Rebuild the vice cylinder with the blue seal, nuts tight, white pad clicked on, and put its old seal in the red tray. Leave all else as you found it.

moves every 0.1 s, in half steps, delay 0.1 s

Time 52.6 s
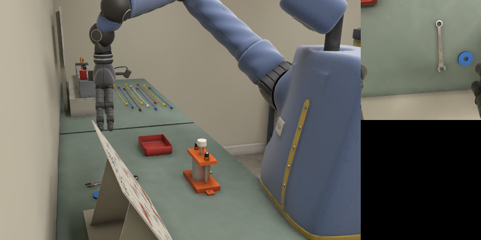C517 R441587536500600500515500401152t500408677i515590678m485590678e505479623

R502498498
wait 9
B497498500
B490494500
B479488500
B469482500
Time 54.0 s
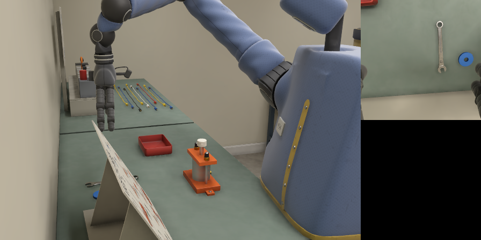C517 R442587537500600500515500401152t500408677i515590678m485590678e507479624

B460476500
B452471500
B446468500
B443466500
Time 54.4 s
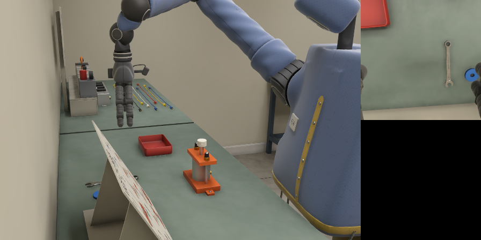C517 R457587549500600500515500401152t500408677i515590678m485590678e522479636

B441465500
B442466500
B444467500
B449470499
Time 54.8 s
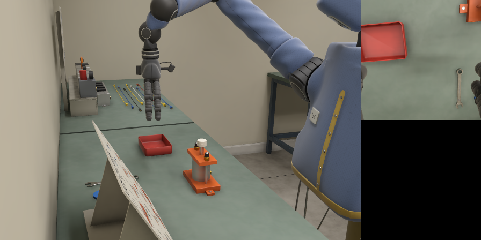C517 R478587566500600500515500401152t500408677i515590678m485590678e542479653

B455474499
B465479500
B475485500
B485492500
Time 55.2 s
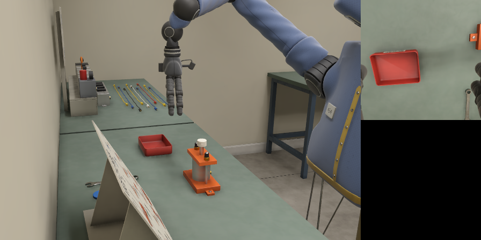C517 R495587580500600500515500401152t500408677i515590678m485590678e559479666

R501498496
hold
hold
hold
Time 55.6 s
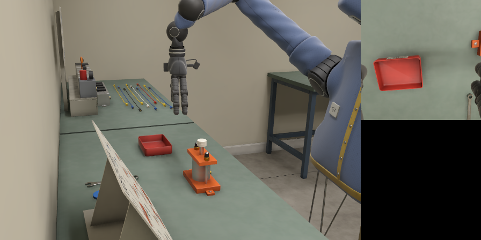C517 R498587582500600500515500401152t500408677i515590678m485590678e562479669

hold
hold
hold
hold
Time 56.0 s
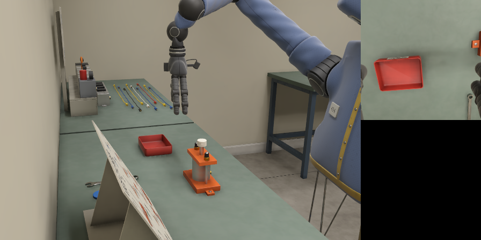C517 R499587582500600500515500401152t500408677i515590678m485590678e563479669

R508496483500488500500t500507500i500493500m500493500
R513494466500474500500t500512500i500488500m500488500
R516492450500462500500t500511500i500489500m500489500
R518492442500458500500t500509499i500490499m500490499e486482467
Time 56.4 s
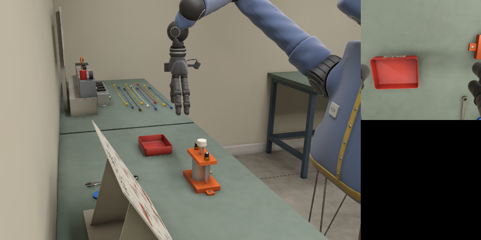C517 R499587579500600500523500403145t500415677i515583679m485583679e562478667

R520492441500456500500t500507499i500490499m500490499e487482463
R520492441500456500500t500506500i500489500m500489500e489484465
R520492441498456500500t500506500i500488500m500488500e486488467
R520492443498456500500t500507500i500488500m500488500e487486465
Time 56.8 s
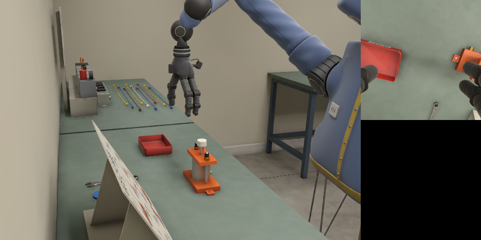C517 R503586568500600500552500415121t500426677i515570678m485570678e559474659

R520492443500456500500t500508500i500488500m500488500
R520492441500454500500t500508500i500488500m500488500
R518492440498456500500t500508500i500495500m500495500
R520494443498456500500t500509500i500495500m500495500e491488463
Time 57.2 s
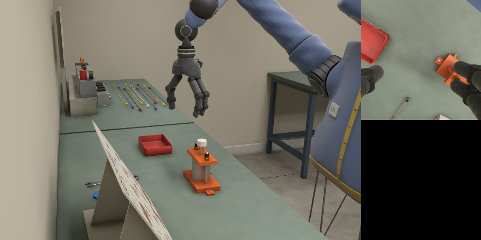C517 R507584554500600501579500439095t500436677i515554678m485554678e556469648

R520494443498456500500t500509500i500496500m500496500
R520492441500456500500t500510500
R518492440500456500500t500501500i500497500m500497500
R520492441498456502500t500511499i500489499m500489499
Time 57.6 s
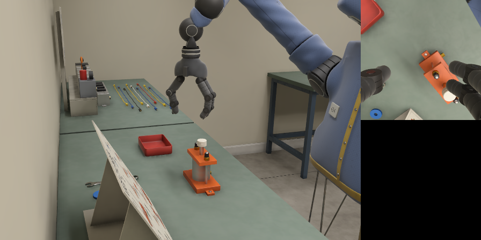C517 R511583543500600501594500467080t500447677i515550678m485550678e555465638

R520492443498456502500t500502500i500499500m500499500e496486460
R520492445500456500500t500512499i500493499m500493499e497484456
R520492441500456500500t500499500i500505500m500505500e494486452
R520494441498456500500e492490458
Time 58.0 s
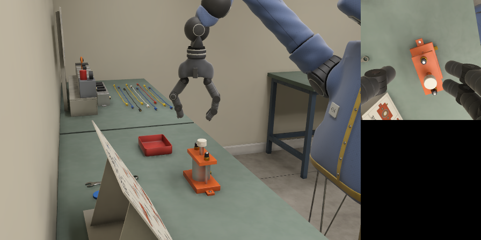C517 R515582531500600501600500499067t500454676i515544677m485544677e554462628

R517500446498460500500e492494460
R516512454500464500500e487500463
R511528468500476500500e479510473
R508536481498488500500e476518487
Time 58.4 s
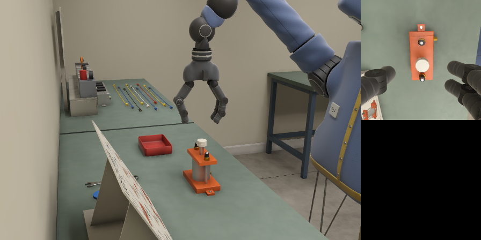C517 R518583521500600501597500524075t500451676i515548678m485548678e553460621

R504526493498496500500
R503510496
hold
hold
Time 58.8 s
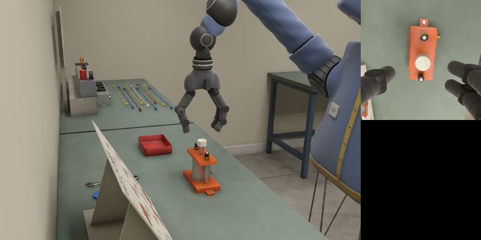C517 R518589519500600500595500530075t500451676i515548678m485548678e550462619

hold
hold
R504496499
hold
hold
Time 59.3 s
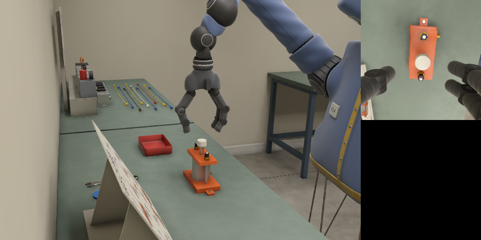C517 R518589519500600500595500530075t500451676i515548678m485548678e550462619

hold
hold
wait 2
R502510498t500508491i500489487m500489487
R502522500t500512486i500486482m500486482
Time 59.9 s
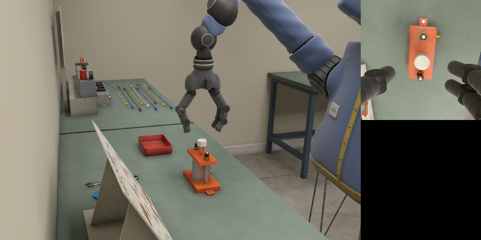C517 R519589519500600500595500530075t500451676i515548677m485548677e550462619

R500530502t500513484i500487485m500487485
R500530502t500510490i500496493m500496493
R502528500i500497498m500497498
R502528500i500496500m500496500
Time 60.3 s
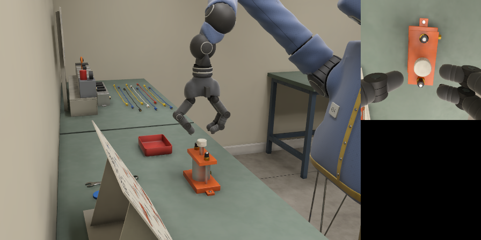C517 R518596520500600500595500530042t500468659i515533660m485533660e546466619

R500526500500502500500t500500503i500498500m500498500e486514497
R500526500t500500504i500492498m500492498
R502524498t500501499i500499500m500499500
R502524498
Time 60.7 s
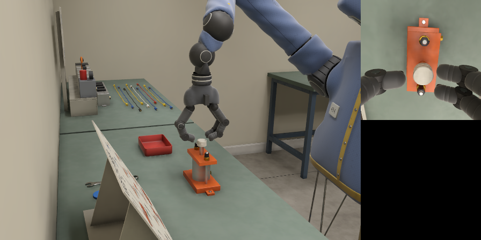C517 R518602520501600500596499529036t500468661i515527659m485527659e544469618

R502522498
R502520498
R502512498
hold
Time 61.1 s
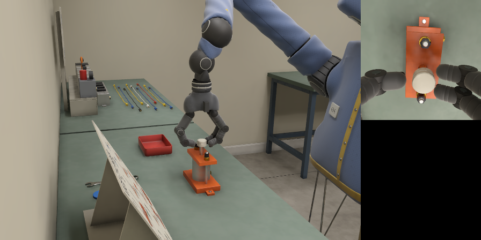C517 R518606520501600500596499529037t500469658i515529660m485529660e542471617

hold
hold
Rt500504500i500495500m500495500
hold
Rt500504500i500495500m500495500
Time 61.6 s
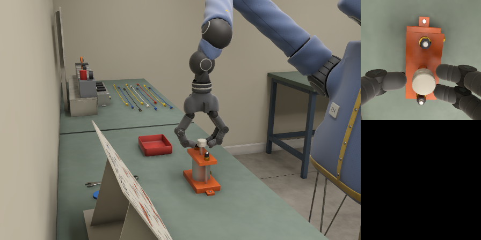C517 R518606520501600500596500529032t500472659i515526660m485526660e541471617

Rt500503500i500495500m500495500
Rt500503500i500495500m500495500
Rt500503500i500499500m500495500
Rt500503500i500501500m500495500
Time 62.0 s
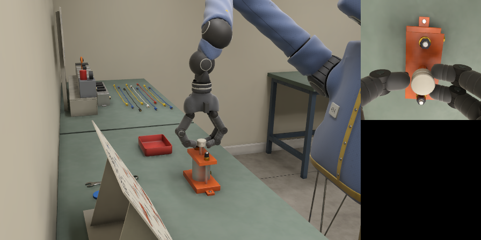C517 R518606520501600500596499529024t500475659i515522660m485521660e541471617

Rt500504500m500501500
Rt500499500i500499500m500499500
R502498498t500505497i500494498m500494497
Rt500510494i500489495m500488494
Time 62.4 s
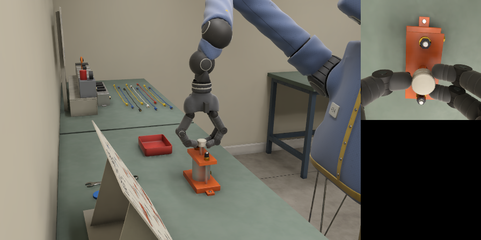C517 R518606520501600500596499529022t500477659i515522660m485520660e541471617

Rt500511494
R502492498t500511494i500490496m500489495
R502484498t500511495
R502476498m500490496
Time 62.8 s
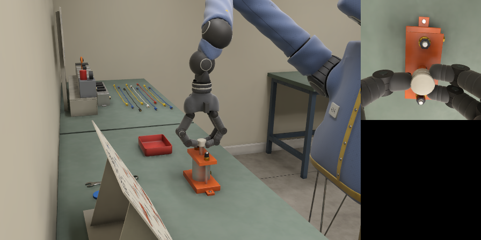C517 R518606520501600500596499529019t500478658i515520660m485519660e541471617

R502472498
R502480498
hold
R500496498
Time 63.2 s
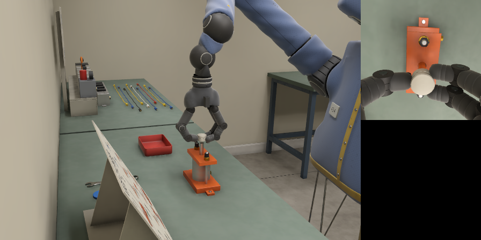C517 R518602520500600500596500529018t500478658i515520660m485518660e543469618

hold
hold
R507480493t500508496i500493497m500492497e509488498
R513466486t500507497i500494498m500493497
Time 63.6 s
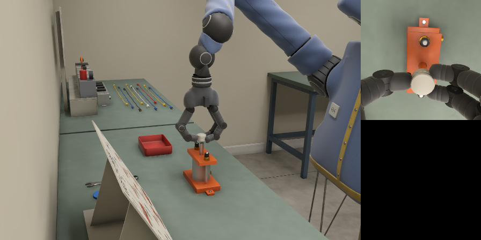C517 R518602520501600500596499529018t500478658i515520660m485518660e543469618

R530474465t500506497i500495498m500494497
R548500445t500505498m500494498
R569520422t500504498i500496498m500495498e484502429
R580532408e479508412
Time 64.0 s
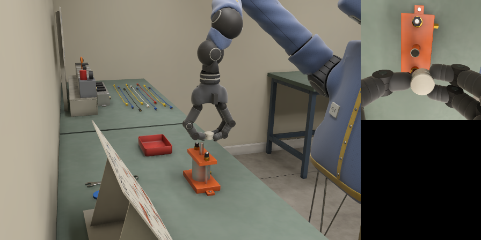C517 R525599512500600500596500529019t500478658i515520660m485519660e545466613

R577554414e468524410
R564576427t500505498e458542416
R552594443e451554421
R542604456t500506497m500494497e450562424
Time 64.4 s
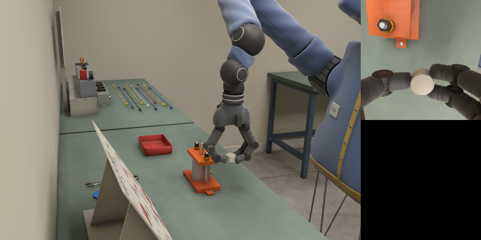C517 R541614494500600501596499529020t500477658i515520660m485519660e537472589

R526608473e451568441
R511604488t500506498e454570458
R502582498
R502554502
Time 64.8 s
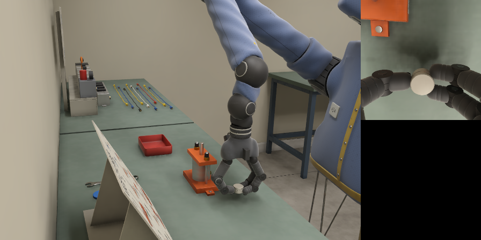C517 R544634491501600501596499529019t500477658i515520660m485518660e530482580

R504526501
R502506498500500502500t500504498m500496498
R502502498i500497499
hold
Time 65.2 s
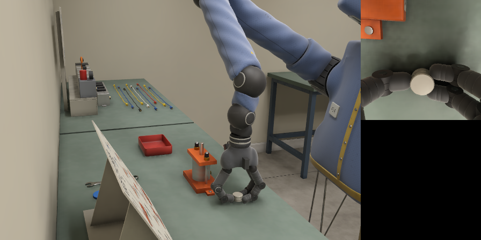C517 R544638491500600500596500529019t500477658i515520660m485518660e527487578

Rt500504499m500497499
Rt500501500i500499500m500499500
R502500498t500499500i500501500m500501500
Rt500498500i500502500m500502500
R502494500t500497500i500504500m500503500
R500466500t500495500i500505500m500505500
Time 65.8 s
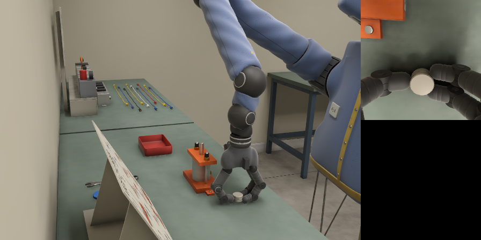C517 R544638491500600500596500529022t500476658i515521659m485520659e527487578

R500432500t500487501i500513500m500515500e525458528
R496396507t500487507i500519512m500521512e541436547
R490376518t500481518i500518517m500519517e550428563
R481370531t500487516e551432578
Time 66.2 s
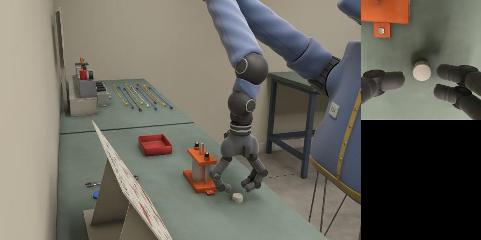C517 R544626491500600500596500529046t500465660i515533663m485533663e532479583

R474378539i500506507m500506507e551440582
R464400554i500504503m500504503e546456585
R456422566e538470585
R450446573t500499500e528482583
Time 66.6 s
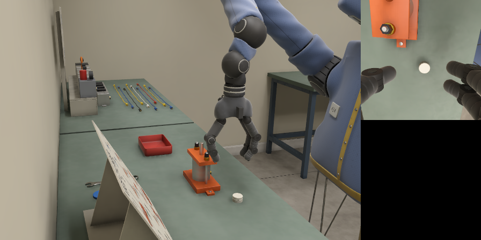C517 R537600502500600499596500529074t500451677i515548677m485548678e545465605

R450464573e520492573
R467500552e503506546
R484532527t500499500e487518516
R496558507e471530492
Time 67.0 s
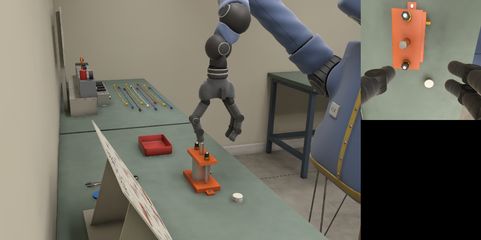C517 R528595514500600499596500529076t500450677i515549678m485548678e547464615

R500566500e464534486
R502546498
hold
hold
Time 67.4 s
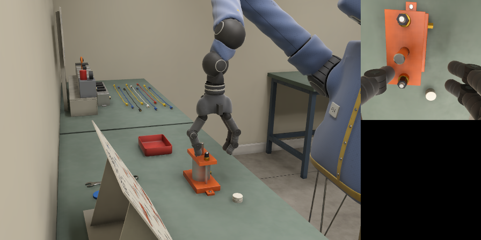C517 R527607515501600500596499529076t500450677i515549678m485548678e542470613

hold
R521498486
R539498471
R548498467
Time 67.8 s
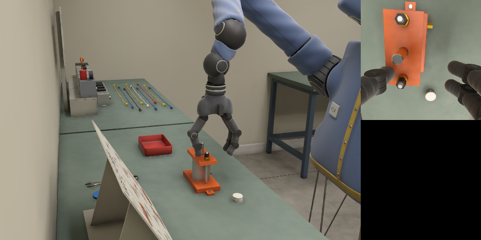C517 R530607514500600500596500529077t500449677i515549678m485548678e541470611

R547498471t500504500
R542498482t500510500e501496486
R529498496t500512500
R502496513t500507499
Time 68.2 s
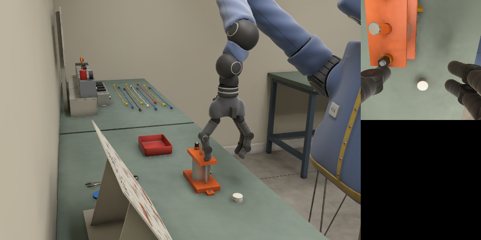C517 R538607509500600500596500529077t500449677i515549678m485548678e542468607

R478498526t500501500
R463500529t500498500
R457500528t500492501
R460500518t500484502
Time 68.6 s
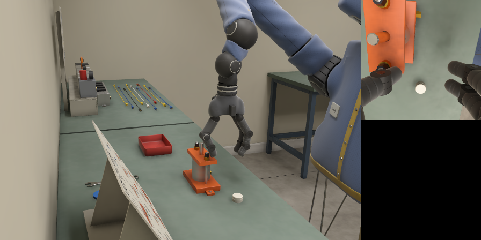C517 R535606513500600500595500530063t500463675i515549678m485548678e542469611

R471502504t500477503
R496502481t500476502e497500483
R523498466t500490500e500494469
R542494466t500502500e500494471
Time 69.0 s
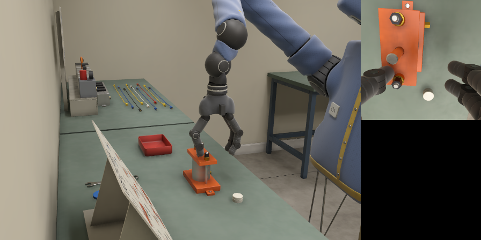C517 R530607514501600500596500529082t500444677i515549678m485548678e542469611

R544496474t500507500e498498479
R538498485t500511500e498500487
R527498495t500512500
R502498513t500508500
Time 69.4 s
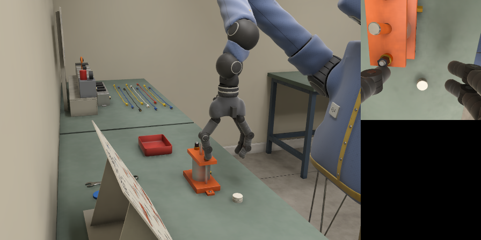C517 R538607509500600500596500529077t500448677i515549678m485548678e542468607

R479498524t500501500
R463500529t500498500
R457500528
R459502520t500484502
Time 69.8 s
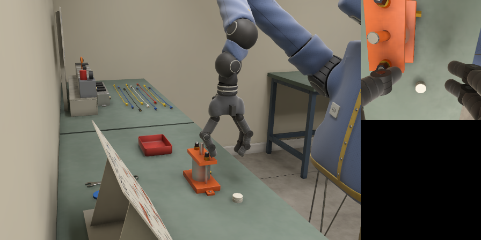C517 R536606513500600500595500530063t500463675i515549678m485548678e542469611

R470502506t500477503
R495502483t500474502e497500485
R523498466e498494469
R542496466t500501500e500494471
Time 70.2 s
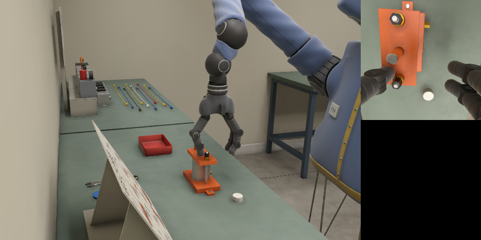C517 R530607514500600500596500529082t500444677i515549678m485548678e542469611

R544496472t500507500e499496477
R536498485t500512500
R525498497t500513500
R502498513
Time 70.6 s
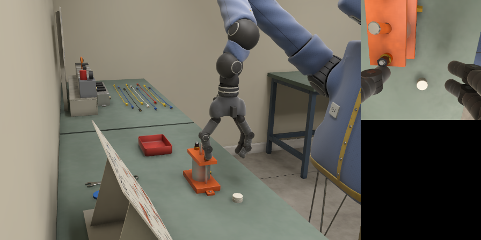C517 R537606509500600500596500529080t500446677i515549678m485548678e542468607

R479498524t500501500
R465498530t500498500
R459500530t500492501
R459502520t500484502
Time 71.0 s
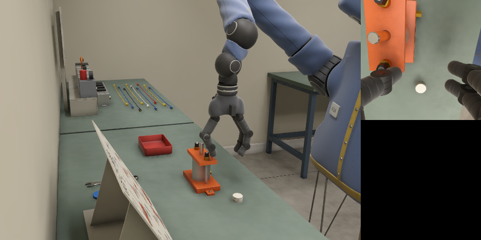C517 R536606513500600500595500530063t500463675i515549678m485548678e542469611

R468502506t500478502
R494502480t500475502e497500483
R523498466t500488500e500494469
R542494466t500501500e500494471
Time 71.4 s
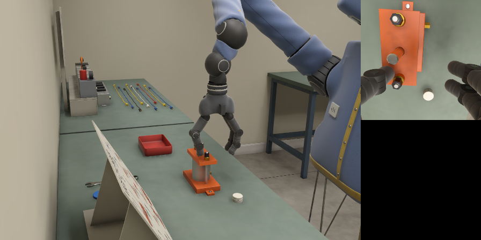C517 R530607514500600500596500529082t500444677i515549678m485548678e542469611

R546496473t500507500e498496479
R538498485t500511500
R525498497t500512500
R500498512t500507500
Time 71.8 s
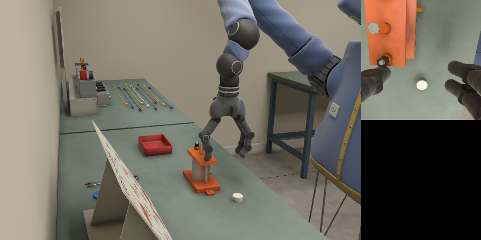C517 R538606509500600500596500529078t500448677i515549678m485548678e542468607

R479498524t500501500
R465498530
R457500530t500492501
R459502520t500484502
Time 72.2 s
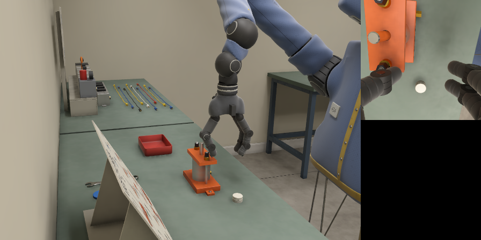C517 R535606514500600500595500530061t500465674i515549678m485548678e542469613

R471504504t500477503
R496502481t500475502e497500483
R523498466t500489500e500494471
R542494466t500502500e500492471
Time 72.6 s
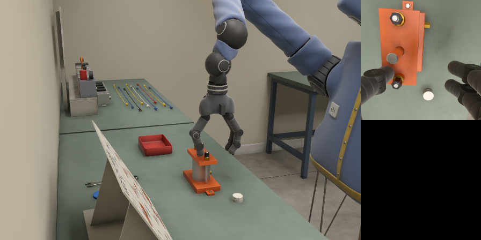C517 R530607514500600500596500529082t500444677i515549678m485548678e542469611

R544496474t500507500e498496479
R538498485t500511500
R525500497t500512499
R502498513t500508499
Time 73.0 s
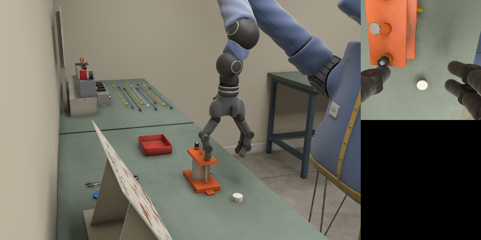C517 R537606509500600500596500529080t500446677i515549678m485548678e542468607

R479498524t500501500
R465498530
R457500528t500492501
R455502519t500484502
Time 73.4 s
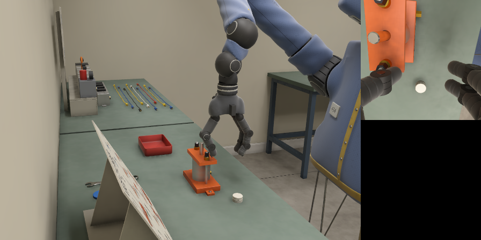C517 R535606514500600500595500530061t500465674i515549678m485548678e542469613

R460502504t500477503e495506503
R475502493t500474503
Rt500490500
Rt500502500
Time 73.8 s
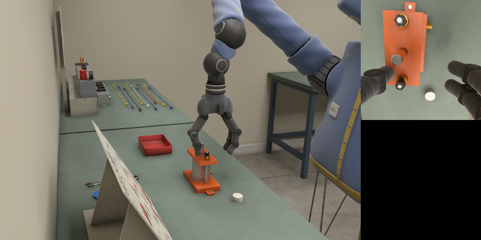C517 R528606515500600500596500529080t500446677i515549678m485548678e542470613

Rt500507500
R502498500t500506500
hold
hold
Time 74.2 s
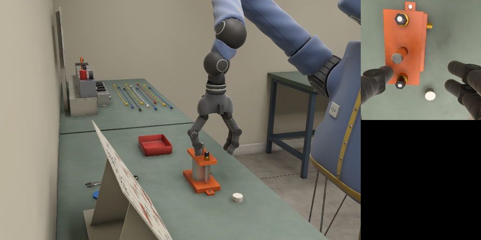C517 R528606516500600500596500529077t500449677i515549678m485548678e542470613

R501498496
hold
R502498498
hold
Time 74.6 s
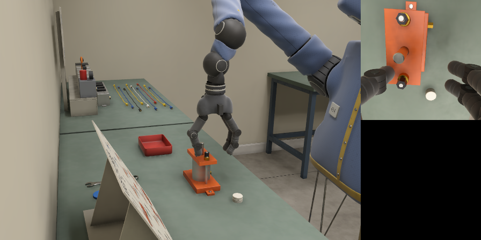C517 R528606515500600500596500529077t500449677i515549678m485548678e542470613

hold
R519498486
R538500473
R547500469
R547498471
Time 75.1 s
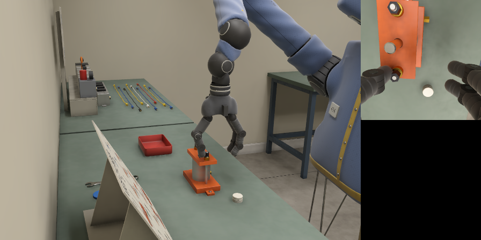C517 R533607511500600500596500529085t500441677i515549678m485548678e541469610

R540498482t500510500e501496486
R529498496t500512499
R503498513t500508499
R478498526t500501500
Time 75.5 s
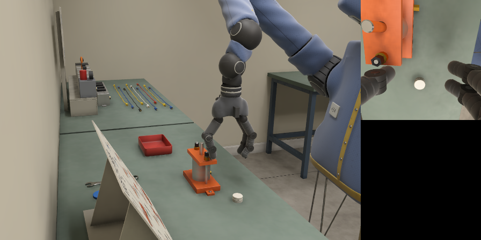C517 R539606510500600500596500529074t500452676i515549678m485548678e542468607

R463498529t500498500
R457500528t500491501
R457502520t500483502
R468504506t500476503
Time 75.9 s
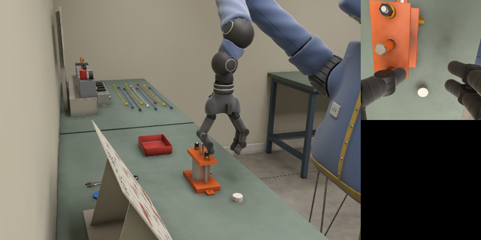C517 R533606516500600500595500530059t500467674i515549678m485548678e542469613

R494502480t500474503e497500483
R523498466t500491500e500494469
R542494466t500503500e500492471
R546496475t500507500
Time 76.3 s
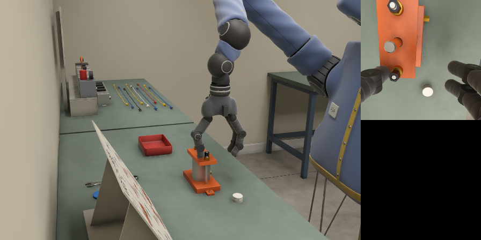C517 R532607512500600500596500529084t500442677i515549678m485548678e542469611

R538498483t500510500
R526500495t500512500
R502498513
R478498526t500501500
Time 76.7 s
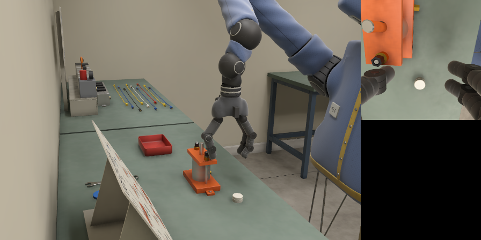C517 R538607510500600500596500529075t500451677i515549678m485548678e542468607

R465498530
R457500530t500491501e500508529
R457502522t500483502e500506520
R466504505t500476503
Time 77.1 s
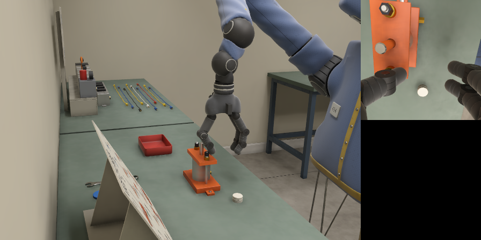C517 R533606515500600500595500530058t500468674i515549678m485548678e542469613

R494502480t500473502
R523498466t500489500
R544494466t500502500
R544496474t500507500
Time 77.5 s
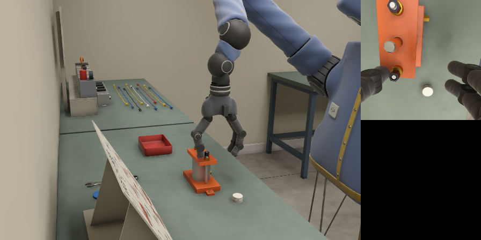C517 R532606512500600500596500529084t500442677i515549678m485548678e541470611

R538498485t500511500
R525500497t500512500
R502498513t500508499e501500515
R479498524t500501500e502502529
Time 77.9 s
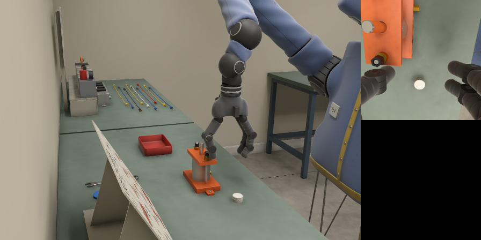C517 R538606510500600500596500529073t500452677i515549678m485548678e542469608

R463498529t500498500
R457500530t500491501
R457502522t500483502
R468504506t500476503
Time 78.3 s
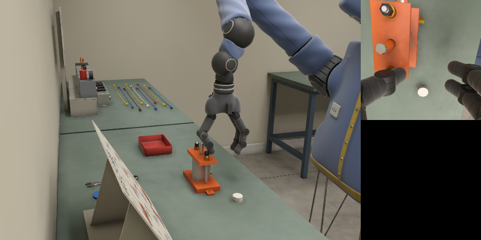C517 R531606516500600500596500529062t500464675i515549678m485548678e542470614

R496504481t500477502
R525498466t500495500
R542494466t500504500e500492471
R544496472t500507500e501492476
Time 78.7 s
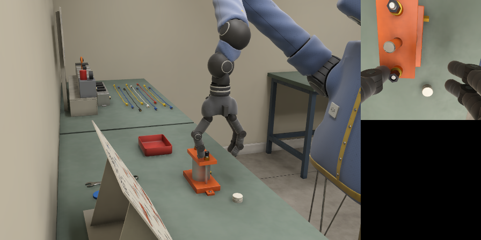C517 R533606511500600500596500529085t500441677i515549678m485548678e541469609

R538498485t500510500
R525498497t500510499
R502498513t500503499
R479498524
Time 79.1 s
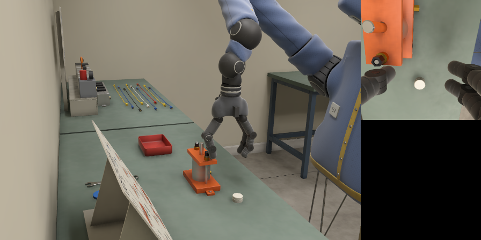C517 R538606510500600500596500529074t500452676i515549678m485548678e542468607

R465498530t500498500
R456500528t500492501
R453502519t500484503
R455504509t500476503e494508507
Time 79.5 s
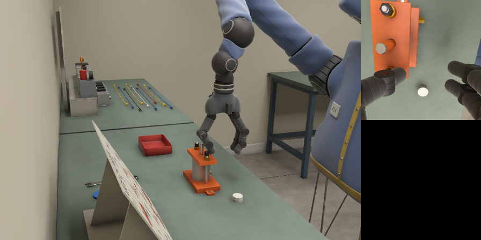C517 R533606515500600500595500530059t500467673i515549678m485548678e542469613

R458506516t500475503e499506516
R463502539t500493500e505506538
R470496565t500503500e509508563
R478496577t500507500e514508572
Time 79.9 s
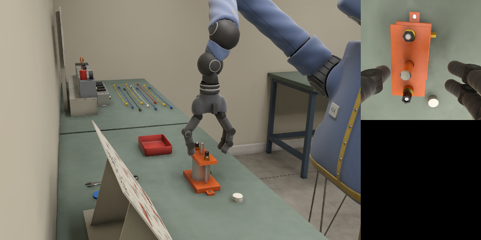C517 R522607523500600500596500529082t500444677i515549678m485548678e542471621

R490498578e516508571
R498502567e518508563
R502500539
R503500513
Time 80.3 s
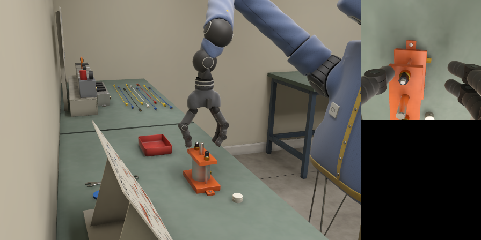C517 R521607537500600499596500529076t500449677i515549678m485548678e545472632

hold
hold
hold
R502496500
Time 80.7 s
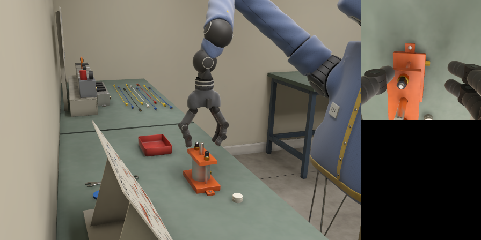C517 R521607537500600500596500529076t500450677i515549678m485548678e546472633

R504496501
hold
R502496498
hold
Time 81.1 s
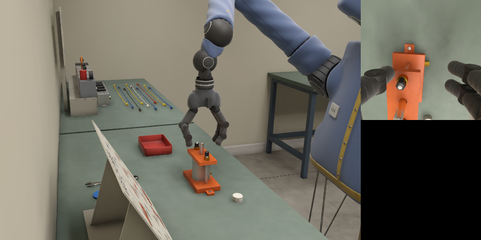C517 R521607538500600500596500529076t500450677i515549678m485548678e546472634

hold
R521498486
R541498472
R548496467
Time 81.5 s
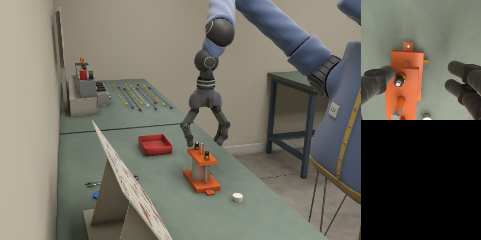C517 R524607535500600500596500529080t500446677i515549678m485548678e546471632

R547496471
R542498482t500511499e498494489
R529498496t500513499
R502498513t500508499
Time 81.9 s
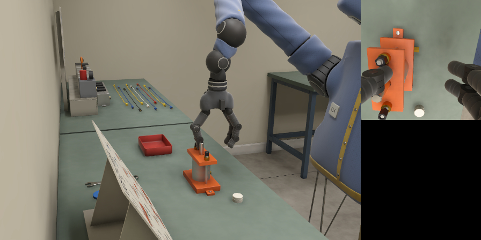C517 R532607531500600500596500529075t500451676i515549678m485548678e546469628

R478500526t500501500
R463498529t500497500
R459498528t500491501
R460500518t500484502
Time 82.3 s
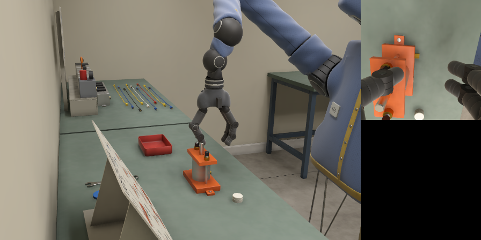C517 R528606536500600500595500530061t500465674i515549678m485548678e546471633

R471502504t500478503e498506502
R498502479t500478502e495498483
R525498466t500493500e495494474
R542494466t500503500e497494477
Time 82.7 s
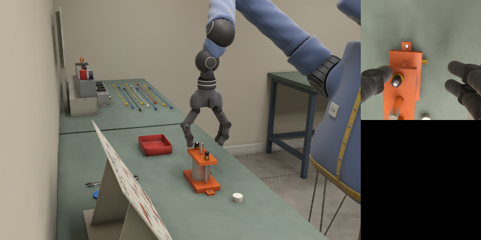C517 R525607535500600500596500529083t500443677i515549678m485548678e546471631

R544496474t500507500e497496485
R538498485t500511500
R527498495t500513500
R502498513t500509500
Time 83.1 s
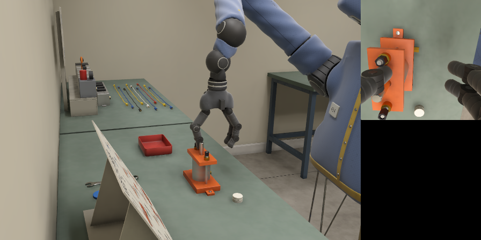C517 R532607531500600500596500529076t500450677i515549678m485548678e546470629

R478498526t500502500
R465498530t500498500
R459498528t500491501
R460500518t500483502e499506514
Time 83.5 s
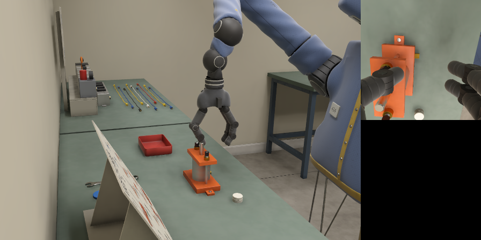C517 R527606537500600500595500530060t500466674i515549678m485548678e547472634

R469502504t500478502
R496502479t500477501
R525498466t500493500
R541494468t500503500
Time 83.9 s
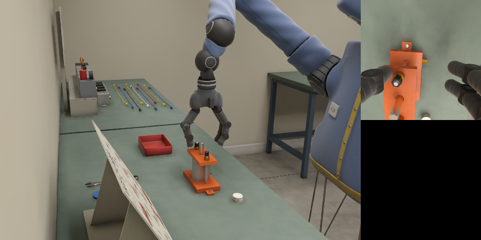C517 R525607535500600500596500529083t500443676i515549678m485548678e546471632

R544496474t500507500
R540498484t500511500
R527498495t500513500e502498500
R502498513t500508500e507502518
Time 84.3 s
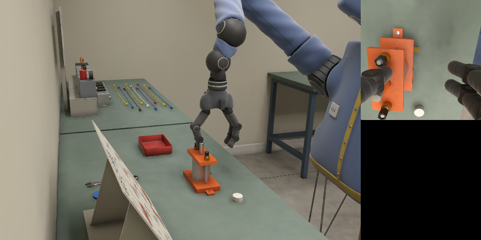C517 R531607531500600500596500529077t500449676i515549678m485548678e545470629

R478498526t500501500e504508529
R465498530t500498500e501512533
R459498528t500491501e501510527
R459500520t500484502
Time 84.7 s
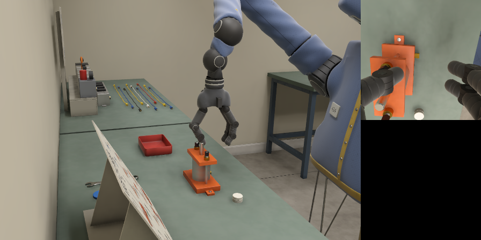C517 R528606536500600500595500530061t500465674i515549678m485548678e547471633

R469502504t500478502
R496502481t500477502
R525498466t500492500
R542494466t500502500
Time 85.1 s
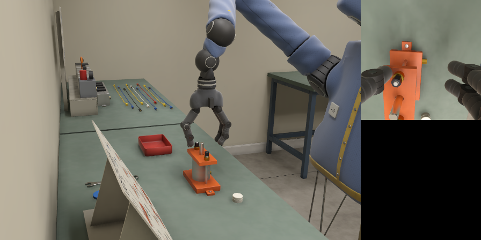C517 R524607536500600500596500529082t500444677i515549678m485548678e546472634

R544496474t500507500
R538498485t500511500e500496492
R525498497t500513500e502498500
R502498513t500509500e503504517
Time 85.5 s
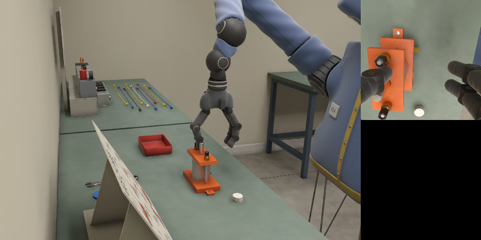C517 R531606531500600500596500529078t500448677i515549678m485548678e546470629

R481498525t500501500e502510529
R465498530t500498500e502512531
R457498528t500491500e501512527
R459500520t500484502e496510518
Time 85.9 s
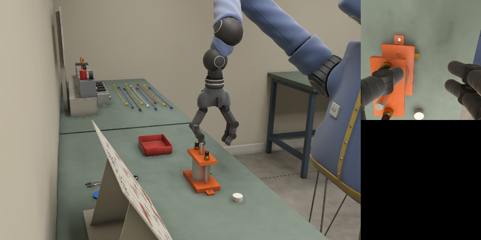C517 R528606536500600500595500530061t500465674i515549678m485548678e547471633

R469502504t500478502e493508503
R496502481t500477502e491502486
R525498466t500492500e493498476
R542494466t500502500e497494477
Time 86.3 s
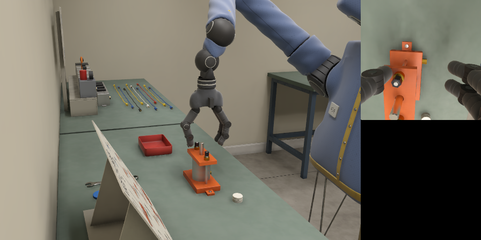C517 R524607536501600500596500529082t500444676i515549678m485548678e546472633

R544496474t500507500e497496483
R538498485t500511500
R527498495t500513500
R502498513t500509500
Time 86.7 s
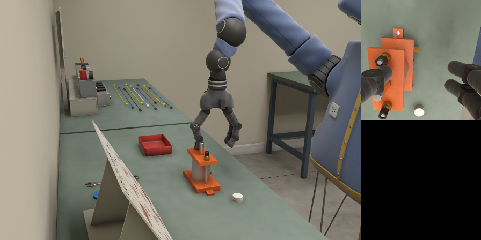C517 R531606531500600500596500529078t500448676i515549678m485548678e546470629

R478498526t500501500
R465498530t500498500
R459500528t500491501
R456502517t500484502e498508512
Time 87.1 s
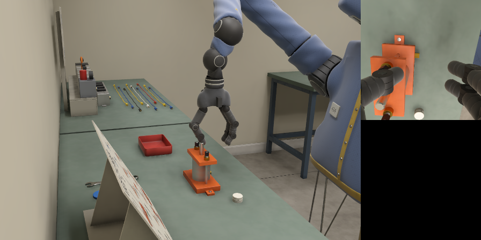C517 R528606536500600500595500530061t500465674i515549678m485548678e547471633

R458502504t500478502e496504499
R475500491t500476502
Rt500492500
Rt500502500
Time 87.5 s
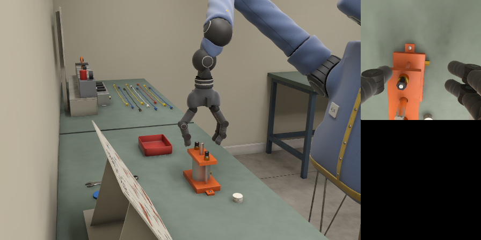C517 R521606537501600500596499529082t500444677i515549678m485548678e546472634

Rt500506500
hold
Rt500503500
hold
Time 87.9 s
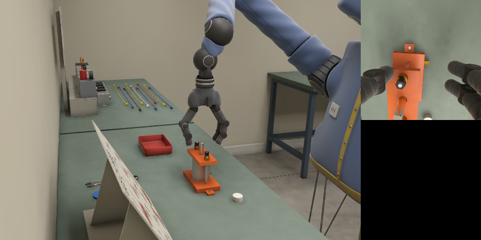C517 R521606538500600500596500529077t500449677i515549678m485548678e546472634

R501500496
hold
R502498498
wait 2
R521498486
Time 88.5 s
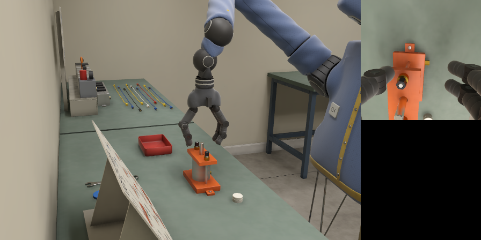C517 R521606537500600500596500529076t500449677i515549678m485548678e546472634

R538500473
R548500467
R547498471t500504500
R542498482t500510500
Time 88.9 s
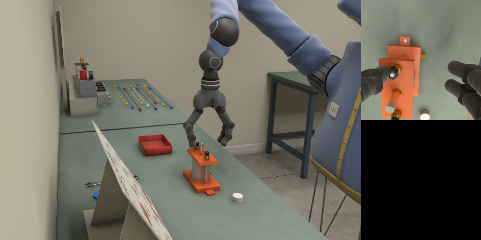C517 R526606533500600500596500528085t500441677i515549678m485548678e546471630

R527498495t500512500
R502498513e503502515
R478498526t500501500e505506527
R465498530t500498500e504510531
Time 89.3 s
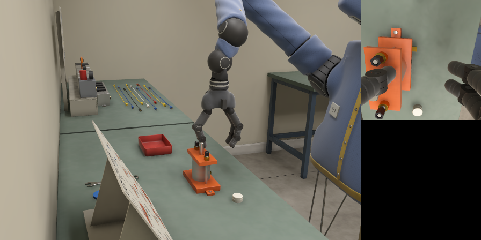C517 R531606533500600500596500529071t500455676i515549678m485548678e546470631

R457500528t500491501e501512527
R457500520t500483502
R466502505t500476503
R494502480t500473502
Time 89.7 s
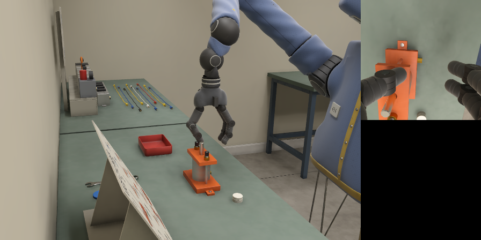C517 R524606539500600500596500529066t500460676i515549678m485548678e547472635

R526500464t500489500
R544494466t500502500
R544494474t500507500
R538498485t500511500e500494490
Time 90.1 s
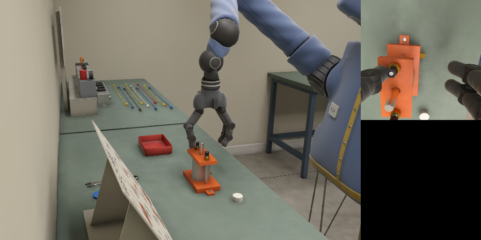C517 R528606532500600500596500529086t500440677i515549678m485548678e545471629

R526498495t500512500
R502498511
R478498526t500501500
R465498532t500498500
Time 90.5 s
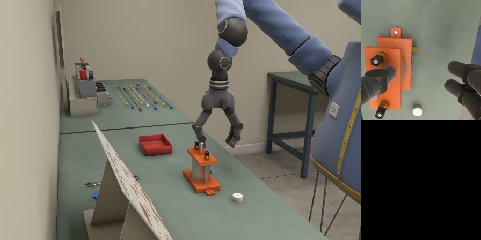C517 R531606532500600500596500529074t500452677i515549678m485548678e546470629

R457498530t500492500
R457502522t500483501
R466504505t500476503
R496502481t500474503
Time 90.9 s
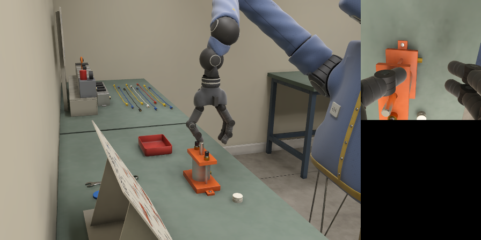C517 R524606539500600500596500529066t500460675i515549678m485548678e546473635

R525498466t500490500e495492473
R542494466t500502500e499488473
R544494472t500507500
R538498483t500511500
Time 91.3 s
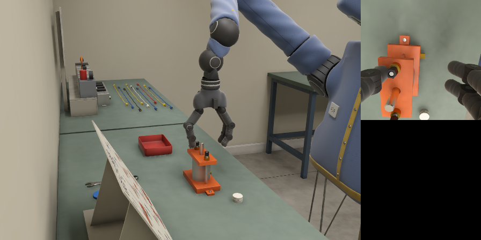C517 R528606532500600500596500529086t500440677i515549678m485548678e546470629

R525500497t500512500
R502498513
R478498526t500501500
R465498530t500498500
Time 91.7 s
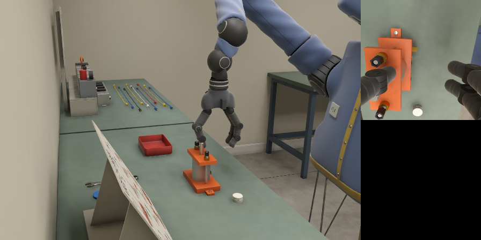C517 R531606532500600500596500529074t500452677i515549678m485548678e546470630

R459500530t500491500e503510525
R459502522t500483502e499508514
R466504505t500477503e495508503
R494502480t500476502e491502486
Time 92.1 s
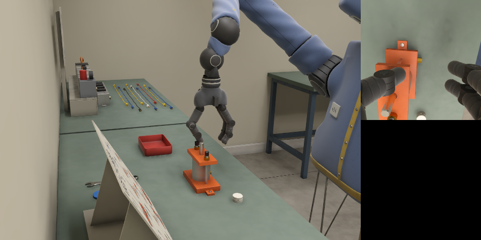C517 R524606538500600499596500529069t500457676i515549678m485548678e547472635

R525498466t500493500e493496476
R542494466t500503500e495494476
R544496472t500507500e497496483
R538498485t500510500
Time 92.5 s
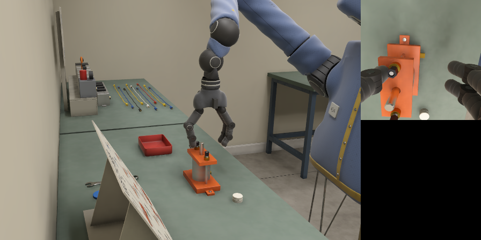C517 R527606533500600500596500529085t500441677i515549678m485548678e546471630

R525498497t500510500
R502498513t500503500
R479498524
R465498530t500498500
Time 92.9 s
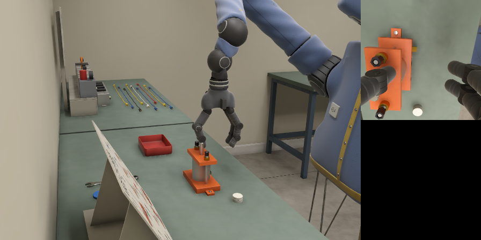C517 R531606533500600500596500529072t500454676i515549678m485548678e546471631

R457500528
R453502519t500484501
R456504503t500477502e494506499
R475502491t500475502e493502493
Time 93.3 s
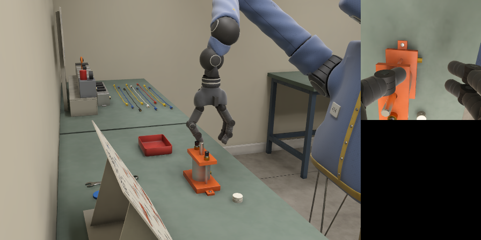C517 R525606538500600500596500529060t500466674i515549678m485548678e547472635

R495498493t500493500e496500497
Rt500503500e499502504
Rt500506500
Rt500505500
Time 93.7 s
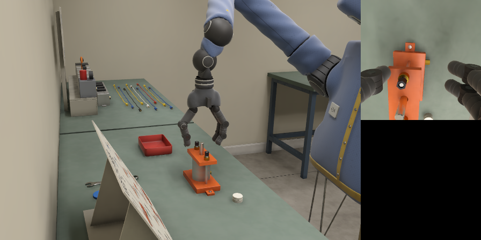C517 R521606537500600500596500529080t500446676i515549678m485548678e546472634

hold
R500498482
R496496450
R493496427e474500436
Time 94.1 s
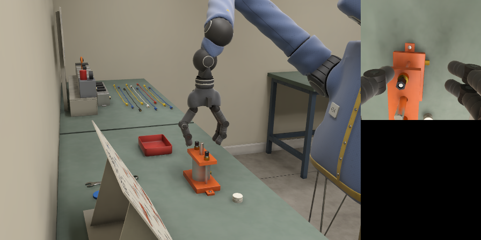C517 R521606536500600500596500529077t500449676i515549678m485548678e546472633

R490500418e474500427
R493516435e473510441
R497544463e467528463
R498566487e461540482
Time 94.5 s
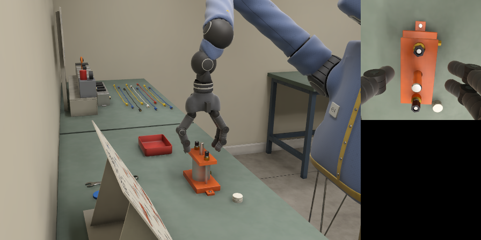C517 R519609521500600501596499529076t500449676i515549678m485548678e539474616

R500574498e460546488
R502560498e469538492
hold
R504502499
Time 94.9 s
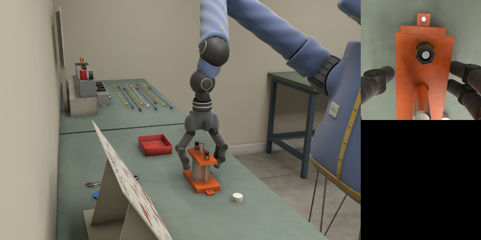C517 R519622520501600500596499529076t500449676i515549678m485548678e534480614

hold
hold
R500500498
hold
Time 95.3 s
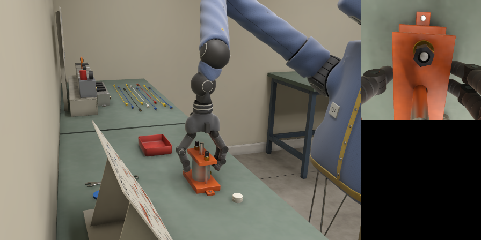C517 R519622520500600500596500529076t500449676i515549678m485548678e533480614

hold
R500498498
hold
hold
hold
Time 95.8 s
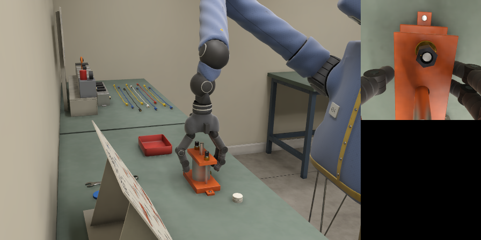C517 R519623520500600500596500529076t500450676i515549678m485548678e533480614

Rt500505497i500495496m500495496
hold
Rt500506494i500494493m500494493
Rt500505493i500495493m500495493
Rt500505492i500496492m500496492
Rt500504493i500496493m500496493
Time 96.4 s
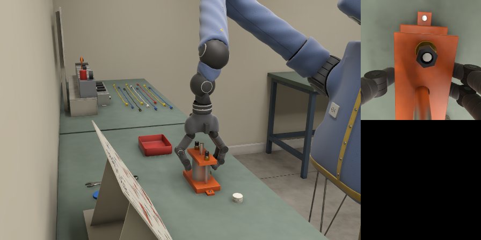C517 R519623520500600500596500529059t500458669i515540669m485540670e533480614

Ri500496492m500496492
Rt500501497i500495494m500496494
Rt500500502i500499500m500500501
Rt500503504i500497502m500498502
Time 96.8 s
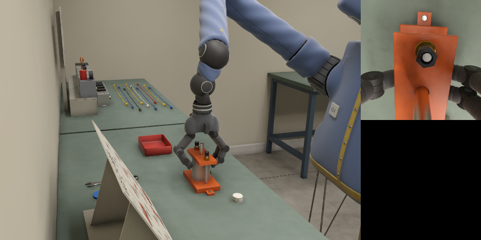C517 R519623520500600500596500529053t500460663i515536661m485536661e533480614

Rt500509502i500494501m500494501
R502498498t500513499i500490498m500491498
R502494498
R502488498t500513493i500489494m500490494
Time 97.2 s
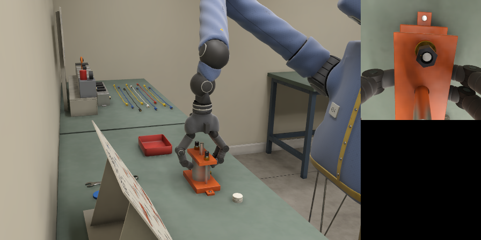C517 R519622520500600500596500529051t500462667i515536664m485535664e533480614

R504486499
Rm500491495
R502492498i500491497m500492497
hold
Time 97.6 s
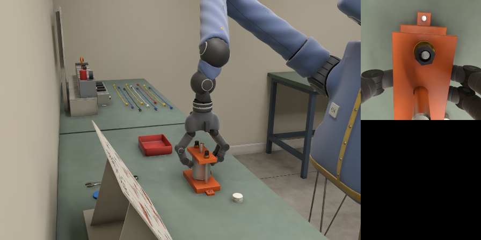C517 R519621520500600500596500529050t500462665i515535661m485534661e534480614

hold
hold
hold
R502492498
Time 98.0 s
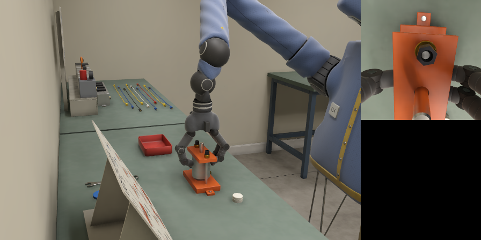C517 R519621520500600500596500529050t500462665i515535662m485534661e534480614

R502476498
R500456498
R502430498e530466514
R502406498e541456517
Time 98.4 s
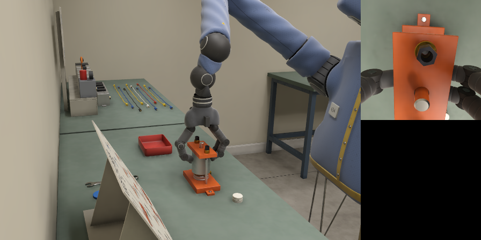C517 R519616520500600500596500529050t500462665i515535662m485534661e536478616

R502390498e547450520
R500390498e547452518
R500406498t500514494m500493498e542460513
R500426500e532472511
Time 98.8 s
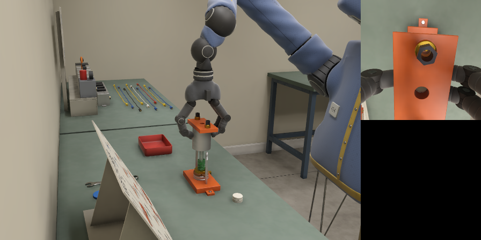C517 R519592520500600500596500529050t500462665i515535662m485534661e548465620

R498452512e521484517
R492474529e515494528
R487494552e512504543
R481504572e510512559
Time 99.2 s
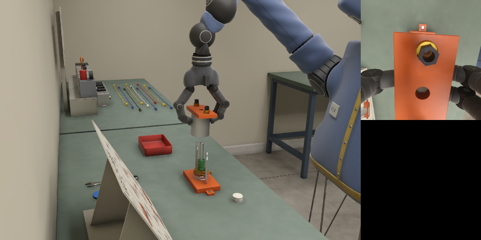C517 R517587526500600500596500529050t500462664i515535662m485534662e552463626

R476510589e512518572
R472514598e515520575
R473520590e505532575
R478528575e486554571
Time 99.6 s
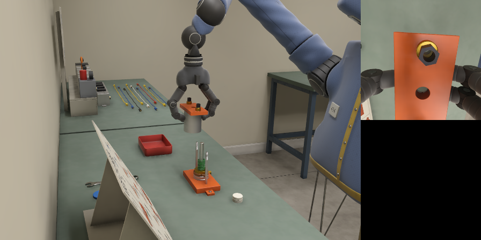C517 R511590545500600499596500529050t500462664i515535662m485534662e554468642

R485546554e473558554
R490562539e473550533
R494580529e469546520
R494592529
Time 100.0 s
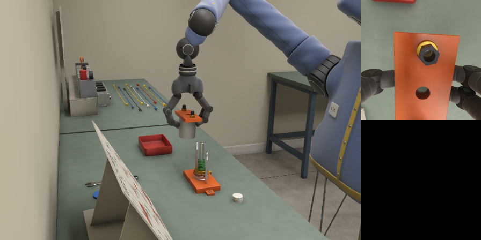C517 R508601554501600500596500529050t500462664i515536662m485534662e550476649

R494588527e457578532
R495576525e460582535
R496560518
R500546508e474554517
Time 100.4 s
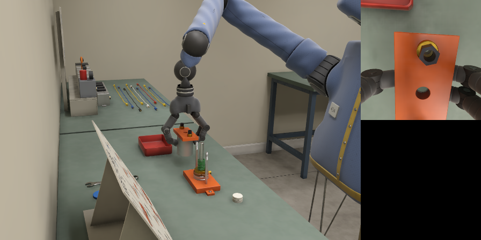C517 R506620561501600500596499529050t500462664i515536662m485534662e542490654

R502536500e474558517
R502528498e479548514
R502514498e491524506
Rt500514494i500491498m500493499
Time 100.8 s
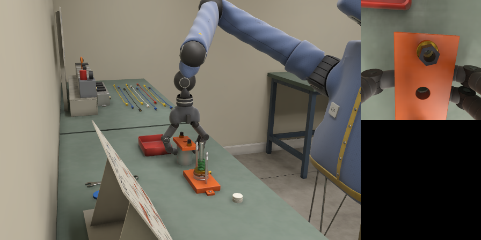C517 R506628561500600500596500529050t500462664i515535661m485534661e537501657

hold
hold
R502502498t500511496i500494499m500495499
R502500498t500503500i500498500m500498500
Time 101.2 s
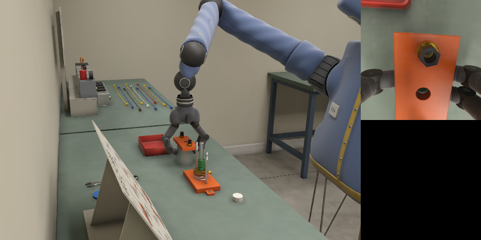C517 R506628561500600500596500529050t500463663i515536662m485535662e537501657

Rt500499501i500500501m500500501
Rt500498503i500502504m500502504
Rt500497506i500503506m500503506
Rt500497506i500504507m500504507
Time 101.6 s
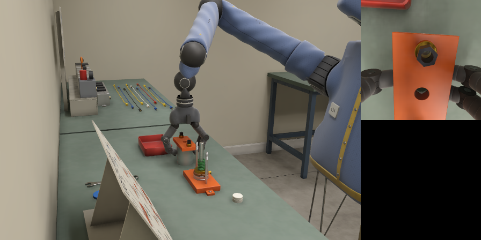C517 R506628561500600500596500529056t500459667i515538666m485537666e537501657

Rt500491511i500506511m500507511
R500492498t500493508
R500464498t500495504i500506507m500507507
R502432498i500504503
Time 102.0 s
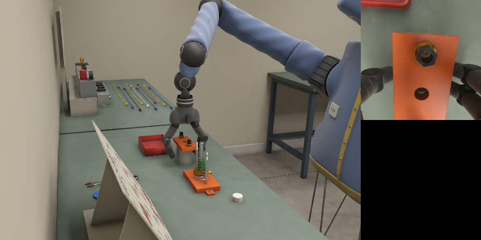C517 R506627561500600500596500529071t500451677i515545676m485544676e537501657

R502400498m500503501e537452510
R503388495t500499499e538444504
R509402475t500499500m500501500e525452487
R516428452e507462467
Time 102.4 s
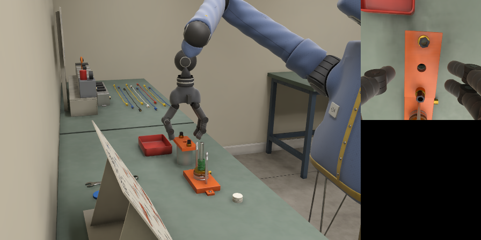C517 R506605559499600499596501529076t500450676i515548678m485548678e545489658

R525454417e486468438
R533464390e474470417
R538470377e469472404
R539472377e472476406
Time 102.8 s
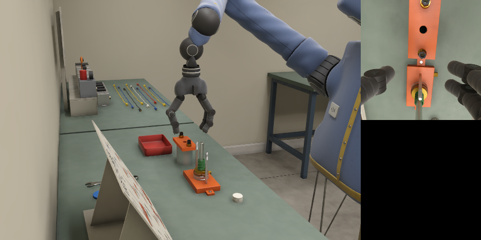C517 R511598543500600500596500529076t500450677i515548678m485548678e543483646

R537480391e477484416
R530494412e478496430
R518518442e476512456
R510536469e474524478
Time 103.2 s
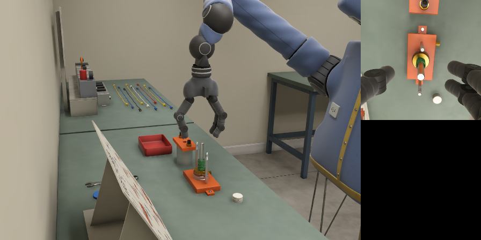C517 R518596521500600501596500529076t500450677i515548678m485548678e537479625

R504530491
hold
R504498499
hold
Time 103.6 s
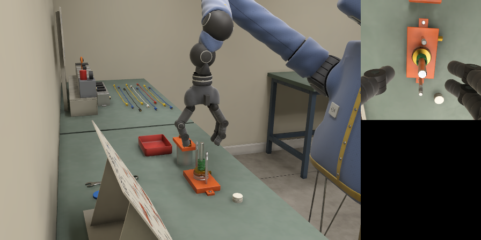C517 R518600520500600500596500529076t500450677i515548678m485548678e535481623

hold
hold
hold
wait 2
R502518498t500507492i500492490m500492490
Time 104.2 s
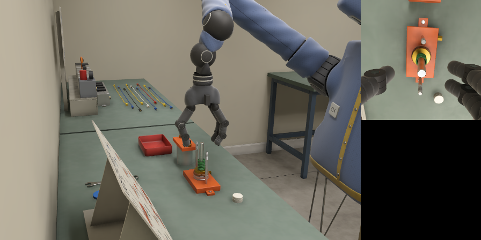C517 R519600520500600500596500529076t500450677i515548678m485548678e535481624

R503538496t500512487i500488485m500488485
R503550496t500512484i500489484m500488484
R502548498t500508494i500500501m500499500
R502548498t500504500i500498502m500498502e480526496
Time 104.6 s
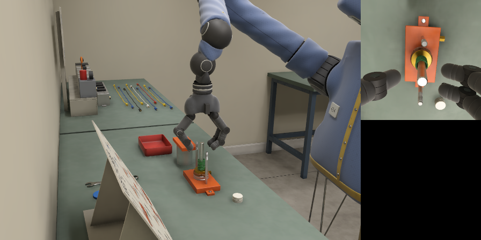C517 R519608520500600500596500529050t500462663i515536663m485535663e532485623

R504546499t500498502i500498496m500499496e483524494
R504548499t500499497m500497493
R502546498t500501497i500501500m500501500
R500540498t500506496i500497500m500497500
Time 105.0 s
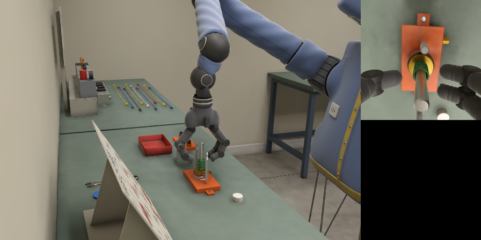C517 R519619520500600500596500529048t500463662i515534661m485534661e528490621

R502532500t500501498i500500499m500500499
R502526500t500501501i500496497m500496497
R502524498t500504500i500495496m500495496
R502514498t500498500i500501499m500501499
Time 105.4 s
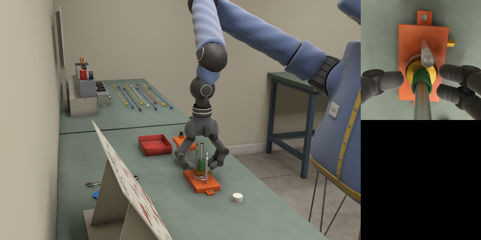C517 R519626520500600500596500529044t500466660i515532661m485532660e525495620

Rt500497498i500503500m500503500
hold
hold
hold
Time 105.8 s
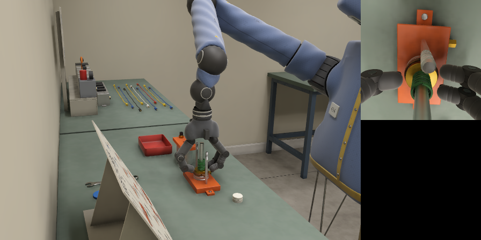C517 R519627520500600500596500529047t500464659i515534660m485534660e524497619

hold
Rt500504500i500495500m500495500
hold
Rt500504500i500495500
Rt500506500i500495500m500495500
Ri500495500m500495500
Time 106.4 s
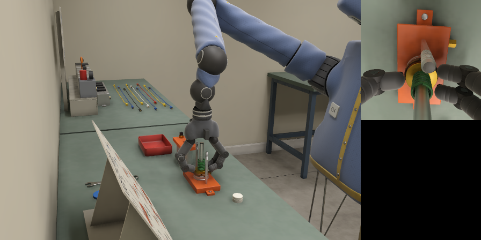C517 R519627520500600500596500529039t500468659i515529660m485529660e524497619

Rt500504500i500495500
Rt500498500i500500499m500495501
Rt500501499i500498499m500499500
Rt500505497i500496498m500497498
Rt500507497i500495498m500496497
R500488498t500505498i500496499m500497498
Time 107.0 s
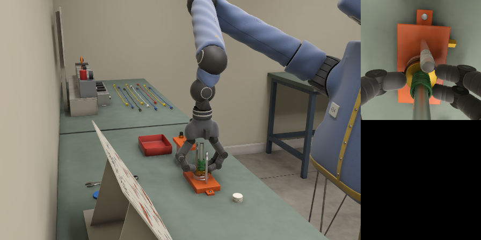C517 R519627520500600500596500529034t500470658i515527660m485526660e524497619

R502470498t500505498i500494498m500495498e511482506
R502442498t500506498e522464511
R502412498e533452517
R502396498t500507498e537448518
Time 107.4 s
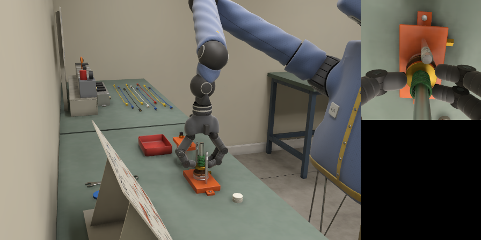C517 R519622520500600500596500529034t500470658i515527660m485526660e526492620

R502396498t500507497i500493498m500494497e538450516
R501412494t500508497e531460508
R500438488e521472498
R497464473
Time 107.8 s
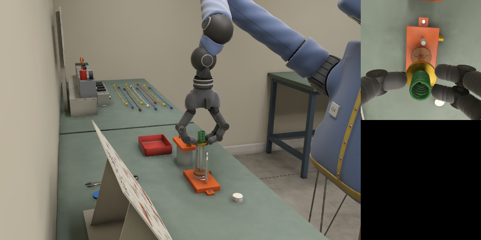C517 R519601520500600500596500529033t500470659i515527660m485526660e534482624

R493490454
R492504437
R492510431
R492512429e481508435
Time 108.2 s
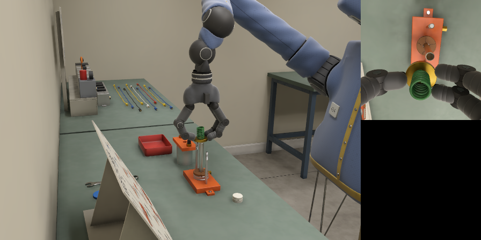C517 R517598510501600500596499529033t500470659i515527660m485526660e533481612

R492514431e483510435
R492524429e479520432
R493542427e474532429
R492560429e470542428
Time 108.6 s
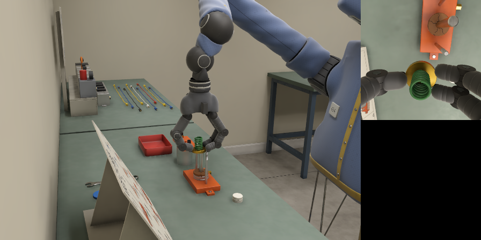C517 R515602497501600500596499529033t500470659i515527660m485526660e530482601

R491578435e465552432
R492586447e465558442
R497582463e468556457
R501580478e471554472
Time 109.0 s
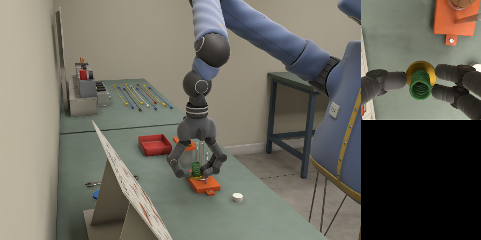C517 R513617484501600501596499529033t500470659i515527660m485526660e524491586

R502580492e473554482
R502572498e478546489
R502550500e483536494
R502526500
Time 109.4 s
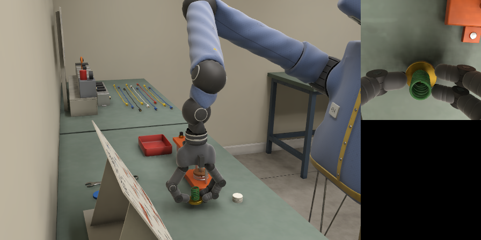C517 R513634481501600500596499529033t500470659i515527660m485526660e519501580

R504510499
hold
hold
hold
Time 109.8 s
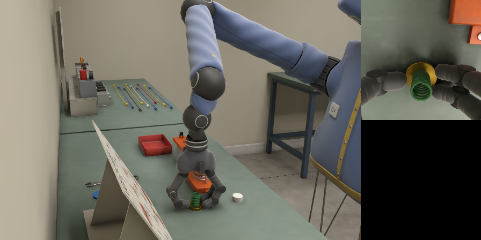C517 R513637481500600500596500529034t500470659i515527660m485526660e518504580

Rt500504499i500496499m500497499
R502502500t500500501i500499500m500499500
Rt500498500i500502500m500502500
Rt500497500i500503500m500503500
Rt500495500i500505500m500505500
R502492498t500493502i500508502m500509502
R502458498
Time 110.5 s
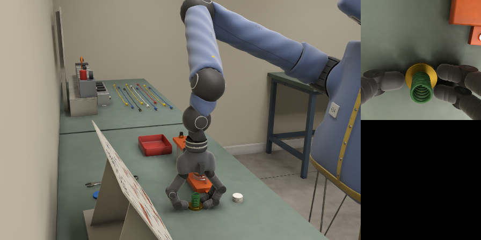C517 R513638481500600500596500529041t500466659i515531661m485529660e518504580

R504422501t500497502m500505502
R505388513e532434533
R506374530e539426549
R509374555e541428570
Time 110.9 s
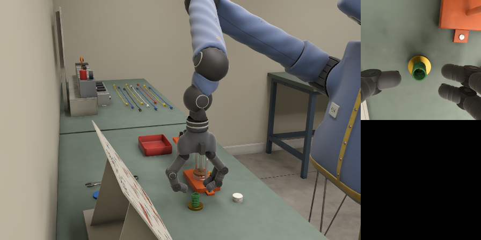C517 R513621483500600500596500529051t500462661i515536662m485536662e522496584

R513386576e541438588
R516414601e537454606
R519442616e535470617
R519468618e530484614
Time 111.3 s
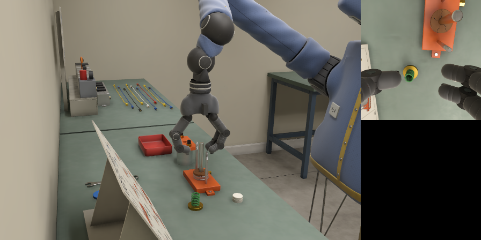C517 R516600501499600499596501529051t500462661i515536662m485536662e530482602

R516490601e521500596
R511530566e500520559
R507570534e477540522
R504608511e456560493
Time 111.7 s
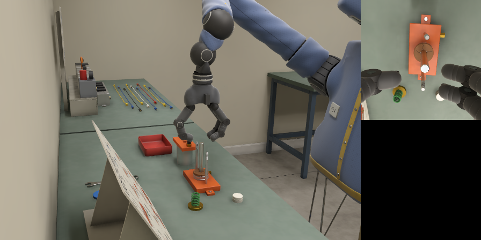C517 R518604519500600499596500529051t500462661i515536662m485536662e533483623

R502626500e448572483
R504614499e454568484
R504584499e465556491
R504542501e482530498
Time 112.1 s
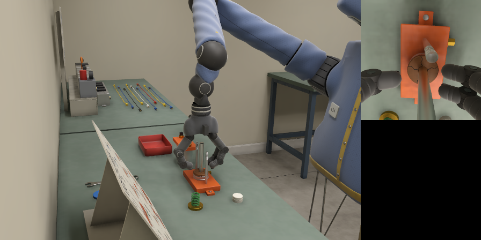C517 R518627520501600500596499529051t500462661i515536662m485536662e524496619

hold
hold
R502498498
Rt500505498i500496498m500496498
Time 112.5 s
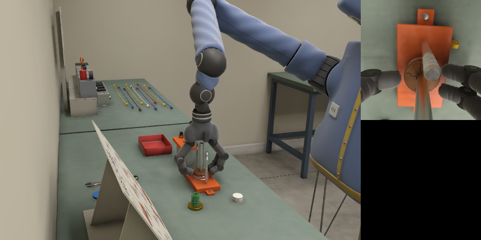C517 R518629520500600500596500529051t500462661i515536662m485536662e524497619

Rt500506498i500495498m500495498
Rt500505498i500495498
Ri500497499m500496499
Ri500494499m500494499
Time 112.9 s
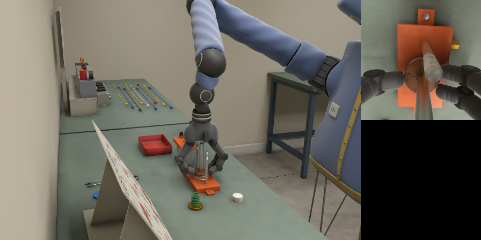C517 R518629520500600500596500529042t500467659i515532661m485531660e523497619

Rt500496501i500499500
Rt500502500m500500499
Rt500505498i500499499m500499499
R500492498t500507498i500497499m500497499
R502468498t500505498m500497499
R502436498t500503499
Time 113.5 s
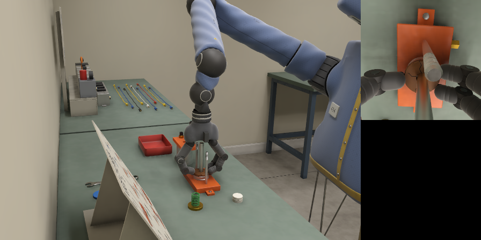C517 R518629520500600500596500529039t500469659i515531660m485530660e524497619

R502398498t500503499m500496499e537446520
R502378498t500504498i500496498m500496498e547434520
R500378498e547438520
R500400502500502500500t500505498i500495498m500495498e537454518
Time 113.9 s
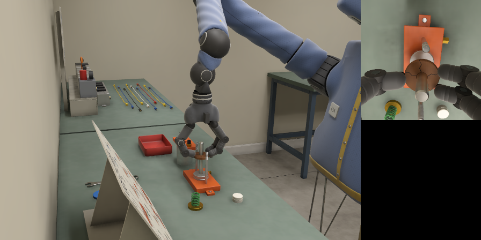C517 R518611520500600500596500529039t500469659i515531660m485529660e531487622

R490440518502512498500e523478525
R480476539502522498500t500507498i500494498e513500537
R466504566500538498500e508520561
R456512587500550500500
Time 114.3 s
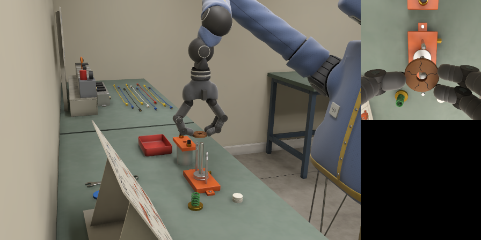C517 R516597524500600500598500521038t500469659i515531660m485528660e537481628

R453516601502556500500
R452516604502556500500
R450516604502558500500e516536581
R448516604502558500500e519532575
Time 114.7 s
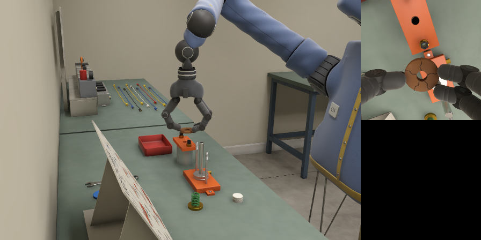C517 R504601547501600499598499478038t500469659i515531660m485528660e540489650

R448514602502560500500e520532570
R448516604502560502500e521536568
R448516604504558503500e521536566
R448516602502556500500e519538559
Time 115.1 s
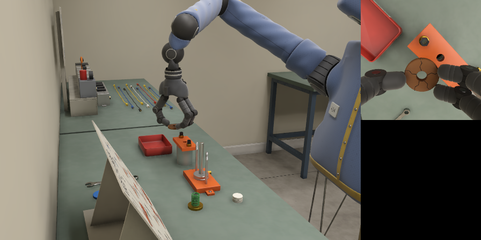C517 R494604566501600499582499443038t500469659i515531660m485528660e544494661

R450516602502558500500e519536555
R451520598502556500500e518536551
R460532584504546503500
R468548565504536503500
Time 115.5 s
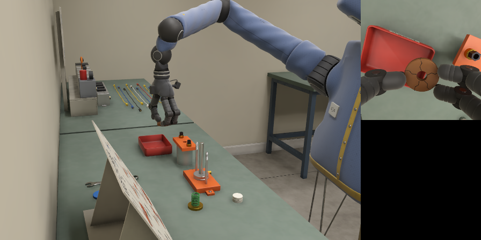C517 R482609590501600499549498413038t500469659i515531660m485528660e548503675

R482560537502522500500
R493560515502510500500
R500536500e491518502
Re498504502
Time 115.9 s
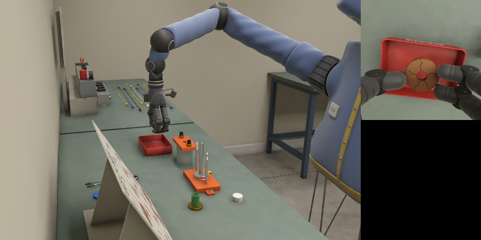C517 R478620597501600500537499407038t500469659i515531660m485528660e547510677

hold
hold
R493508493500508500500
R484520487500514500500
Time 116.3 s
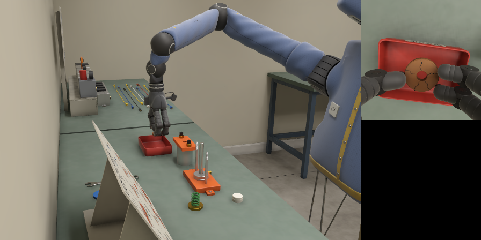C517 R478622597500600500536500407038t500469659i515531660m485528660e546510677

R486544487500512500500
R495558493
R500554498500502502500e488528500
R502538498
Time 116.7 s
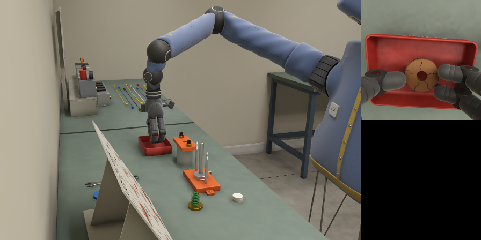C517 R476630595501600500530500404038t500469659i515531660m485528660e542514675

R505518497
hold
hold
hold
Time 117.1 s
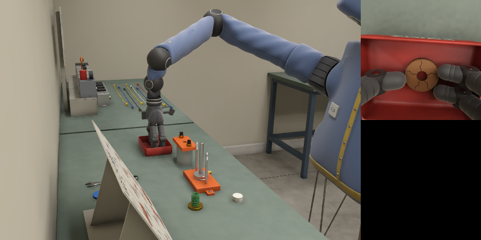C517 R476636595500600500529500404038t500469659i515531660m485529660e542516675

R502498500t500503498i500497499m500498499
Rt500500501i500499500m500499500
R502496498t500498500i500502500m500502500
Rt500497500i500503500m500503500
Rt500497500
R502492498i500503500m500502500
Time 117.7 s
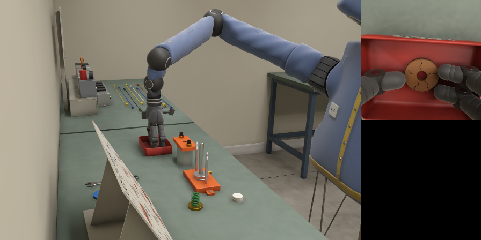C517 R476636595500600500529500404041t500468659i515531660m485530660e542516675

R502462498t500497500i500504500
R500426498
R500402492500498500500i500500501m500501500e516456493
R496404481500492500500i500499500e508452481
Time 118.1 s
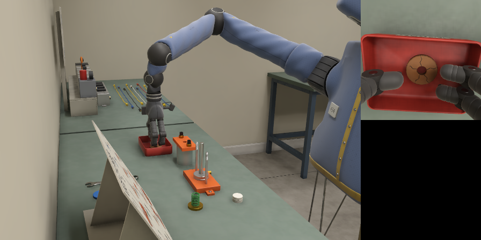C517 R476626595500600500529500404046t500465659i515535660m485532660e544511675

R485432452500478500500t500501500m500501500e485462456
R473468423502466498500i500499500e461474431
R464492399502456498500e444482407
R460496386500450500500e443484398
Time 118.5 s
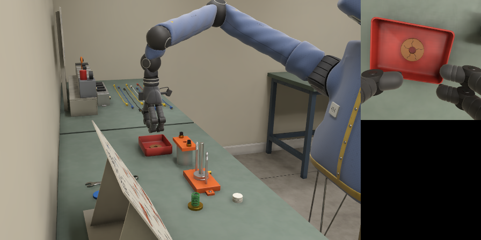C517 R473615586500600500543500410045t500465659i515534660m485532660e541505667

R461496382500446500500e446486395
R461496382500446502500e449490391
R461496382500446502500e453492390
R459496379498446502500e458494387
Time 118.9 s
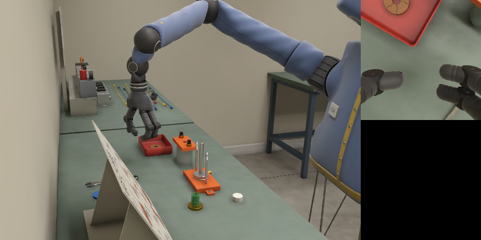C517 R464615562501600501573500431045t500466659i515533660m485533660e530500644

R459498379498446502500e461498382
R459498381498448502500e467500381
R459498379500448502500
R459496379500446502500
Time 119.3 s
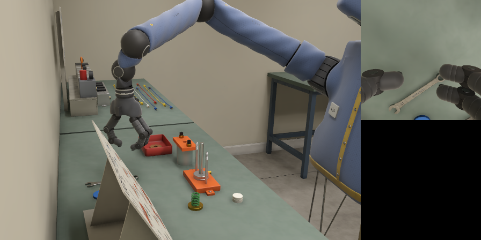C517 R454615534501600500595499469045t500466659i515533660m485533660e522498612

R461498382500446502500
R461496384498446502500
R462498386497450504500e494510370
R464504397499454504500e496520379
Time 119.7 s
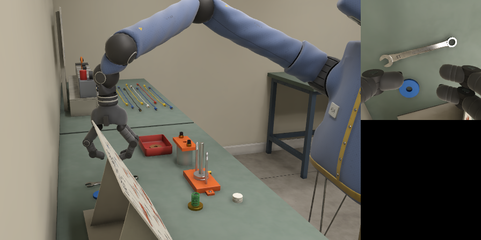C517 R446615510501600500600498508045t500466659i515533660m485533660e520499585

R475528423499466504500e484546417
R485556454500480502500e476566460
R495578485498492502500
R501578496
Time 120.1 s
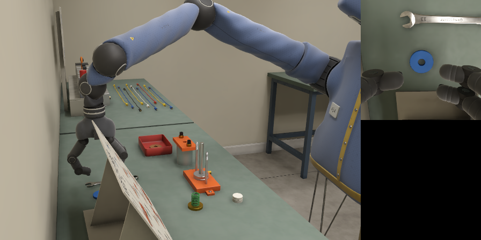C517 R441621496501600501596499528045t500466659i515533660m485533660e518506573

R502550500
R502516498
hold
R504496499
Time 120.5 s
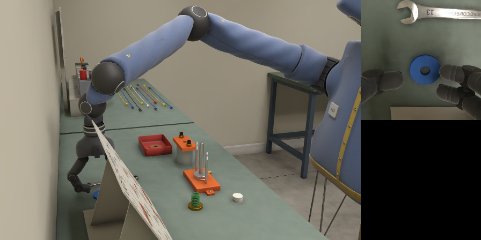C517 R441632495500600500596500529045t500466659i515533660m485533660e515513574

hold
hold
hold
R504496501
hold
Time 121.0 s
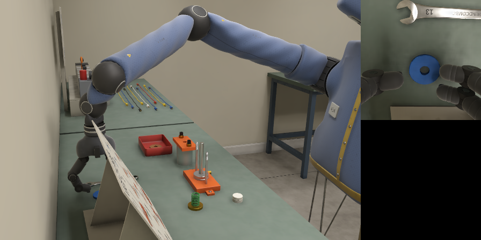C517 R441632495500600500596500529045t500466659i515533660m485533660e515513574

hold
hold
R504512501t500497501i500503502m500503502
R505524503t500497502
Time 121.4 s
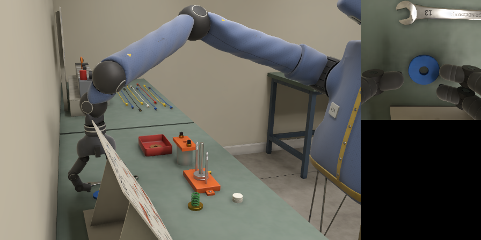C517 R441632496500600500596500529045t500466659i515533660m485533660e515513575

R505528503m500503502
R504520501
R502510498
hold
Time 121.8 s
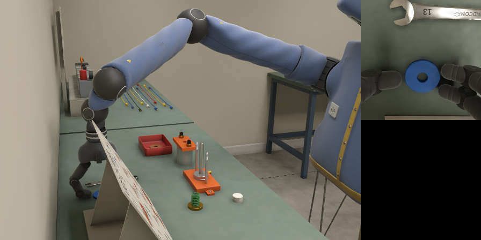C517 R442637496500600500596500529050t500463661i515536662m485536662e513516575

hold
R502502498t500505498i500495498m500495498
hold
hold
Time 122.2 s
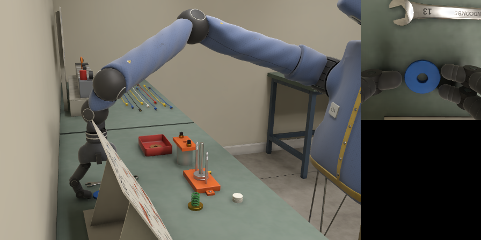C517 R442638496500600500596500529046t500465660i515534661m485534661e513516575

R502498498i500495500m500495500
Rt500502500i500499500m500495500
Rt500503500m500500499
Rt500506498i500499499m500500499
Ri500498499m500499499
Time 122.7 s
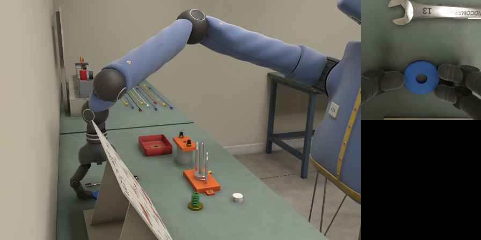C517 R442638496500600500596500529041t500467659i515532660m485530660e513516575

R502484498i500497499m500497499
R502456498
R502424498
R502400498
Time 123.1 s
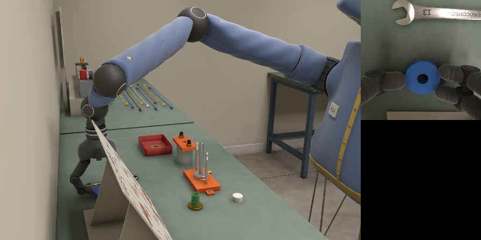C517 R442633496500600500596500529040t500469659i515532660m485531660e514514576

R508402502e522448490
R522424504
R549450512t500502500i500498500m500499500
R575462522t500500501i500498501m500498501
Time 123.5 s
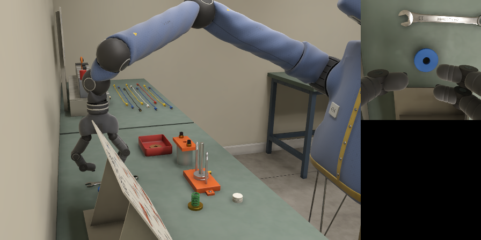C517 R444615497500600499596500529034t500472657i515529659m485528659e519503577

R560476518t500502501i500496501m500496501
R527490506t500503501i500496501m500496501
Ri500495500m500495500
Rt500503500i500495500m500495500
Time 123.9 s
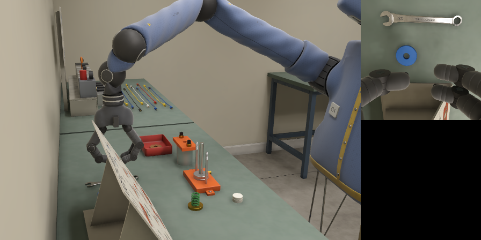C517 R454611500500600499596501529028t500475658i515525660m485525660e521497586

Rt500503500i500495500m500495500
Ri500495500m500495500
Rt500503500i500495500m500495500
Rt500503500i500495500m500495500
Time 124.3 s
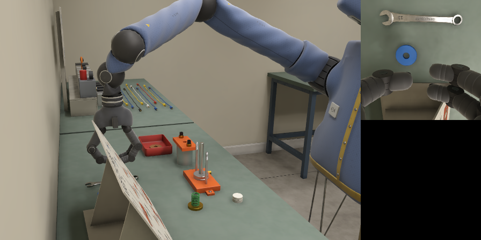C517 R454612500500600500596500529019t500478659i515519660m485519660e520497586

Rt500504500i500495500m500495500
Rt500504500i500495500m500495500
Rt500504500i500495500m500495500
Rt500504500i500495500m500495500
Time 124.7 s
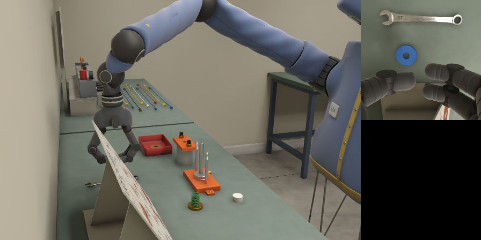C517 R454612500500600500596500529009t500482659i515514660m485513660e520498585

Rt500504500i500495500m500495500
R502498498t500500499i500502500m500503500
R500504498t500490500i500513500m500514500
R495514497t500481502i500520500m500523500
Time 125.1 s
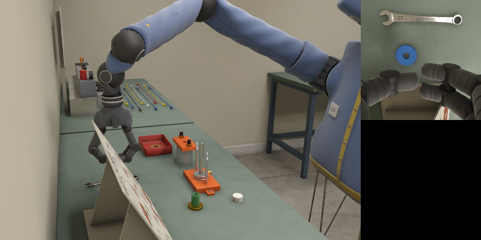C517 R453612500500600500596500529003t500485658i515511660m485511660e520498586

R493522496t500480502i500523502m500523502
R491524496
R493522496
R493522496
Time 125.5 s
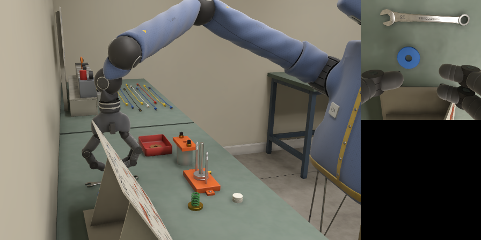C517 R451617499500600500596500529049t500464660i515535662m485535662e519501584

R493522496
R491522496
R491522496
R493522496
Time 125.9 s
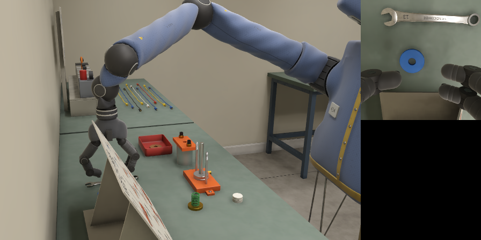C517 R449622499500600500596500529051t500463660i515536662m485536662e517505582

R493522496
R493520496
R493522496
R491522496
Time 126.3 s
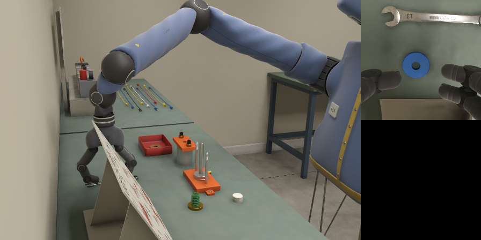C517 R447627499500600500596500529051t500463660i515536662m485536662e516508581

R491522496
R491520496
R494514499
hold
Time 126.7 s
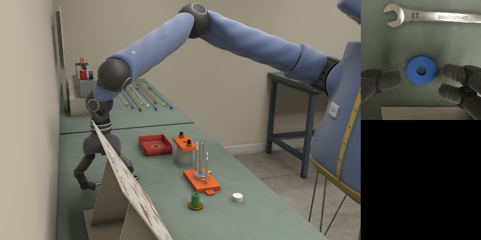C517 R444632498500600500596500529051t500463660i515536662m485536662e514512579

hold
hold
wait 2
R503498496
hold
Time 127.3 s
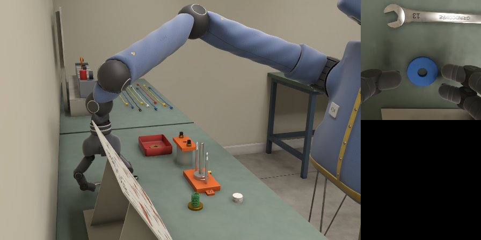C517 R444632498500600500596500529051t500463660i515536662m485536662e514512579

hold
hold
R502510498
R503524496
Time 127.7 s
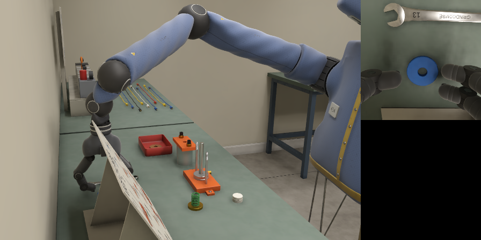C517 R444632498500600500596500529051t500463660i515536662m485536662e514512579

R503528496
R502520498
hold
hold
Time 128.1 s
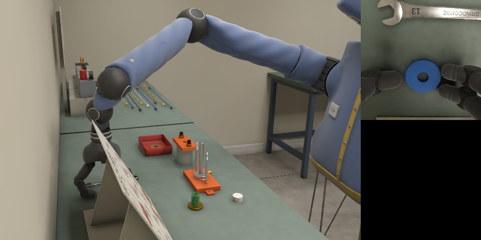C517 R445637498500600500596500529050t500463660i515536662m485536662e513515579

hold
Rt500506498i500495498m500495498
hold
hold
R502498498i500499500m500495500
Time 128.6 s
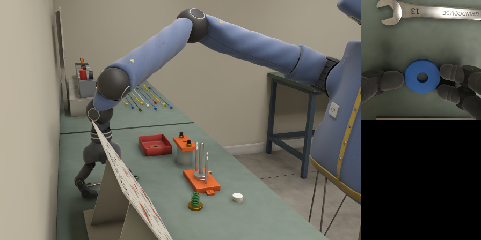C517 R445638498500600500596500529042t500467659i515532660m485532660e513516579

Rm500495500
Rm500499500
Rt500504499i500498499
Rt500506499i500497499m500499499
R502484498
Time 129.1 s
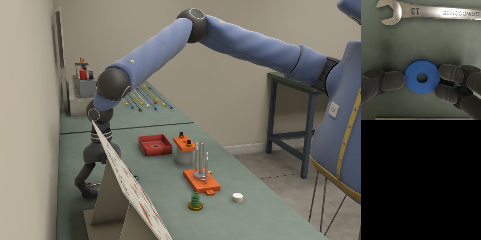C517 R445638498500600500596500529040t500468659i515532660m485530660e513516579

R502458498t500504499e508478489
R502428498m500497499
R502402498
R510404502
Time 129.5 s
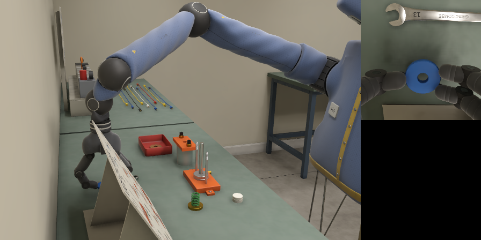C517 R445628498500600500596500529040t500469659i515532660m485530660e515510579

R520424504
R543448511
R572460519
R599460526e519460567
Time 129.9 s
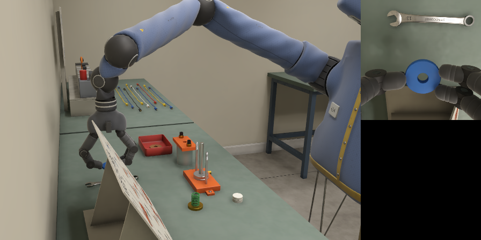C517 R453613500499600500596501529040t500469659i515532660m485530660e520499586

R616458532e524458574
R622456533e525460575
R622458531e526466573
R622460531e525470566
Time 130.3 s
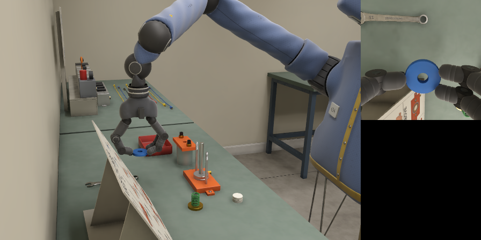C517 R477605507499600499596502529040t500469659i515532660m485530660e526489603

R622460533e528472565
R624464534e526476563
R626474532e525482558
R616482530e522486552
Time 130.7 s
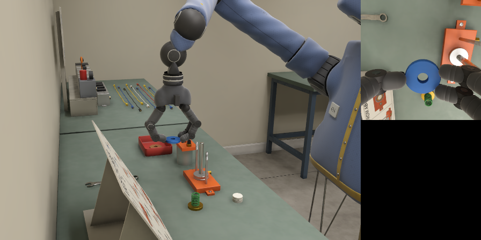C517 R499598514498600499596502529040t500469659i515532660m485530660e531484614

R601488527
R574500517
R543518509
R520524502
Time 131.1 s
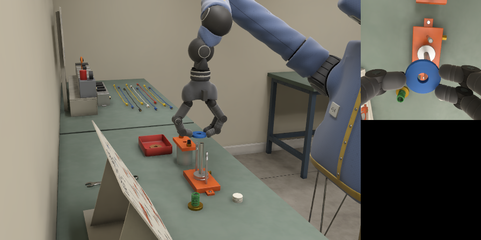C517 R517598519499600499596501529040t500469659i515532660m485530660e535481624

hold
hold
hold
hold
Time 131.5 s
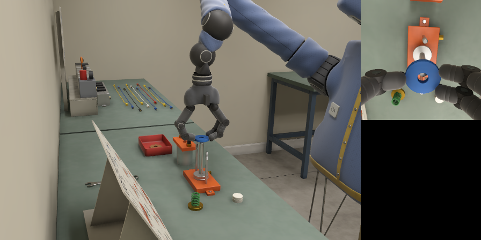C517 R518600520500600500596500529040t500469659i515532660m485530660e534483624

R502508498
R502520498
R502532498
R500542498e483522494
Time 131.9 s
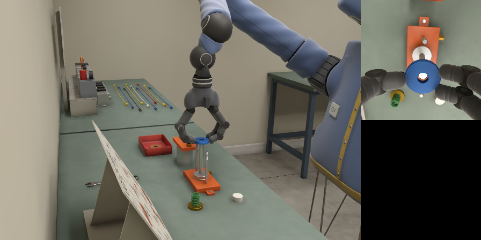C517 R518604520500600500596500529040t500469659i515532660m485530660e532485624

R502562498e477532491
R502578498e469544490
R504588499
R502582500
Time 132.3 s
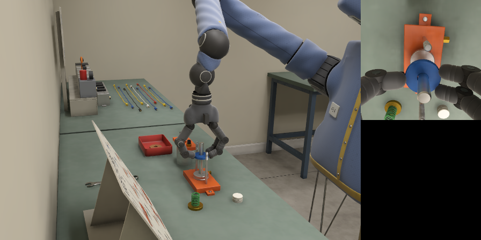C517 R518620519500600500596500529040t500469659i515532660m485530660e526493621

R502564498
R502540498
R502518498
hold
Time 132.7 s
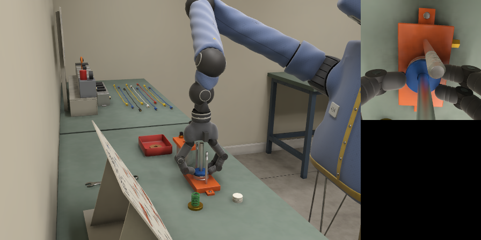C517 R518630520500600500596500529040t500469659i515532660m485530660e522499619

hold
hold
R502496498t500502499i500498499m500499499
Rt500499500i500499500m500499500
Rt500498500i500502500m500502500
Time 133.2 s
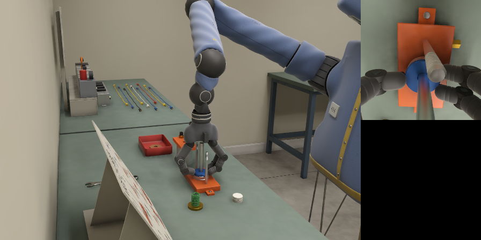C517 R518630519500600500596500529040t500469659i515533660m485531660e522500619

Rt500497500i500503502m500503500
Ri500504502m500504500
R502492498t500498500
R502462498t500498500i500500499e515476505
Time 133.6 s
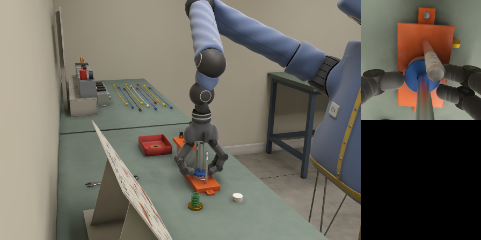C517 R518629519500600500596500529045t500466659i515535662m485533660e522500620

R500424498e528454512
R502386498e541438519
R503370496i500499499e545434519
R500384490e540442506
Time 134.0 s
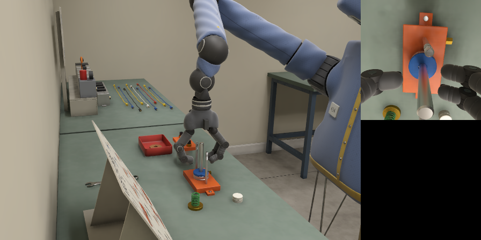C517 R518612520500600499596500529048t500465659i515535661m485535660e531487623

R499412475
R494456442
R488492410
R485524385e470514386
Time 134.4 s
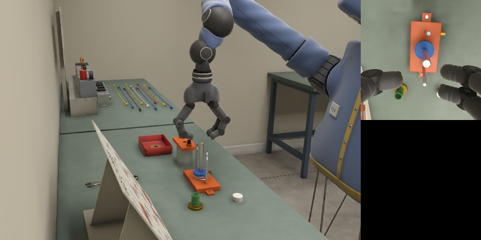C517 R517597512500600499596500529047t500465659i515534660m485535660e532482614

R486544381e467524381
R489572396
R493594417
R494598438
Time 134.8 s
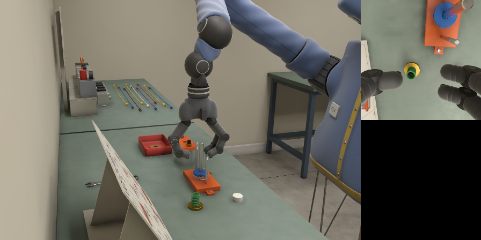C517 R514609489501600501596499529047t500465659i515534660m485535660e525490591

R496580452
R499546473e486532471
R502516490
hold
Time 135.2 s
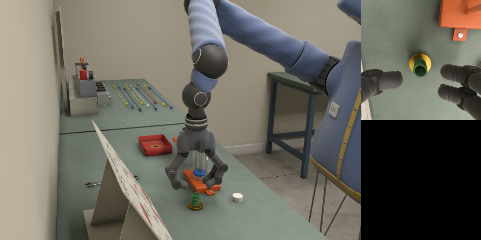C517 R513623481501600501596499529047t500465659i515534660m485535660e521497583

R502498500
hold
R502500498
hold
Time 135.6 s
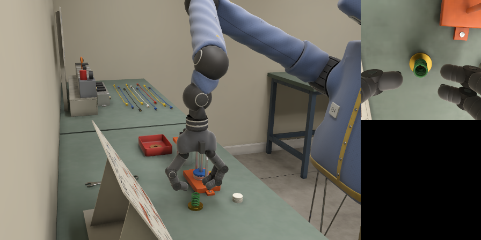C517 R513623481500600500596500529047t500465659i515534660m485535660e521496583

R502500498
hold
hold
hold
R502530498
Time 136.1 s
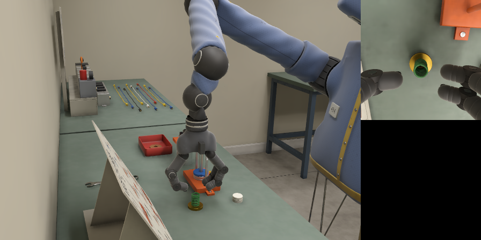C517 R513623481500600500596500529047t500465659i515534660m485535660e521497583

R500562498
R500572498
R500556498
R502530498
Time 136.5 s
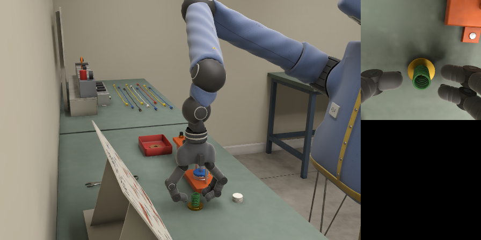C517 R512635481501600500596500529047t500464659i515534660m485535660e517505581

hold
hold
R502498498
hold
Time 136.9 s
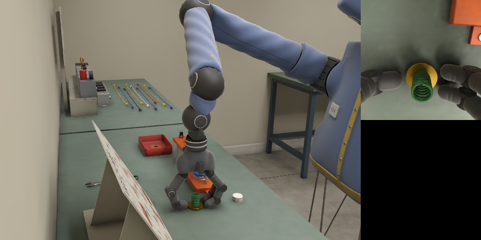C517 R513637481500600500596500529047t500464659i515534660m485535660e517506581

Rt500504500i500495500m500495500
hold
Ri500495500m500495500
Rt500506500i500495500m500495500
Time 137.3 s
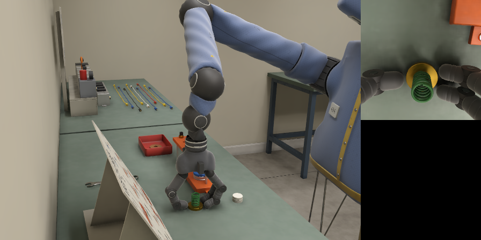C517 R513638481500600500596500529042t500467659i515531660m485531660e517506581

Ri500495500m500495500
Ri500495500m500495500
Rt500498500i500499500m500495500
Rt500501498i500497499m500498499
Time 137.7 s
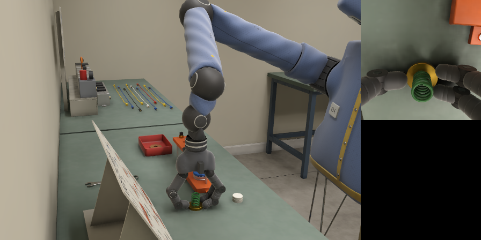C517 R513637481500600500596500529035t500470660i515527661m485526661e517506581

Rt500505497i500496498m500496498
Rt500507497i500495498
R502488498t500505498i500496498e505490497
R502472498t500506498i500495498m500495498
R502446498i500494498
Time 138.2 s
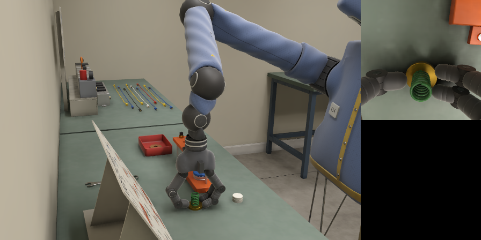C517 R513636481500600500596500529034t500470659i515527660m485526661e517505581

R502424500
R503416507t500507497m500494497
R504418519t500508497i500493497
R507418534e526450540
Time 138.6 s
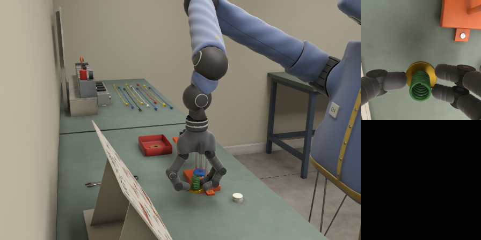C517 R513620483500600499596500529034t500470659i515527661m485526660e522495586

R509412547
R511418557
R513432566
R514452570
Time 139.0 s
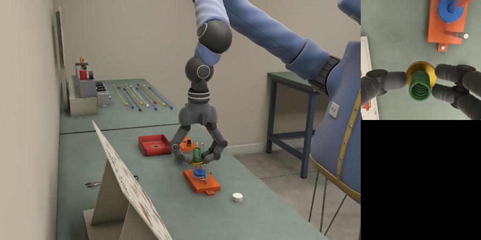C517 R515604495500600499596501529033t500470659i515527660m485526660e528485600

R512468570e519484565
R514478570e519488565
R516482573e520490570
R515484568
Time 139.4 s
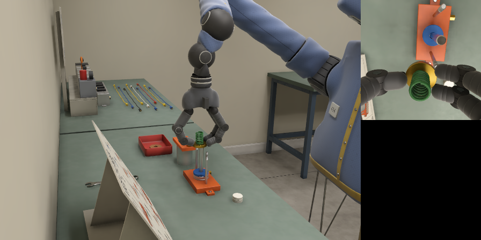C517 R517599508500600499596501529033t500470659i515527660m485526660e531482611

R510490559
R508502540
R506516522
R505518505
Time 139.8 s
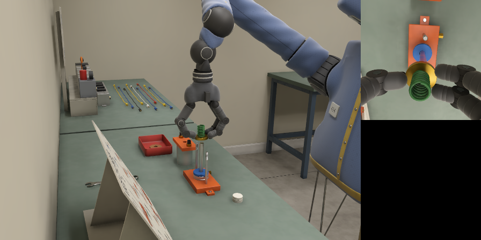C517 R518599520500600499596500529033t500470659i515527660m485526660e534483624

R502510498
R502500498502500500500
hold
hold
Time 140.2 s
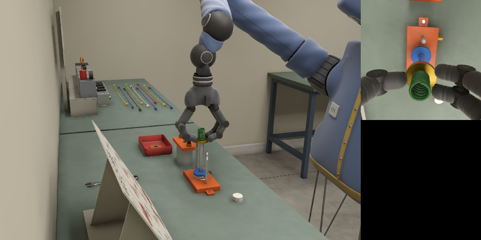C517 R519601520500600500596500529033t500470659i515527660m485526660e533483624

hold
hold
R501496496
hold
R502496498
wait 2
R502504498
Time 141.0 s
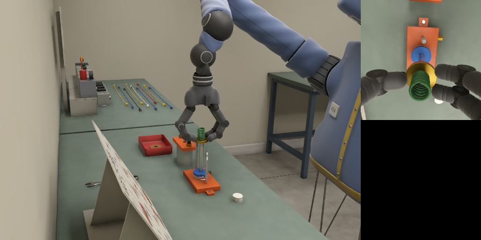C517 R518601520500600500596500529033t500470659i515527660m485526660e533483624

R504516499
R504528499
R502538498e484522497
R502556498e477532491
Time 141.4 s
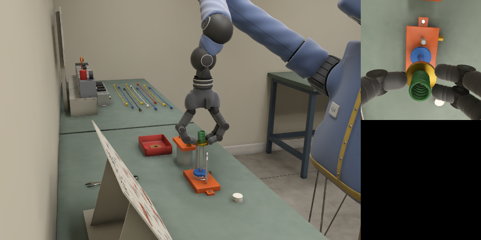C517 R519605520500600500596500529033t500470659i515527660m485526660e531486623

R502572498e471542492
R502580498e467550491
R502576498e469548494
R504558499e476538495
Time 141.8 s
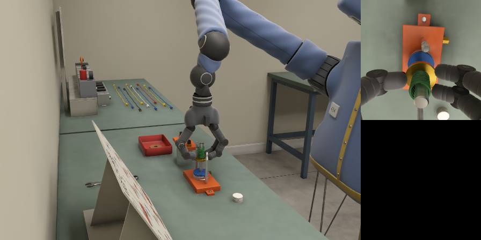C517 R518618520500600500596500529033t500470659i515527660m485526660e527492621

R504534499
R502514498
hold
hold
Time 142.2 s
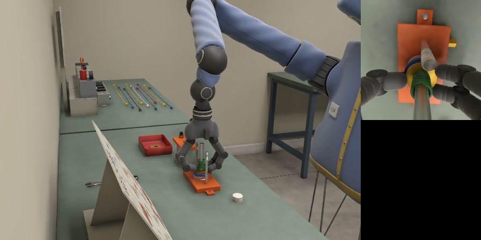C517 R519627520500600500596500529034t500471658i515528661m485526660e523497619

Rt500504499i500496498m500496498
R502500498t500500501i500499500m500499500
Rt500498500i500501500m500501500
Rt500497500i500503500m500503500
Rt500495500i500505500m500505500
R502492498t500493502i500509503m500509503
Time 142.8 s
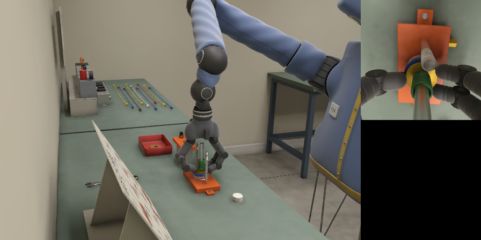C517 R519627520500600500596500529038t500469658i515529661m485528660e523498619

R502464498t500492509i500515515m500516515
R502430498t500486517i500515517m500517517
R500396498i500510512m500511512e538444522
R502378500i500504504m500504504e547434522
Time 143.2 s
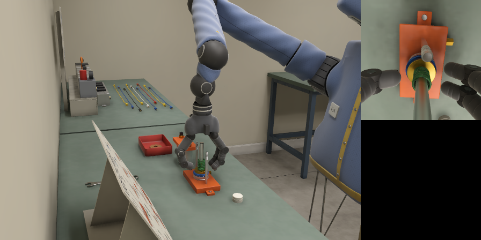C517 R519618520500600500596500529068t500456671i515547676m485546676e528491622

R502380502i500501501m500501501e547438522
R498398508e540452523
R492440531t500498500e527478536
R482476558e521498557
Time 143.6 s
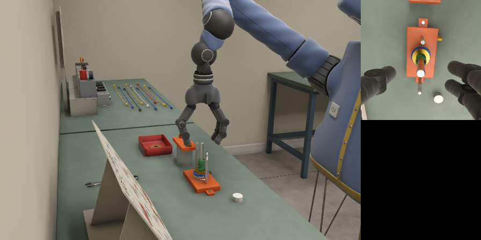C517 R518596521500600500596500529074t500452676i515549678m485549678e537480628

R473510590e518518581
R469526612e519530598
R467534620e520538602
R470536616e523538595
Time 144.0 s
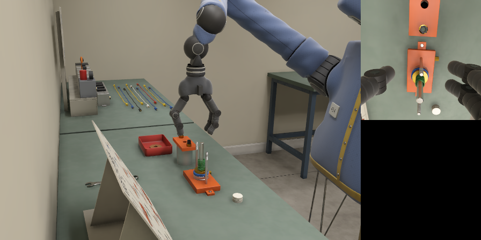C517 R513597538500600500596500529076t500450677i515549678m485549678e540483641

R474532599e520536580
R480524576e518528561
R489512543
R497504514
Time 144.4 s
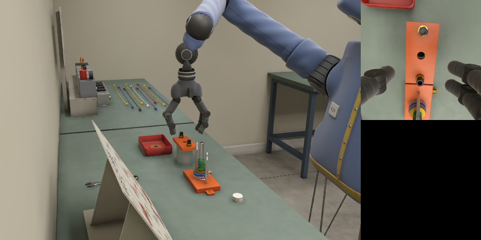C517 R507604559501600499596500529076t500450677i515549678m485549678e544490658

hold
hold
R503524496
R501552496
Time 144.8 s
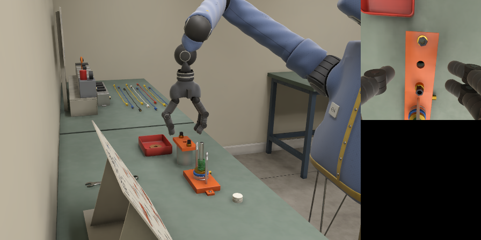C517 R506605561500600500596500529076t500450677i515549678m485549678e545491659

R500582498e469544500
R502590498e467548499
R504574499e473542501
R504548499e483530503
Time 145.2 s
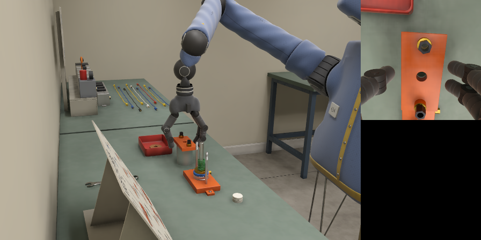C517 R506620561501600500596499529076t500450677i515549678m485549678e539498658

R502520498
R502504498
hold
hold
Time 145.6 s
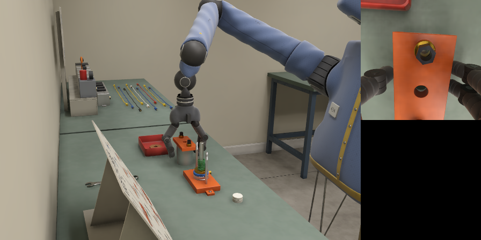C517 R506627561500600500596500529076t500450677i515549678m485549678e537501657

Rt500505496i500495496m500495496
hold
Rt500506494i500494493m500494493
Rt500505493i500495493m500495493
Rt500505492i500496492m500495492
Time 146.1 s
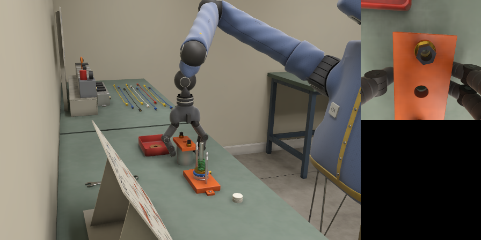C517 R506627561500600500596500529065t500455672i515543673m485543673e537501657

Rt500504493i500496492m500496492
Ri500496493m500496493
Rt500498504i500495494m500496494
Rt500496506i500500501m500495497
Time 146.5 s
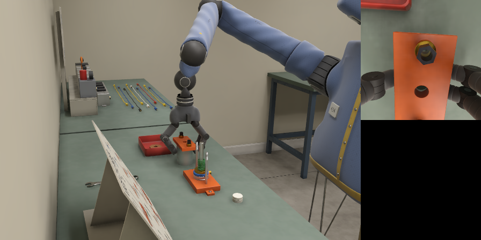C517 R506627561500600500596500529054t500460664i515537663m485536663e537501657

Rt500501502i500499500m500499500
Rt500509497i500495499m500496500
Rt500515495i500491497m500493499
Rt500515496i500490497m500491498
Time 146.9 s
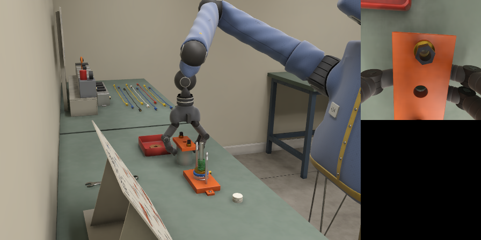C517 R506627561500600500596500529052t500460667i515535662m485534661e537501657

Rt500513496i500490495m500490496
R502488498t500513494
R502470498i500490495
R503446496m500492497
R504424491
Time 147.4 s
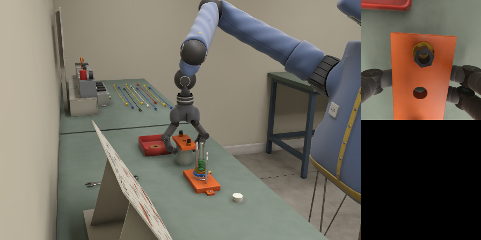C517 R506625561500600500596500529050t500461666i515534661m485532660e537501658

R506404481e526454495
R510394469e526444483
R514396460e521446476
R515406458e518452473
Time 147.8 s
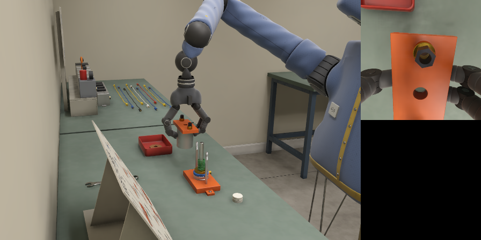C517 R507607558500600500596500529050t500460665i515534660m485532660e543491657

R514422454e511460468
R518440442e500468459
R524458425e489474445
R530466406e482476429
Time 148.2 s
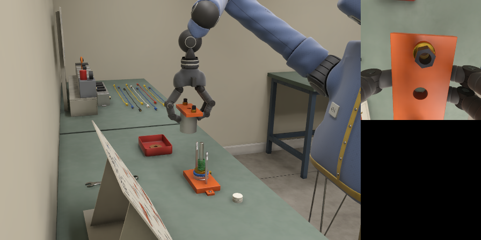C517 R510591547500600500596500529050t500460665i515534660m485532660e545480646

R531474398e479478422
R533480401e479482424
R527486418i500492497m500492496e482490437
R520496441e485500456
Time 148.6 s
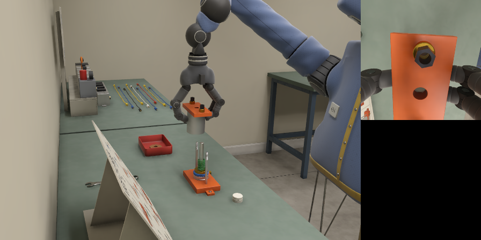C517 R516587529500600501596500529050t500460665i515533660m485532660e542476633

R512510464e483510474
R508532481e478520489
R504554493e472532496
R503572496e468542497
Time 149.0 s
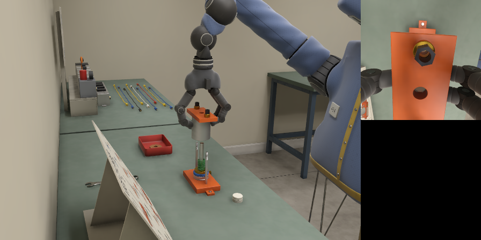C517 R519591520500600501596500529050t500460665i515534660m485532659e537479624

R502570498e468542497
R505556497e474534499
R505532497e484522501
R504512499e493512503
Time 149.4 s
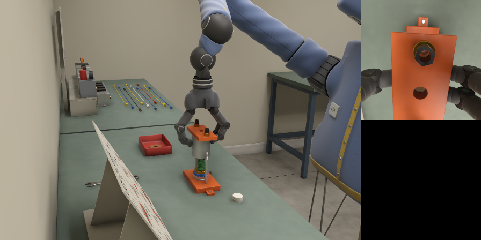C517 R518604520500600500596500529050t500460665i515534660m485532659e532485623

Re499504506
hold
hold
hold
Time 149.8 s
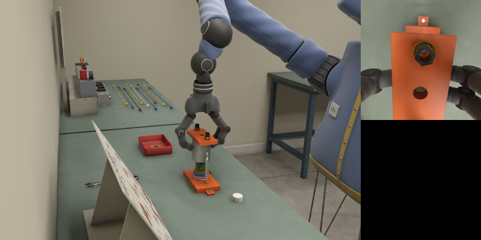C517 R519606520500600500596500529050t500460665i515534660m485532659e531486623

R502502498
R502508498
R502514498
R502516498
R502518498
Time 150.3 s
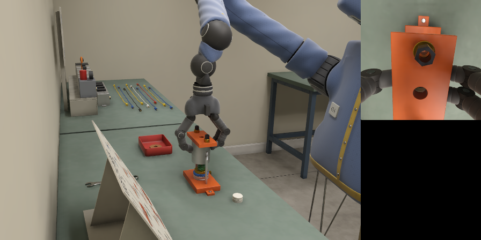C517 R519609520500600500596500529050t500460665i515534660m485532659e530488622

R502516498
R502516498
R502516498
R502516498e494512501
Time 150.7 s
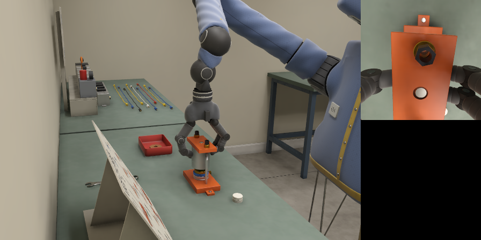C517 R519613520500600500596500529050t500460665i515534660m485532659e528490622

R502516498e494512501
R502518498e492514500
R502518498e489516502
R502520498e489516502
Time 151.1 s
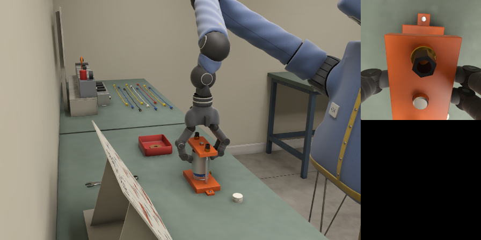C517 R519618520500600500596500529050t500460665i515534660m485532659e527493621

R502520498e489516502
R500518498e492514500
R500512498e493512503
R502506498e495508503
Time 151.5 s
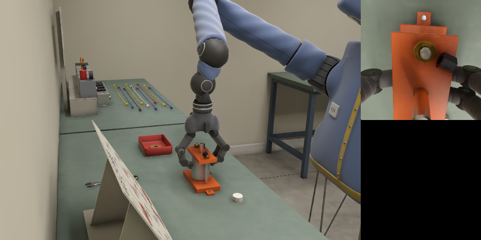C517 R519622520500600500596500529050t500461665i515534660m485533659e525495620

Re497506504
hold
Rt500512496i500491498m500490496
hold
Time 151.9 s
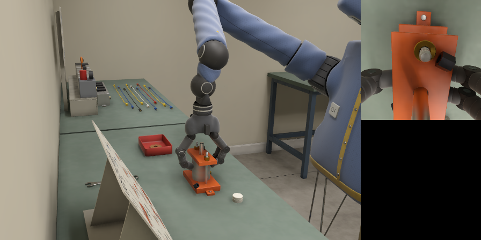C517 R519623520500600500596500529050t500461665i515534660m485533659e525495620

hold
hold
hold
hold
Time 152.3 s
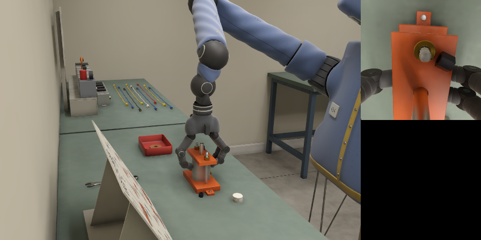C517 R519623520500600500596500529050t500461665i515534660m485533659e525495620

hold
Rt500507497i500495499m500495498
Rt500500501i500499500m500499500
Rt500499501i500501502m500501502
Rt500497505i500502505m500503505
Rt500497506i500502506m500502506
Rt500492510i500508513m500508514
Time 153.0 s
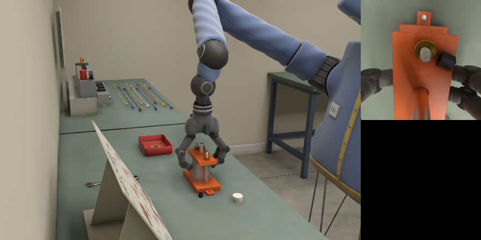C517 R519623520500600500596500529056t500458668i515537663m485536662e525495620

Rt500491508i500508513m500508513
R502490498t500494505i500505509
R502464498t500498501i500504504m500506505
R502434498m500504503e523464517
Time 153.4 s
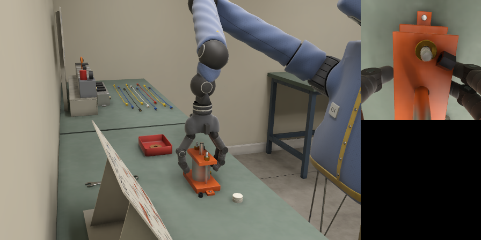C517 R519622520500600500596500529073t500449678i515546677m485545676e525495620

R502410498e533452517
R502402498500500500500e536450515
R502408498e534456513
R500420498
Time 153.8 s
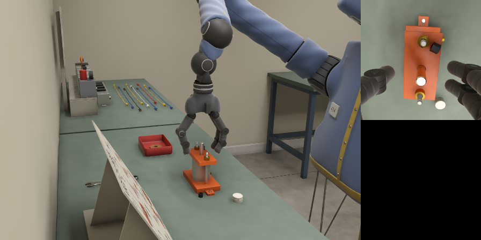C517 R519604520500600499596500529076t500450677i515548678m485549678e531486623

R500452498
hold
hold
hold
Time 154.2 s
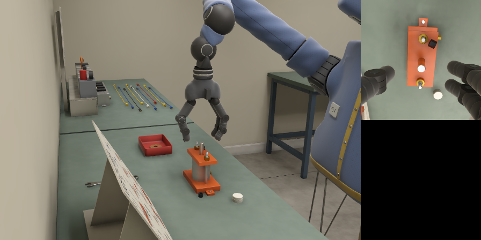C517 R519596520500600500596500529076t500450677i515548678m485549678e536481625

R505498503500516500500t500504498i500494494m500496497
R507498507500532500500t500509490i500486482m500488485
R506498511500542500500t500512484m500487483
R505498513502542500500t500511484i500490489m500489486e499506514
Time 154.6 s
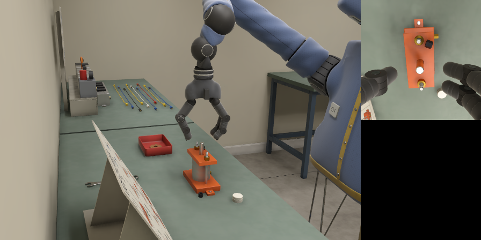C517 R519596521500600499599500515059t500457671i515537666m485539670e535482626

R506498511502544500500t500509490i500490497m500490494e501504515
R506496509500544500500t500506496i500494499m500490498
R506498511500542500500t500504500i500495500m500495500
R505498513500542500500t500504501i500495500m500495500
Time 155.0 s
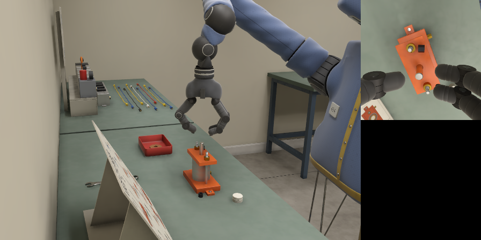C517 R520596524500600500599500483036t500468658i515527660m485527660e535483629

R508498512500542500500t500506500m500497500e505498513
R508498512502544500500t500503500i500501500m500500499e519474506
R506496511502544500500t500504498i500499499m500499499e519476506
R506498511500542500500t500502500i500499500m500499500e509498514
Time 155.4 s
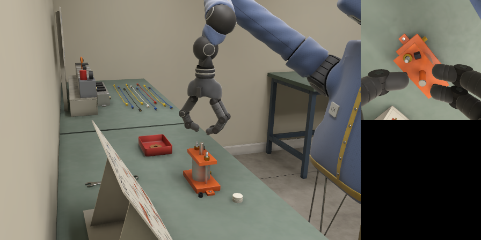C517 R521596527500600500586500450029t500473658i515525660m485524659e538480631

R506498511500542500500t500501499i500497499m500498500e500510520
R505498513500542500500t500505498i500494498m500495498e498512518
R506498511500542500500t500501500i500499500m500499500e499512516
R506502509500540500500t500504499i500497499m500497499e497514516
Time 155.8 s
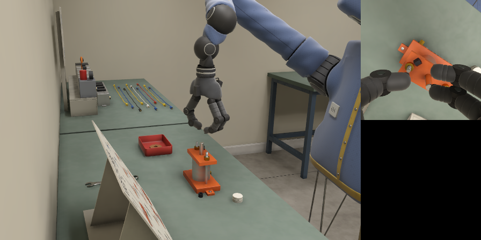C517 R521596530500600500570500429022t500476657i515520659m485521659e538481634

R505516507500530500500t500499502i500502502m500502502e490518510
R504528503500516498500i500502501e485522505
R504524501m500502501
hold
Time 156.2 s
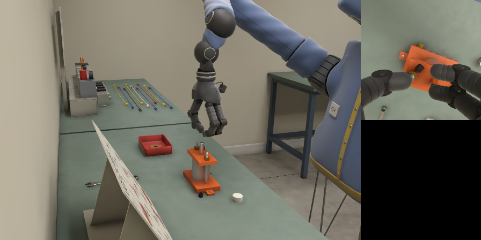C517 R522600531501600500556499417023t500477658i515522660m485522660e537484636

hold
hold
hold
R500514498
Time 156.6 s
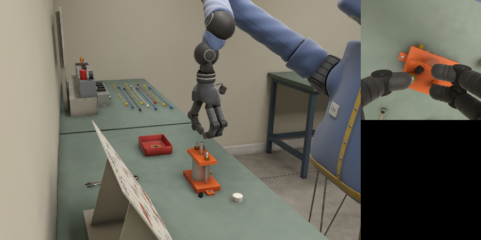C517 R522601531501600500556500417024t500476659i515522660m485523660e536485636

R502530500
R502540500
R502538498
R502532498
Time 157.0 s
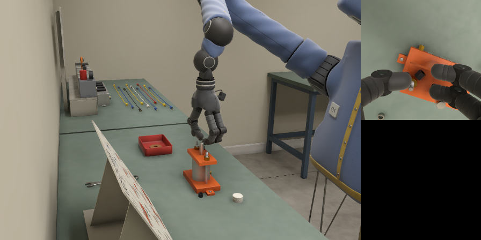C517 R522608531501600500556500417024t500476659i515522660m485523660e533489635

R504524499e492512498
R502514498e496506499
Re498504502
R502498498
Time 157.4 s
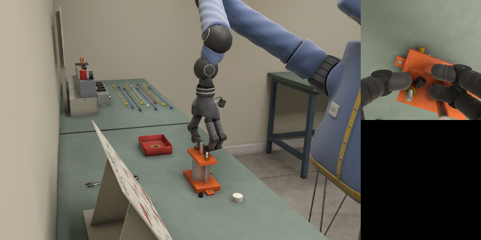C517 R522612531501600500556500417024t500476659i515522660m485523660e532490634

hold
Rt500505500i500496500m500496500
Rt500506500i500495500m500495500
Rm500495500
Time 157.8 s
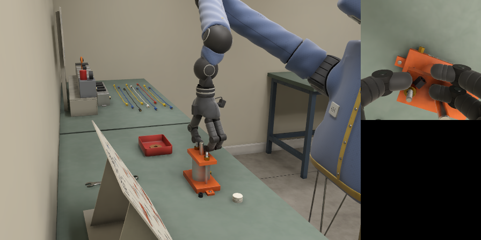C517 R522612531501600500556500417020t500478659i515521660m485521660e532490634

Rt500504500i500495500m500495500
Ri500495500m500495500
Rt500503500i500495500m500495500
Rt500503500i500495500m500495500
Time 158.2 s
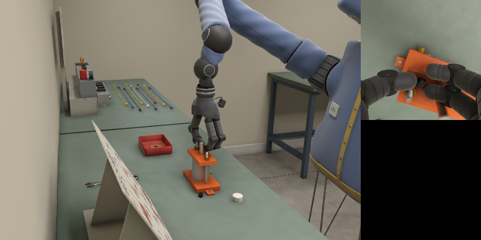C517 R522612531501600500556500417009t500483659i515515660m485515660e532490634

Rt500504500i500495500m500495500
Rt500504500i500495500m500495500
Rt500500499i500500499m500499499
Rt500501498i500500499m500498498
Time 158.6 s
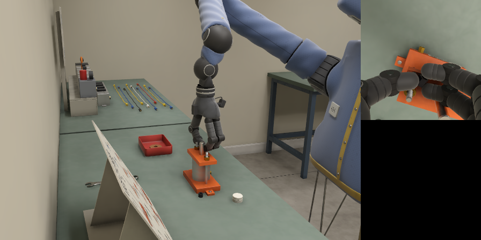C517 R522612531501600500556500417002t500486660i515509660m485512661e532490634

Rt500503497i500499499m500496497
R502496498t500505497i500498499
R502490498
R502480498i500498499m500494497
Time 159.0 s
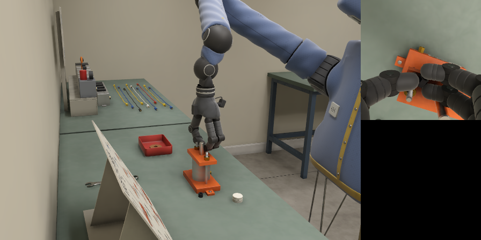C517 R522612531501600500556500417002t500486658i515508659m485512661e532490634

R502466498
R502456498
R501450496
R503454496
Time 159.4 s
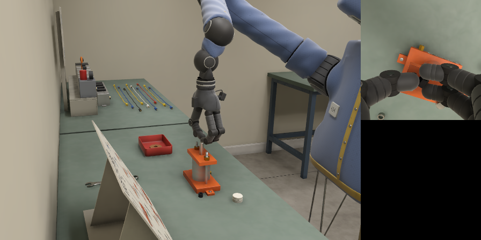C517 R522604531500600500556499417001t500486658i515507658m485512661e535487636

R502470498
hold
hold
hold
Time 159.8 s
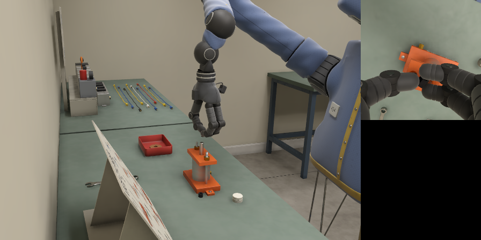C517 R522600532501600500556499417001t500486658i515507658m485512661e536485636

R494498501501486504500e505496503
R483498505500470508500
R471500510500454512500
R463502513499442514500e510498522
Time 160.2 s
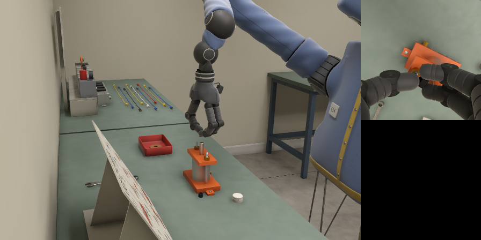C517 R518600533496600499571502429001t500486658i515507658m485512661e538484637

R460502516501436516500e512496523
R460500514503434517500e510498520
R460502514505434517500e508502520
R458502514507434518500e508502520
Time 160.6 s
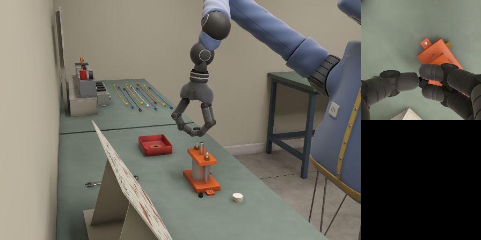C517 R509601536486599496594512469001t500486658i515507658m485512661e540483641

R458502514509436518500e508502520
R460502514510436520500e508504522
R462504515512436521500e506506522
R462504515512438523500e505508524
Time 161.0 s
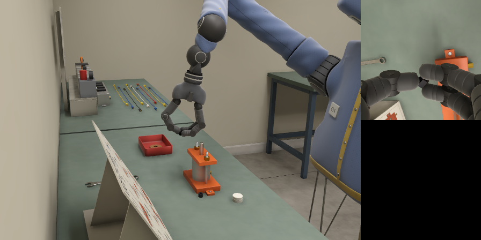C517 R501602539477597495597524510001t500486658i515507658m485512661e541483643

R463506513514440523500e506508522
R465510511515442526500e504510521
R469514510517446528500e500514520
R471518510516448530500e499516522
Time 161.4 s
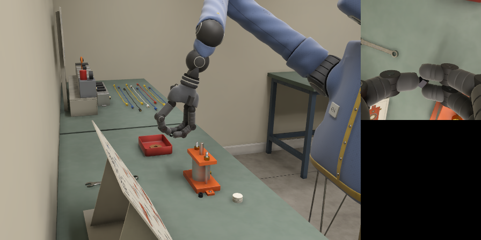C517 R492604541464593491578535551001t500486658i515507658m485512661e542484647

R473520511518450532500
R475522511518454532500
R478524510520458533500
R478526508522458533500e481548525
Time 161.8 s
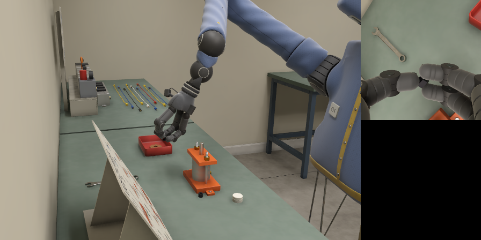C517 R485610544446583487543540581001t500486658i515507658m485512661e541488650

R478526508523460535500e473568533
R478526510523462535500
R478526510527462536500e476566528
R478526508529464537500e474582536
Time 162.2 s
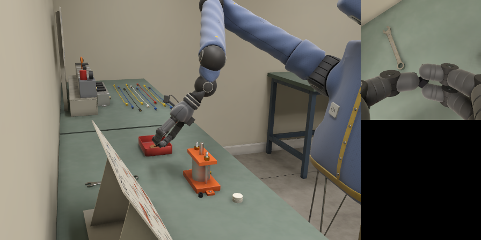C517 R480614546433573484513532594001t500486658i515507658m485512661e537497654

R478526508529466537500e478586536
R476528509531468537500e485576534
R476526509533470537500t500504499m500493496
R478526508534472535500
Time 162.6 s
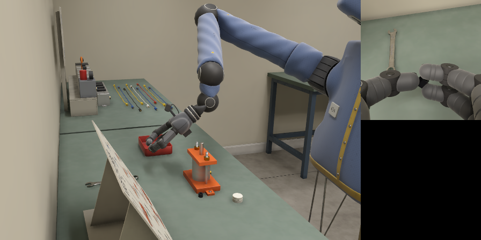C517 R473621548420556481481506598001t500486658i515507658m485512661e532513660

R482526507530476533500e500604561
R484526507525482530500e509612573
R491536504516488520500e512596562
R496544501508494512500
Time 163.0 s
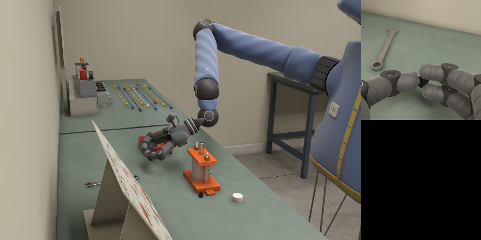C517 R469627550413544479469483594001t500487659i515507658m485512661e532531669

R501540496
R505526495500498502500
R505510495
hold
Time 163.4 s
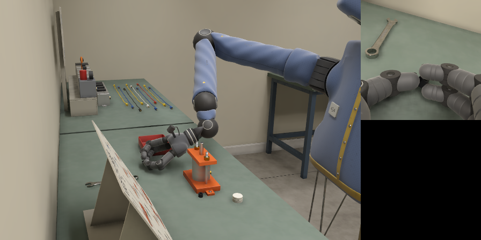C517 R469634550412542479469481593001t500487659i515507658m485512661e532538672

hold
hold
hold
hold
R503496495
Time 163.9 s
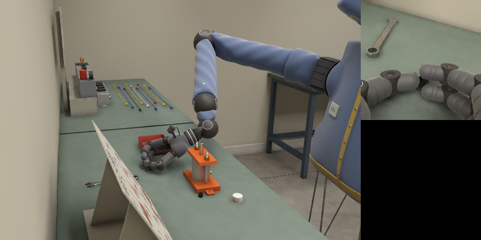C517 R469634550412542478468481593001t500487659i515507658m485512661e533538673

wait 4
R503498496
hold
hold
Rt500502499m500495497
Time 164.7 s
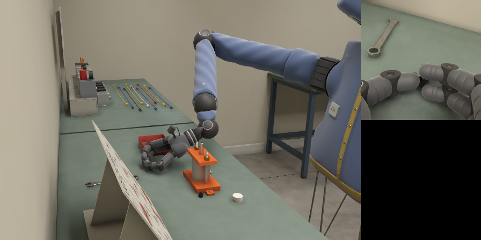C517 R469634550412542478468481593001t500487659i515507658m485512661e532538672

Rt500501500m500498499
Rt500499500i500501500m500501500
Rt500498500i500502500m500502500
Rt500496500i500504500m500504500
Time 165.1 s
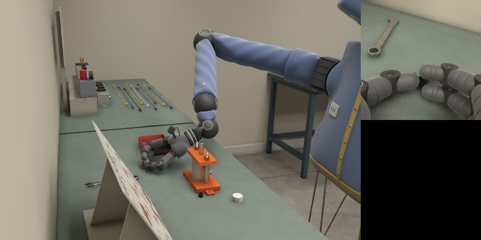C517 R469634549412542478468481593002t500485659i515508658m485513660e532538672

Rt500495500i500505500m500505500
Rt500491499i500512501m500511500
Ri500512502m500512500
Rm500508500
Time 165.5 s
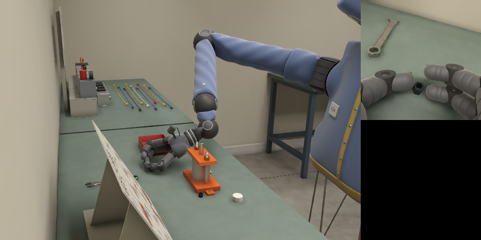C517 R469634549412542478468481593017t500479659i515516659m485520660e532538672

Rt500499500m500501500
Rm500498500
Rm500497500
hold
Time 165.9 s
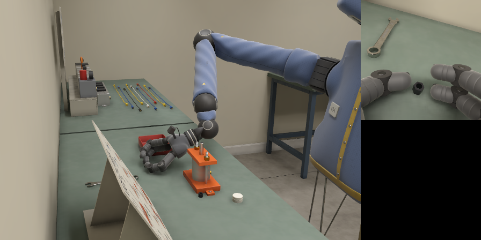C517 R469634549412542478468481593024t500476658i515522660m485524660e532538672

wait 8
R502496498
hold
hold
R502496498
hold
hold
R503474496
R503454496498502498500t500502499i500499499m500498499
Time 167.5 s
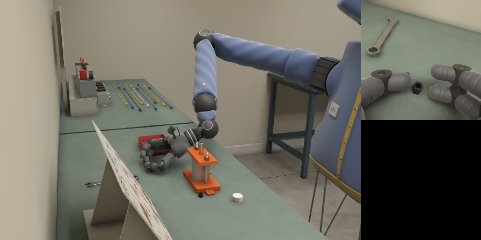C517 R469634550412542478468481593023t500476658i515522660m485523660e533538672

R503448496494504491500t500502500i500499500m500498500
R503460496490508482500
R502476498485514472500t500502499i500497499m500498499
R502488498481520463500t500500499i500499500m500499500
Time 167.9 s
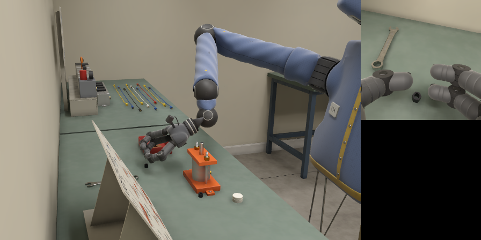C517 R470625549416550478471492595020t500478658i515521660m485521660e533530670

R502494498480524459500t500500501e496452471
R505494497480526459500t500499501i500501501m500500501
R503492496482528460500
R503494496482528460500
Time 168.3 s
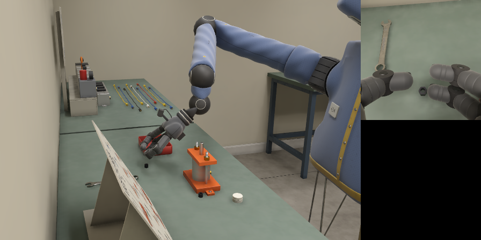C517 R470625549428567482485511598020t500478659i515520660m485520660e532523666

R503494496484530460500
R503496496486532460500
R503496495488532461500e491482476
R503496495490532461500
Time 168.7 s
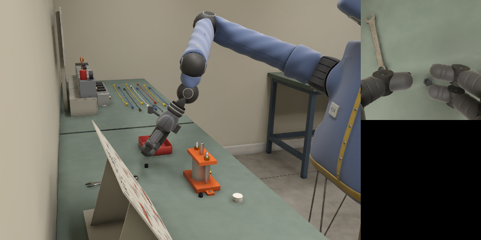C517 R471625549446583487512523597020t500478659i515521660m485520660e532519662

R503494496492534462500
R503496496494534462500
R503496496495536464500
R503496496499536465500
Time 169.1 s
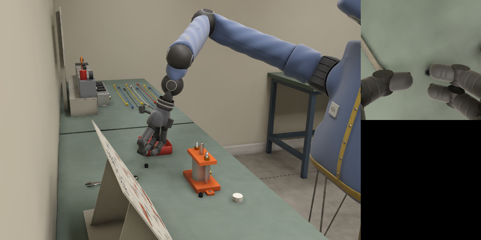C517 R472625549468594492541522589020t500478659i515521660m485520660e529516656

R503496496501536465500e479488451
R501498494501536465500e485470444
R503500496502534470500
R503504496505528475500e486482450
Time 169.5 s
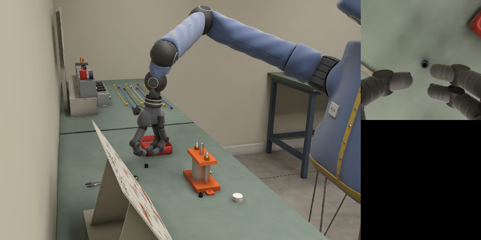C517 R473625548492600498569507572020t500478659i515521660m485520660e525512645

R502520498503516484500e490484459
R501530496502508492500e492494472
R502524500
R502508498
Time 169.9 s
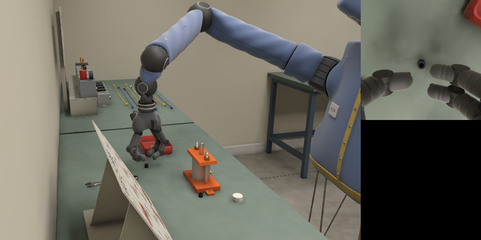C517 R473631548500600500575500566020t500478659i515521660m485520660e524510639

hold
hold
R502514498
R500528498
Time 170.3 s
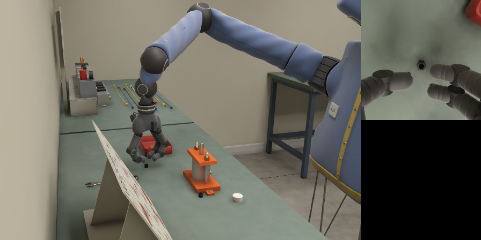C517 R473631548500600500575500566020t500478659i515521660m485520660e524510639

R500532498
R500522498
R505512497
hold
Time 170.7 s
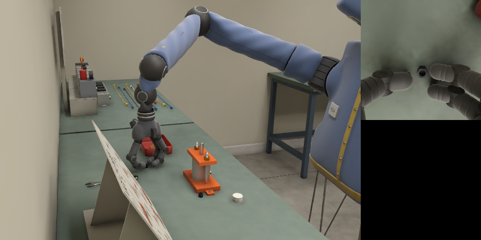C517 R473637548500600500575500567020t500478659i515521660m485520660e522514639

R502498498
hold
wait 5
Rt500505500i500495500m500495500
hold
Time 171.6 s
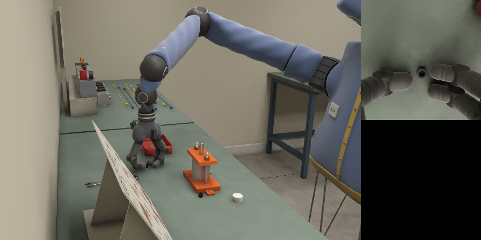C517 R473637548500600500575500567020t500478659i515521660m485520660e522514639

Rt500505500i500495500m500495500
Rt500504500i500495500m500495500
Rt500503500i500495500m500495500
Rt500503500i500495500m500495500
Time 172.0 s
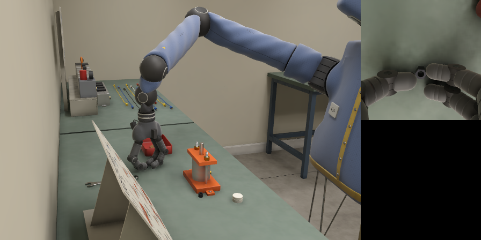C517 R473637548500600500575500567008t500484659i515514660m485514660e522514639

Rt500498500i500500499m500494500
Rt500500499i500499499m500499499
Rt500502498i500497498m500499498
Rt500505497i500496498m500499498
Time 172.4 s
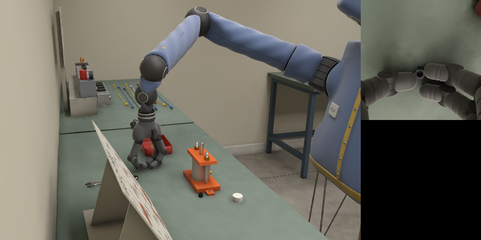C517 R473637548500600500575500567005t500483659i515514660m485509660e522514639

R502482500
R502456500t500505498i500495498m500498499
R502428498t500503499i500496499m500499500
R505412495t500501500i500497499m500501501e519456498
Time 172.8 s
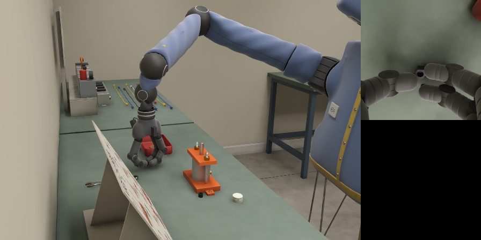C517 R473634548500600499575500567003t500485658i515513660m485508658e523512639

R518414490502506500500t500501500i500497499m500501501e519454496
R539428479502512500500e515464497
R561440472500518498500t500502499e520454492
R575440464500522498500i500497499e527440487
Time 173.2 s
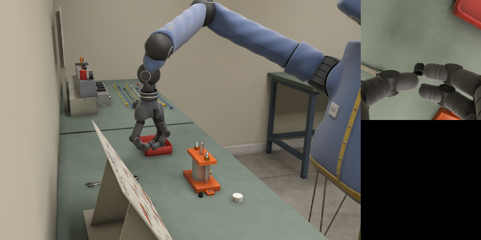C517 R476618546499600500577501563003t500485659i515512660m485508659e527503640

R584438460500524500500t500503498m500499499e525448489
R586440458500524500500t500504498i500496498e520464494
R588450459500524498500e516470491
R590460457500526498500m500499500e525452479
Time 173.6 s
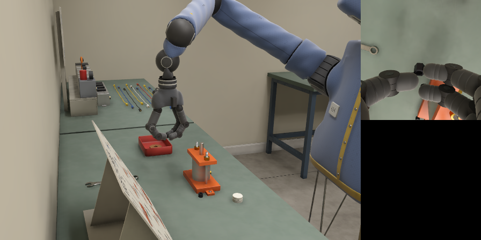C517 R493606539499600500587501550002t500485658i515512660m485508659e533492638

R588470459500526498500t500505498i500495498m500498500e521454476
R583478462500522498500e512472482
R563484470498516498500i500494498e502492490
R537486481498510498500
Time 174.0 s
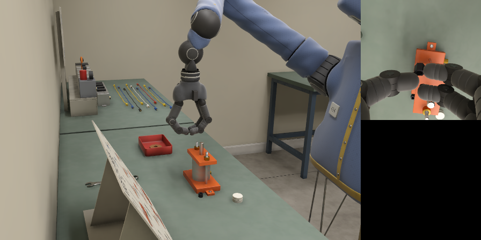C517 R512599530499600500595501533001t500486659i515513661m485506658e537482633

R516498491498506498500
R509522496t500503498i500495498
R505530497500500498500t500502499i500496498m500501501
hold
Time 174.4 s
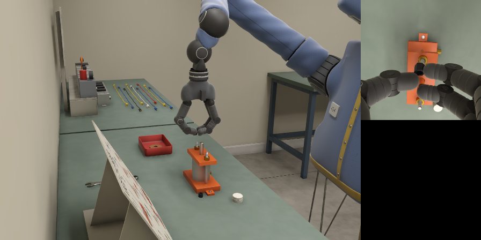C517 R516601529500600500596500529001t500486659i515512661m485506658e535484632

hold
R504496499
hold
hold
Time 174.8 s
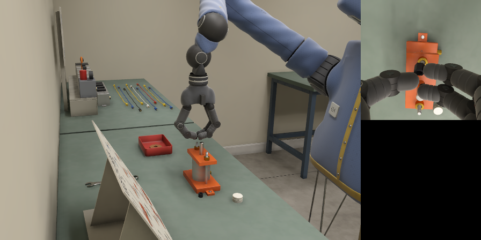C517 R516602529500600500596500529001t500486659i515512661m485507659e535484632

R500498498496500499500
R502496498490500498500
R504494501484500497500
R504494503478500496500
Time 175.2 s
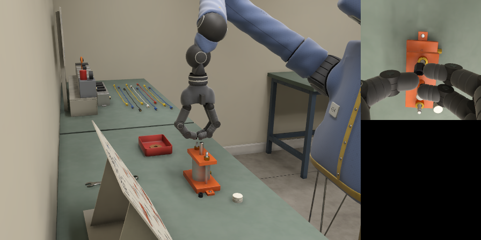C517 R516602529501600495596500529001t500486659i515512661m485507659e536487638

R502494502476500495500
R502496502479500494500t500503498
R502496500479500494500e511540566
R504496499478500496500
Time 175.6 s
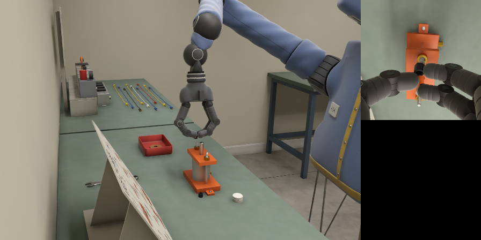C517 R516602529505598481596501529001t500486659i515512661m485507659e537495652

R504494501476500495500
R504496501476500495500
R502496500476502495500
R502496500479500494500
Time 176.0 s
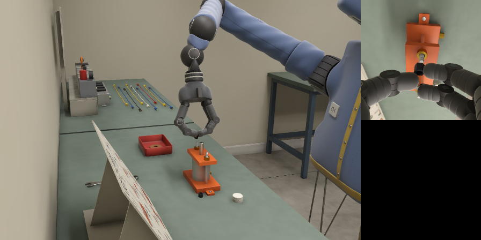C517 R516601529508593465596502529001t500486659i515512661m485507659e540505665

R502494500479500494500
R502496498478500496500
R504500501484500497500
R504500501490500498500
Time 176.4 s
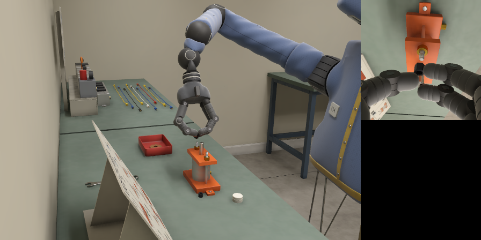C517 R516600529512588454596502528001t500486659i515512661m485507659e542512673

R503500496494500499500
hold
hold
hold
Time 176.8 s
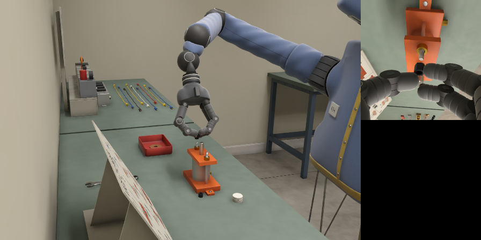C517 R517601529513585449596503528001t500486659i515512661m485507659e543515676

R502502502
R503506505
R503508505
R502508502
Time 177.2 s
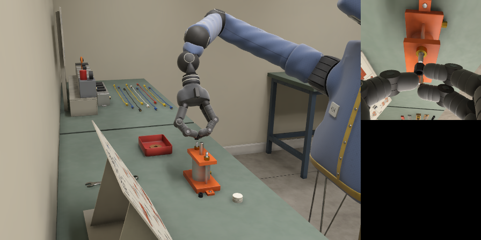C517 R517602530513585449596503528001t500486659i515512661m485507659e543516677

R502504500
R502500500
hold
hold
R503498496
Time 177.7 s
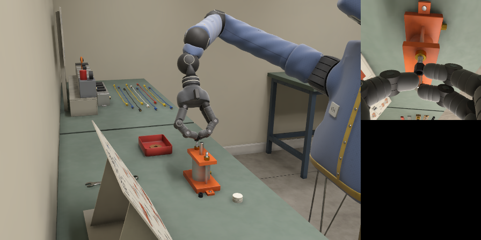C517 R517603530513585449596503528001t500486659i515512661m485507659e543517677

R501498494e500496498
R502500492
R504500493
R503500495
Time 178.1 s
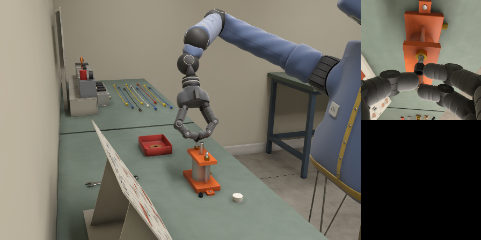C517 R517604529513585449596503528001t500486659i515512661m485507659e543516676

hold
R502498498
R502500498
hold
R502500498
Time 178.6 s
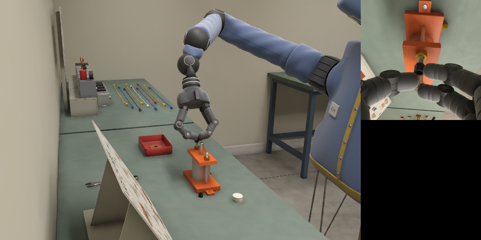C517 R516604529513585449596503528001t500486659i515512661m485507659e543516676

hold
hold
hold
R505500497
hold
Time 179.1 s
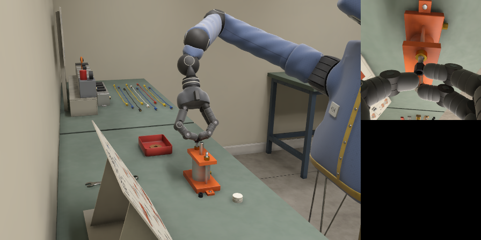C517 R517604529512585449596503528001t500486659i515512661m485507659e543516676

hold
R502498498
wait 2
R500502498
R502504498
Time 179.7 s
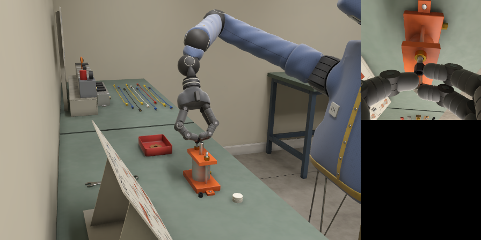C517 R517604529513585449596503528001t500486659i515512661m485507659e543516676

R502504498
R502502498
R502504498
R502504498
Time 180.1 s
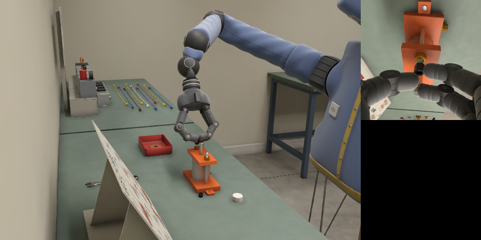C517 R517606529513585449596503528001t500486659i515512661m485507659e542517676

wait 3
Rt500501499i500498499
Rt500501500i500499500
Rt500498500i500502500m500502500
Rt500497500i500503500m500503500
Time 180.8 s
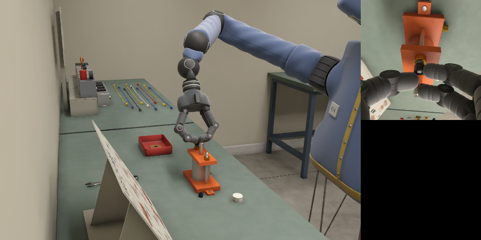C517 R517606529513585449596503528002t500485660i515512661m485507659e542517676

Rt500495500i500505500m500505500
Rt500492500i500508500m500511501
Rt500495500i500506500m500510501
Rt500498499i500503499
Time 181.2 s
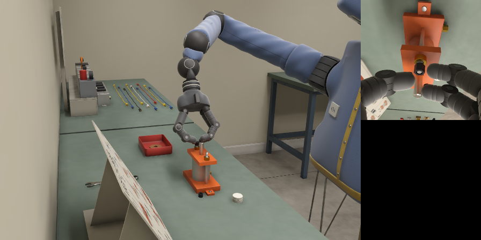C517 R517606529513585449596503528015t500479660i515518661m485514660e542517676

Rm500504500
hold
hold
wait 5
R503484496
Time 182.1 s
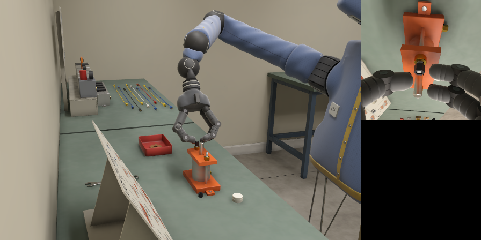C517 R517606529513585449596503528019t500478659i515520660m485520660e542517676

R503458496
R502446490507506497500
R502456478513512495500e491456463
R500476459522522490500e472444427
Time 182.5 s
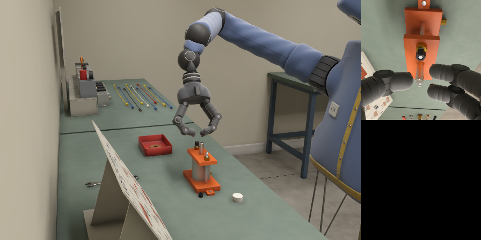C517 R517599528512586451597501526019t500478659i515520660m485520660e543514675

R501488443531532488500e456438395
R501494435535538489500e453434372
R502496433537542489500e457436361
R502496433537542491500e463440353
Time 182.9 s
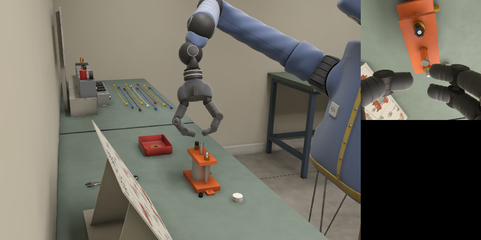C517 R516597516510595470599489497019t500478659i515520660m485520660e533498648

R503496433536544495500
R503496433537544497500
R502498433537544499500
R503502437534540503500
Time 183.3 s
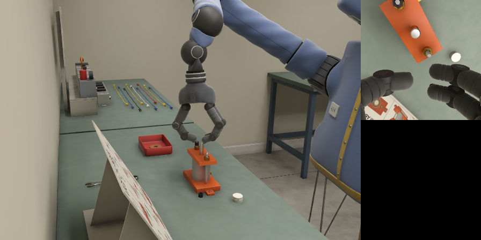C517 R517597504508599490594489467019t500478659i515520660m485520660e529490624

R503508447528534504500e505468366
R504530462520524504500e512468392
R502566480511514504500e498498430
R501596494e473540464
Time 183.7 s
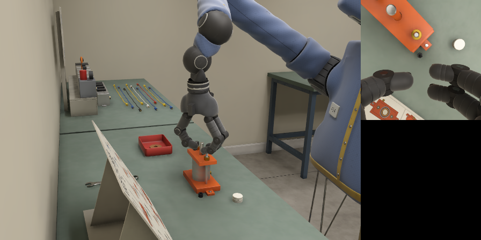C517 R517604495505600507584500445019t500478659i515520660m485520660e529482592

R500612500e459566481
R500606500
R504590499e458574494
R505560497e467558499
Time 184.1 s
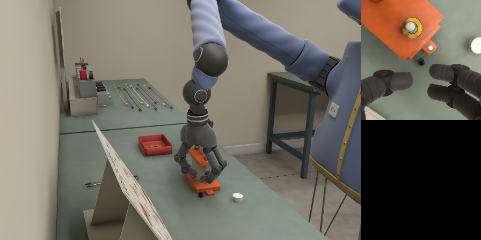C517 R516626495505600508584500445019t500478659i515520660m485520660e521496588

hold
R502502498
hold
R502498498500500500500
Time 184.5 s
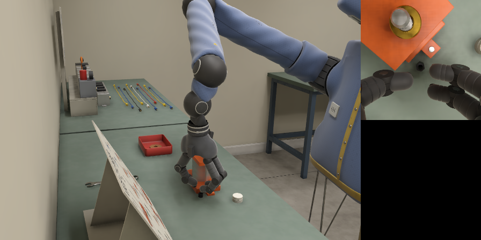C517 R517630495505600507584500445019t500478659i515520660m485520660e519499589

R502504498500494498500
R502516500502484498500
R502524500502482498500
R502528498502488500500
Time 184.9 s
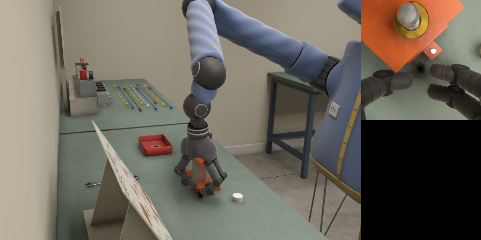C517 R517632495505600508587500451019t500478659i515520660m485520660e519500588

R502528500
R502522500
R502514498
hold
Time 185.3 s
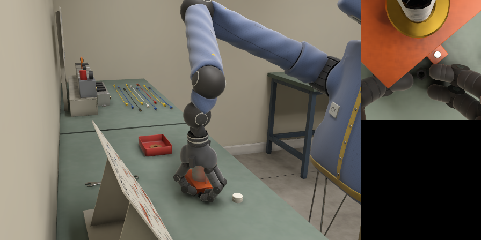C517 R516637495505599509589500454019t500478659i515519659m485520660e518503586

Ri500501502
Ri500502503
hold
R500500500
R498496500i500503504
R498496500i500503504
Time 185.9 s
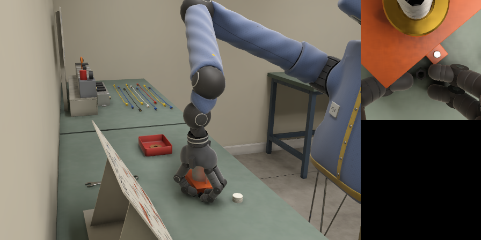C517 R516637495505599509589500454019t500478659i515519659m485520660e518503586

Ri500503503
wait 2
Rt500505500i500495500m500495500
hold
Ri500494500m500495500
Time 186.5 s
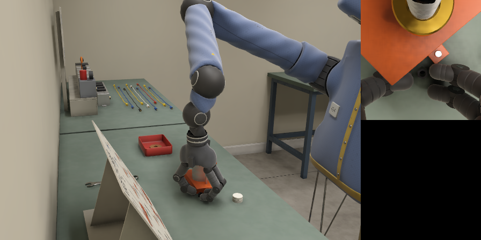C517 R516637495505599509589500454018t500479659i515520660m485519660e518503586

R502498498t500503500i500495500m500495500
Rt500503500i500495500m500495500
Rt500503500i500495500m500495500
Rt500499500i500500499m500495500
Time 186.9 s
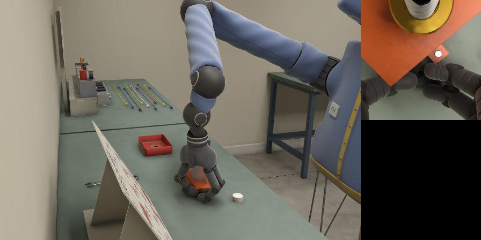C517 R516637495505599509589500454006t500484659i515513660m485513660e518503586

Ri500500499m500495500
Rt500502498i500498498m500500499
Rt500504498i500496499m500500499
hold
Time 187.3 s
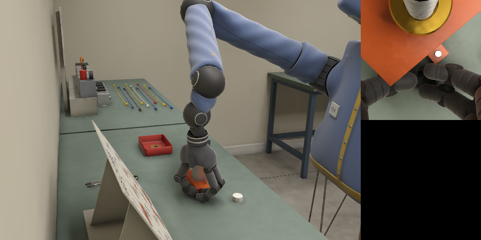C517 R516637495505599509589500454004t500484659i515513660m485508660e518503586

hold
R502492498t500504498i500495498m500499499
R502486498t500505498i500494498
R502478498i500494497m500498499
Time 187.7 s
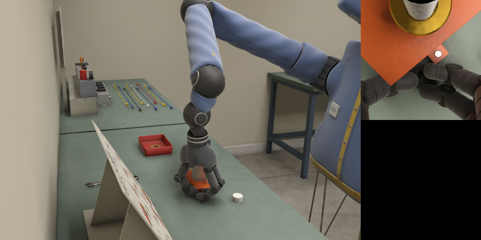C517 R516636495505599509589500454003t500485659i515513661m485508659e518502586

R502474500
R502470498e510482502
R502470498
R500480498
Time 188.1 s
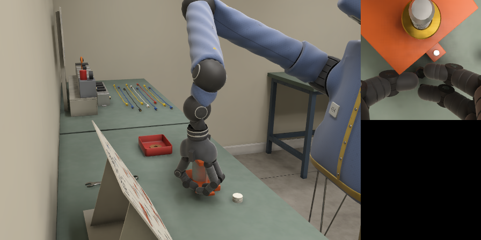C517 R516631495505599509589500454002t500485659i515513661m485507658e520498587

R500492498
R502498498
hold
hold
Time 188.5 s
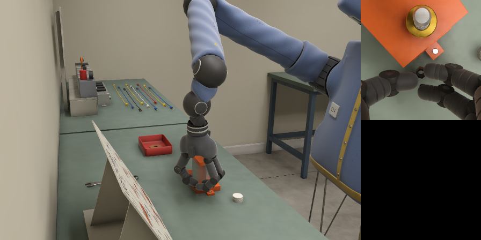C517 R516629495505599509589500454002t500485659i515513661m485507658e520498587

hold
R502476498
R500452498
R500426498
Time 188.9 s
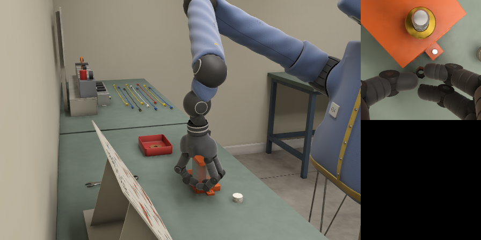C517 R516628495505599509589500454002t500485659i515513661m485507658e521497587

R502412498e529450510
R502404498e533444509
R502404498e533448509
R504424503500492498500e527460508
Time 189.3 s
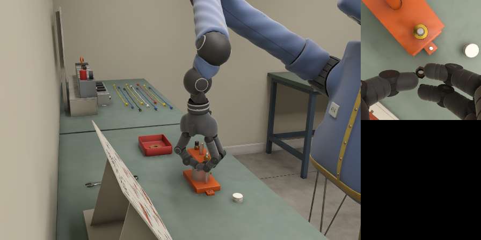C517 R516611495504600509589500454002t500485659i515513661m485507658e526487590

R506446509502482498500
R513472517502466500500t500505497i500493497
R518488524502450500500
R522498533502438500500
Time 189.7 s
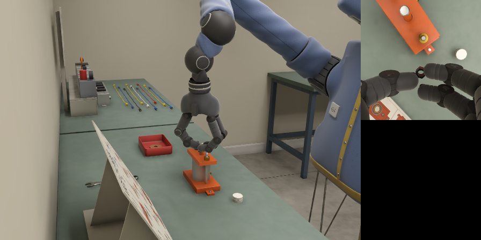C517 R518599498503599510596500471002t500485659i515513661m485507658e533478593

R523498535502434500500e522474521
R522498533502438500500e523474519
R519500526502446498500e517480516
R513510517502462498500e504494509
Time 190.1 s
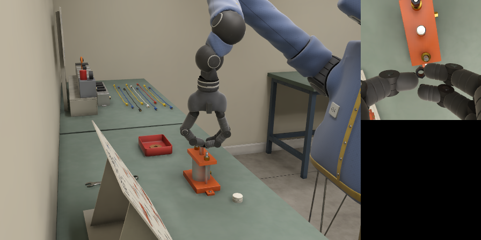C517 R521599504498599511599501510002t500485659i515513661m485507658e537473597

R508518510502480498500
R504514501
hold
R502498498500500502500
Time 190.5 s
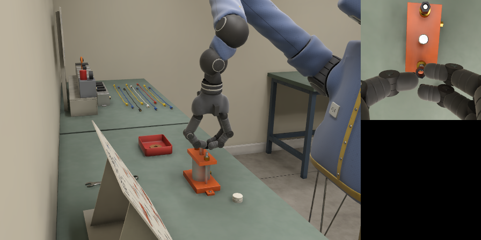C517 R522602507497599512596499529002t500485659i515513661m485507658e537473597

hold
hold
R504502499
R504508499
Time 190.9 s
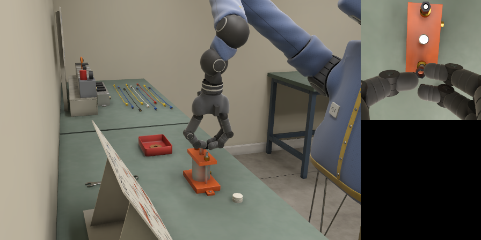C517 R522602507496599512596500529002t500485659i515513661m485507658e537473598

R504510499
R502510498
hold
hold
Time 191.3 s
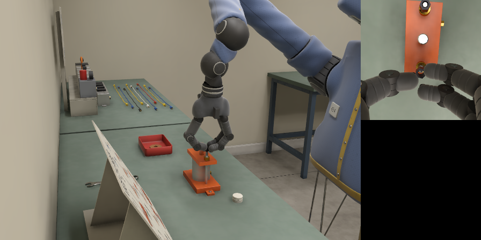C517 R523604507496599512596500529002t500485659i515513661m485507658e536474597

hold
R504498499i500492496
hold
R502500500
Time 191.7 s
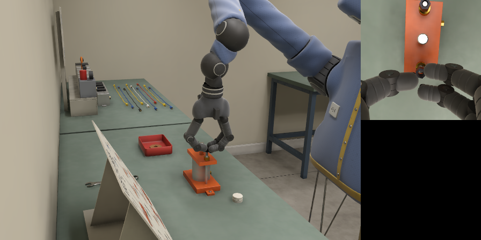C517 R523605508496599512596500529002t500485659i515513661m485507658e536474597

hold
R502500498
R503502496
R502502498
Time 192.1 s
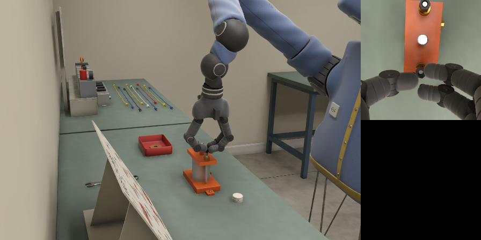C517 R523605508496599512596500529002t500485659i515513661m485507658e536474597

R502502498
hold
hold
hold
R502502498
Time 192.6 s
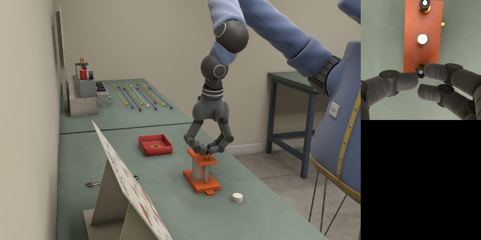C517 R523606508496599512596500529002t500485659i515513661m485507658e535475597

R502506498
R502506498
R502506498
hold
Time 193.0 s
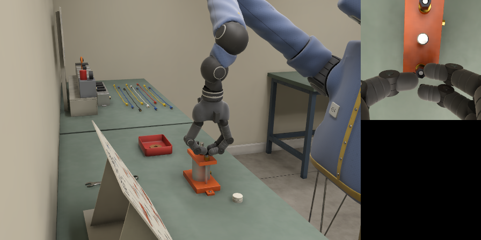C517 R523607508496599512596500529002t500485659i515513661m485507658e535475597

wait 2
Rt500504498i500494496
Rt500501499i500498499
Rt500499500i500501500m500501500
Rt500498500i500502500m500502500
Rt500496500i500504500m500504500
Rt500495500i500505500m500506500
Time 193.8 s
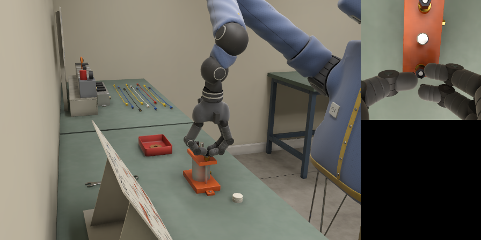C517 R523608508496599512596500529005t500484659i515514661m485508658e534476597

Rt500488500i500512499m500516501
Rt500482501i500518499m500521502
Rt500482507i500524511m500528513
Rt500478516i500520516m500523517
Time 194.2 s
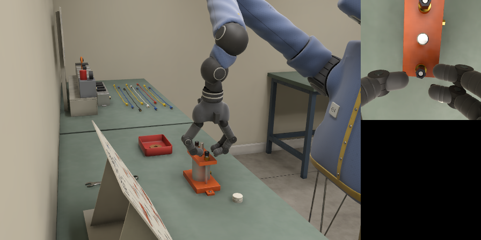C517 R523608508496599512596500529035t500469660i515528661m485525660e534476597

Rt500485515
Ri500506507m500507507
Ri500504504m500505504
Ri500503502
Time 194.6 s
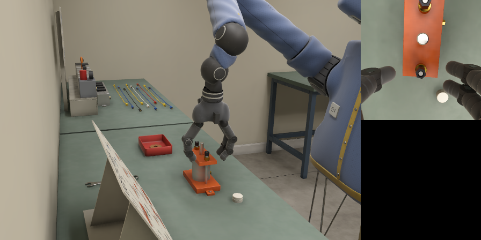C517 R523608508496599512596500529073t500451677i515546677m485546676e534476597

Rm500502501
Rt500499500
Rt500499500
R507496497498500500500
R513496498496500499500
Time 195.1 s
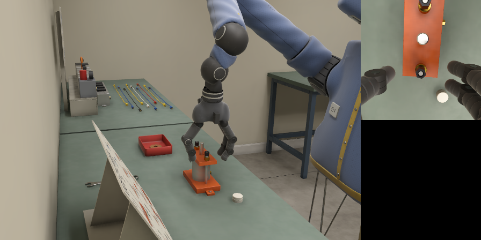C517 R523608508496599512596500529076t500450677i515548678m485548678e534476597

R515494499494500499500
R515494497494500499500
R515494497495500497500
R515494497495500497500
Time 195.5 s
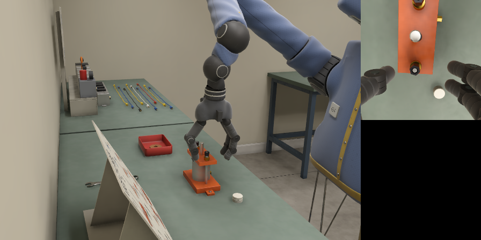C517 R526607507497600508596500529076t500450677i515548678m485548678e534476601

R515494497494500499500
R515494497494500499500
R515494497494500499500
R515496497494500499500
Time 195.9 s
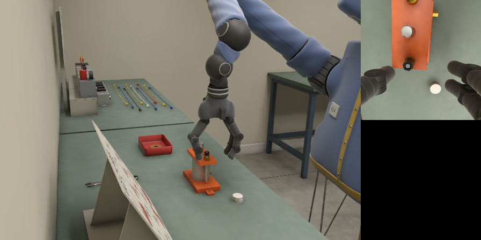C517 R528606507499600503596500529076t500450677i515548678m485548678e534478606

R515498497494500499500
R511498496495500497500
R507498497
hold
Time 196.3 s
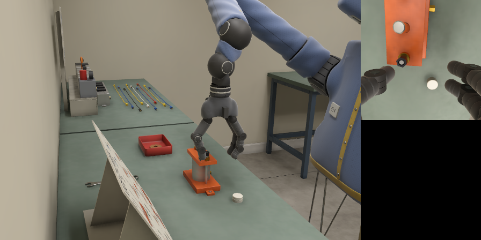C517 R530606507500600500596500529076t500450677i515548678m485548678e533479609

hold
hold
R510498520e506496520
R518498540
R525498548
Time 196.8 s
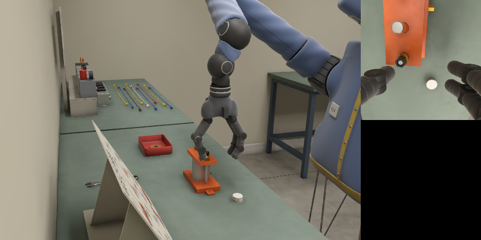C517 R531606508500600500596500529076t500450677i515548678m485548678e534479610

R526498544t500503500
R526500534t500511500
R525498517t500516500
R513498484t500515500
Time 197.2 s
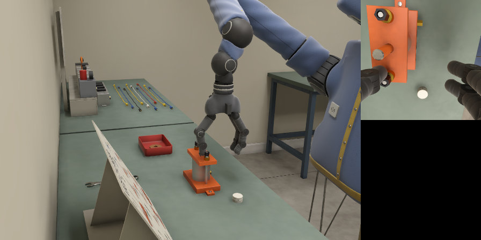C517 R534606517500600499596500528085t500441677i515548678m485548678e536478619

R498498459
R486500450t500499500e491500453
R479500451t500491501
R477500463t500483502
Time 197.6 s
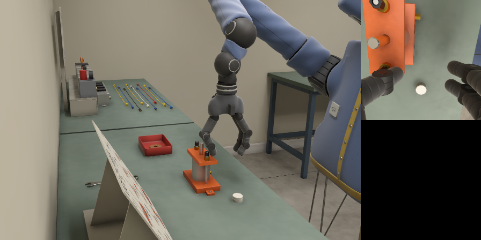C517 R535606511500600500596500529060t500465675i515548678m485548678e535478611

R479502481t500481502
R494500511
R509496535t500499500
R519496547t500503500
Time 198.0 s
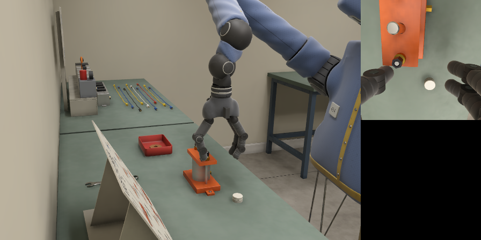C517 R532606509501600500596499529079t500446677i515548678m485548678e534479613

R524498544
R524498533t500512500
R523498517t500517500
R513498484t500516499e499496485
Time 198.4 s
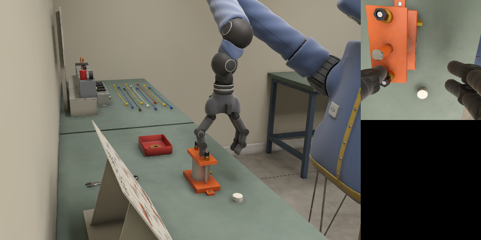C517 R534606517500600499596500528085t500441677i515548678m485548678e535479619

R500500459t500507499
R486500450t500499500
R479498451t500490501
R477500465t500483502
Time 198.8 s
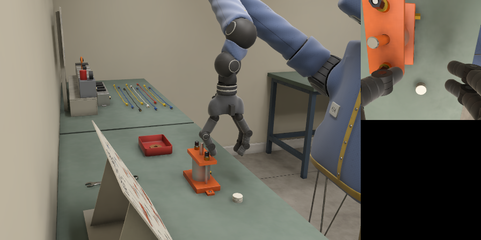C517 R536606512500600500596500529061t500465675i515548678m485548678e535478614

R479502481t500481502
R494500511
R509496535t500499500
R519496547t500503500e511498545
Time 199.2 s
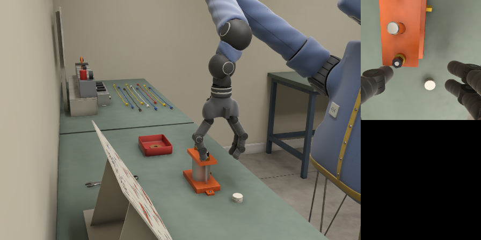C517 R532607508501600500596499529079t500446677i515548678m485548678e533479610

R522498543t500505500
R524498533t500512500
R523498515t500516500
R513498484t500515500
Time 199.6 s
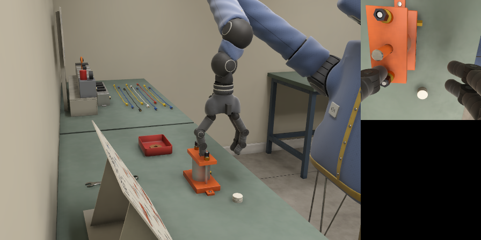C517 R534607517500600500596500528084t500441677i515548678m485548678e536478619

R500498459
R488500451t500499500
R479500451t500491501
R477500463t500484501e494502468
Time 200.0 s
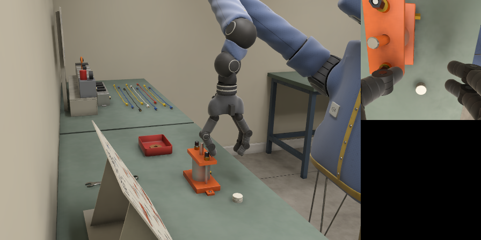C517 R535606511500600500596500529061t500465675i515548678m485548678e534479611

R479500481t500481502e497502485
R494500511t500490500
R509498537t500499500
R517496546t500503500
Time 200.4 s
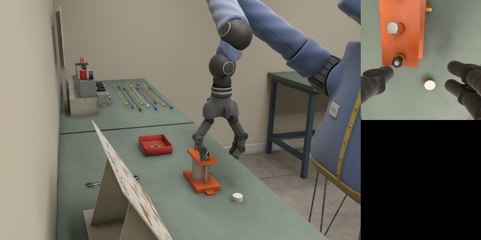C517 R532607508501600500596499529079t500447677i515548678m485548678e534478610

R522496543t500505500
R526498532t500512500
R525498515t500516500
R513498484t500515500e499496485
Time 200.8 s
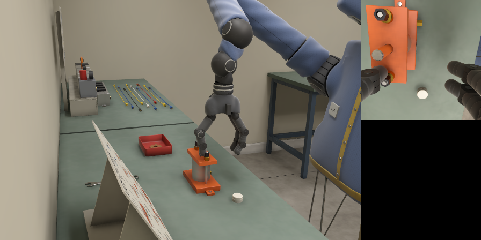C517 R534607517500600499596500528085t500441677i515548678m485548678e535479619

R498500461
R486500450t500499500
R478500450t500491501
R473500462t500484502
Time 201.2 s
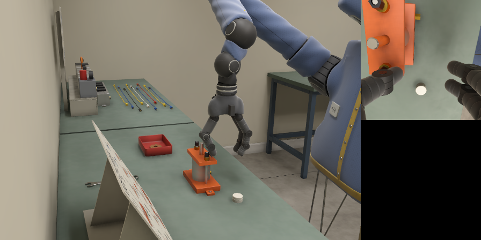C517 R536606512500600500596500528061t500464675i515548678m485548678e535478614

R472502478t500481502
R484500490t500489500
Rt500499500
Rt500503500
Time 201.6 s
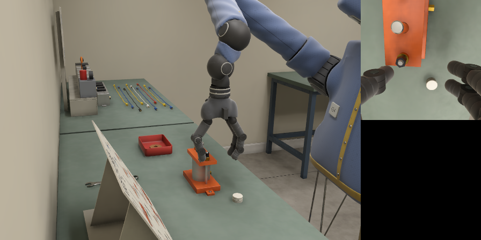C517 R530607507501600500596499529079t500447677i515548678m485548678e533479609

R504496499
R504498503
R510498518
R519498537e511498537
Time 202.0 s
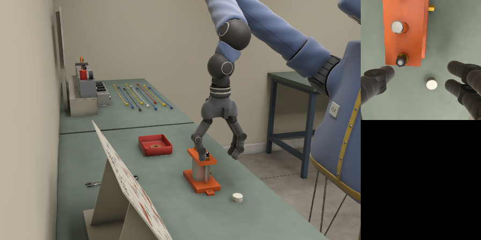C517 R531607507500600500596500529076t500449677i515548678m485548678e533479611

R523496546
R523498546
R525498536t500511500
R525498517t500516500
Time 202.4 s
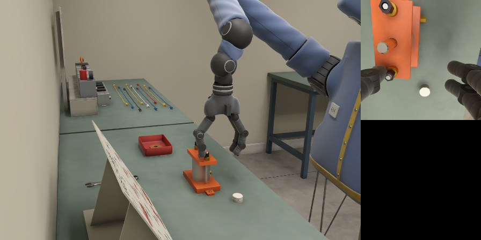C517 R533607515500600499596500529088t500438677i515548678m485548678e535478617

R513498484t500515499
R498500459t500506499
R486500450t500499500
R479498451t500491501e490500457
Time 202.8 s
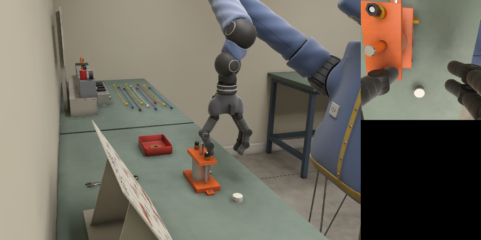C517 R536607515500600500596500529066t500459675i515548678m485548678e535479616

R477500463t500484502
R479502481t500481502
R494502511
R509496537t500499500
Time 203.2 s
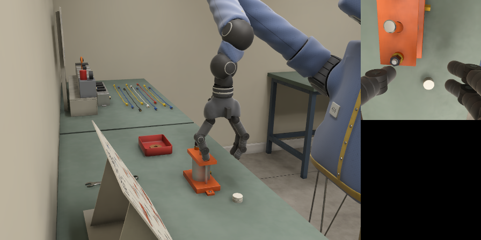C517 R532607507500600500596499529076t500449677i515548678m485548678e534478609

R519496547t500503500
R524496544t500506500
R524498532t500512500
R523498515t500516500
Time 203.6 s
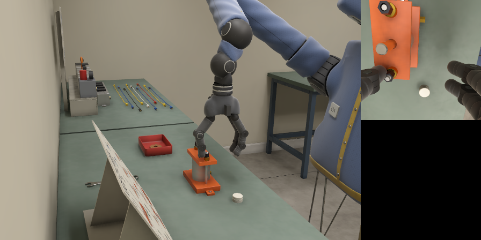C517 R534607516500600500596500529087t500438677i515548678m485548678e535479619

R513498484t500515499
R500498461e494496462
R486500450t500499500
R478500450t500492501
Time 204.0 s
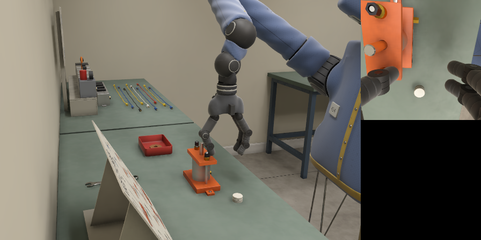C517 R536607515500600500596500529067t500459675i515548678m485548678e535478616

R473502464t500485502
R469502483t500482502
R469498514
R467492542t500499500
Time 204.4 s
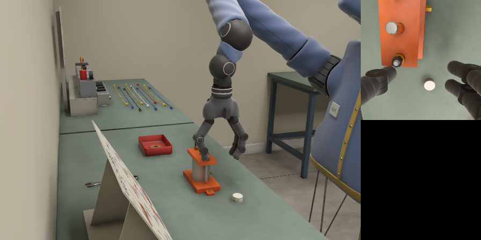C517 R531607507501600500596499529076t500450676i515548678m485548678e533479609

R470492565e513502566
R478496575t500503500e518502571
R491498576
R498496567
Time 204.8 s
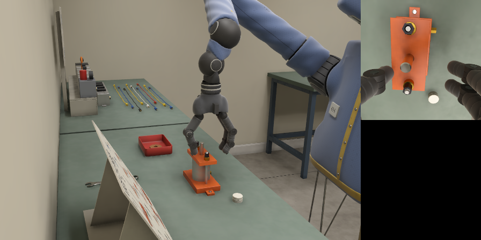C517 R524606519501600500596500529077t500449677i515548678m485548678e536479621

R502496539
hold
R503498496
hold
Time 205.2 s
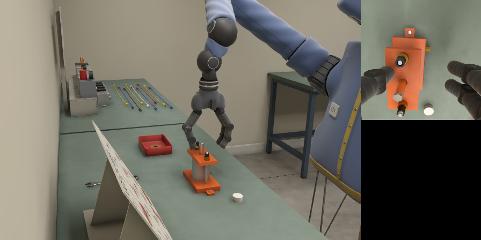C517 R524606529500600499596500529076t500449677i515548678m485548678e538480631

R504498503
R510498520
R517496538
R523496546e519500547
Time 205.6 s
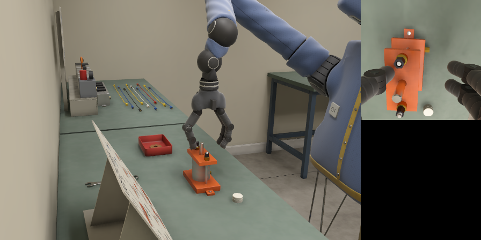C517 R525606531500600500596500529077t500449677i515548678m485548678e539481635

R524498544
R526500534t500511500
R525498517t500516500
R515498487t500517500
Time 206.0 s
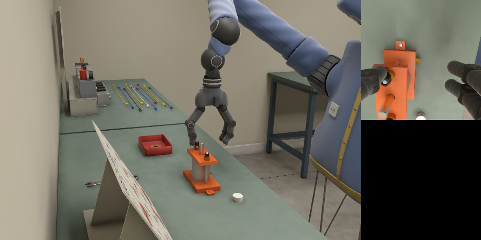C517 R528606539500600499596500528086t500440676i515548678m485548678e542480641

R498498459t500510500
R486500448t500499500
R479500451
R477500465t500484502e488500469
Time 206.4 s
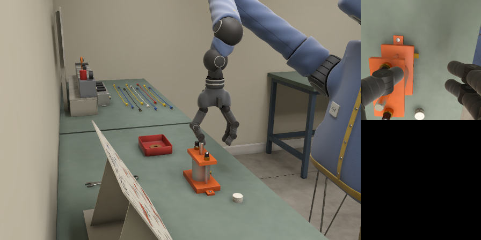C517 R529606534500600500596500528061t500465675i515548678m485548678e540480635

R481502484t500482502
R496498511t500490500
R509496535t500499500
R517496544
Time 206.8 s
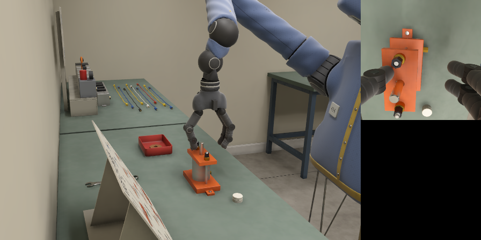C517 R525607530501600500596499529079t500447677i515548678m485548678e539480632

R522498543t500506500
R526498534t500512500
R523498517t500517500
R513498484t500516499
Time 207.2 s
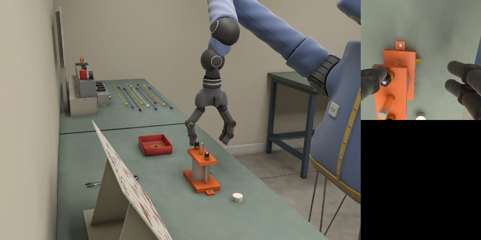C517 R528606540500600499596500528082t500444677i515548678m485548678e542481642

R498498459t500508499e487494463
R486498450t500499500
R479498451t500491501
R477500463t500484502
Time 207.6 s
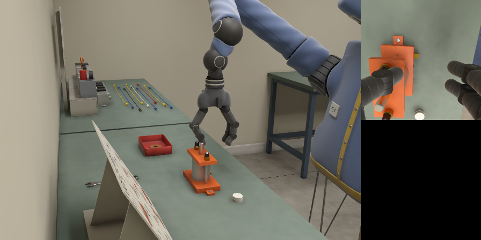C517 R529606534500600500596500528061t500464674i515548678m485548678e540479635

R481502482t500481502
R494500511
R509496535t500499500
R519496545t500503500
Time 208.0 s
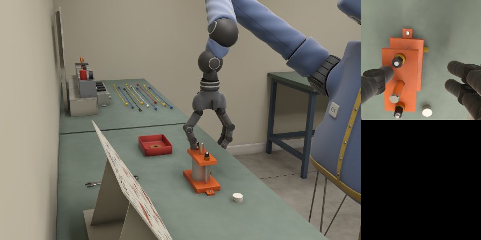C517 R525607530501600500596499529079t500447677i515548678m485548678e538480632

R522498543e517502544
R524498533t500512500
R525498517t500517500
R515498487t500516500
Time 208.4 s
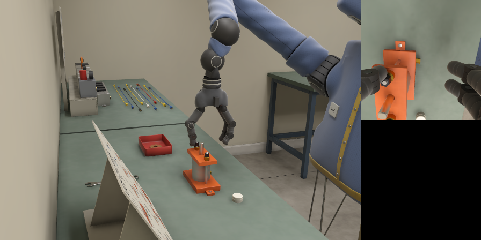C517 R528606540500600499596500528082t500444677i515548678m485548678e542480641

R500498461t500510500
R486500450t500499500
R479500451t500491501
R477500463t500484502
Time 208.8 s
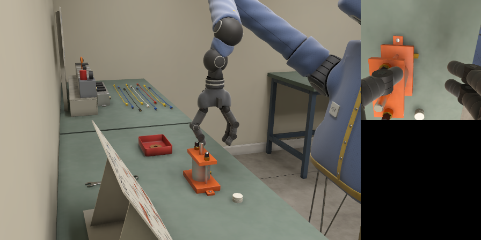C517 R528606533500600500596500529061t500465675i515548678m485549678e539480633

R479500481t500481502e495500485
R494500511
R509496535t500499500
R519496545
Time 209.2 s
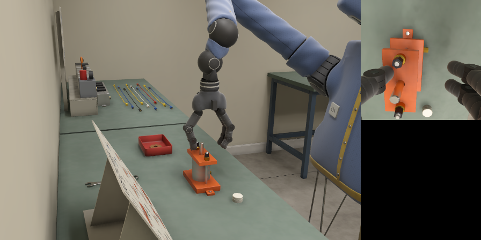C517 R525607530501600500596499529079t500447677i515548678m485548678e539480632

R522498543t500505500
R524498533t500512500
R523498517t500517500
R515498485t500517499
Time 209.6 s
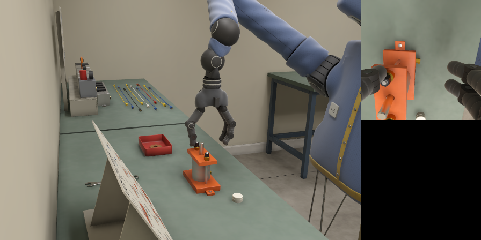C517 R528607540500600499596500528082t500444677i515548678m485549678e542481642

R500498459t500510499e487494463
R486498450t500499500
R479498451t500491501
R477500463t500484502
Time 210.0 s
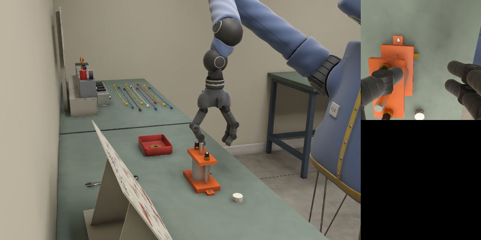C517 R529606534500600500596500528061t500464675i515548678m485548678e540479635

R481502482t500482502
R494500511
R509496535t500499500
R519496545t500502500
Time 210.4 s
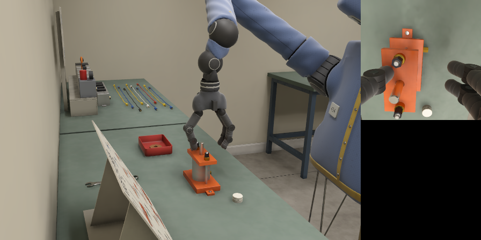C517 R525607531501600500596499529079t500447677i515548678m485548678e539480634

R522498543t500505500e517502544
R524498533t500512500
R525496519t500517500
R515498487t500517499
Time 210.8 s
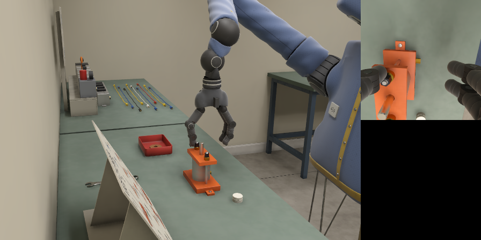C517 R527607539500600499596500528086t500440677i515548678m485548678e542480640

R500498459
R486500448t500499500
R479498451t500491501
R473500464t500484502
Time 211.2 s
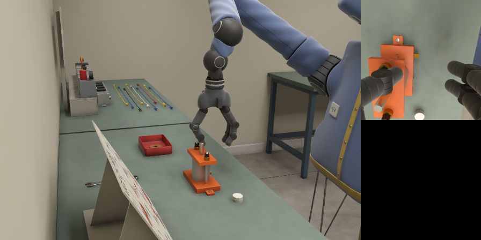C517 R529606534500600500596500528062t500464674i515548678m485549678e540480635

R471502480t500482502e491502482
R484500490t500490501e497500493
Rt500499500
Rt500503500
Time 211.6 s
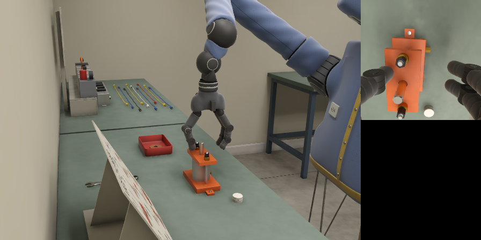C517 R524607529501600500596499529079t500447677i515548678m485549678e538480630

hold
R502498502
R509498518
R519498539
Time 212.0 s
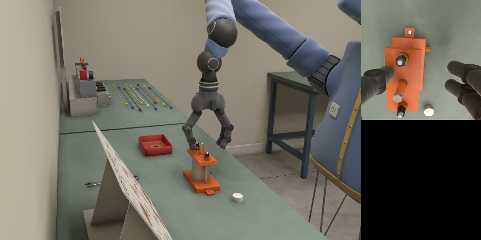C517 R524607529500600500596500529077t500449677i515548678m485549678e538480630

R525498548
R525498546
R526498534t500511500
R525498517t500516500
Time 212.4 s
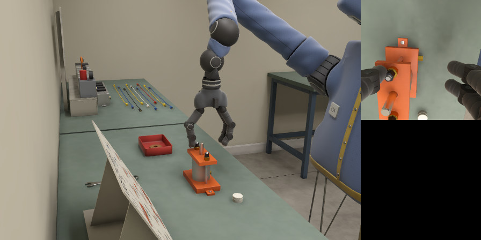C517 R527607537500600499596500529088t500438676i515548678m485549678e541481639

R515496485t500515499
R498498459t500506500e488494461
R486500450t500499500
R479498451t500491501
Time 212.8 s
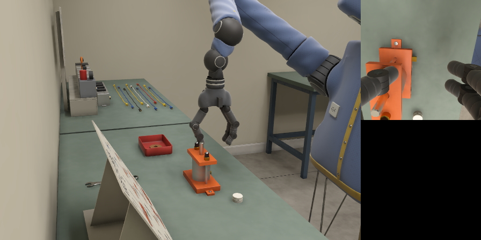C517 R529607537500600500596500528067t500459675i515548678m485549678e541480638

R477500463t500484502
R479502481t500481502
R494500511
R509496535t500499500
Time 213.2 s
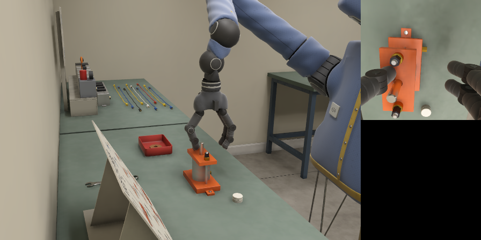C517 R525607529501600500596499529078t500447677i515548678m485548678e538480632

R519494545t500503500
R522496543t500506500e517502544
R524498533t500512500
R525498519t500517500
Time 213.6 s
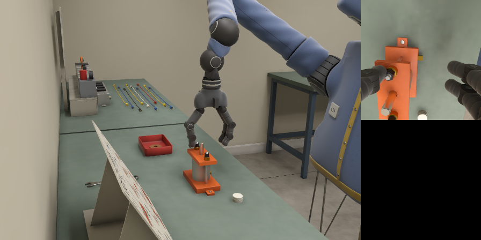C517 R527607537500600499596500529089t500437677i515548678m485549678e541481639

R517498487t500519499
R500498459t500511499
R486500448t500500499
R479500453t500492501
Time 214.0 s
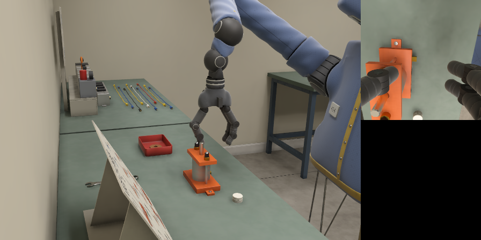C517 R529607536500600500596500529067t500459675i515548678m485549678e541480638

R473500464t500484502e488500469
R471500480500498500500t500482503
R475498493500486500500t500490501
R483498503500474502500t500499500
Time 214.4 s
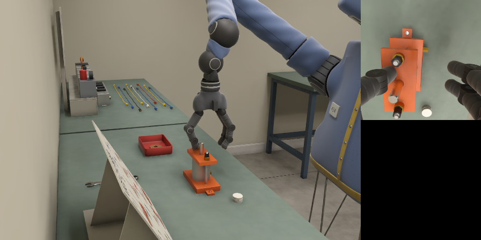C517 R524607529501600500595499530078t500448677i515548678m485549678e538480630

R485498505500468502500t500502500
R485498505500466500500t500503500
R483500503500466500500
R483500505500466500500e502498502
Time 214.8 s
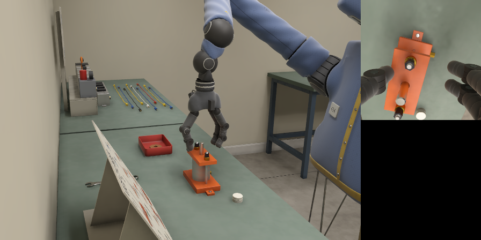C517 R520607530500600500587500549077t500449677i515548678m485549678e538480630

R483498505500466502500e504496503
R483498505500468502500e503498505
R485500505500468500500e501502504
R485498505500468500500
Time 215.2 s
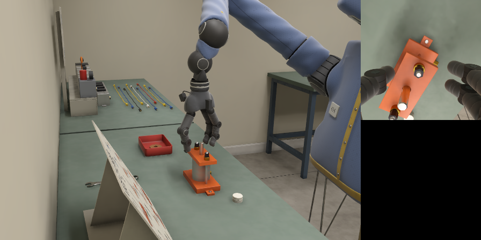C517 R516607531500600500573500569076t500450677i515548678m485549678e539479631

R491498502500480500500
hold
hold
R502496498500500502500
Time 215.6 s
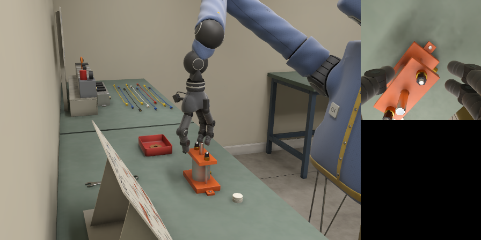C517 R514608532501600500562500579076t500450677i515548678m485549678e539479631

hold
hold
Rt500512500m500488500
Rt500516502m500490503
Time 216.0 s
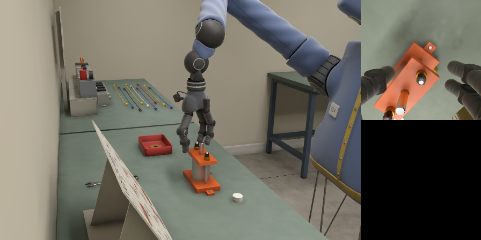C517 R514607532500600500562500579076t500450677i515548678m485548678e539479631

Rt500520500m500481497
Rt500519499m500481496
Rt500521497m500481495
Rt500520497m500482494
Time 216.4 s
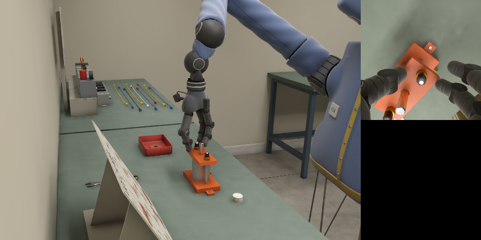C517 R514607532500600500562500579042t500473677i515548678m485527676e539479631

Rt500519496m500483495
Rt500513497m500485495
Rt500519493m500486495
Rt500521491m500484493
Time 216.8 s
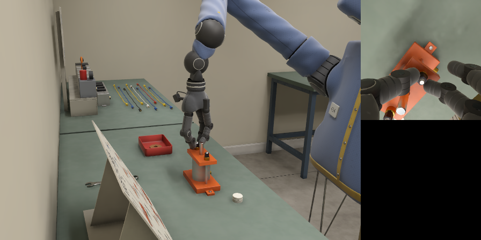C517 R514607532500600500562500579022t500487676i515548678m485515673e539479631

hold
hold
hold
R506500501502514500500
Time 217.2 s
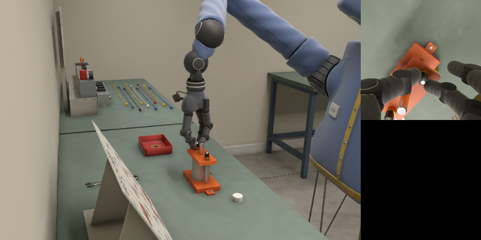C517 R514607532500600500562500579020t500489676i515548678m485515673e539479631

R505498503502528500500
R507498504500536500500
R507498504500536500500t500518492
R507498504500536500500e497506505
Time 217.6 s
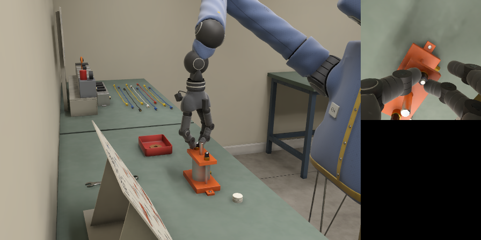C517 R514607532500600500573500568020t500489676i515548678m485515673e539480632

R508500502500536498500
R508500502500536498500t500519491
R508500502502536500500
R510500502502536500500
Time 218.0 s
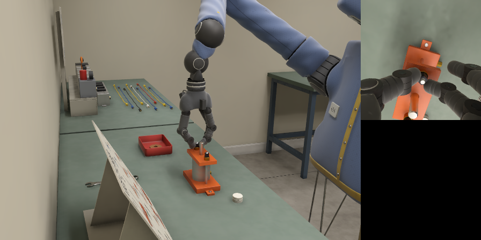C517 R514607532500600499588500547020t500489676i515548678m485515673e538481633

R510498502502536500500
R510500502500536498500e495508505
R510500502500536498500
R510498502500536498500
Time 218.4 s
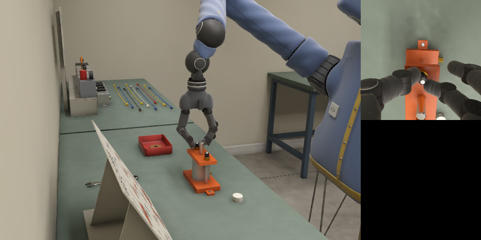C517 R514607533499600500597501524020t500489676i515548678m485515673e537482633

R512500502502536500500
R512500502502536500500
R512500500500536498500
R512500500500536498500m500486494e497510505
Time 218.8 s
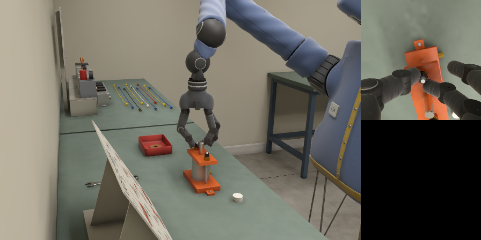C517 R515607532499600500600501495020t500488677i515548678m485513672e536484634

R514500503500536498500m500488494e499506504
R514500501502536498500
R514500501500532498500
R512500500500520498500
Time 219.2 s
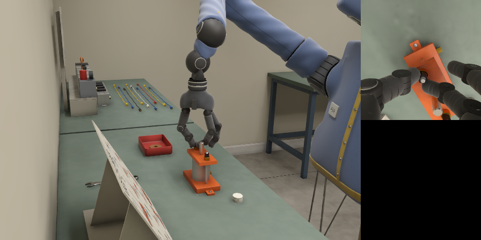C517 R515607533499600500596500473020t500488677i515548678m485513672e537484634

hold
hold
R509500498500500500500
hold
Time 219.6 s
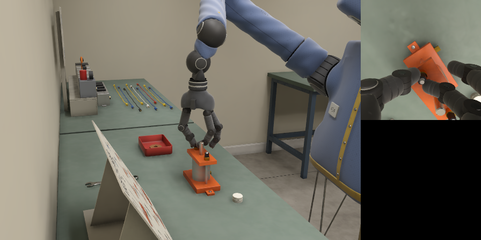C517 R515607533500600500593500464020t500488677i515548678m485513672e536485635

hold
Rt500499498m500510499
Rt500490497m500508498
Rm500508498
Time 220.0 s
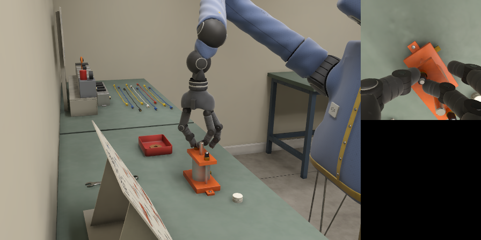C517 R515607533499600500593501464021t500488677i515548678m485514672e536485635

R505498497t500491496m500510499
Rt500487500m500509502
Rt500492503m500504504
Rt500496504m500497503
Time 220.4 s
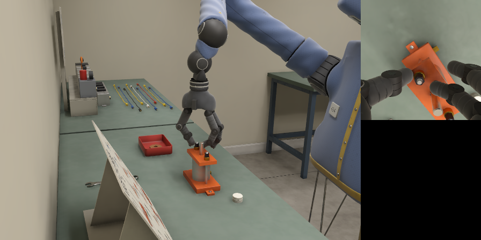C517 R516608533500600500593500464043t500473673i515548678m485527671e536485635

Rt500501502m500496503
Rm500498503
Rt500501500m500501503
Rm500502503
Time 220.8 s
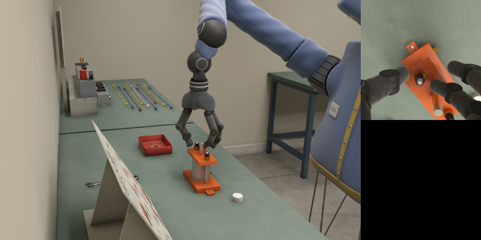C517 R516608533500600500593500464043t500472676i515548678m485526677e536485635

hold
R502492498
R502468498
R503442496500498500500
R504442489500486500500
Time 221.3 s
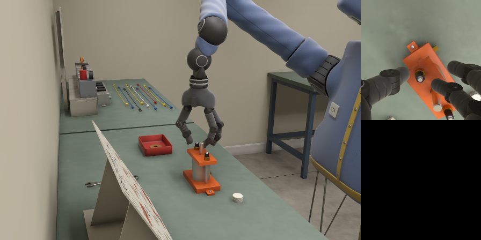C517 R516604533500600500593500464043t500472676i515548678m485527678e537484635

R506458479502470500500e514472482
R507478467502448500500e505476466
R507490455500432500500e500482459
R510498451500422500500e495486456
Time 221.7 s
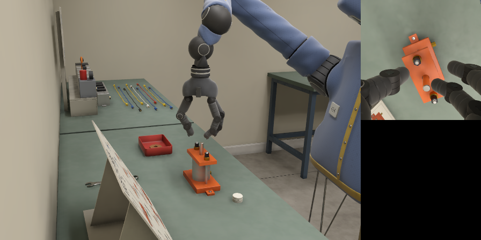C517 R517596528500600500600500491043t500472676i515548678m485527678e540478632

R512498453500420500500e497486454
R512498451500420500500e497486454
R510498451498422500500e499486455
R510498453498424500500
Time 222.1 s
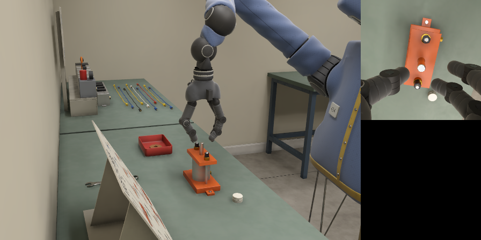C517 R519596517500600500585500552043t500472676i515548678m485527678e540473619

R509500455498428500500
R509518467500448502500
R506538481500470502500
R504550493500488500500
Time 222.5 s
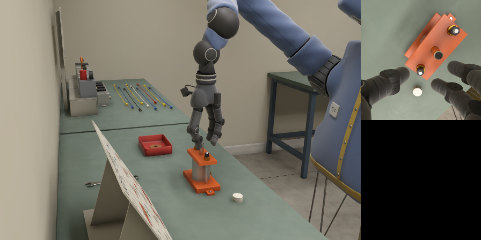C517 R520599510500600500560500580043t500472676i515548678m485527678e540472612

R503548496e477526493
R502530498e486516497
Re493508503
hold
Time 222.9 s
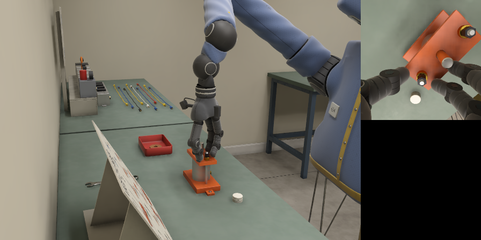C517 R520608510500600500558499582043t500472676i515548678m485527678e536476609

hold
Rt500511500m500490500
Rt500518498m500481494
Rt500518497m500481493
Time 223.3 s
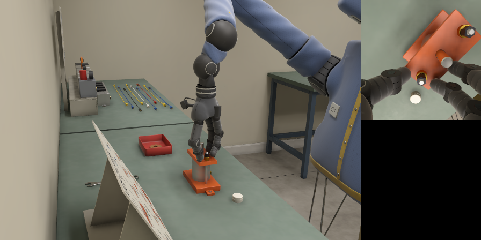C517 R520607510500600500558500581030t500481676i515548678m485518677e536476610

Rt500516496m500482492
Rt500518494m500482492
Rt500520492
Rt500520492
Rm500481491
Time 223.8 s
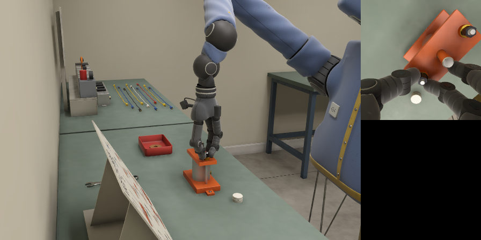C517 R520607510500600500558500581021t500488676i515548678m485515675e536476610

hold
R504498501500498500500
hold
hold
R506498501500516500500
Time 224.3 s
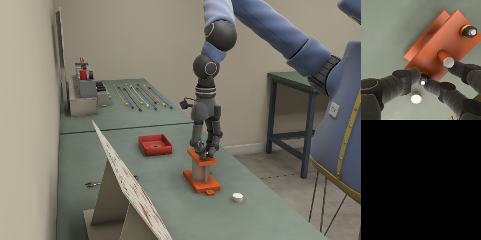C517 R520607510500600500557500582020t500489676i515548678m485515676e536476610

R507498504500532500500
R507498504500538500500
R508498502502538500500e495508503
R508498500502538500500e496506501
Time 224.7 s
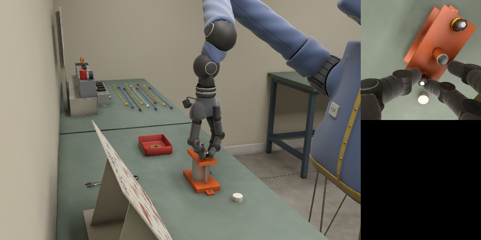C517 R520607510500600500576500565020t500489676i515548678m485515675e535478611

R510498500500538500500e495508505
R510498500500538500500
R510498500500540498500
R509498498500540498500
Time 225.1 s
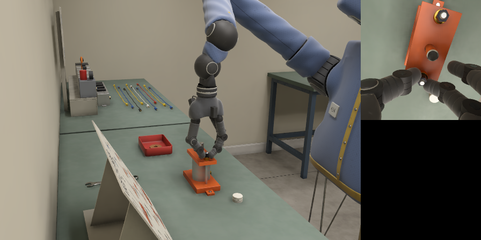C517 R521607511500600500591500542020t500489676i515548678m485514675e534479612

R509498498500538498500
R511498498500538500500
R511498498500540500500e495508503
R511498498500540500500
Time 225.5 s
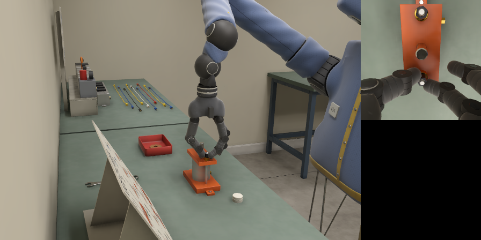C517 R521607511500600500599501515020t500489676i515548678m485514675e533481613

R509498496500538498500
R509498496500538498500
R509498496500538498500
R511498496500540500500
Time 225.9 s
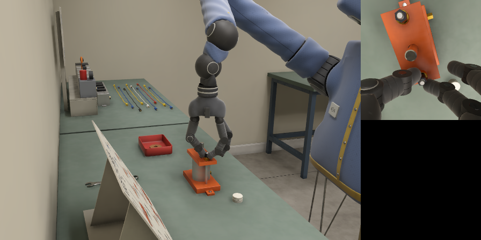C517 R522607511500600500600500491020t500489676i515548678m485514675e532482614

R509498494500540500500e494510501
R509498494500538500500e494508499
R509498494500536498500e494510501
R507498493500524498500
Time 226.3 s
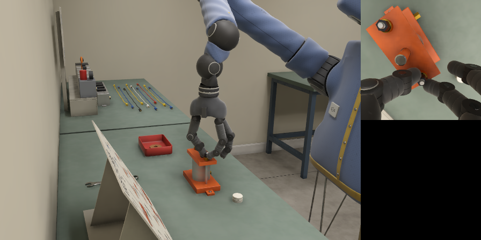C517 R522607511499600500593501464020t500489676i515548678m485514675e531483614

hold
hold
Rt500498498m500506499
Rt500490497m500508498
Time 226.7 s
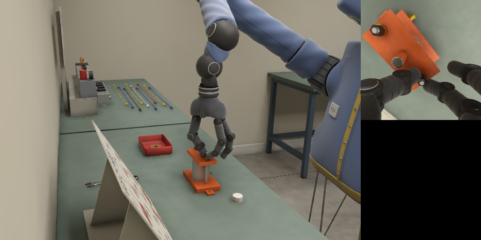C517 R523607511500600500590500457020t500489676i515548678m485514675e531484614

Rm500508498
Rt500491496m500510499
Rt500486500m500509501
Rt500491503m500505504
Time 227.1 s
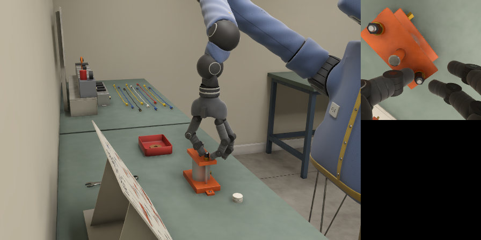C517 R523607510500600500590500457036t500478673i515548678m485524673e530484613

Rt500496504m500500504
Rm500499503
Rt500502501m500499502
hold
hold
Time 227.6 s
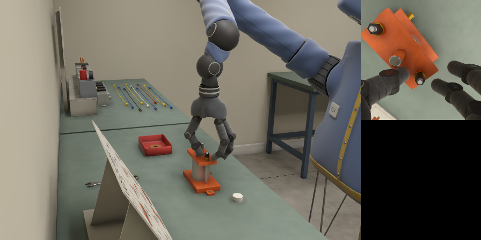C517 R523607511500600500590500457043t500472677i515548678m485527678e530484614

R500498500500468502500
R496498499500438502500
R496498499500424500500e509488498
R496498499500422500500
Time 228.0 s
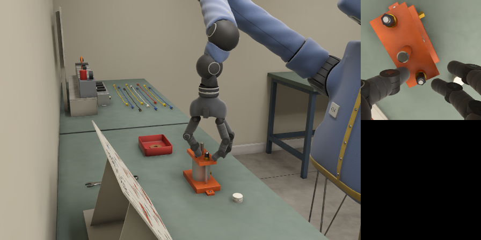C517 R522608511500600500600500491043t500472677i515548678m485527678e532482613

R496498497500422500500
R498498498500424500500e507486495
R498498498500424500500
R499496496500424500500
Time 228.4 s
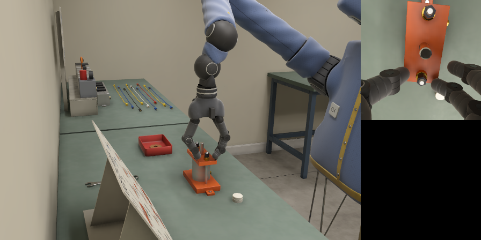C517 R521608511500600500592500539043t500472677i515548678m485527678e533480612

R499498496500422500500e509486494
R499498496498428500500
R501498496500454502500
R500498498500482502500
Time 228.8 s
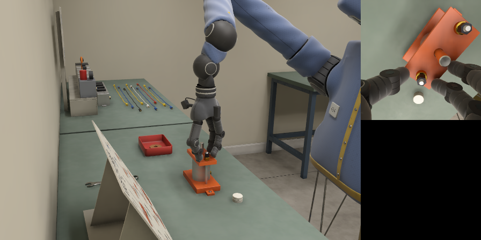C517 R520608510501600500560500580043t500472677i515548678m485527678e535477610

hold
hold
Rt500511500m500490500
Rt500518498m500481494
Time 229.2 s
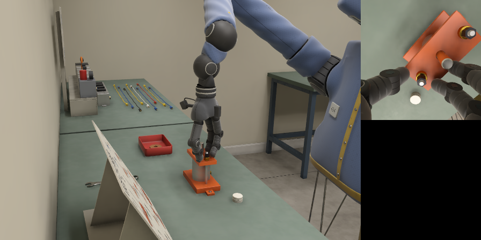C517 R520608510500600500557500582043t500472677i515548678m485527678e535476610

Rt500518497m500481493
Rt500516496m500482492
Rt500517494m500482492
Rt500521492m500482492
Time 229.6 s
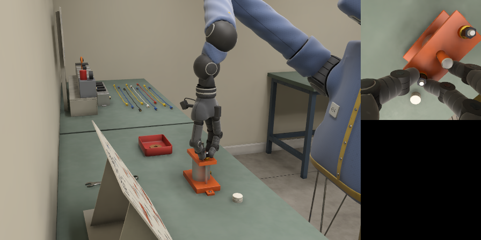C517 R520608510500600500558500582022t500487676i515548678m485515675e535476610

hold
Rt500518492m500482491
hold
hold
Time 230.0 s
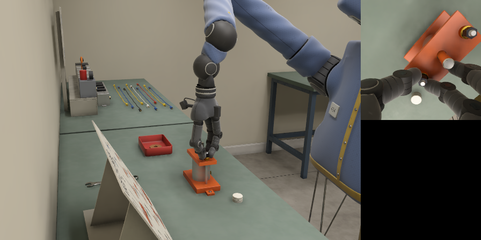C517 R520608510500600500558500582020t500490676i515548678m485516675e535476610

R506496501500516500500
R506496501500530498500
R506498501500538498500e495508505
R506498501500538500500
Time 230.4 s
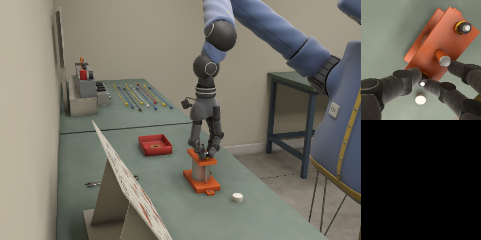C517 R520608510500600500571500570019t500490676i515548678m485515675e535477611

R508496500502538500500
R508498500502538500500
R508498500500540500500
R508496500500540500500
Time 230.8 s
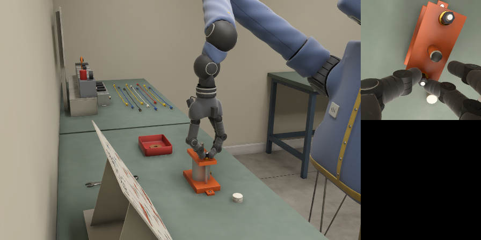C517 R521608511499600500588501548019t500490676i515548678m485515675e534479612

R508498500500540498500
R508498500500540498500e493510503
R509496498500538500500
R509496498500538500500
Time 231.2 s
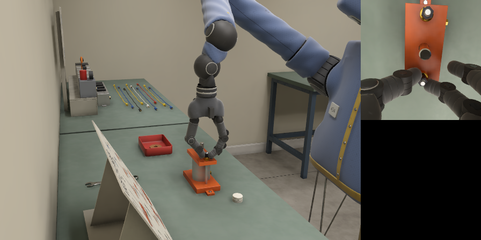C517 R521608511500600500597500526019t500490676i515548678m485515675e533480613

R509498498500540500500
R509498498500540498500
R509498496500540498500
R509498496500540500500e496508501
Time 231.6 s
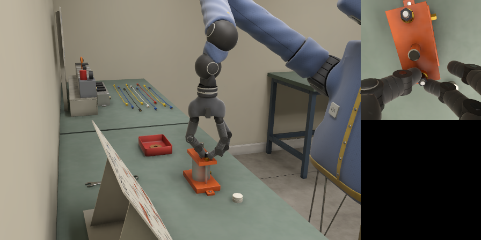C517 R521608511500600500600500498020t500490676i515548678m485515675e532482614

R509498496500538500500
R509498496500538500500
R507498495500540498500
R507498493500538498500
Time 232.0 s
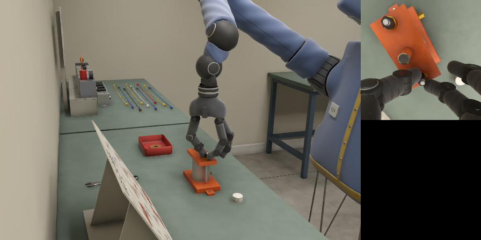C517 R522608511500600500594500467020t500489676i515548678m485515675e531484614

R507498493500524500500
hold
hold
Rt500498499m500507500
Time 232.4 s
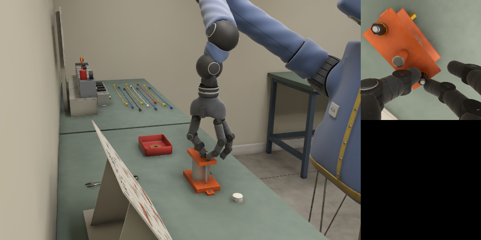C517 R522608511500600500591500458020t500489676i515548678m485515675e530485614

Rt500490497m500508498
Rm500508498
Rt500491496m500510499
Rt500487500m500507502
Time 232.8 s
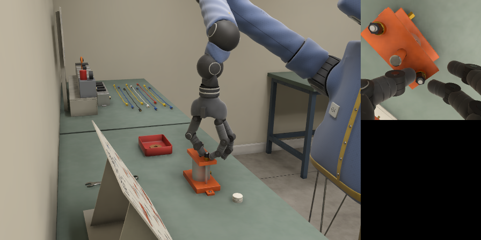C517 R523608510500600500591500458034t500479673i515548678m485523673e530485614

Rt500492503m500503504
Rt500496504m500499503
Rm500499503
Rt500501501
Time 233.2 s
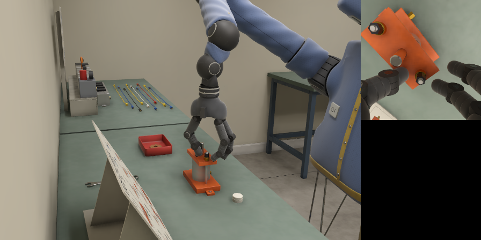C517 R523608511500600500591500458044t500471676i515548678m485526677e530485614

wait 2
R502468498t500487493i500492490m500511488e513484507
R502438498t500491487i500488484m500508482e525468509
R510428492500494500500t500495484i500488484m500506485e527462506
R520442484500484500500t500504488i500490490m500498492
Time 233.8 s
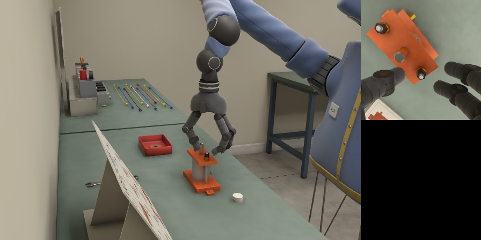C517 R523602511500600500591500458049t500464670i515540670m485532668e533481615

R535472466500466500500i500496496m500498498
R551502451500452500500t500503498i500497499m500497499
R561522441502444500500t500500503i500498500e492496437
R563534442502440500500t500500505i500492498m500493498e491500433
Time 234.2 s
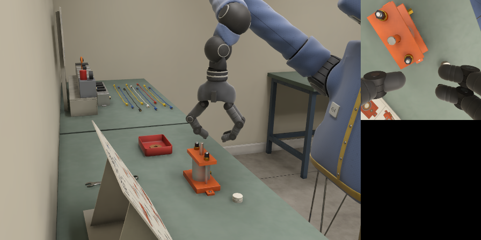C517 R529595505500600499598500478040t500468658i515531660m485531660e535476610

R555558450500448500500t500501500i500499500m500499500e480516437
R543582462498460498500t500501497e467538444
R535602468498468498500e458554444
R530610473498474500500e458562444
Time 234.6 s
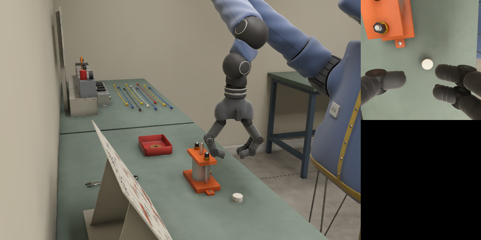C517 R540607495500600501599500515037t500469660i515528660m485528660e532478595

R522596482498482500500e462558457
R512576492e469550473
R505542497498498502500
hold
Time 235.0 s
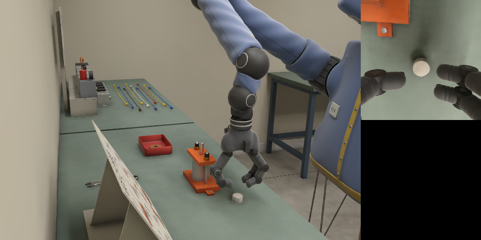C517 R544629491501600500596499529038t500469658i515530660m485529660e525490584

R502498498
R502498498500500500500
R502502498
R500520498
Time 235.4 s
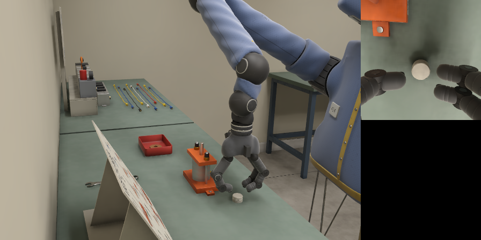C517 R545629491500600500596500529038t500469658i515530660m485529660e524490585

R499538496
R499542496
R500532498
R504516499
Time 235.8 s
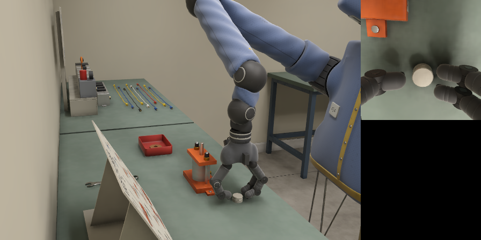C517 R544637490500600500596500529038t500469658i515530660m485529660e521496582

R504504499
hold
hold
Rt500504500i500496500m500496500
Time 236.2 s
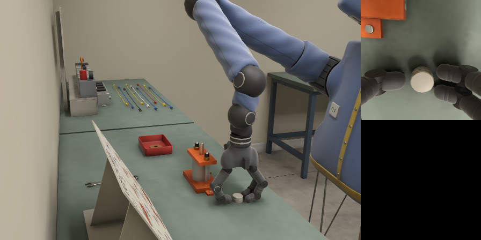C517 R544638490500600500596500529038t500469658i515529660m485529660e521497582

Rt500505500i500495500m500495500
hold
Rt500503500i500495500m500495500
Rt500502500i500495500m500495500
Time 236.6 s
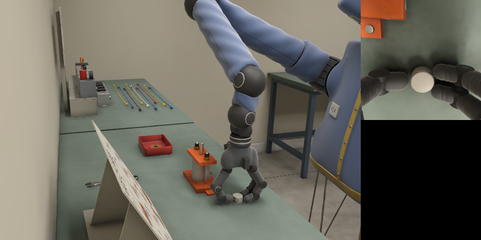C517 R544638490500600500596500529029t500473658i515525660m485525660e521497582

Rt500502500i500495500m500495500
Rt500503500i500495500m500495500
Rt500499500i500501500m500495500
Ri500501500m500495500
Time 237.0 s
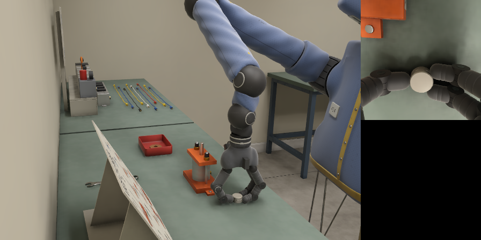C517 R544638490500600500596500529022t500475659i515521660m485519660e521497582

Rt500502499i500498499m500499499
Rt500508497i500494498m500497498
Ri500493498
R502494498i500495498
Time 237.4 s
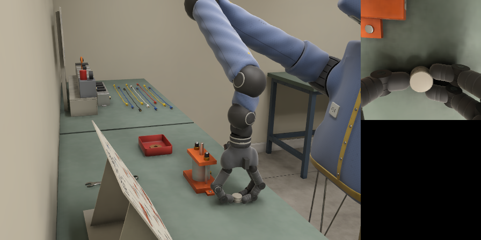C517 R544638490500600500596500529020t500476658i515520660m485517660e521497582

R500472498i500494497m500496498
R500444500t500507497i500492496m500495497e519464518
R500416502e531446529
R497398505t500508497i500491496m500494497e535440540
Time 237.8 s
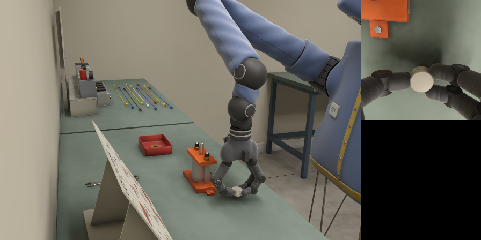C517 R544628491500600500596500529019t500477658i515520660m485517659e525490585

R481394521t500509497i500490496m500493497e537442559
R468398536t500510496e538446571
R455408550t500511496i500488495m500491496
R447420559t500511495i500488494
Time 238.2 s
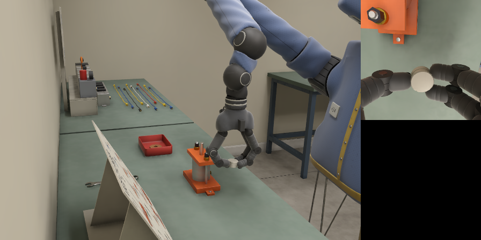C517 R539610496500600499596500529019t500478658i515521661m485517660e531480595

R436440573
R428458583e523488586
R432474580e520494573
R446486562
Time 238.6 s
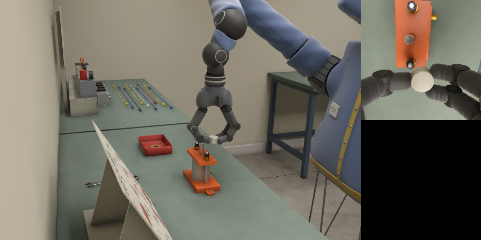C517 R525598512500600499596500529018t500478658i515521661m485517660e537475614

R468506536
R484522517
R495520505
hold
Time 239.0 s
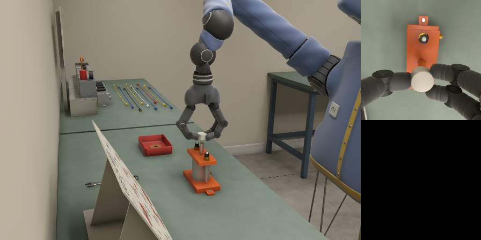C517 R518601519501600499596500529018t500478658i515521661m485517660e538477622

hold
hold
R504506499
R504514499t500510496i500487493
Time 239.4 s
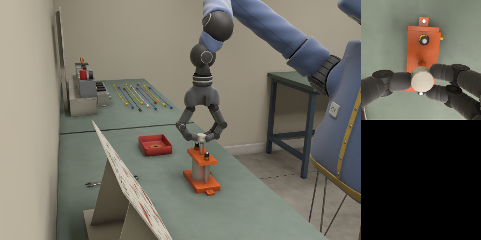C517 R518601520500600500596500529018t500478658i515521661m485517660e537477622

R504516499
R503512496
R503506496
R502502498
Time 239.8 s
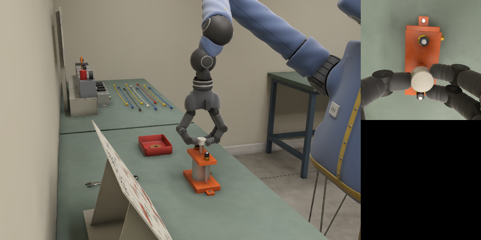C517 R519604519500600500596500529018t500478658i515521661m485517660e536479621

hold
hold
R502504498
R502512498
R502516498
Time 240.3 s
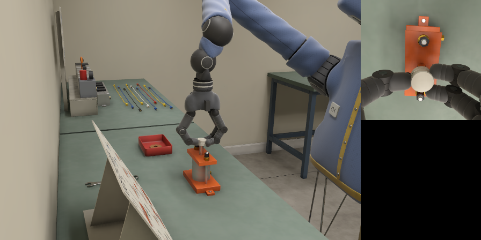C517 R519605520500600500596500529018t500478658i515521660m485517660e535480621

R502518498
hold
hold
R502506498t500511496i500490498e500500498
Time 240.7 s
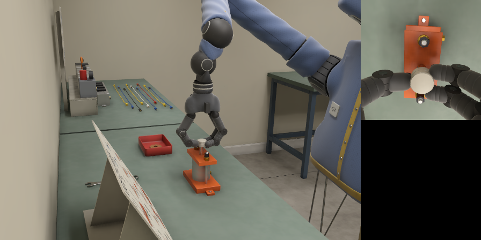C517 R519606520500600500596500529017t500478657i515520658m485515658e534481621

R502498498e502498498
R502494498
R502490498
Ri500488496m500492496
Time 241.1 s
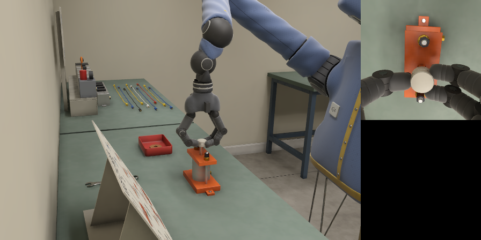C517 R518606520500600500596500529017t500478658i515520660m485516659e535480621

hold
hold
hold
R503492496t500506497i500494497m500496497
Rt500500499i500499500m500500499
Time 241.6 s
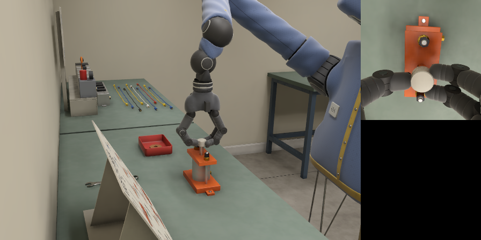C517 R519605520500600500596500529017t500478658i515520660m485516660e535479621

Rt500499500i500501500m500502500
Rt500497500i500502500m500503500
Rt500497499i500504499m500503499
R502492498t500493500i500508499m500511499
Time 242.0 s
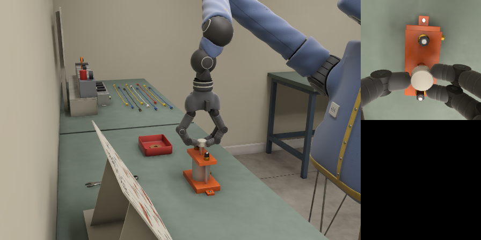C517 R519605519500600500596500529024t500475658i515523660m485519660e536479621

R502468498t500487502i500515502m500517501
R502436498t500490502i500511502
R502408500i500506501e538458512
R502400500e545452509
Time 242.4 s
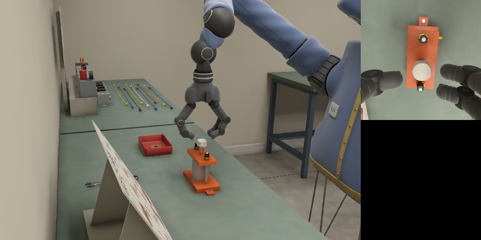C517 R519596519500600500596500529048t500464660i515535662m485534661e538476623

R503404496e542458505
R503420496e532468503
R500452498
hold
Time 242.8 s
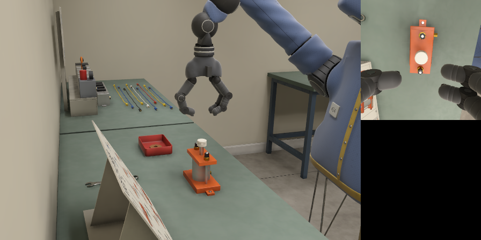C517 R519578519500600499596500529050t500463660i515535661m485536661e547467624

hold
hold
hold
hold
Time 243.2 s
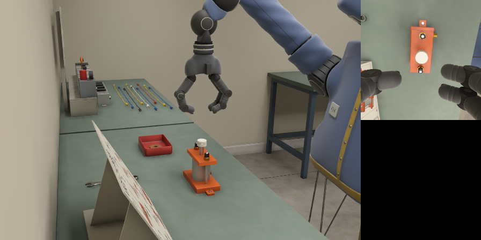C517 R519577520500600500596500529050t500463660i515535661m485536661e548466624

hold
hold
hold
hold
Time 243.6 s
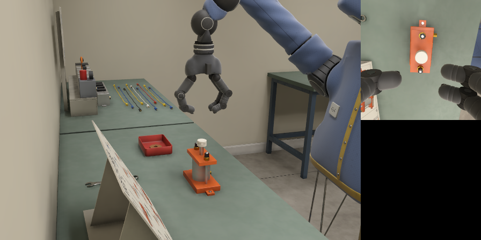C517 R519577520500600500596500529050t500463660i515535661m485536661e548466624

hold
hold
hold
hold
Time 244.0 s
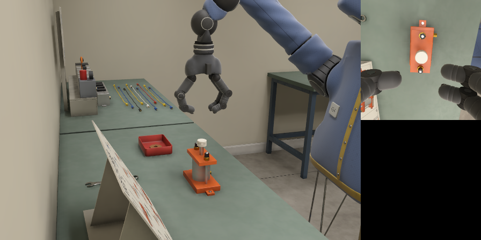C517 R519577520500600500596500529050t500463660i515535661m485536661e548466624

done
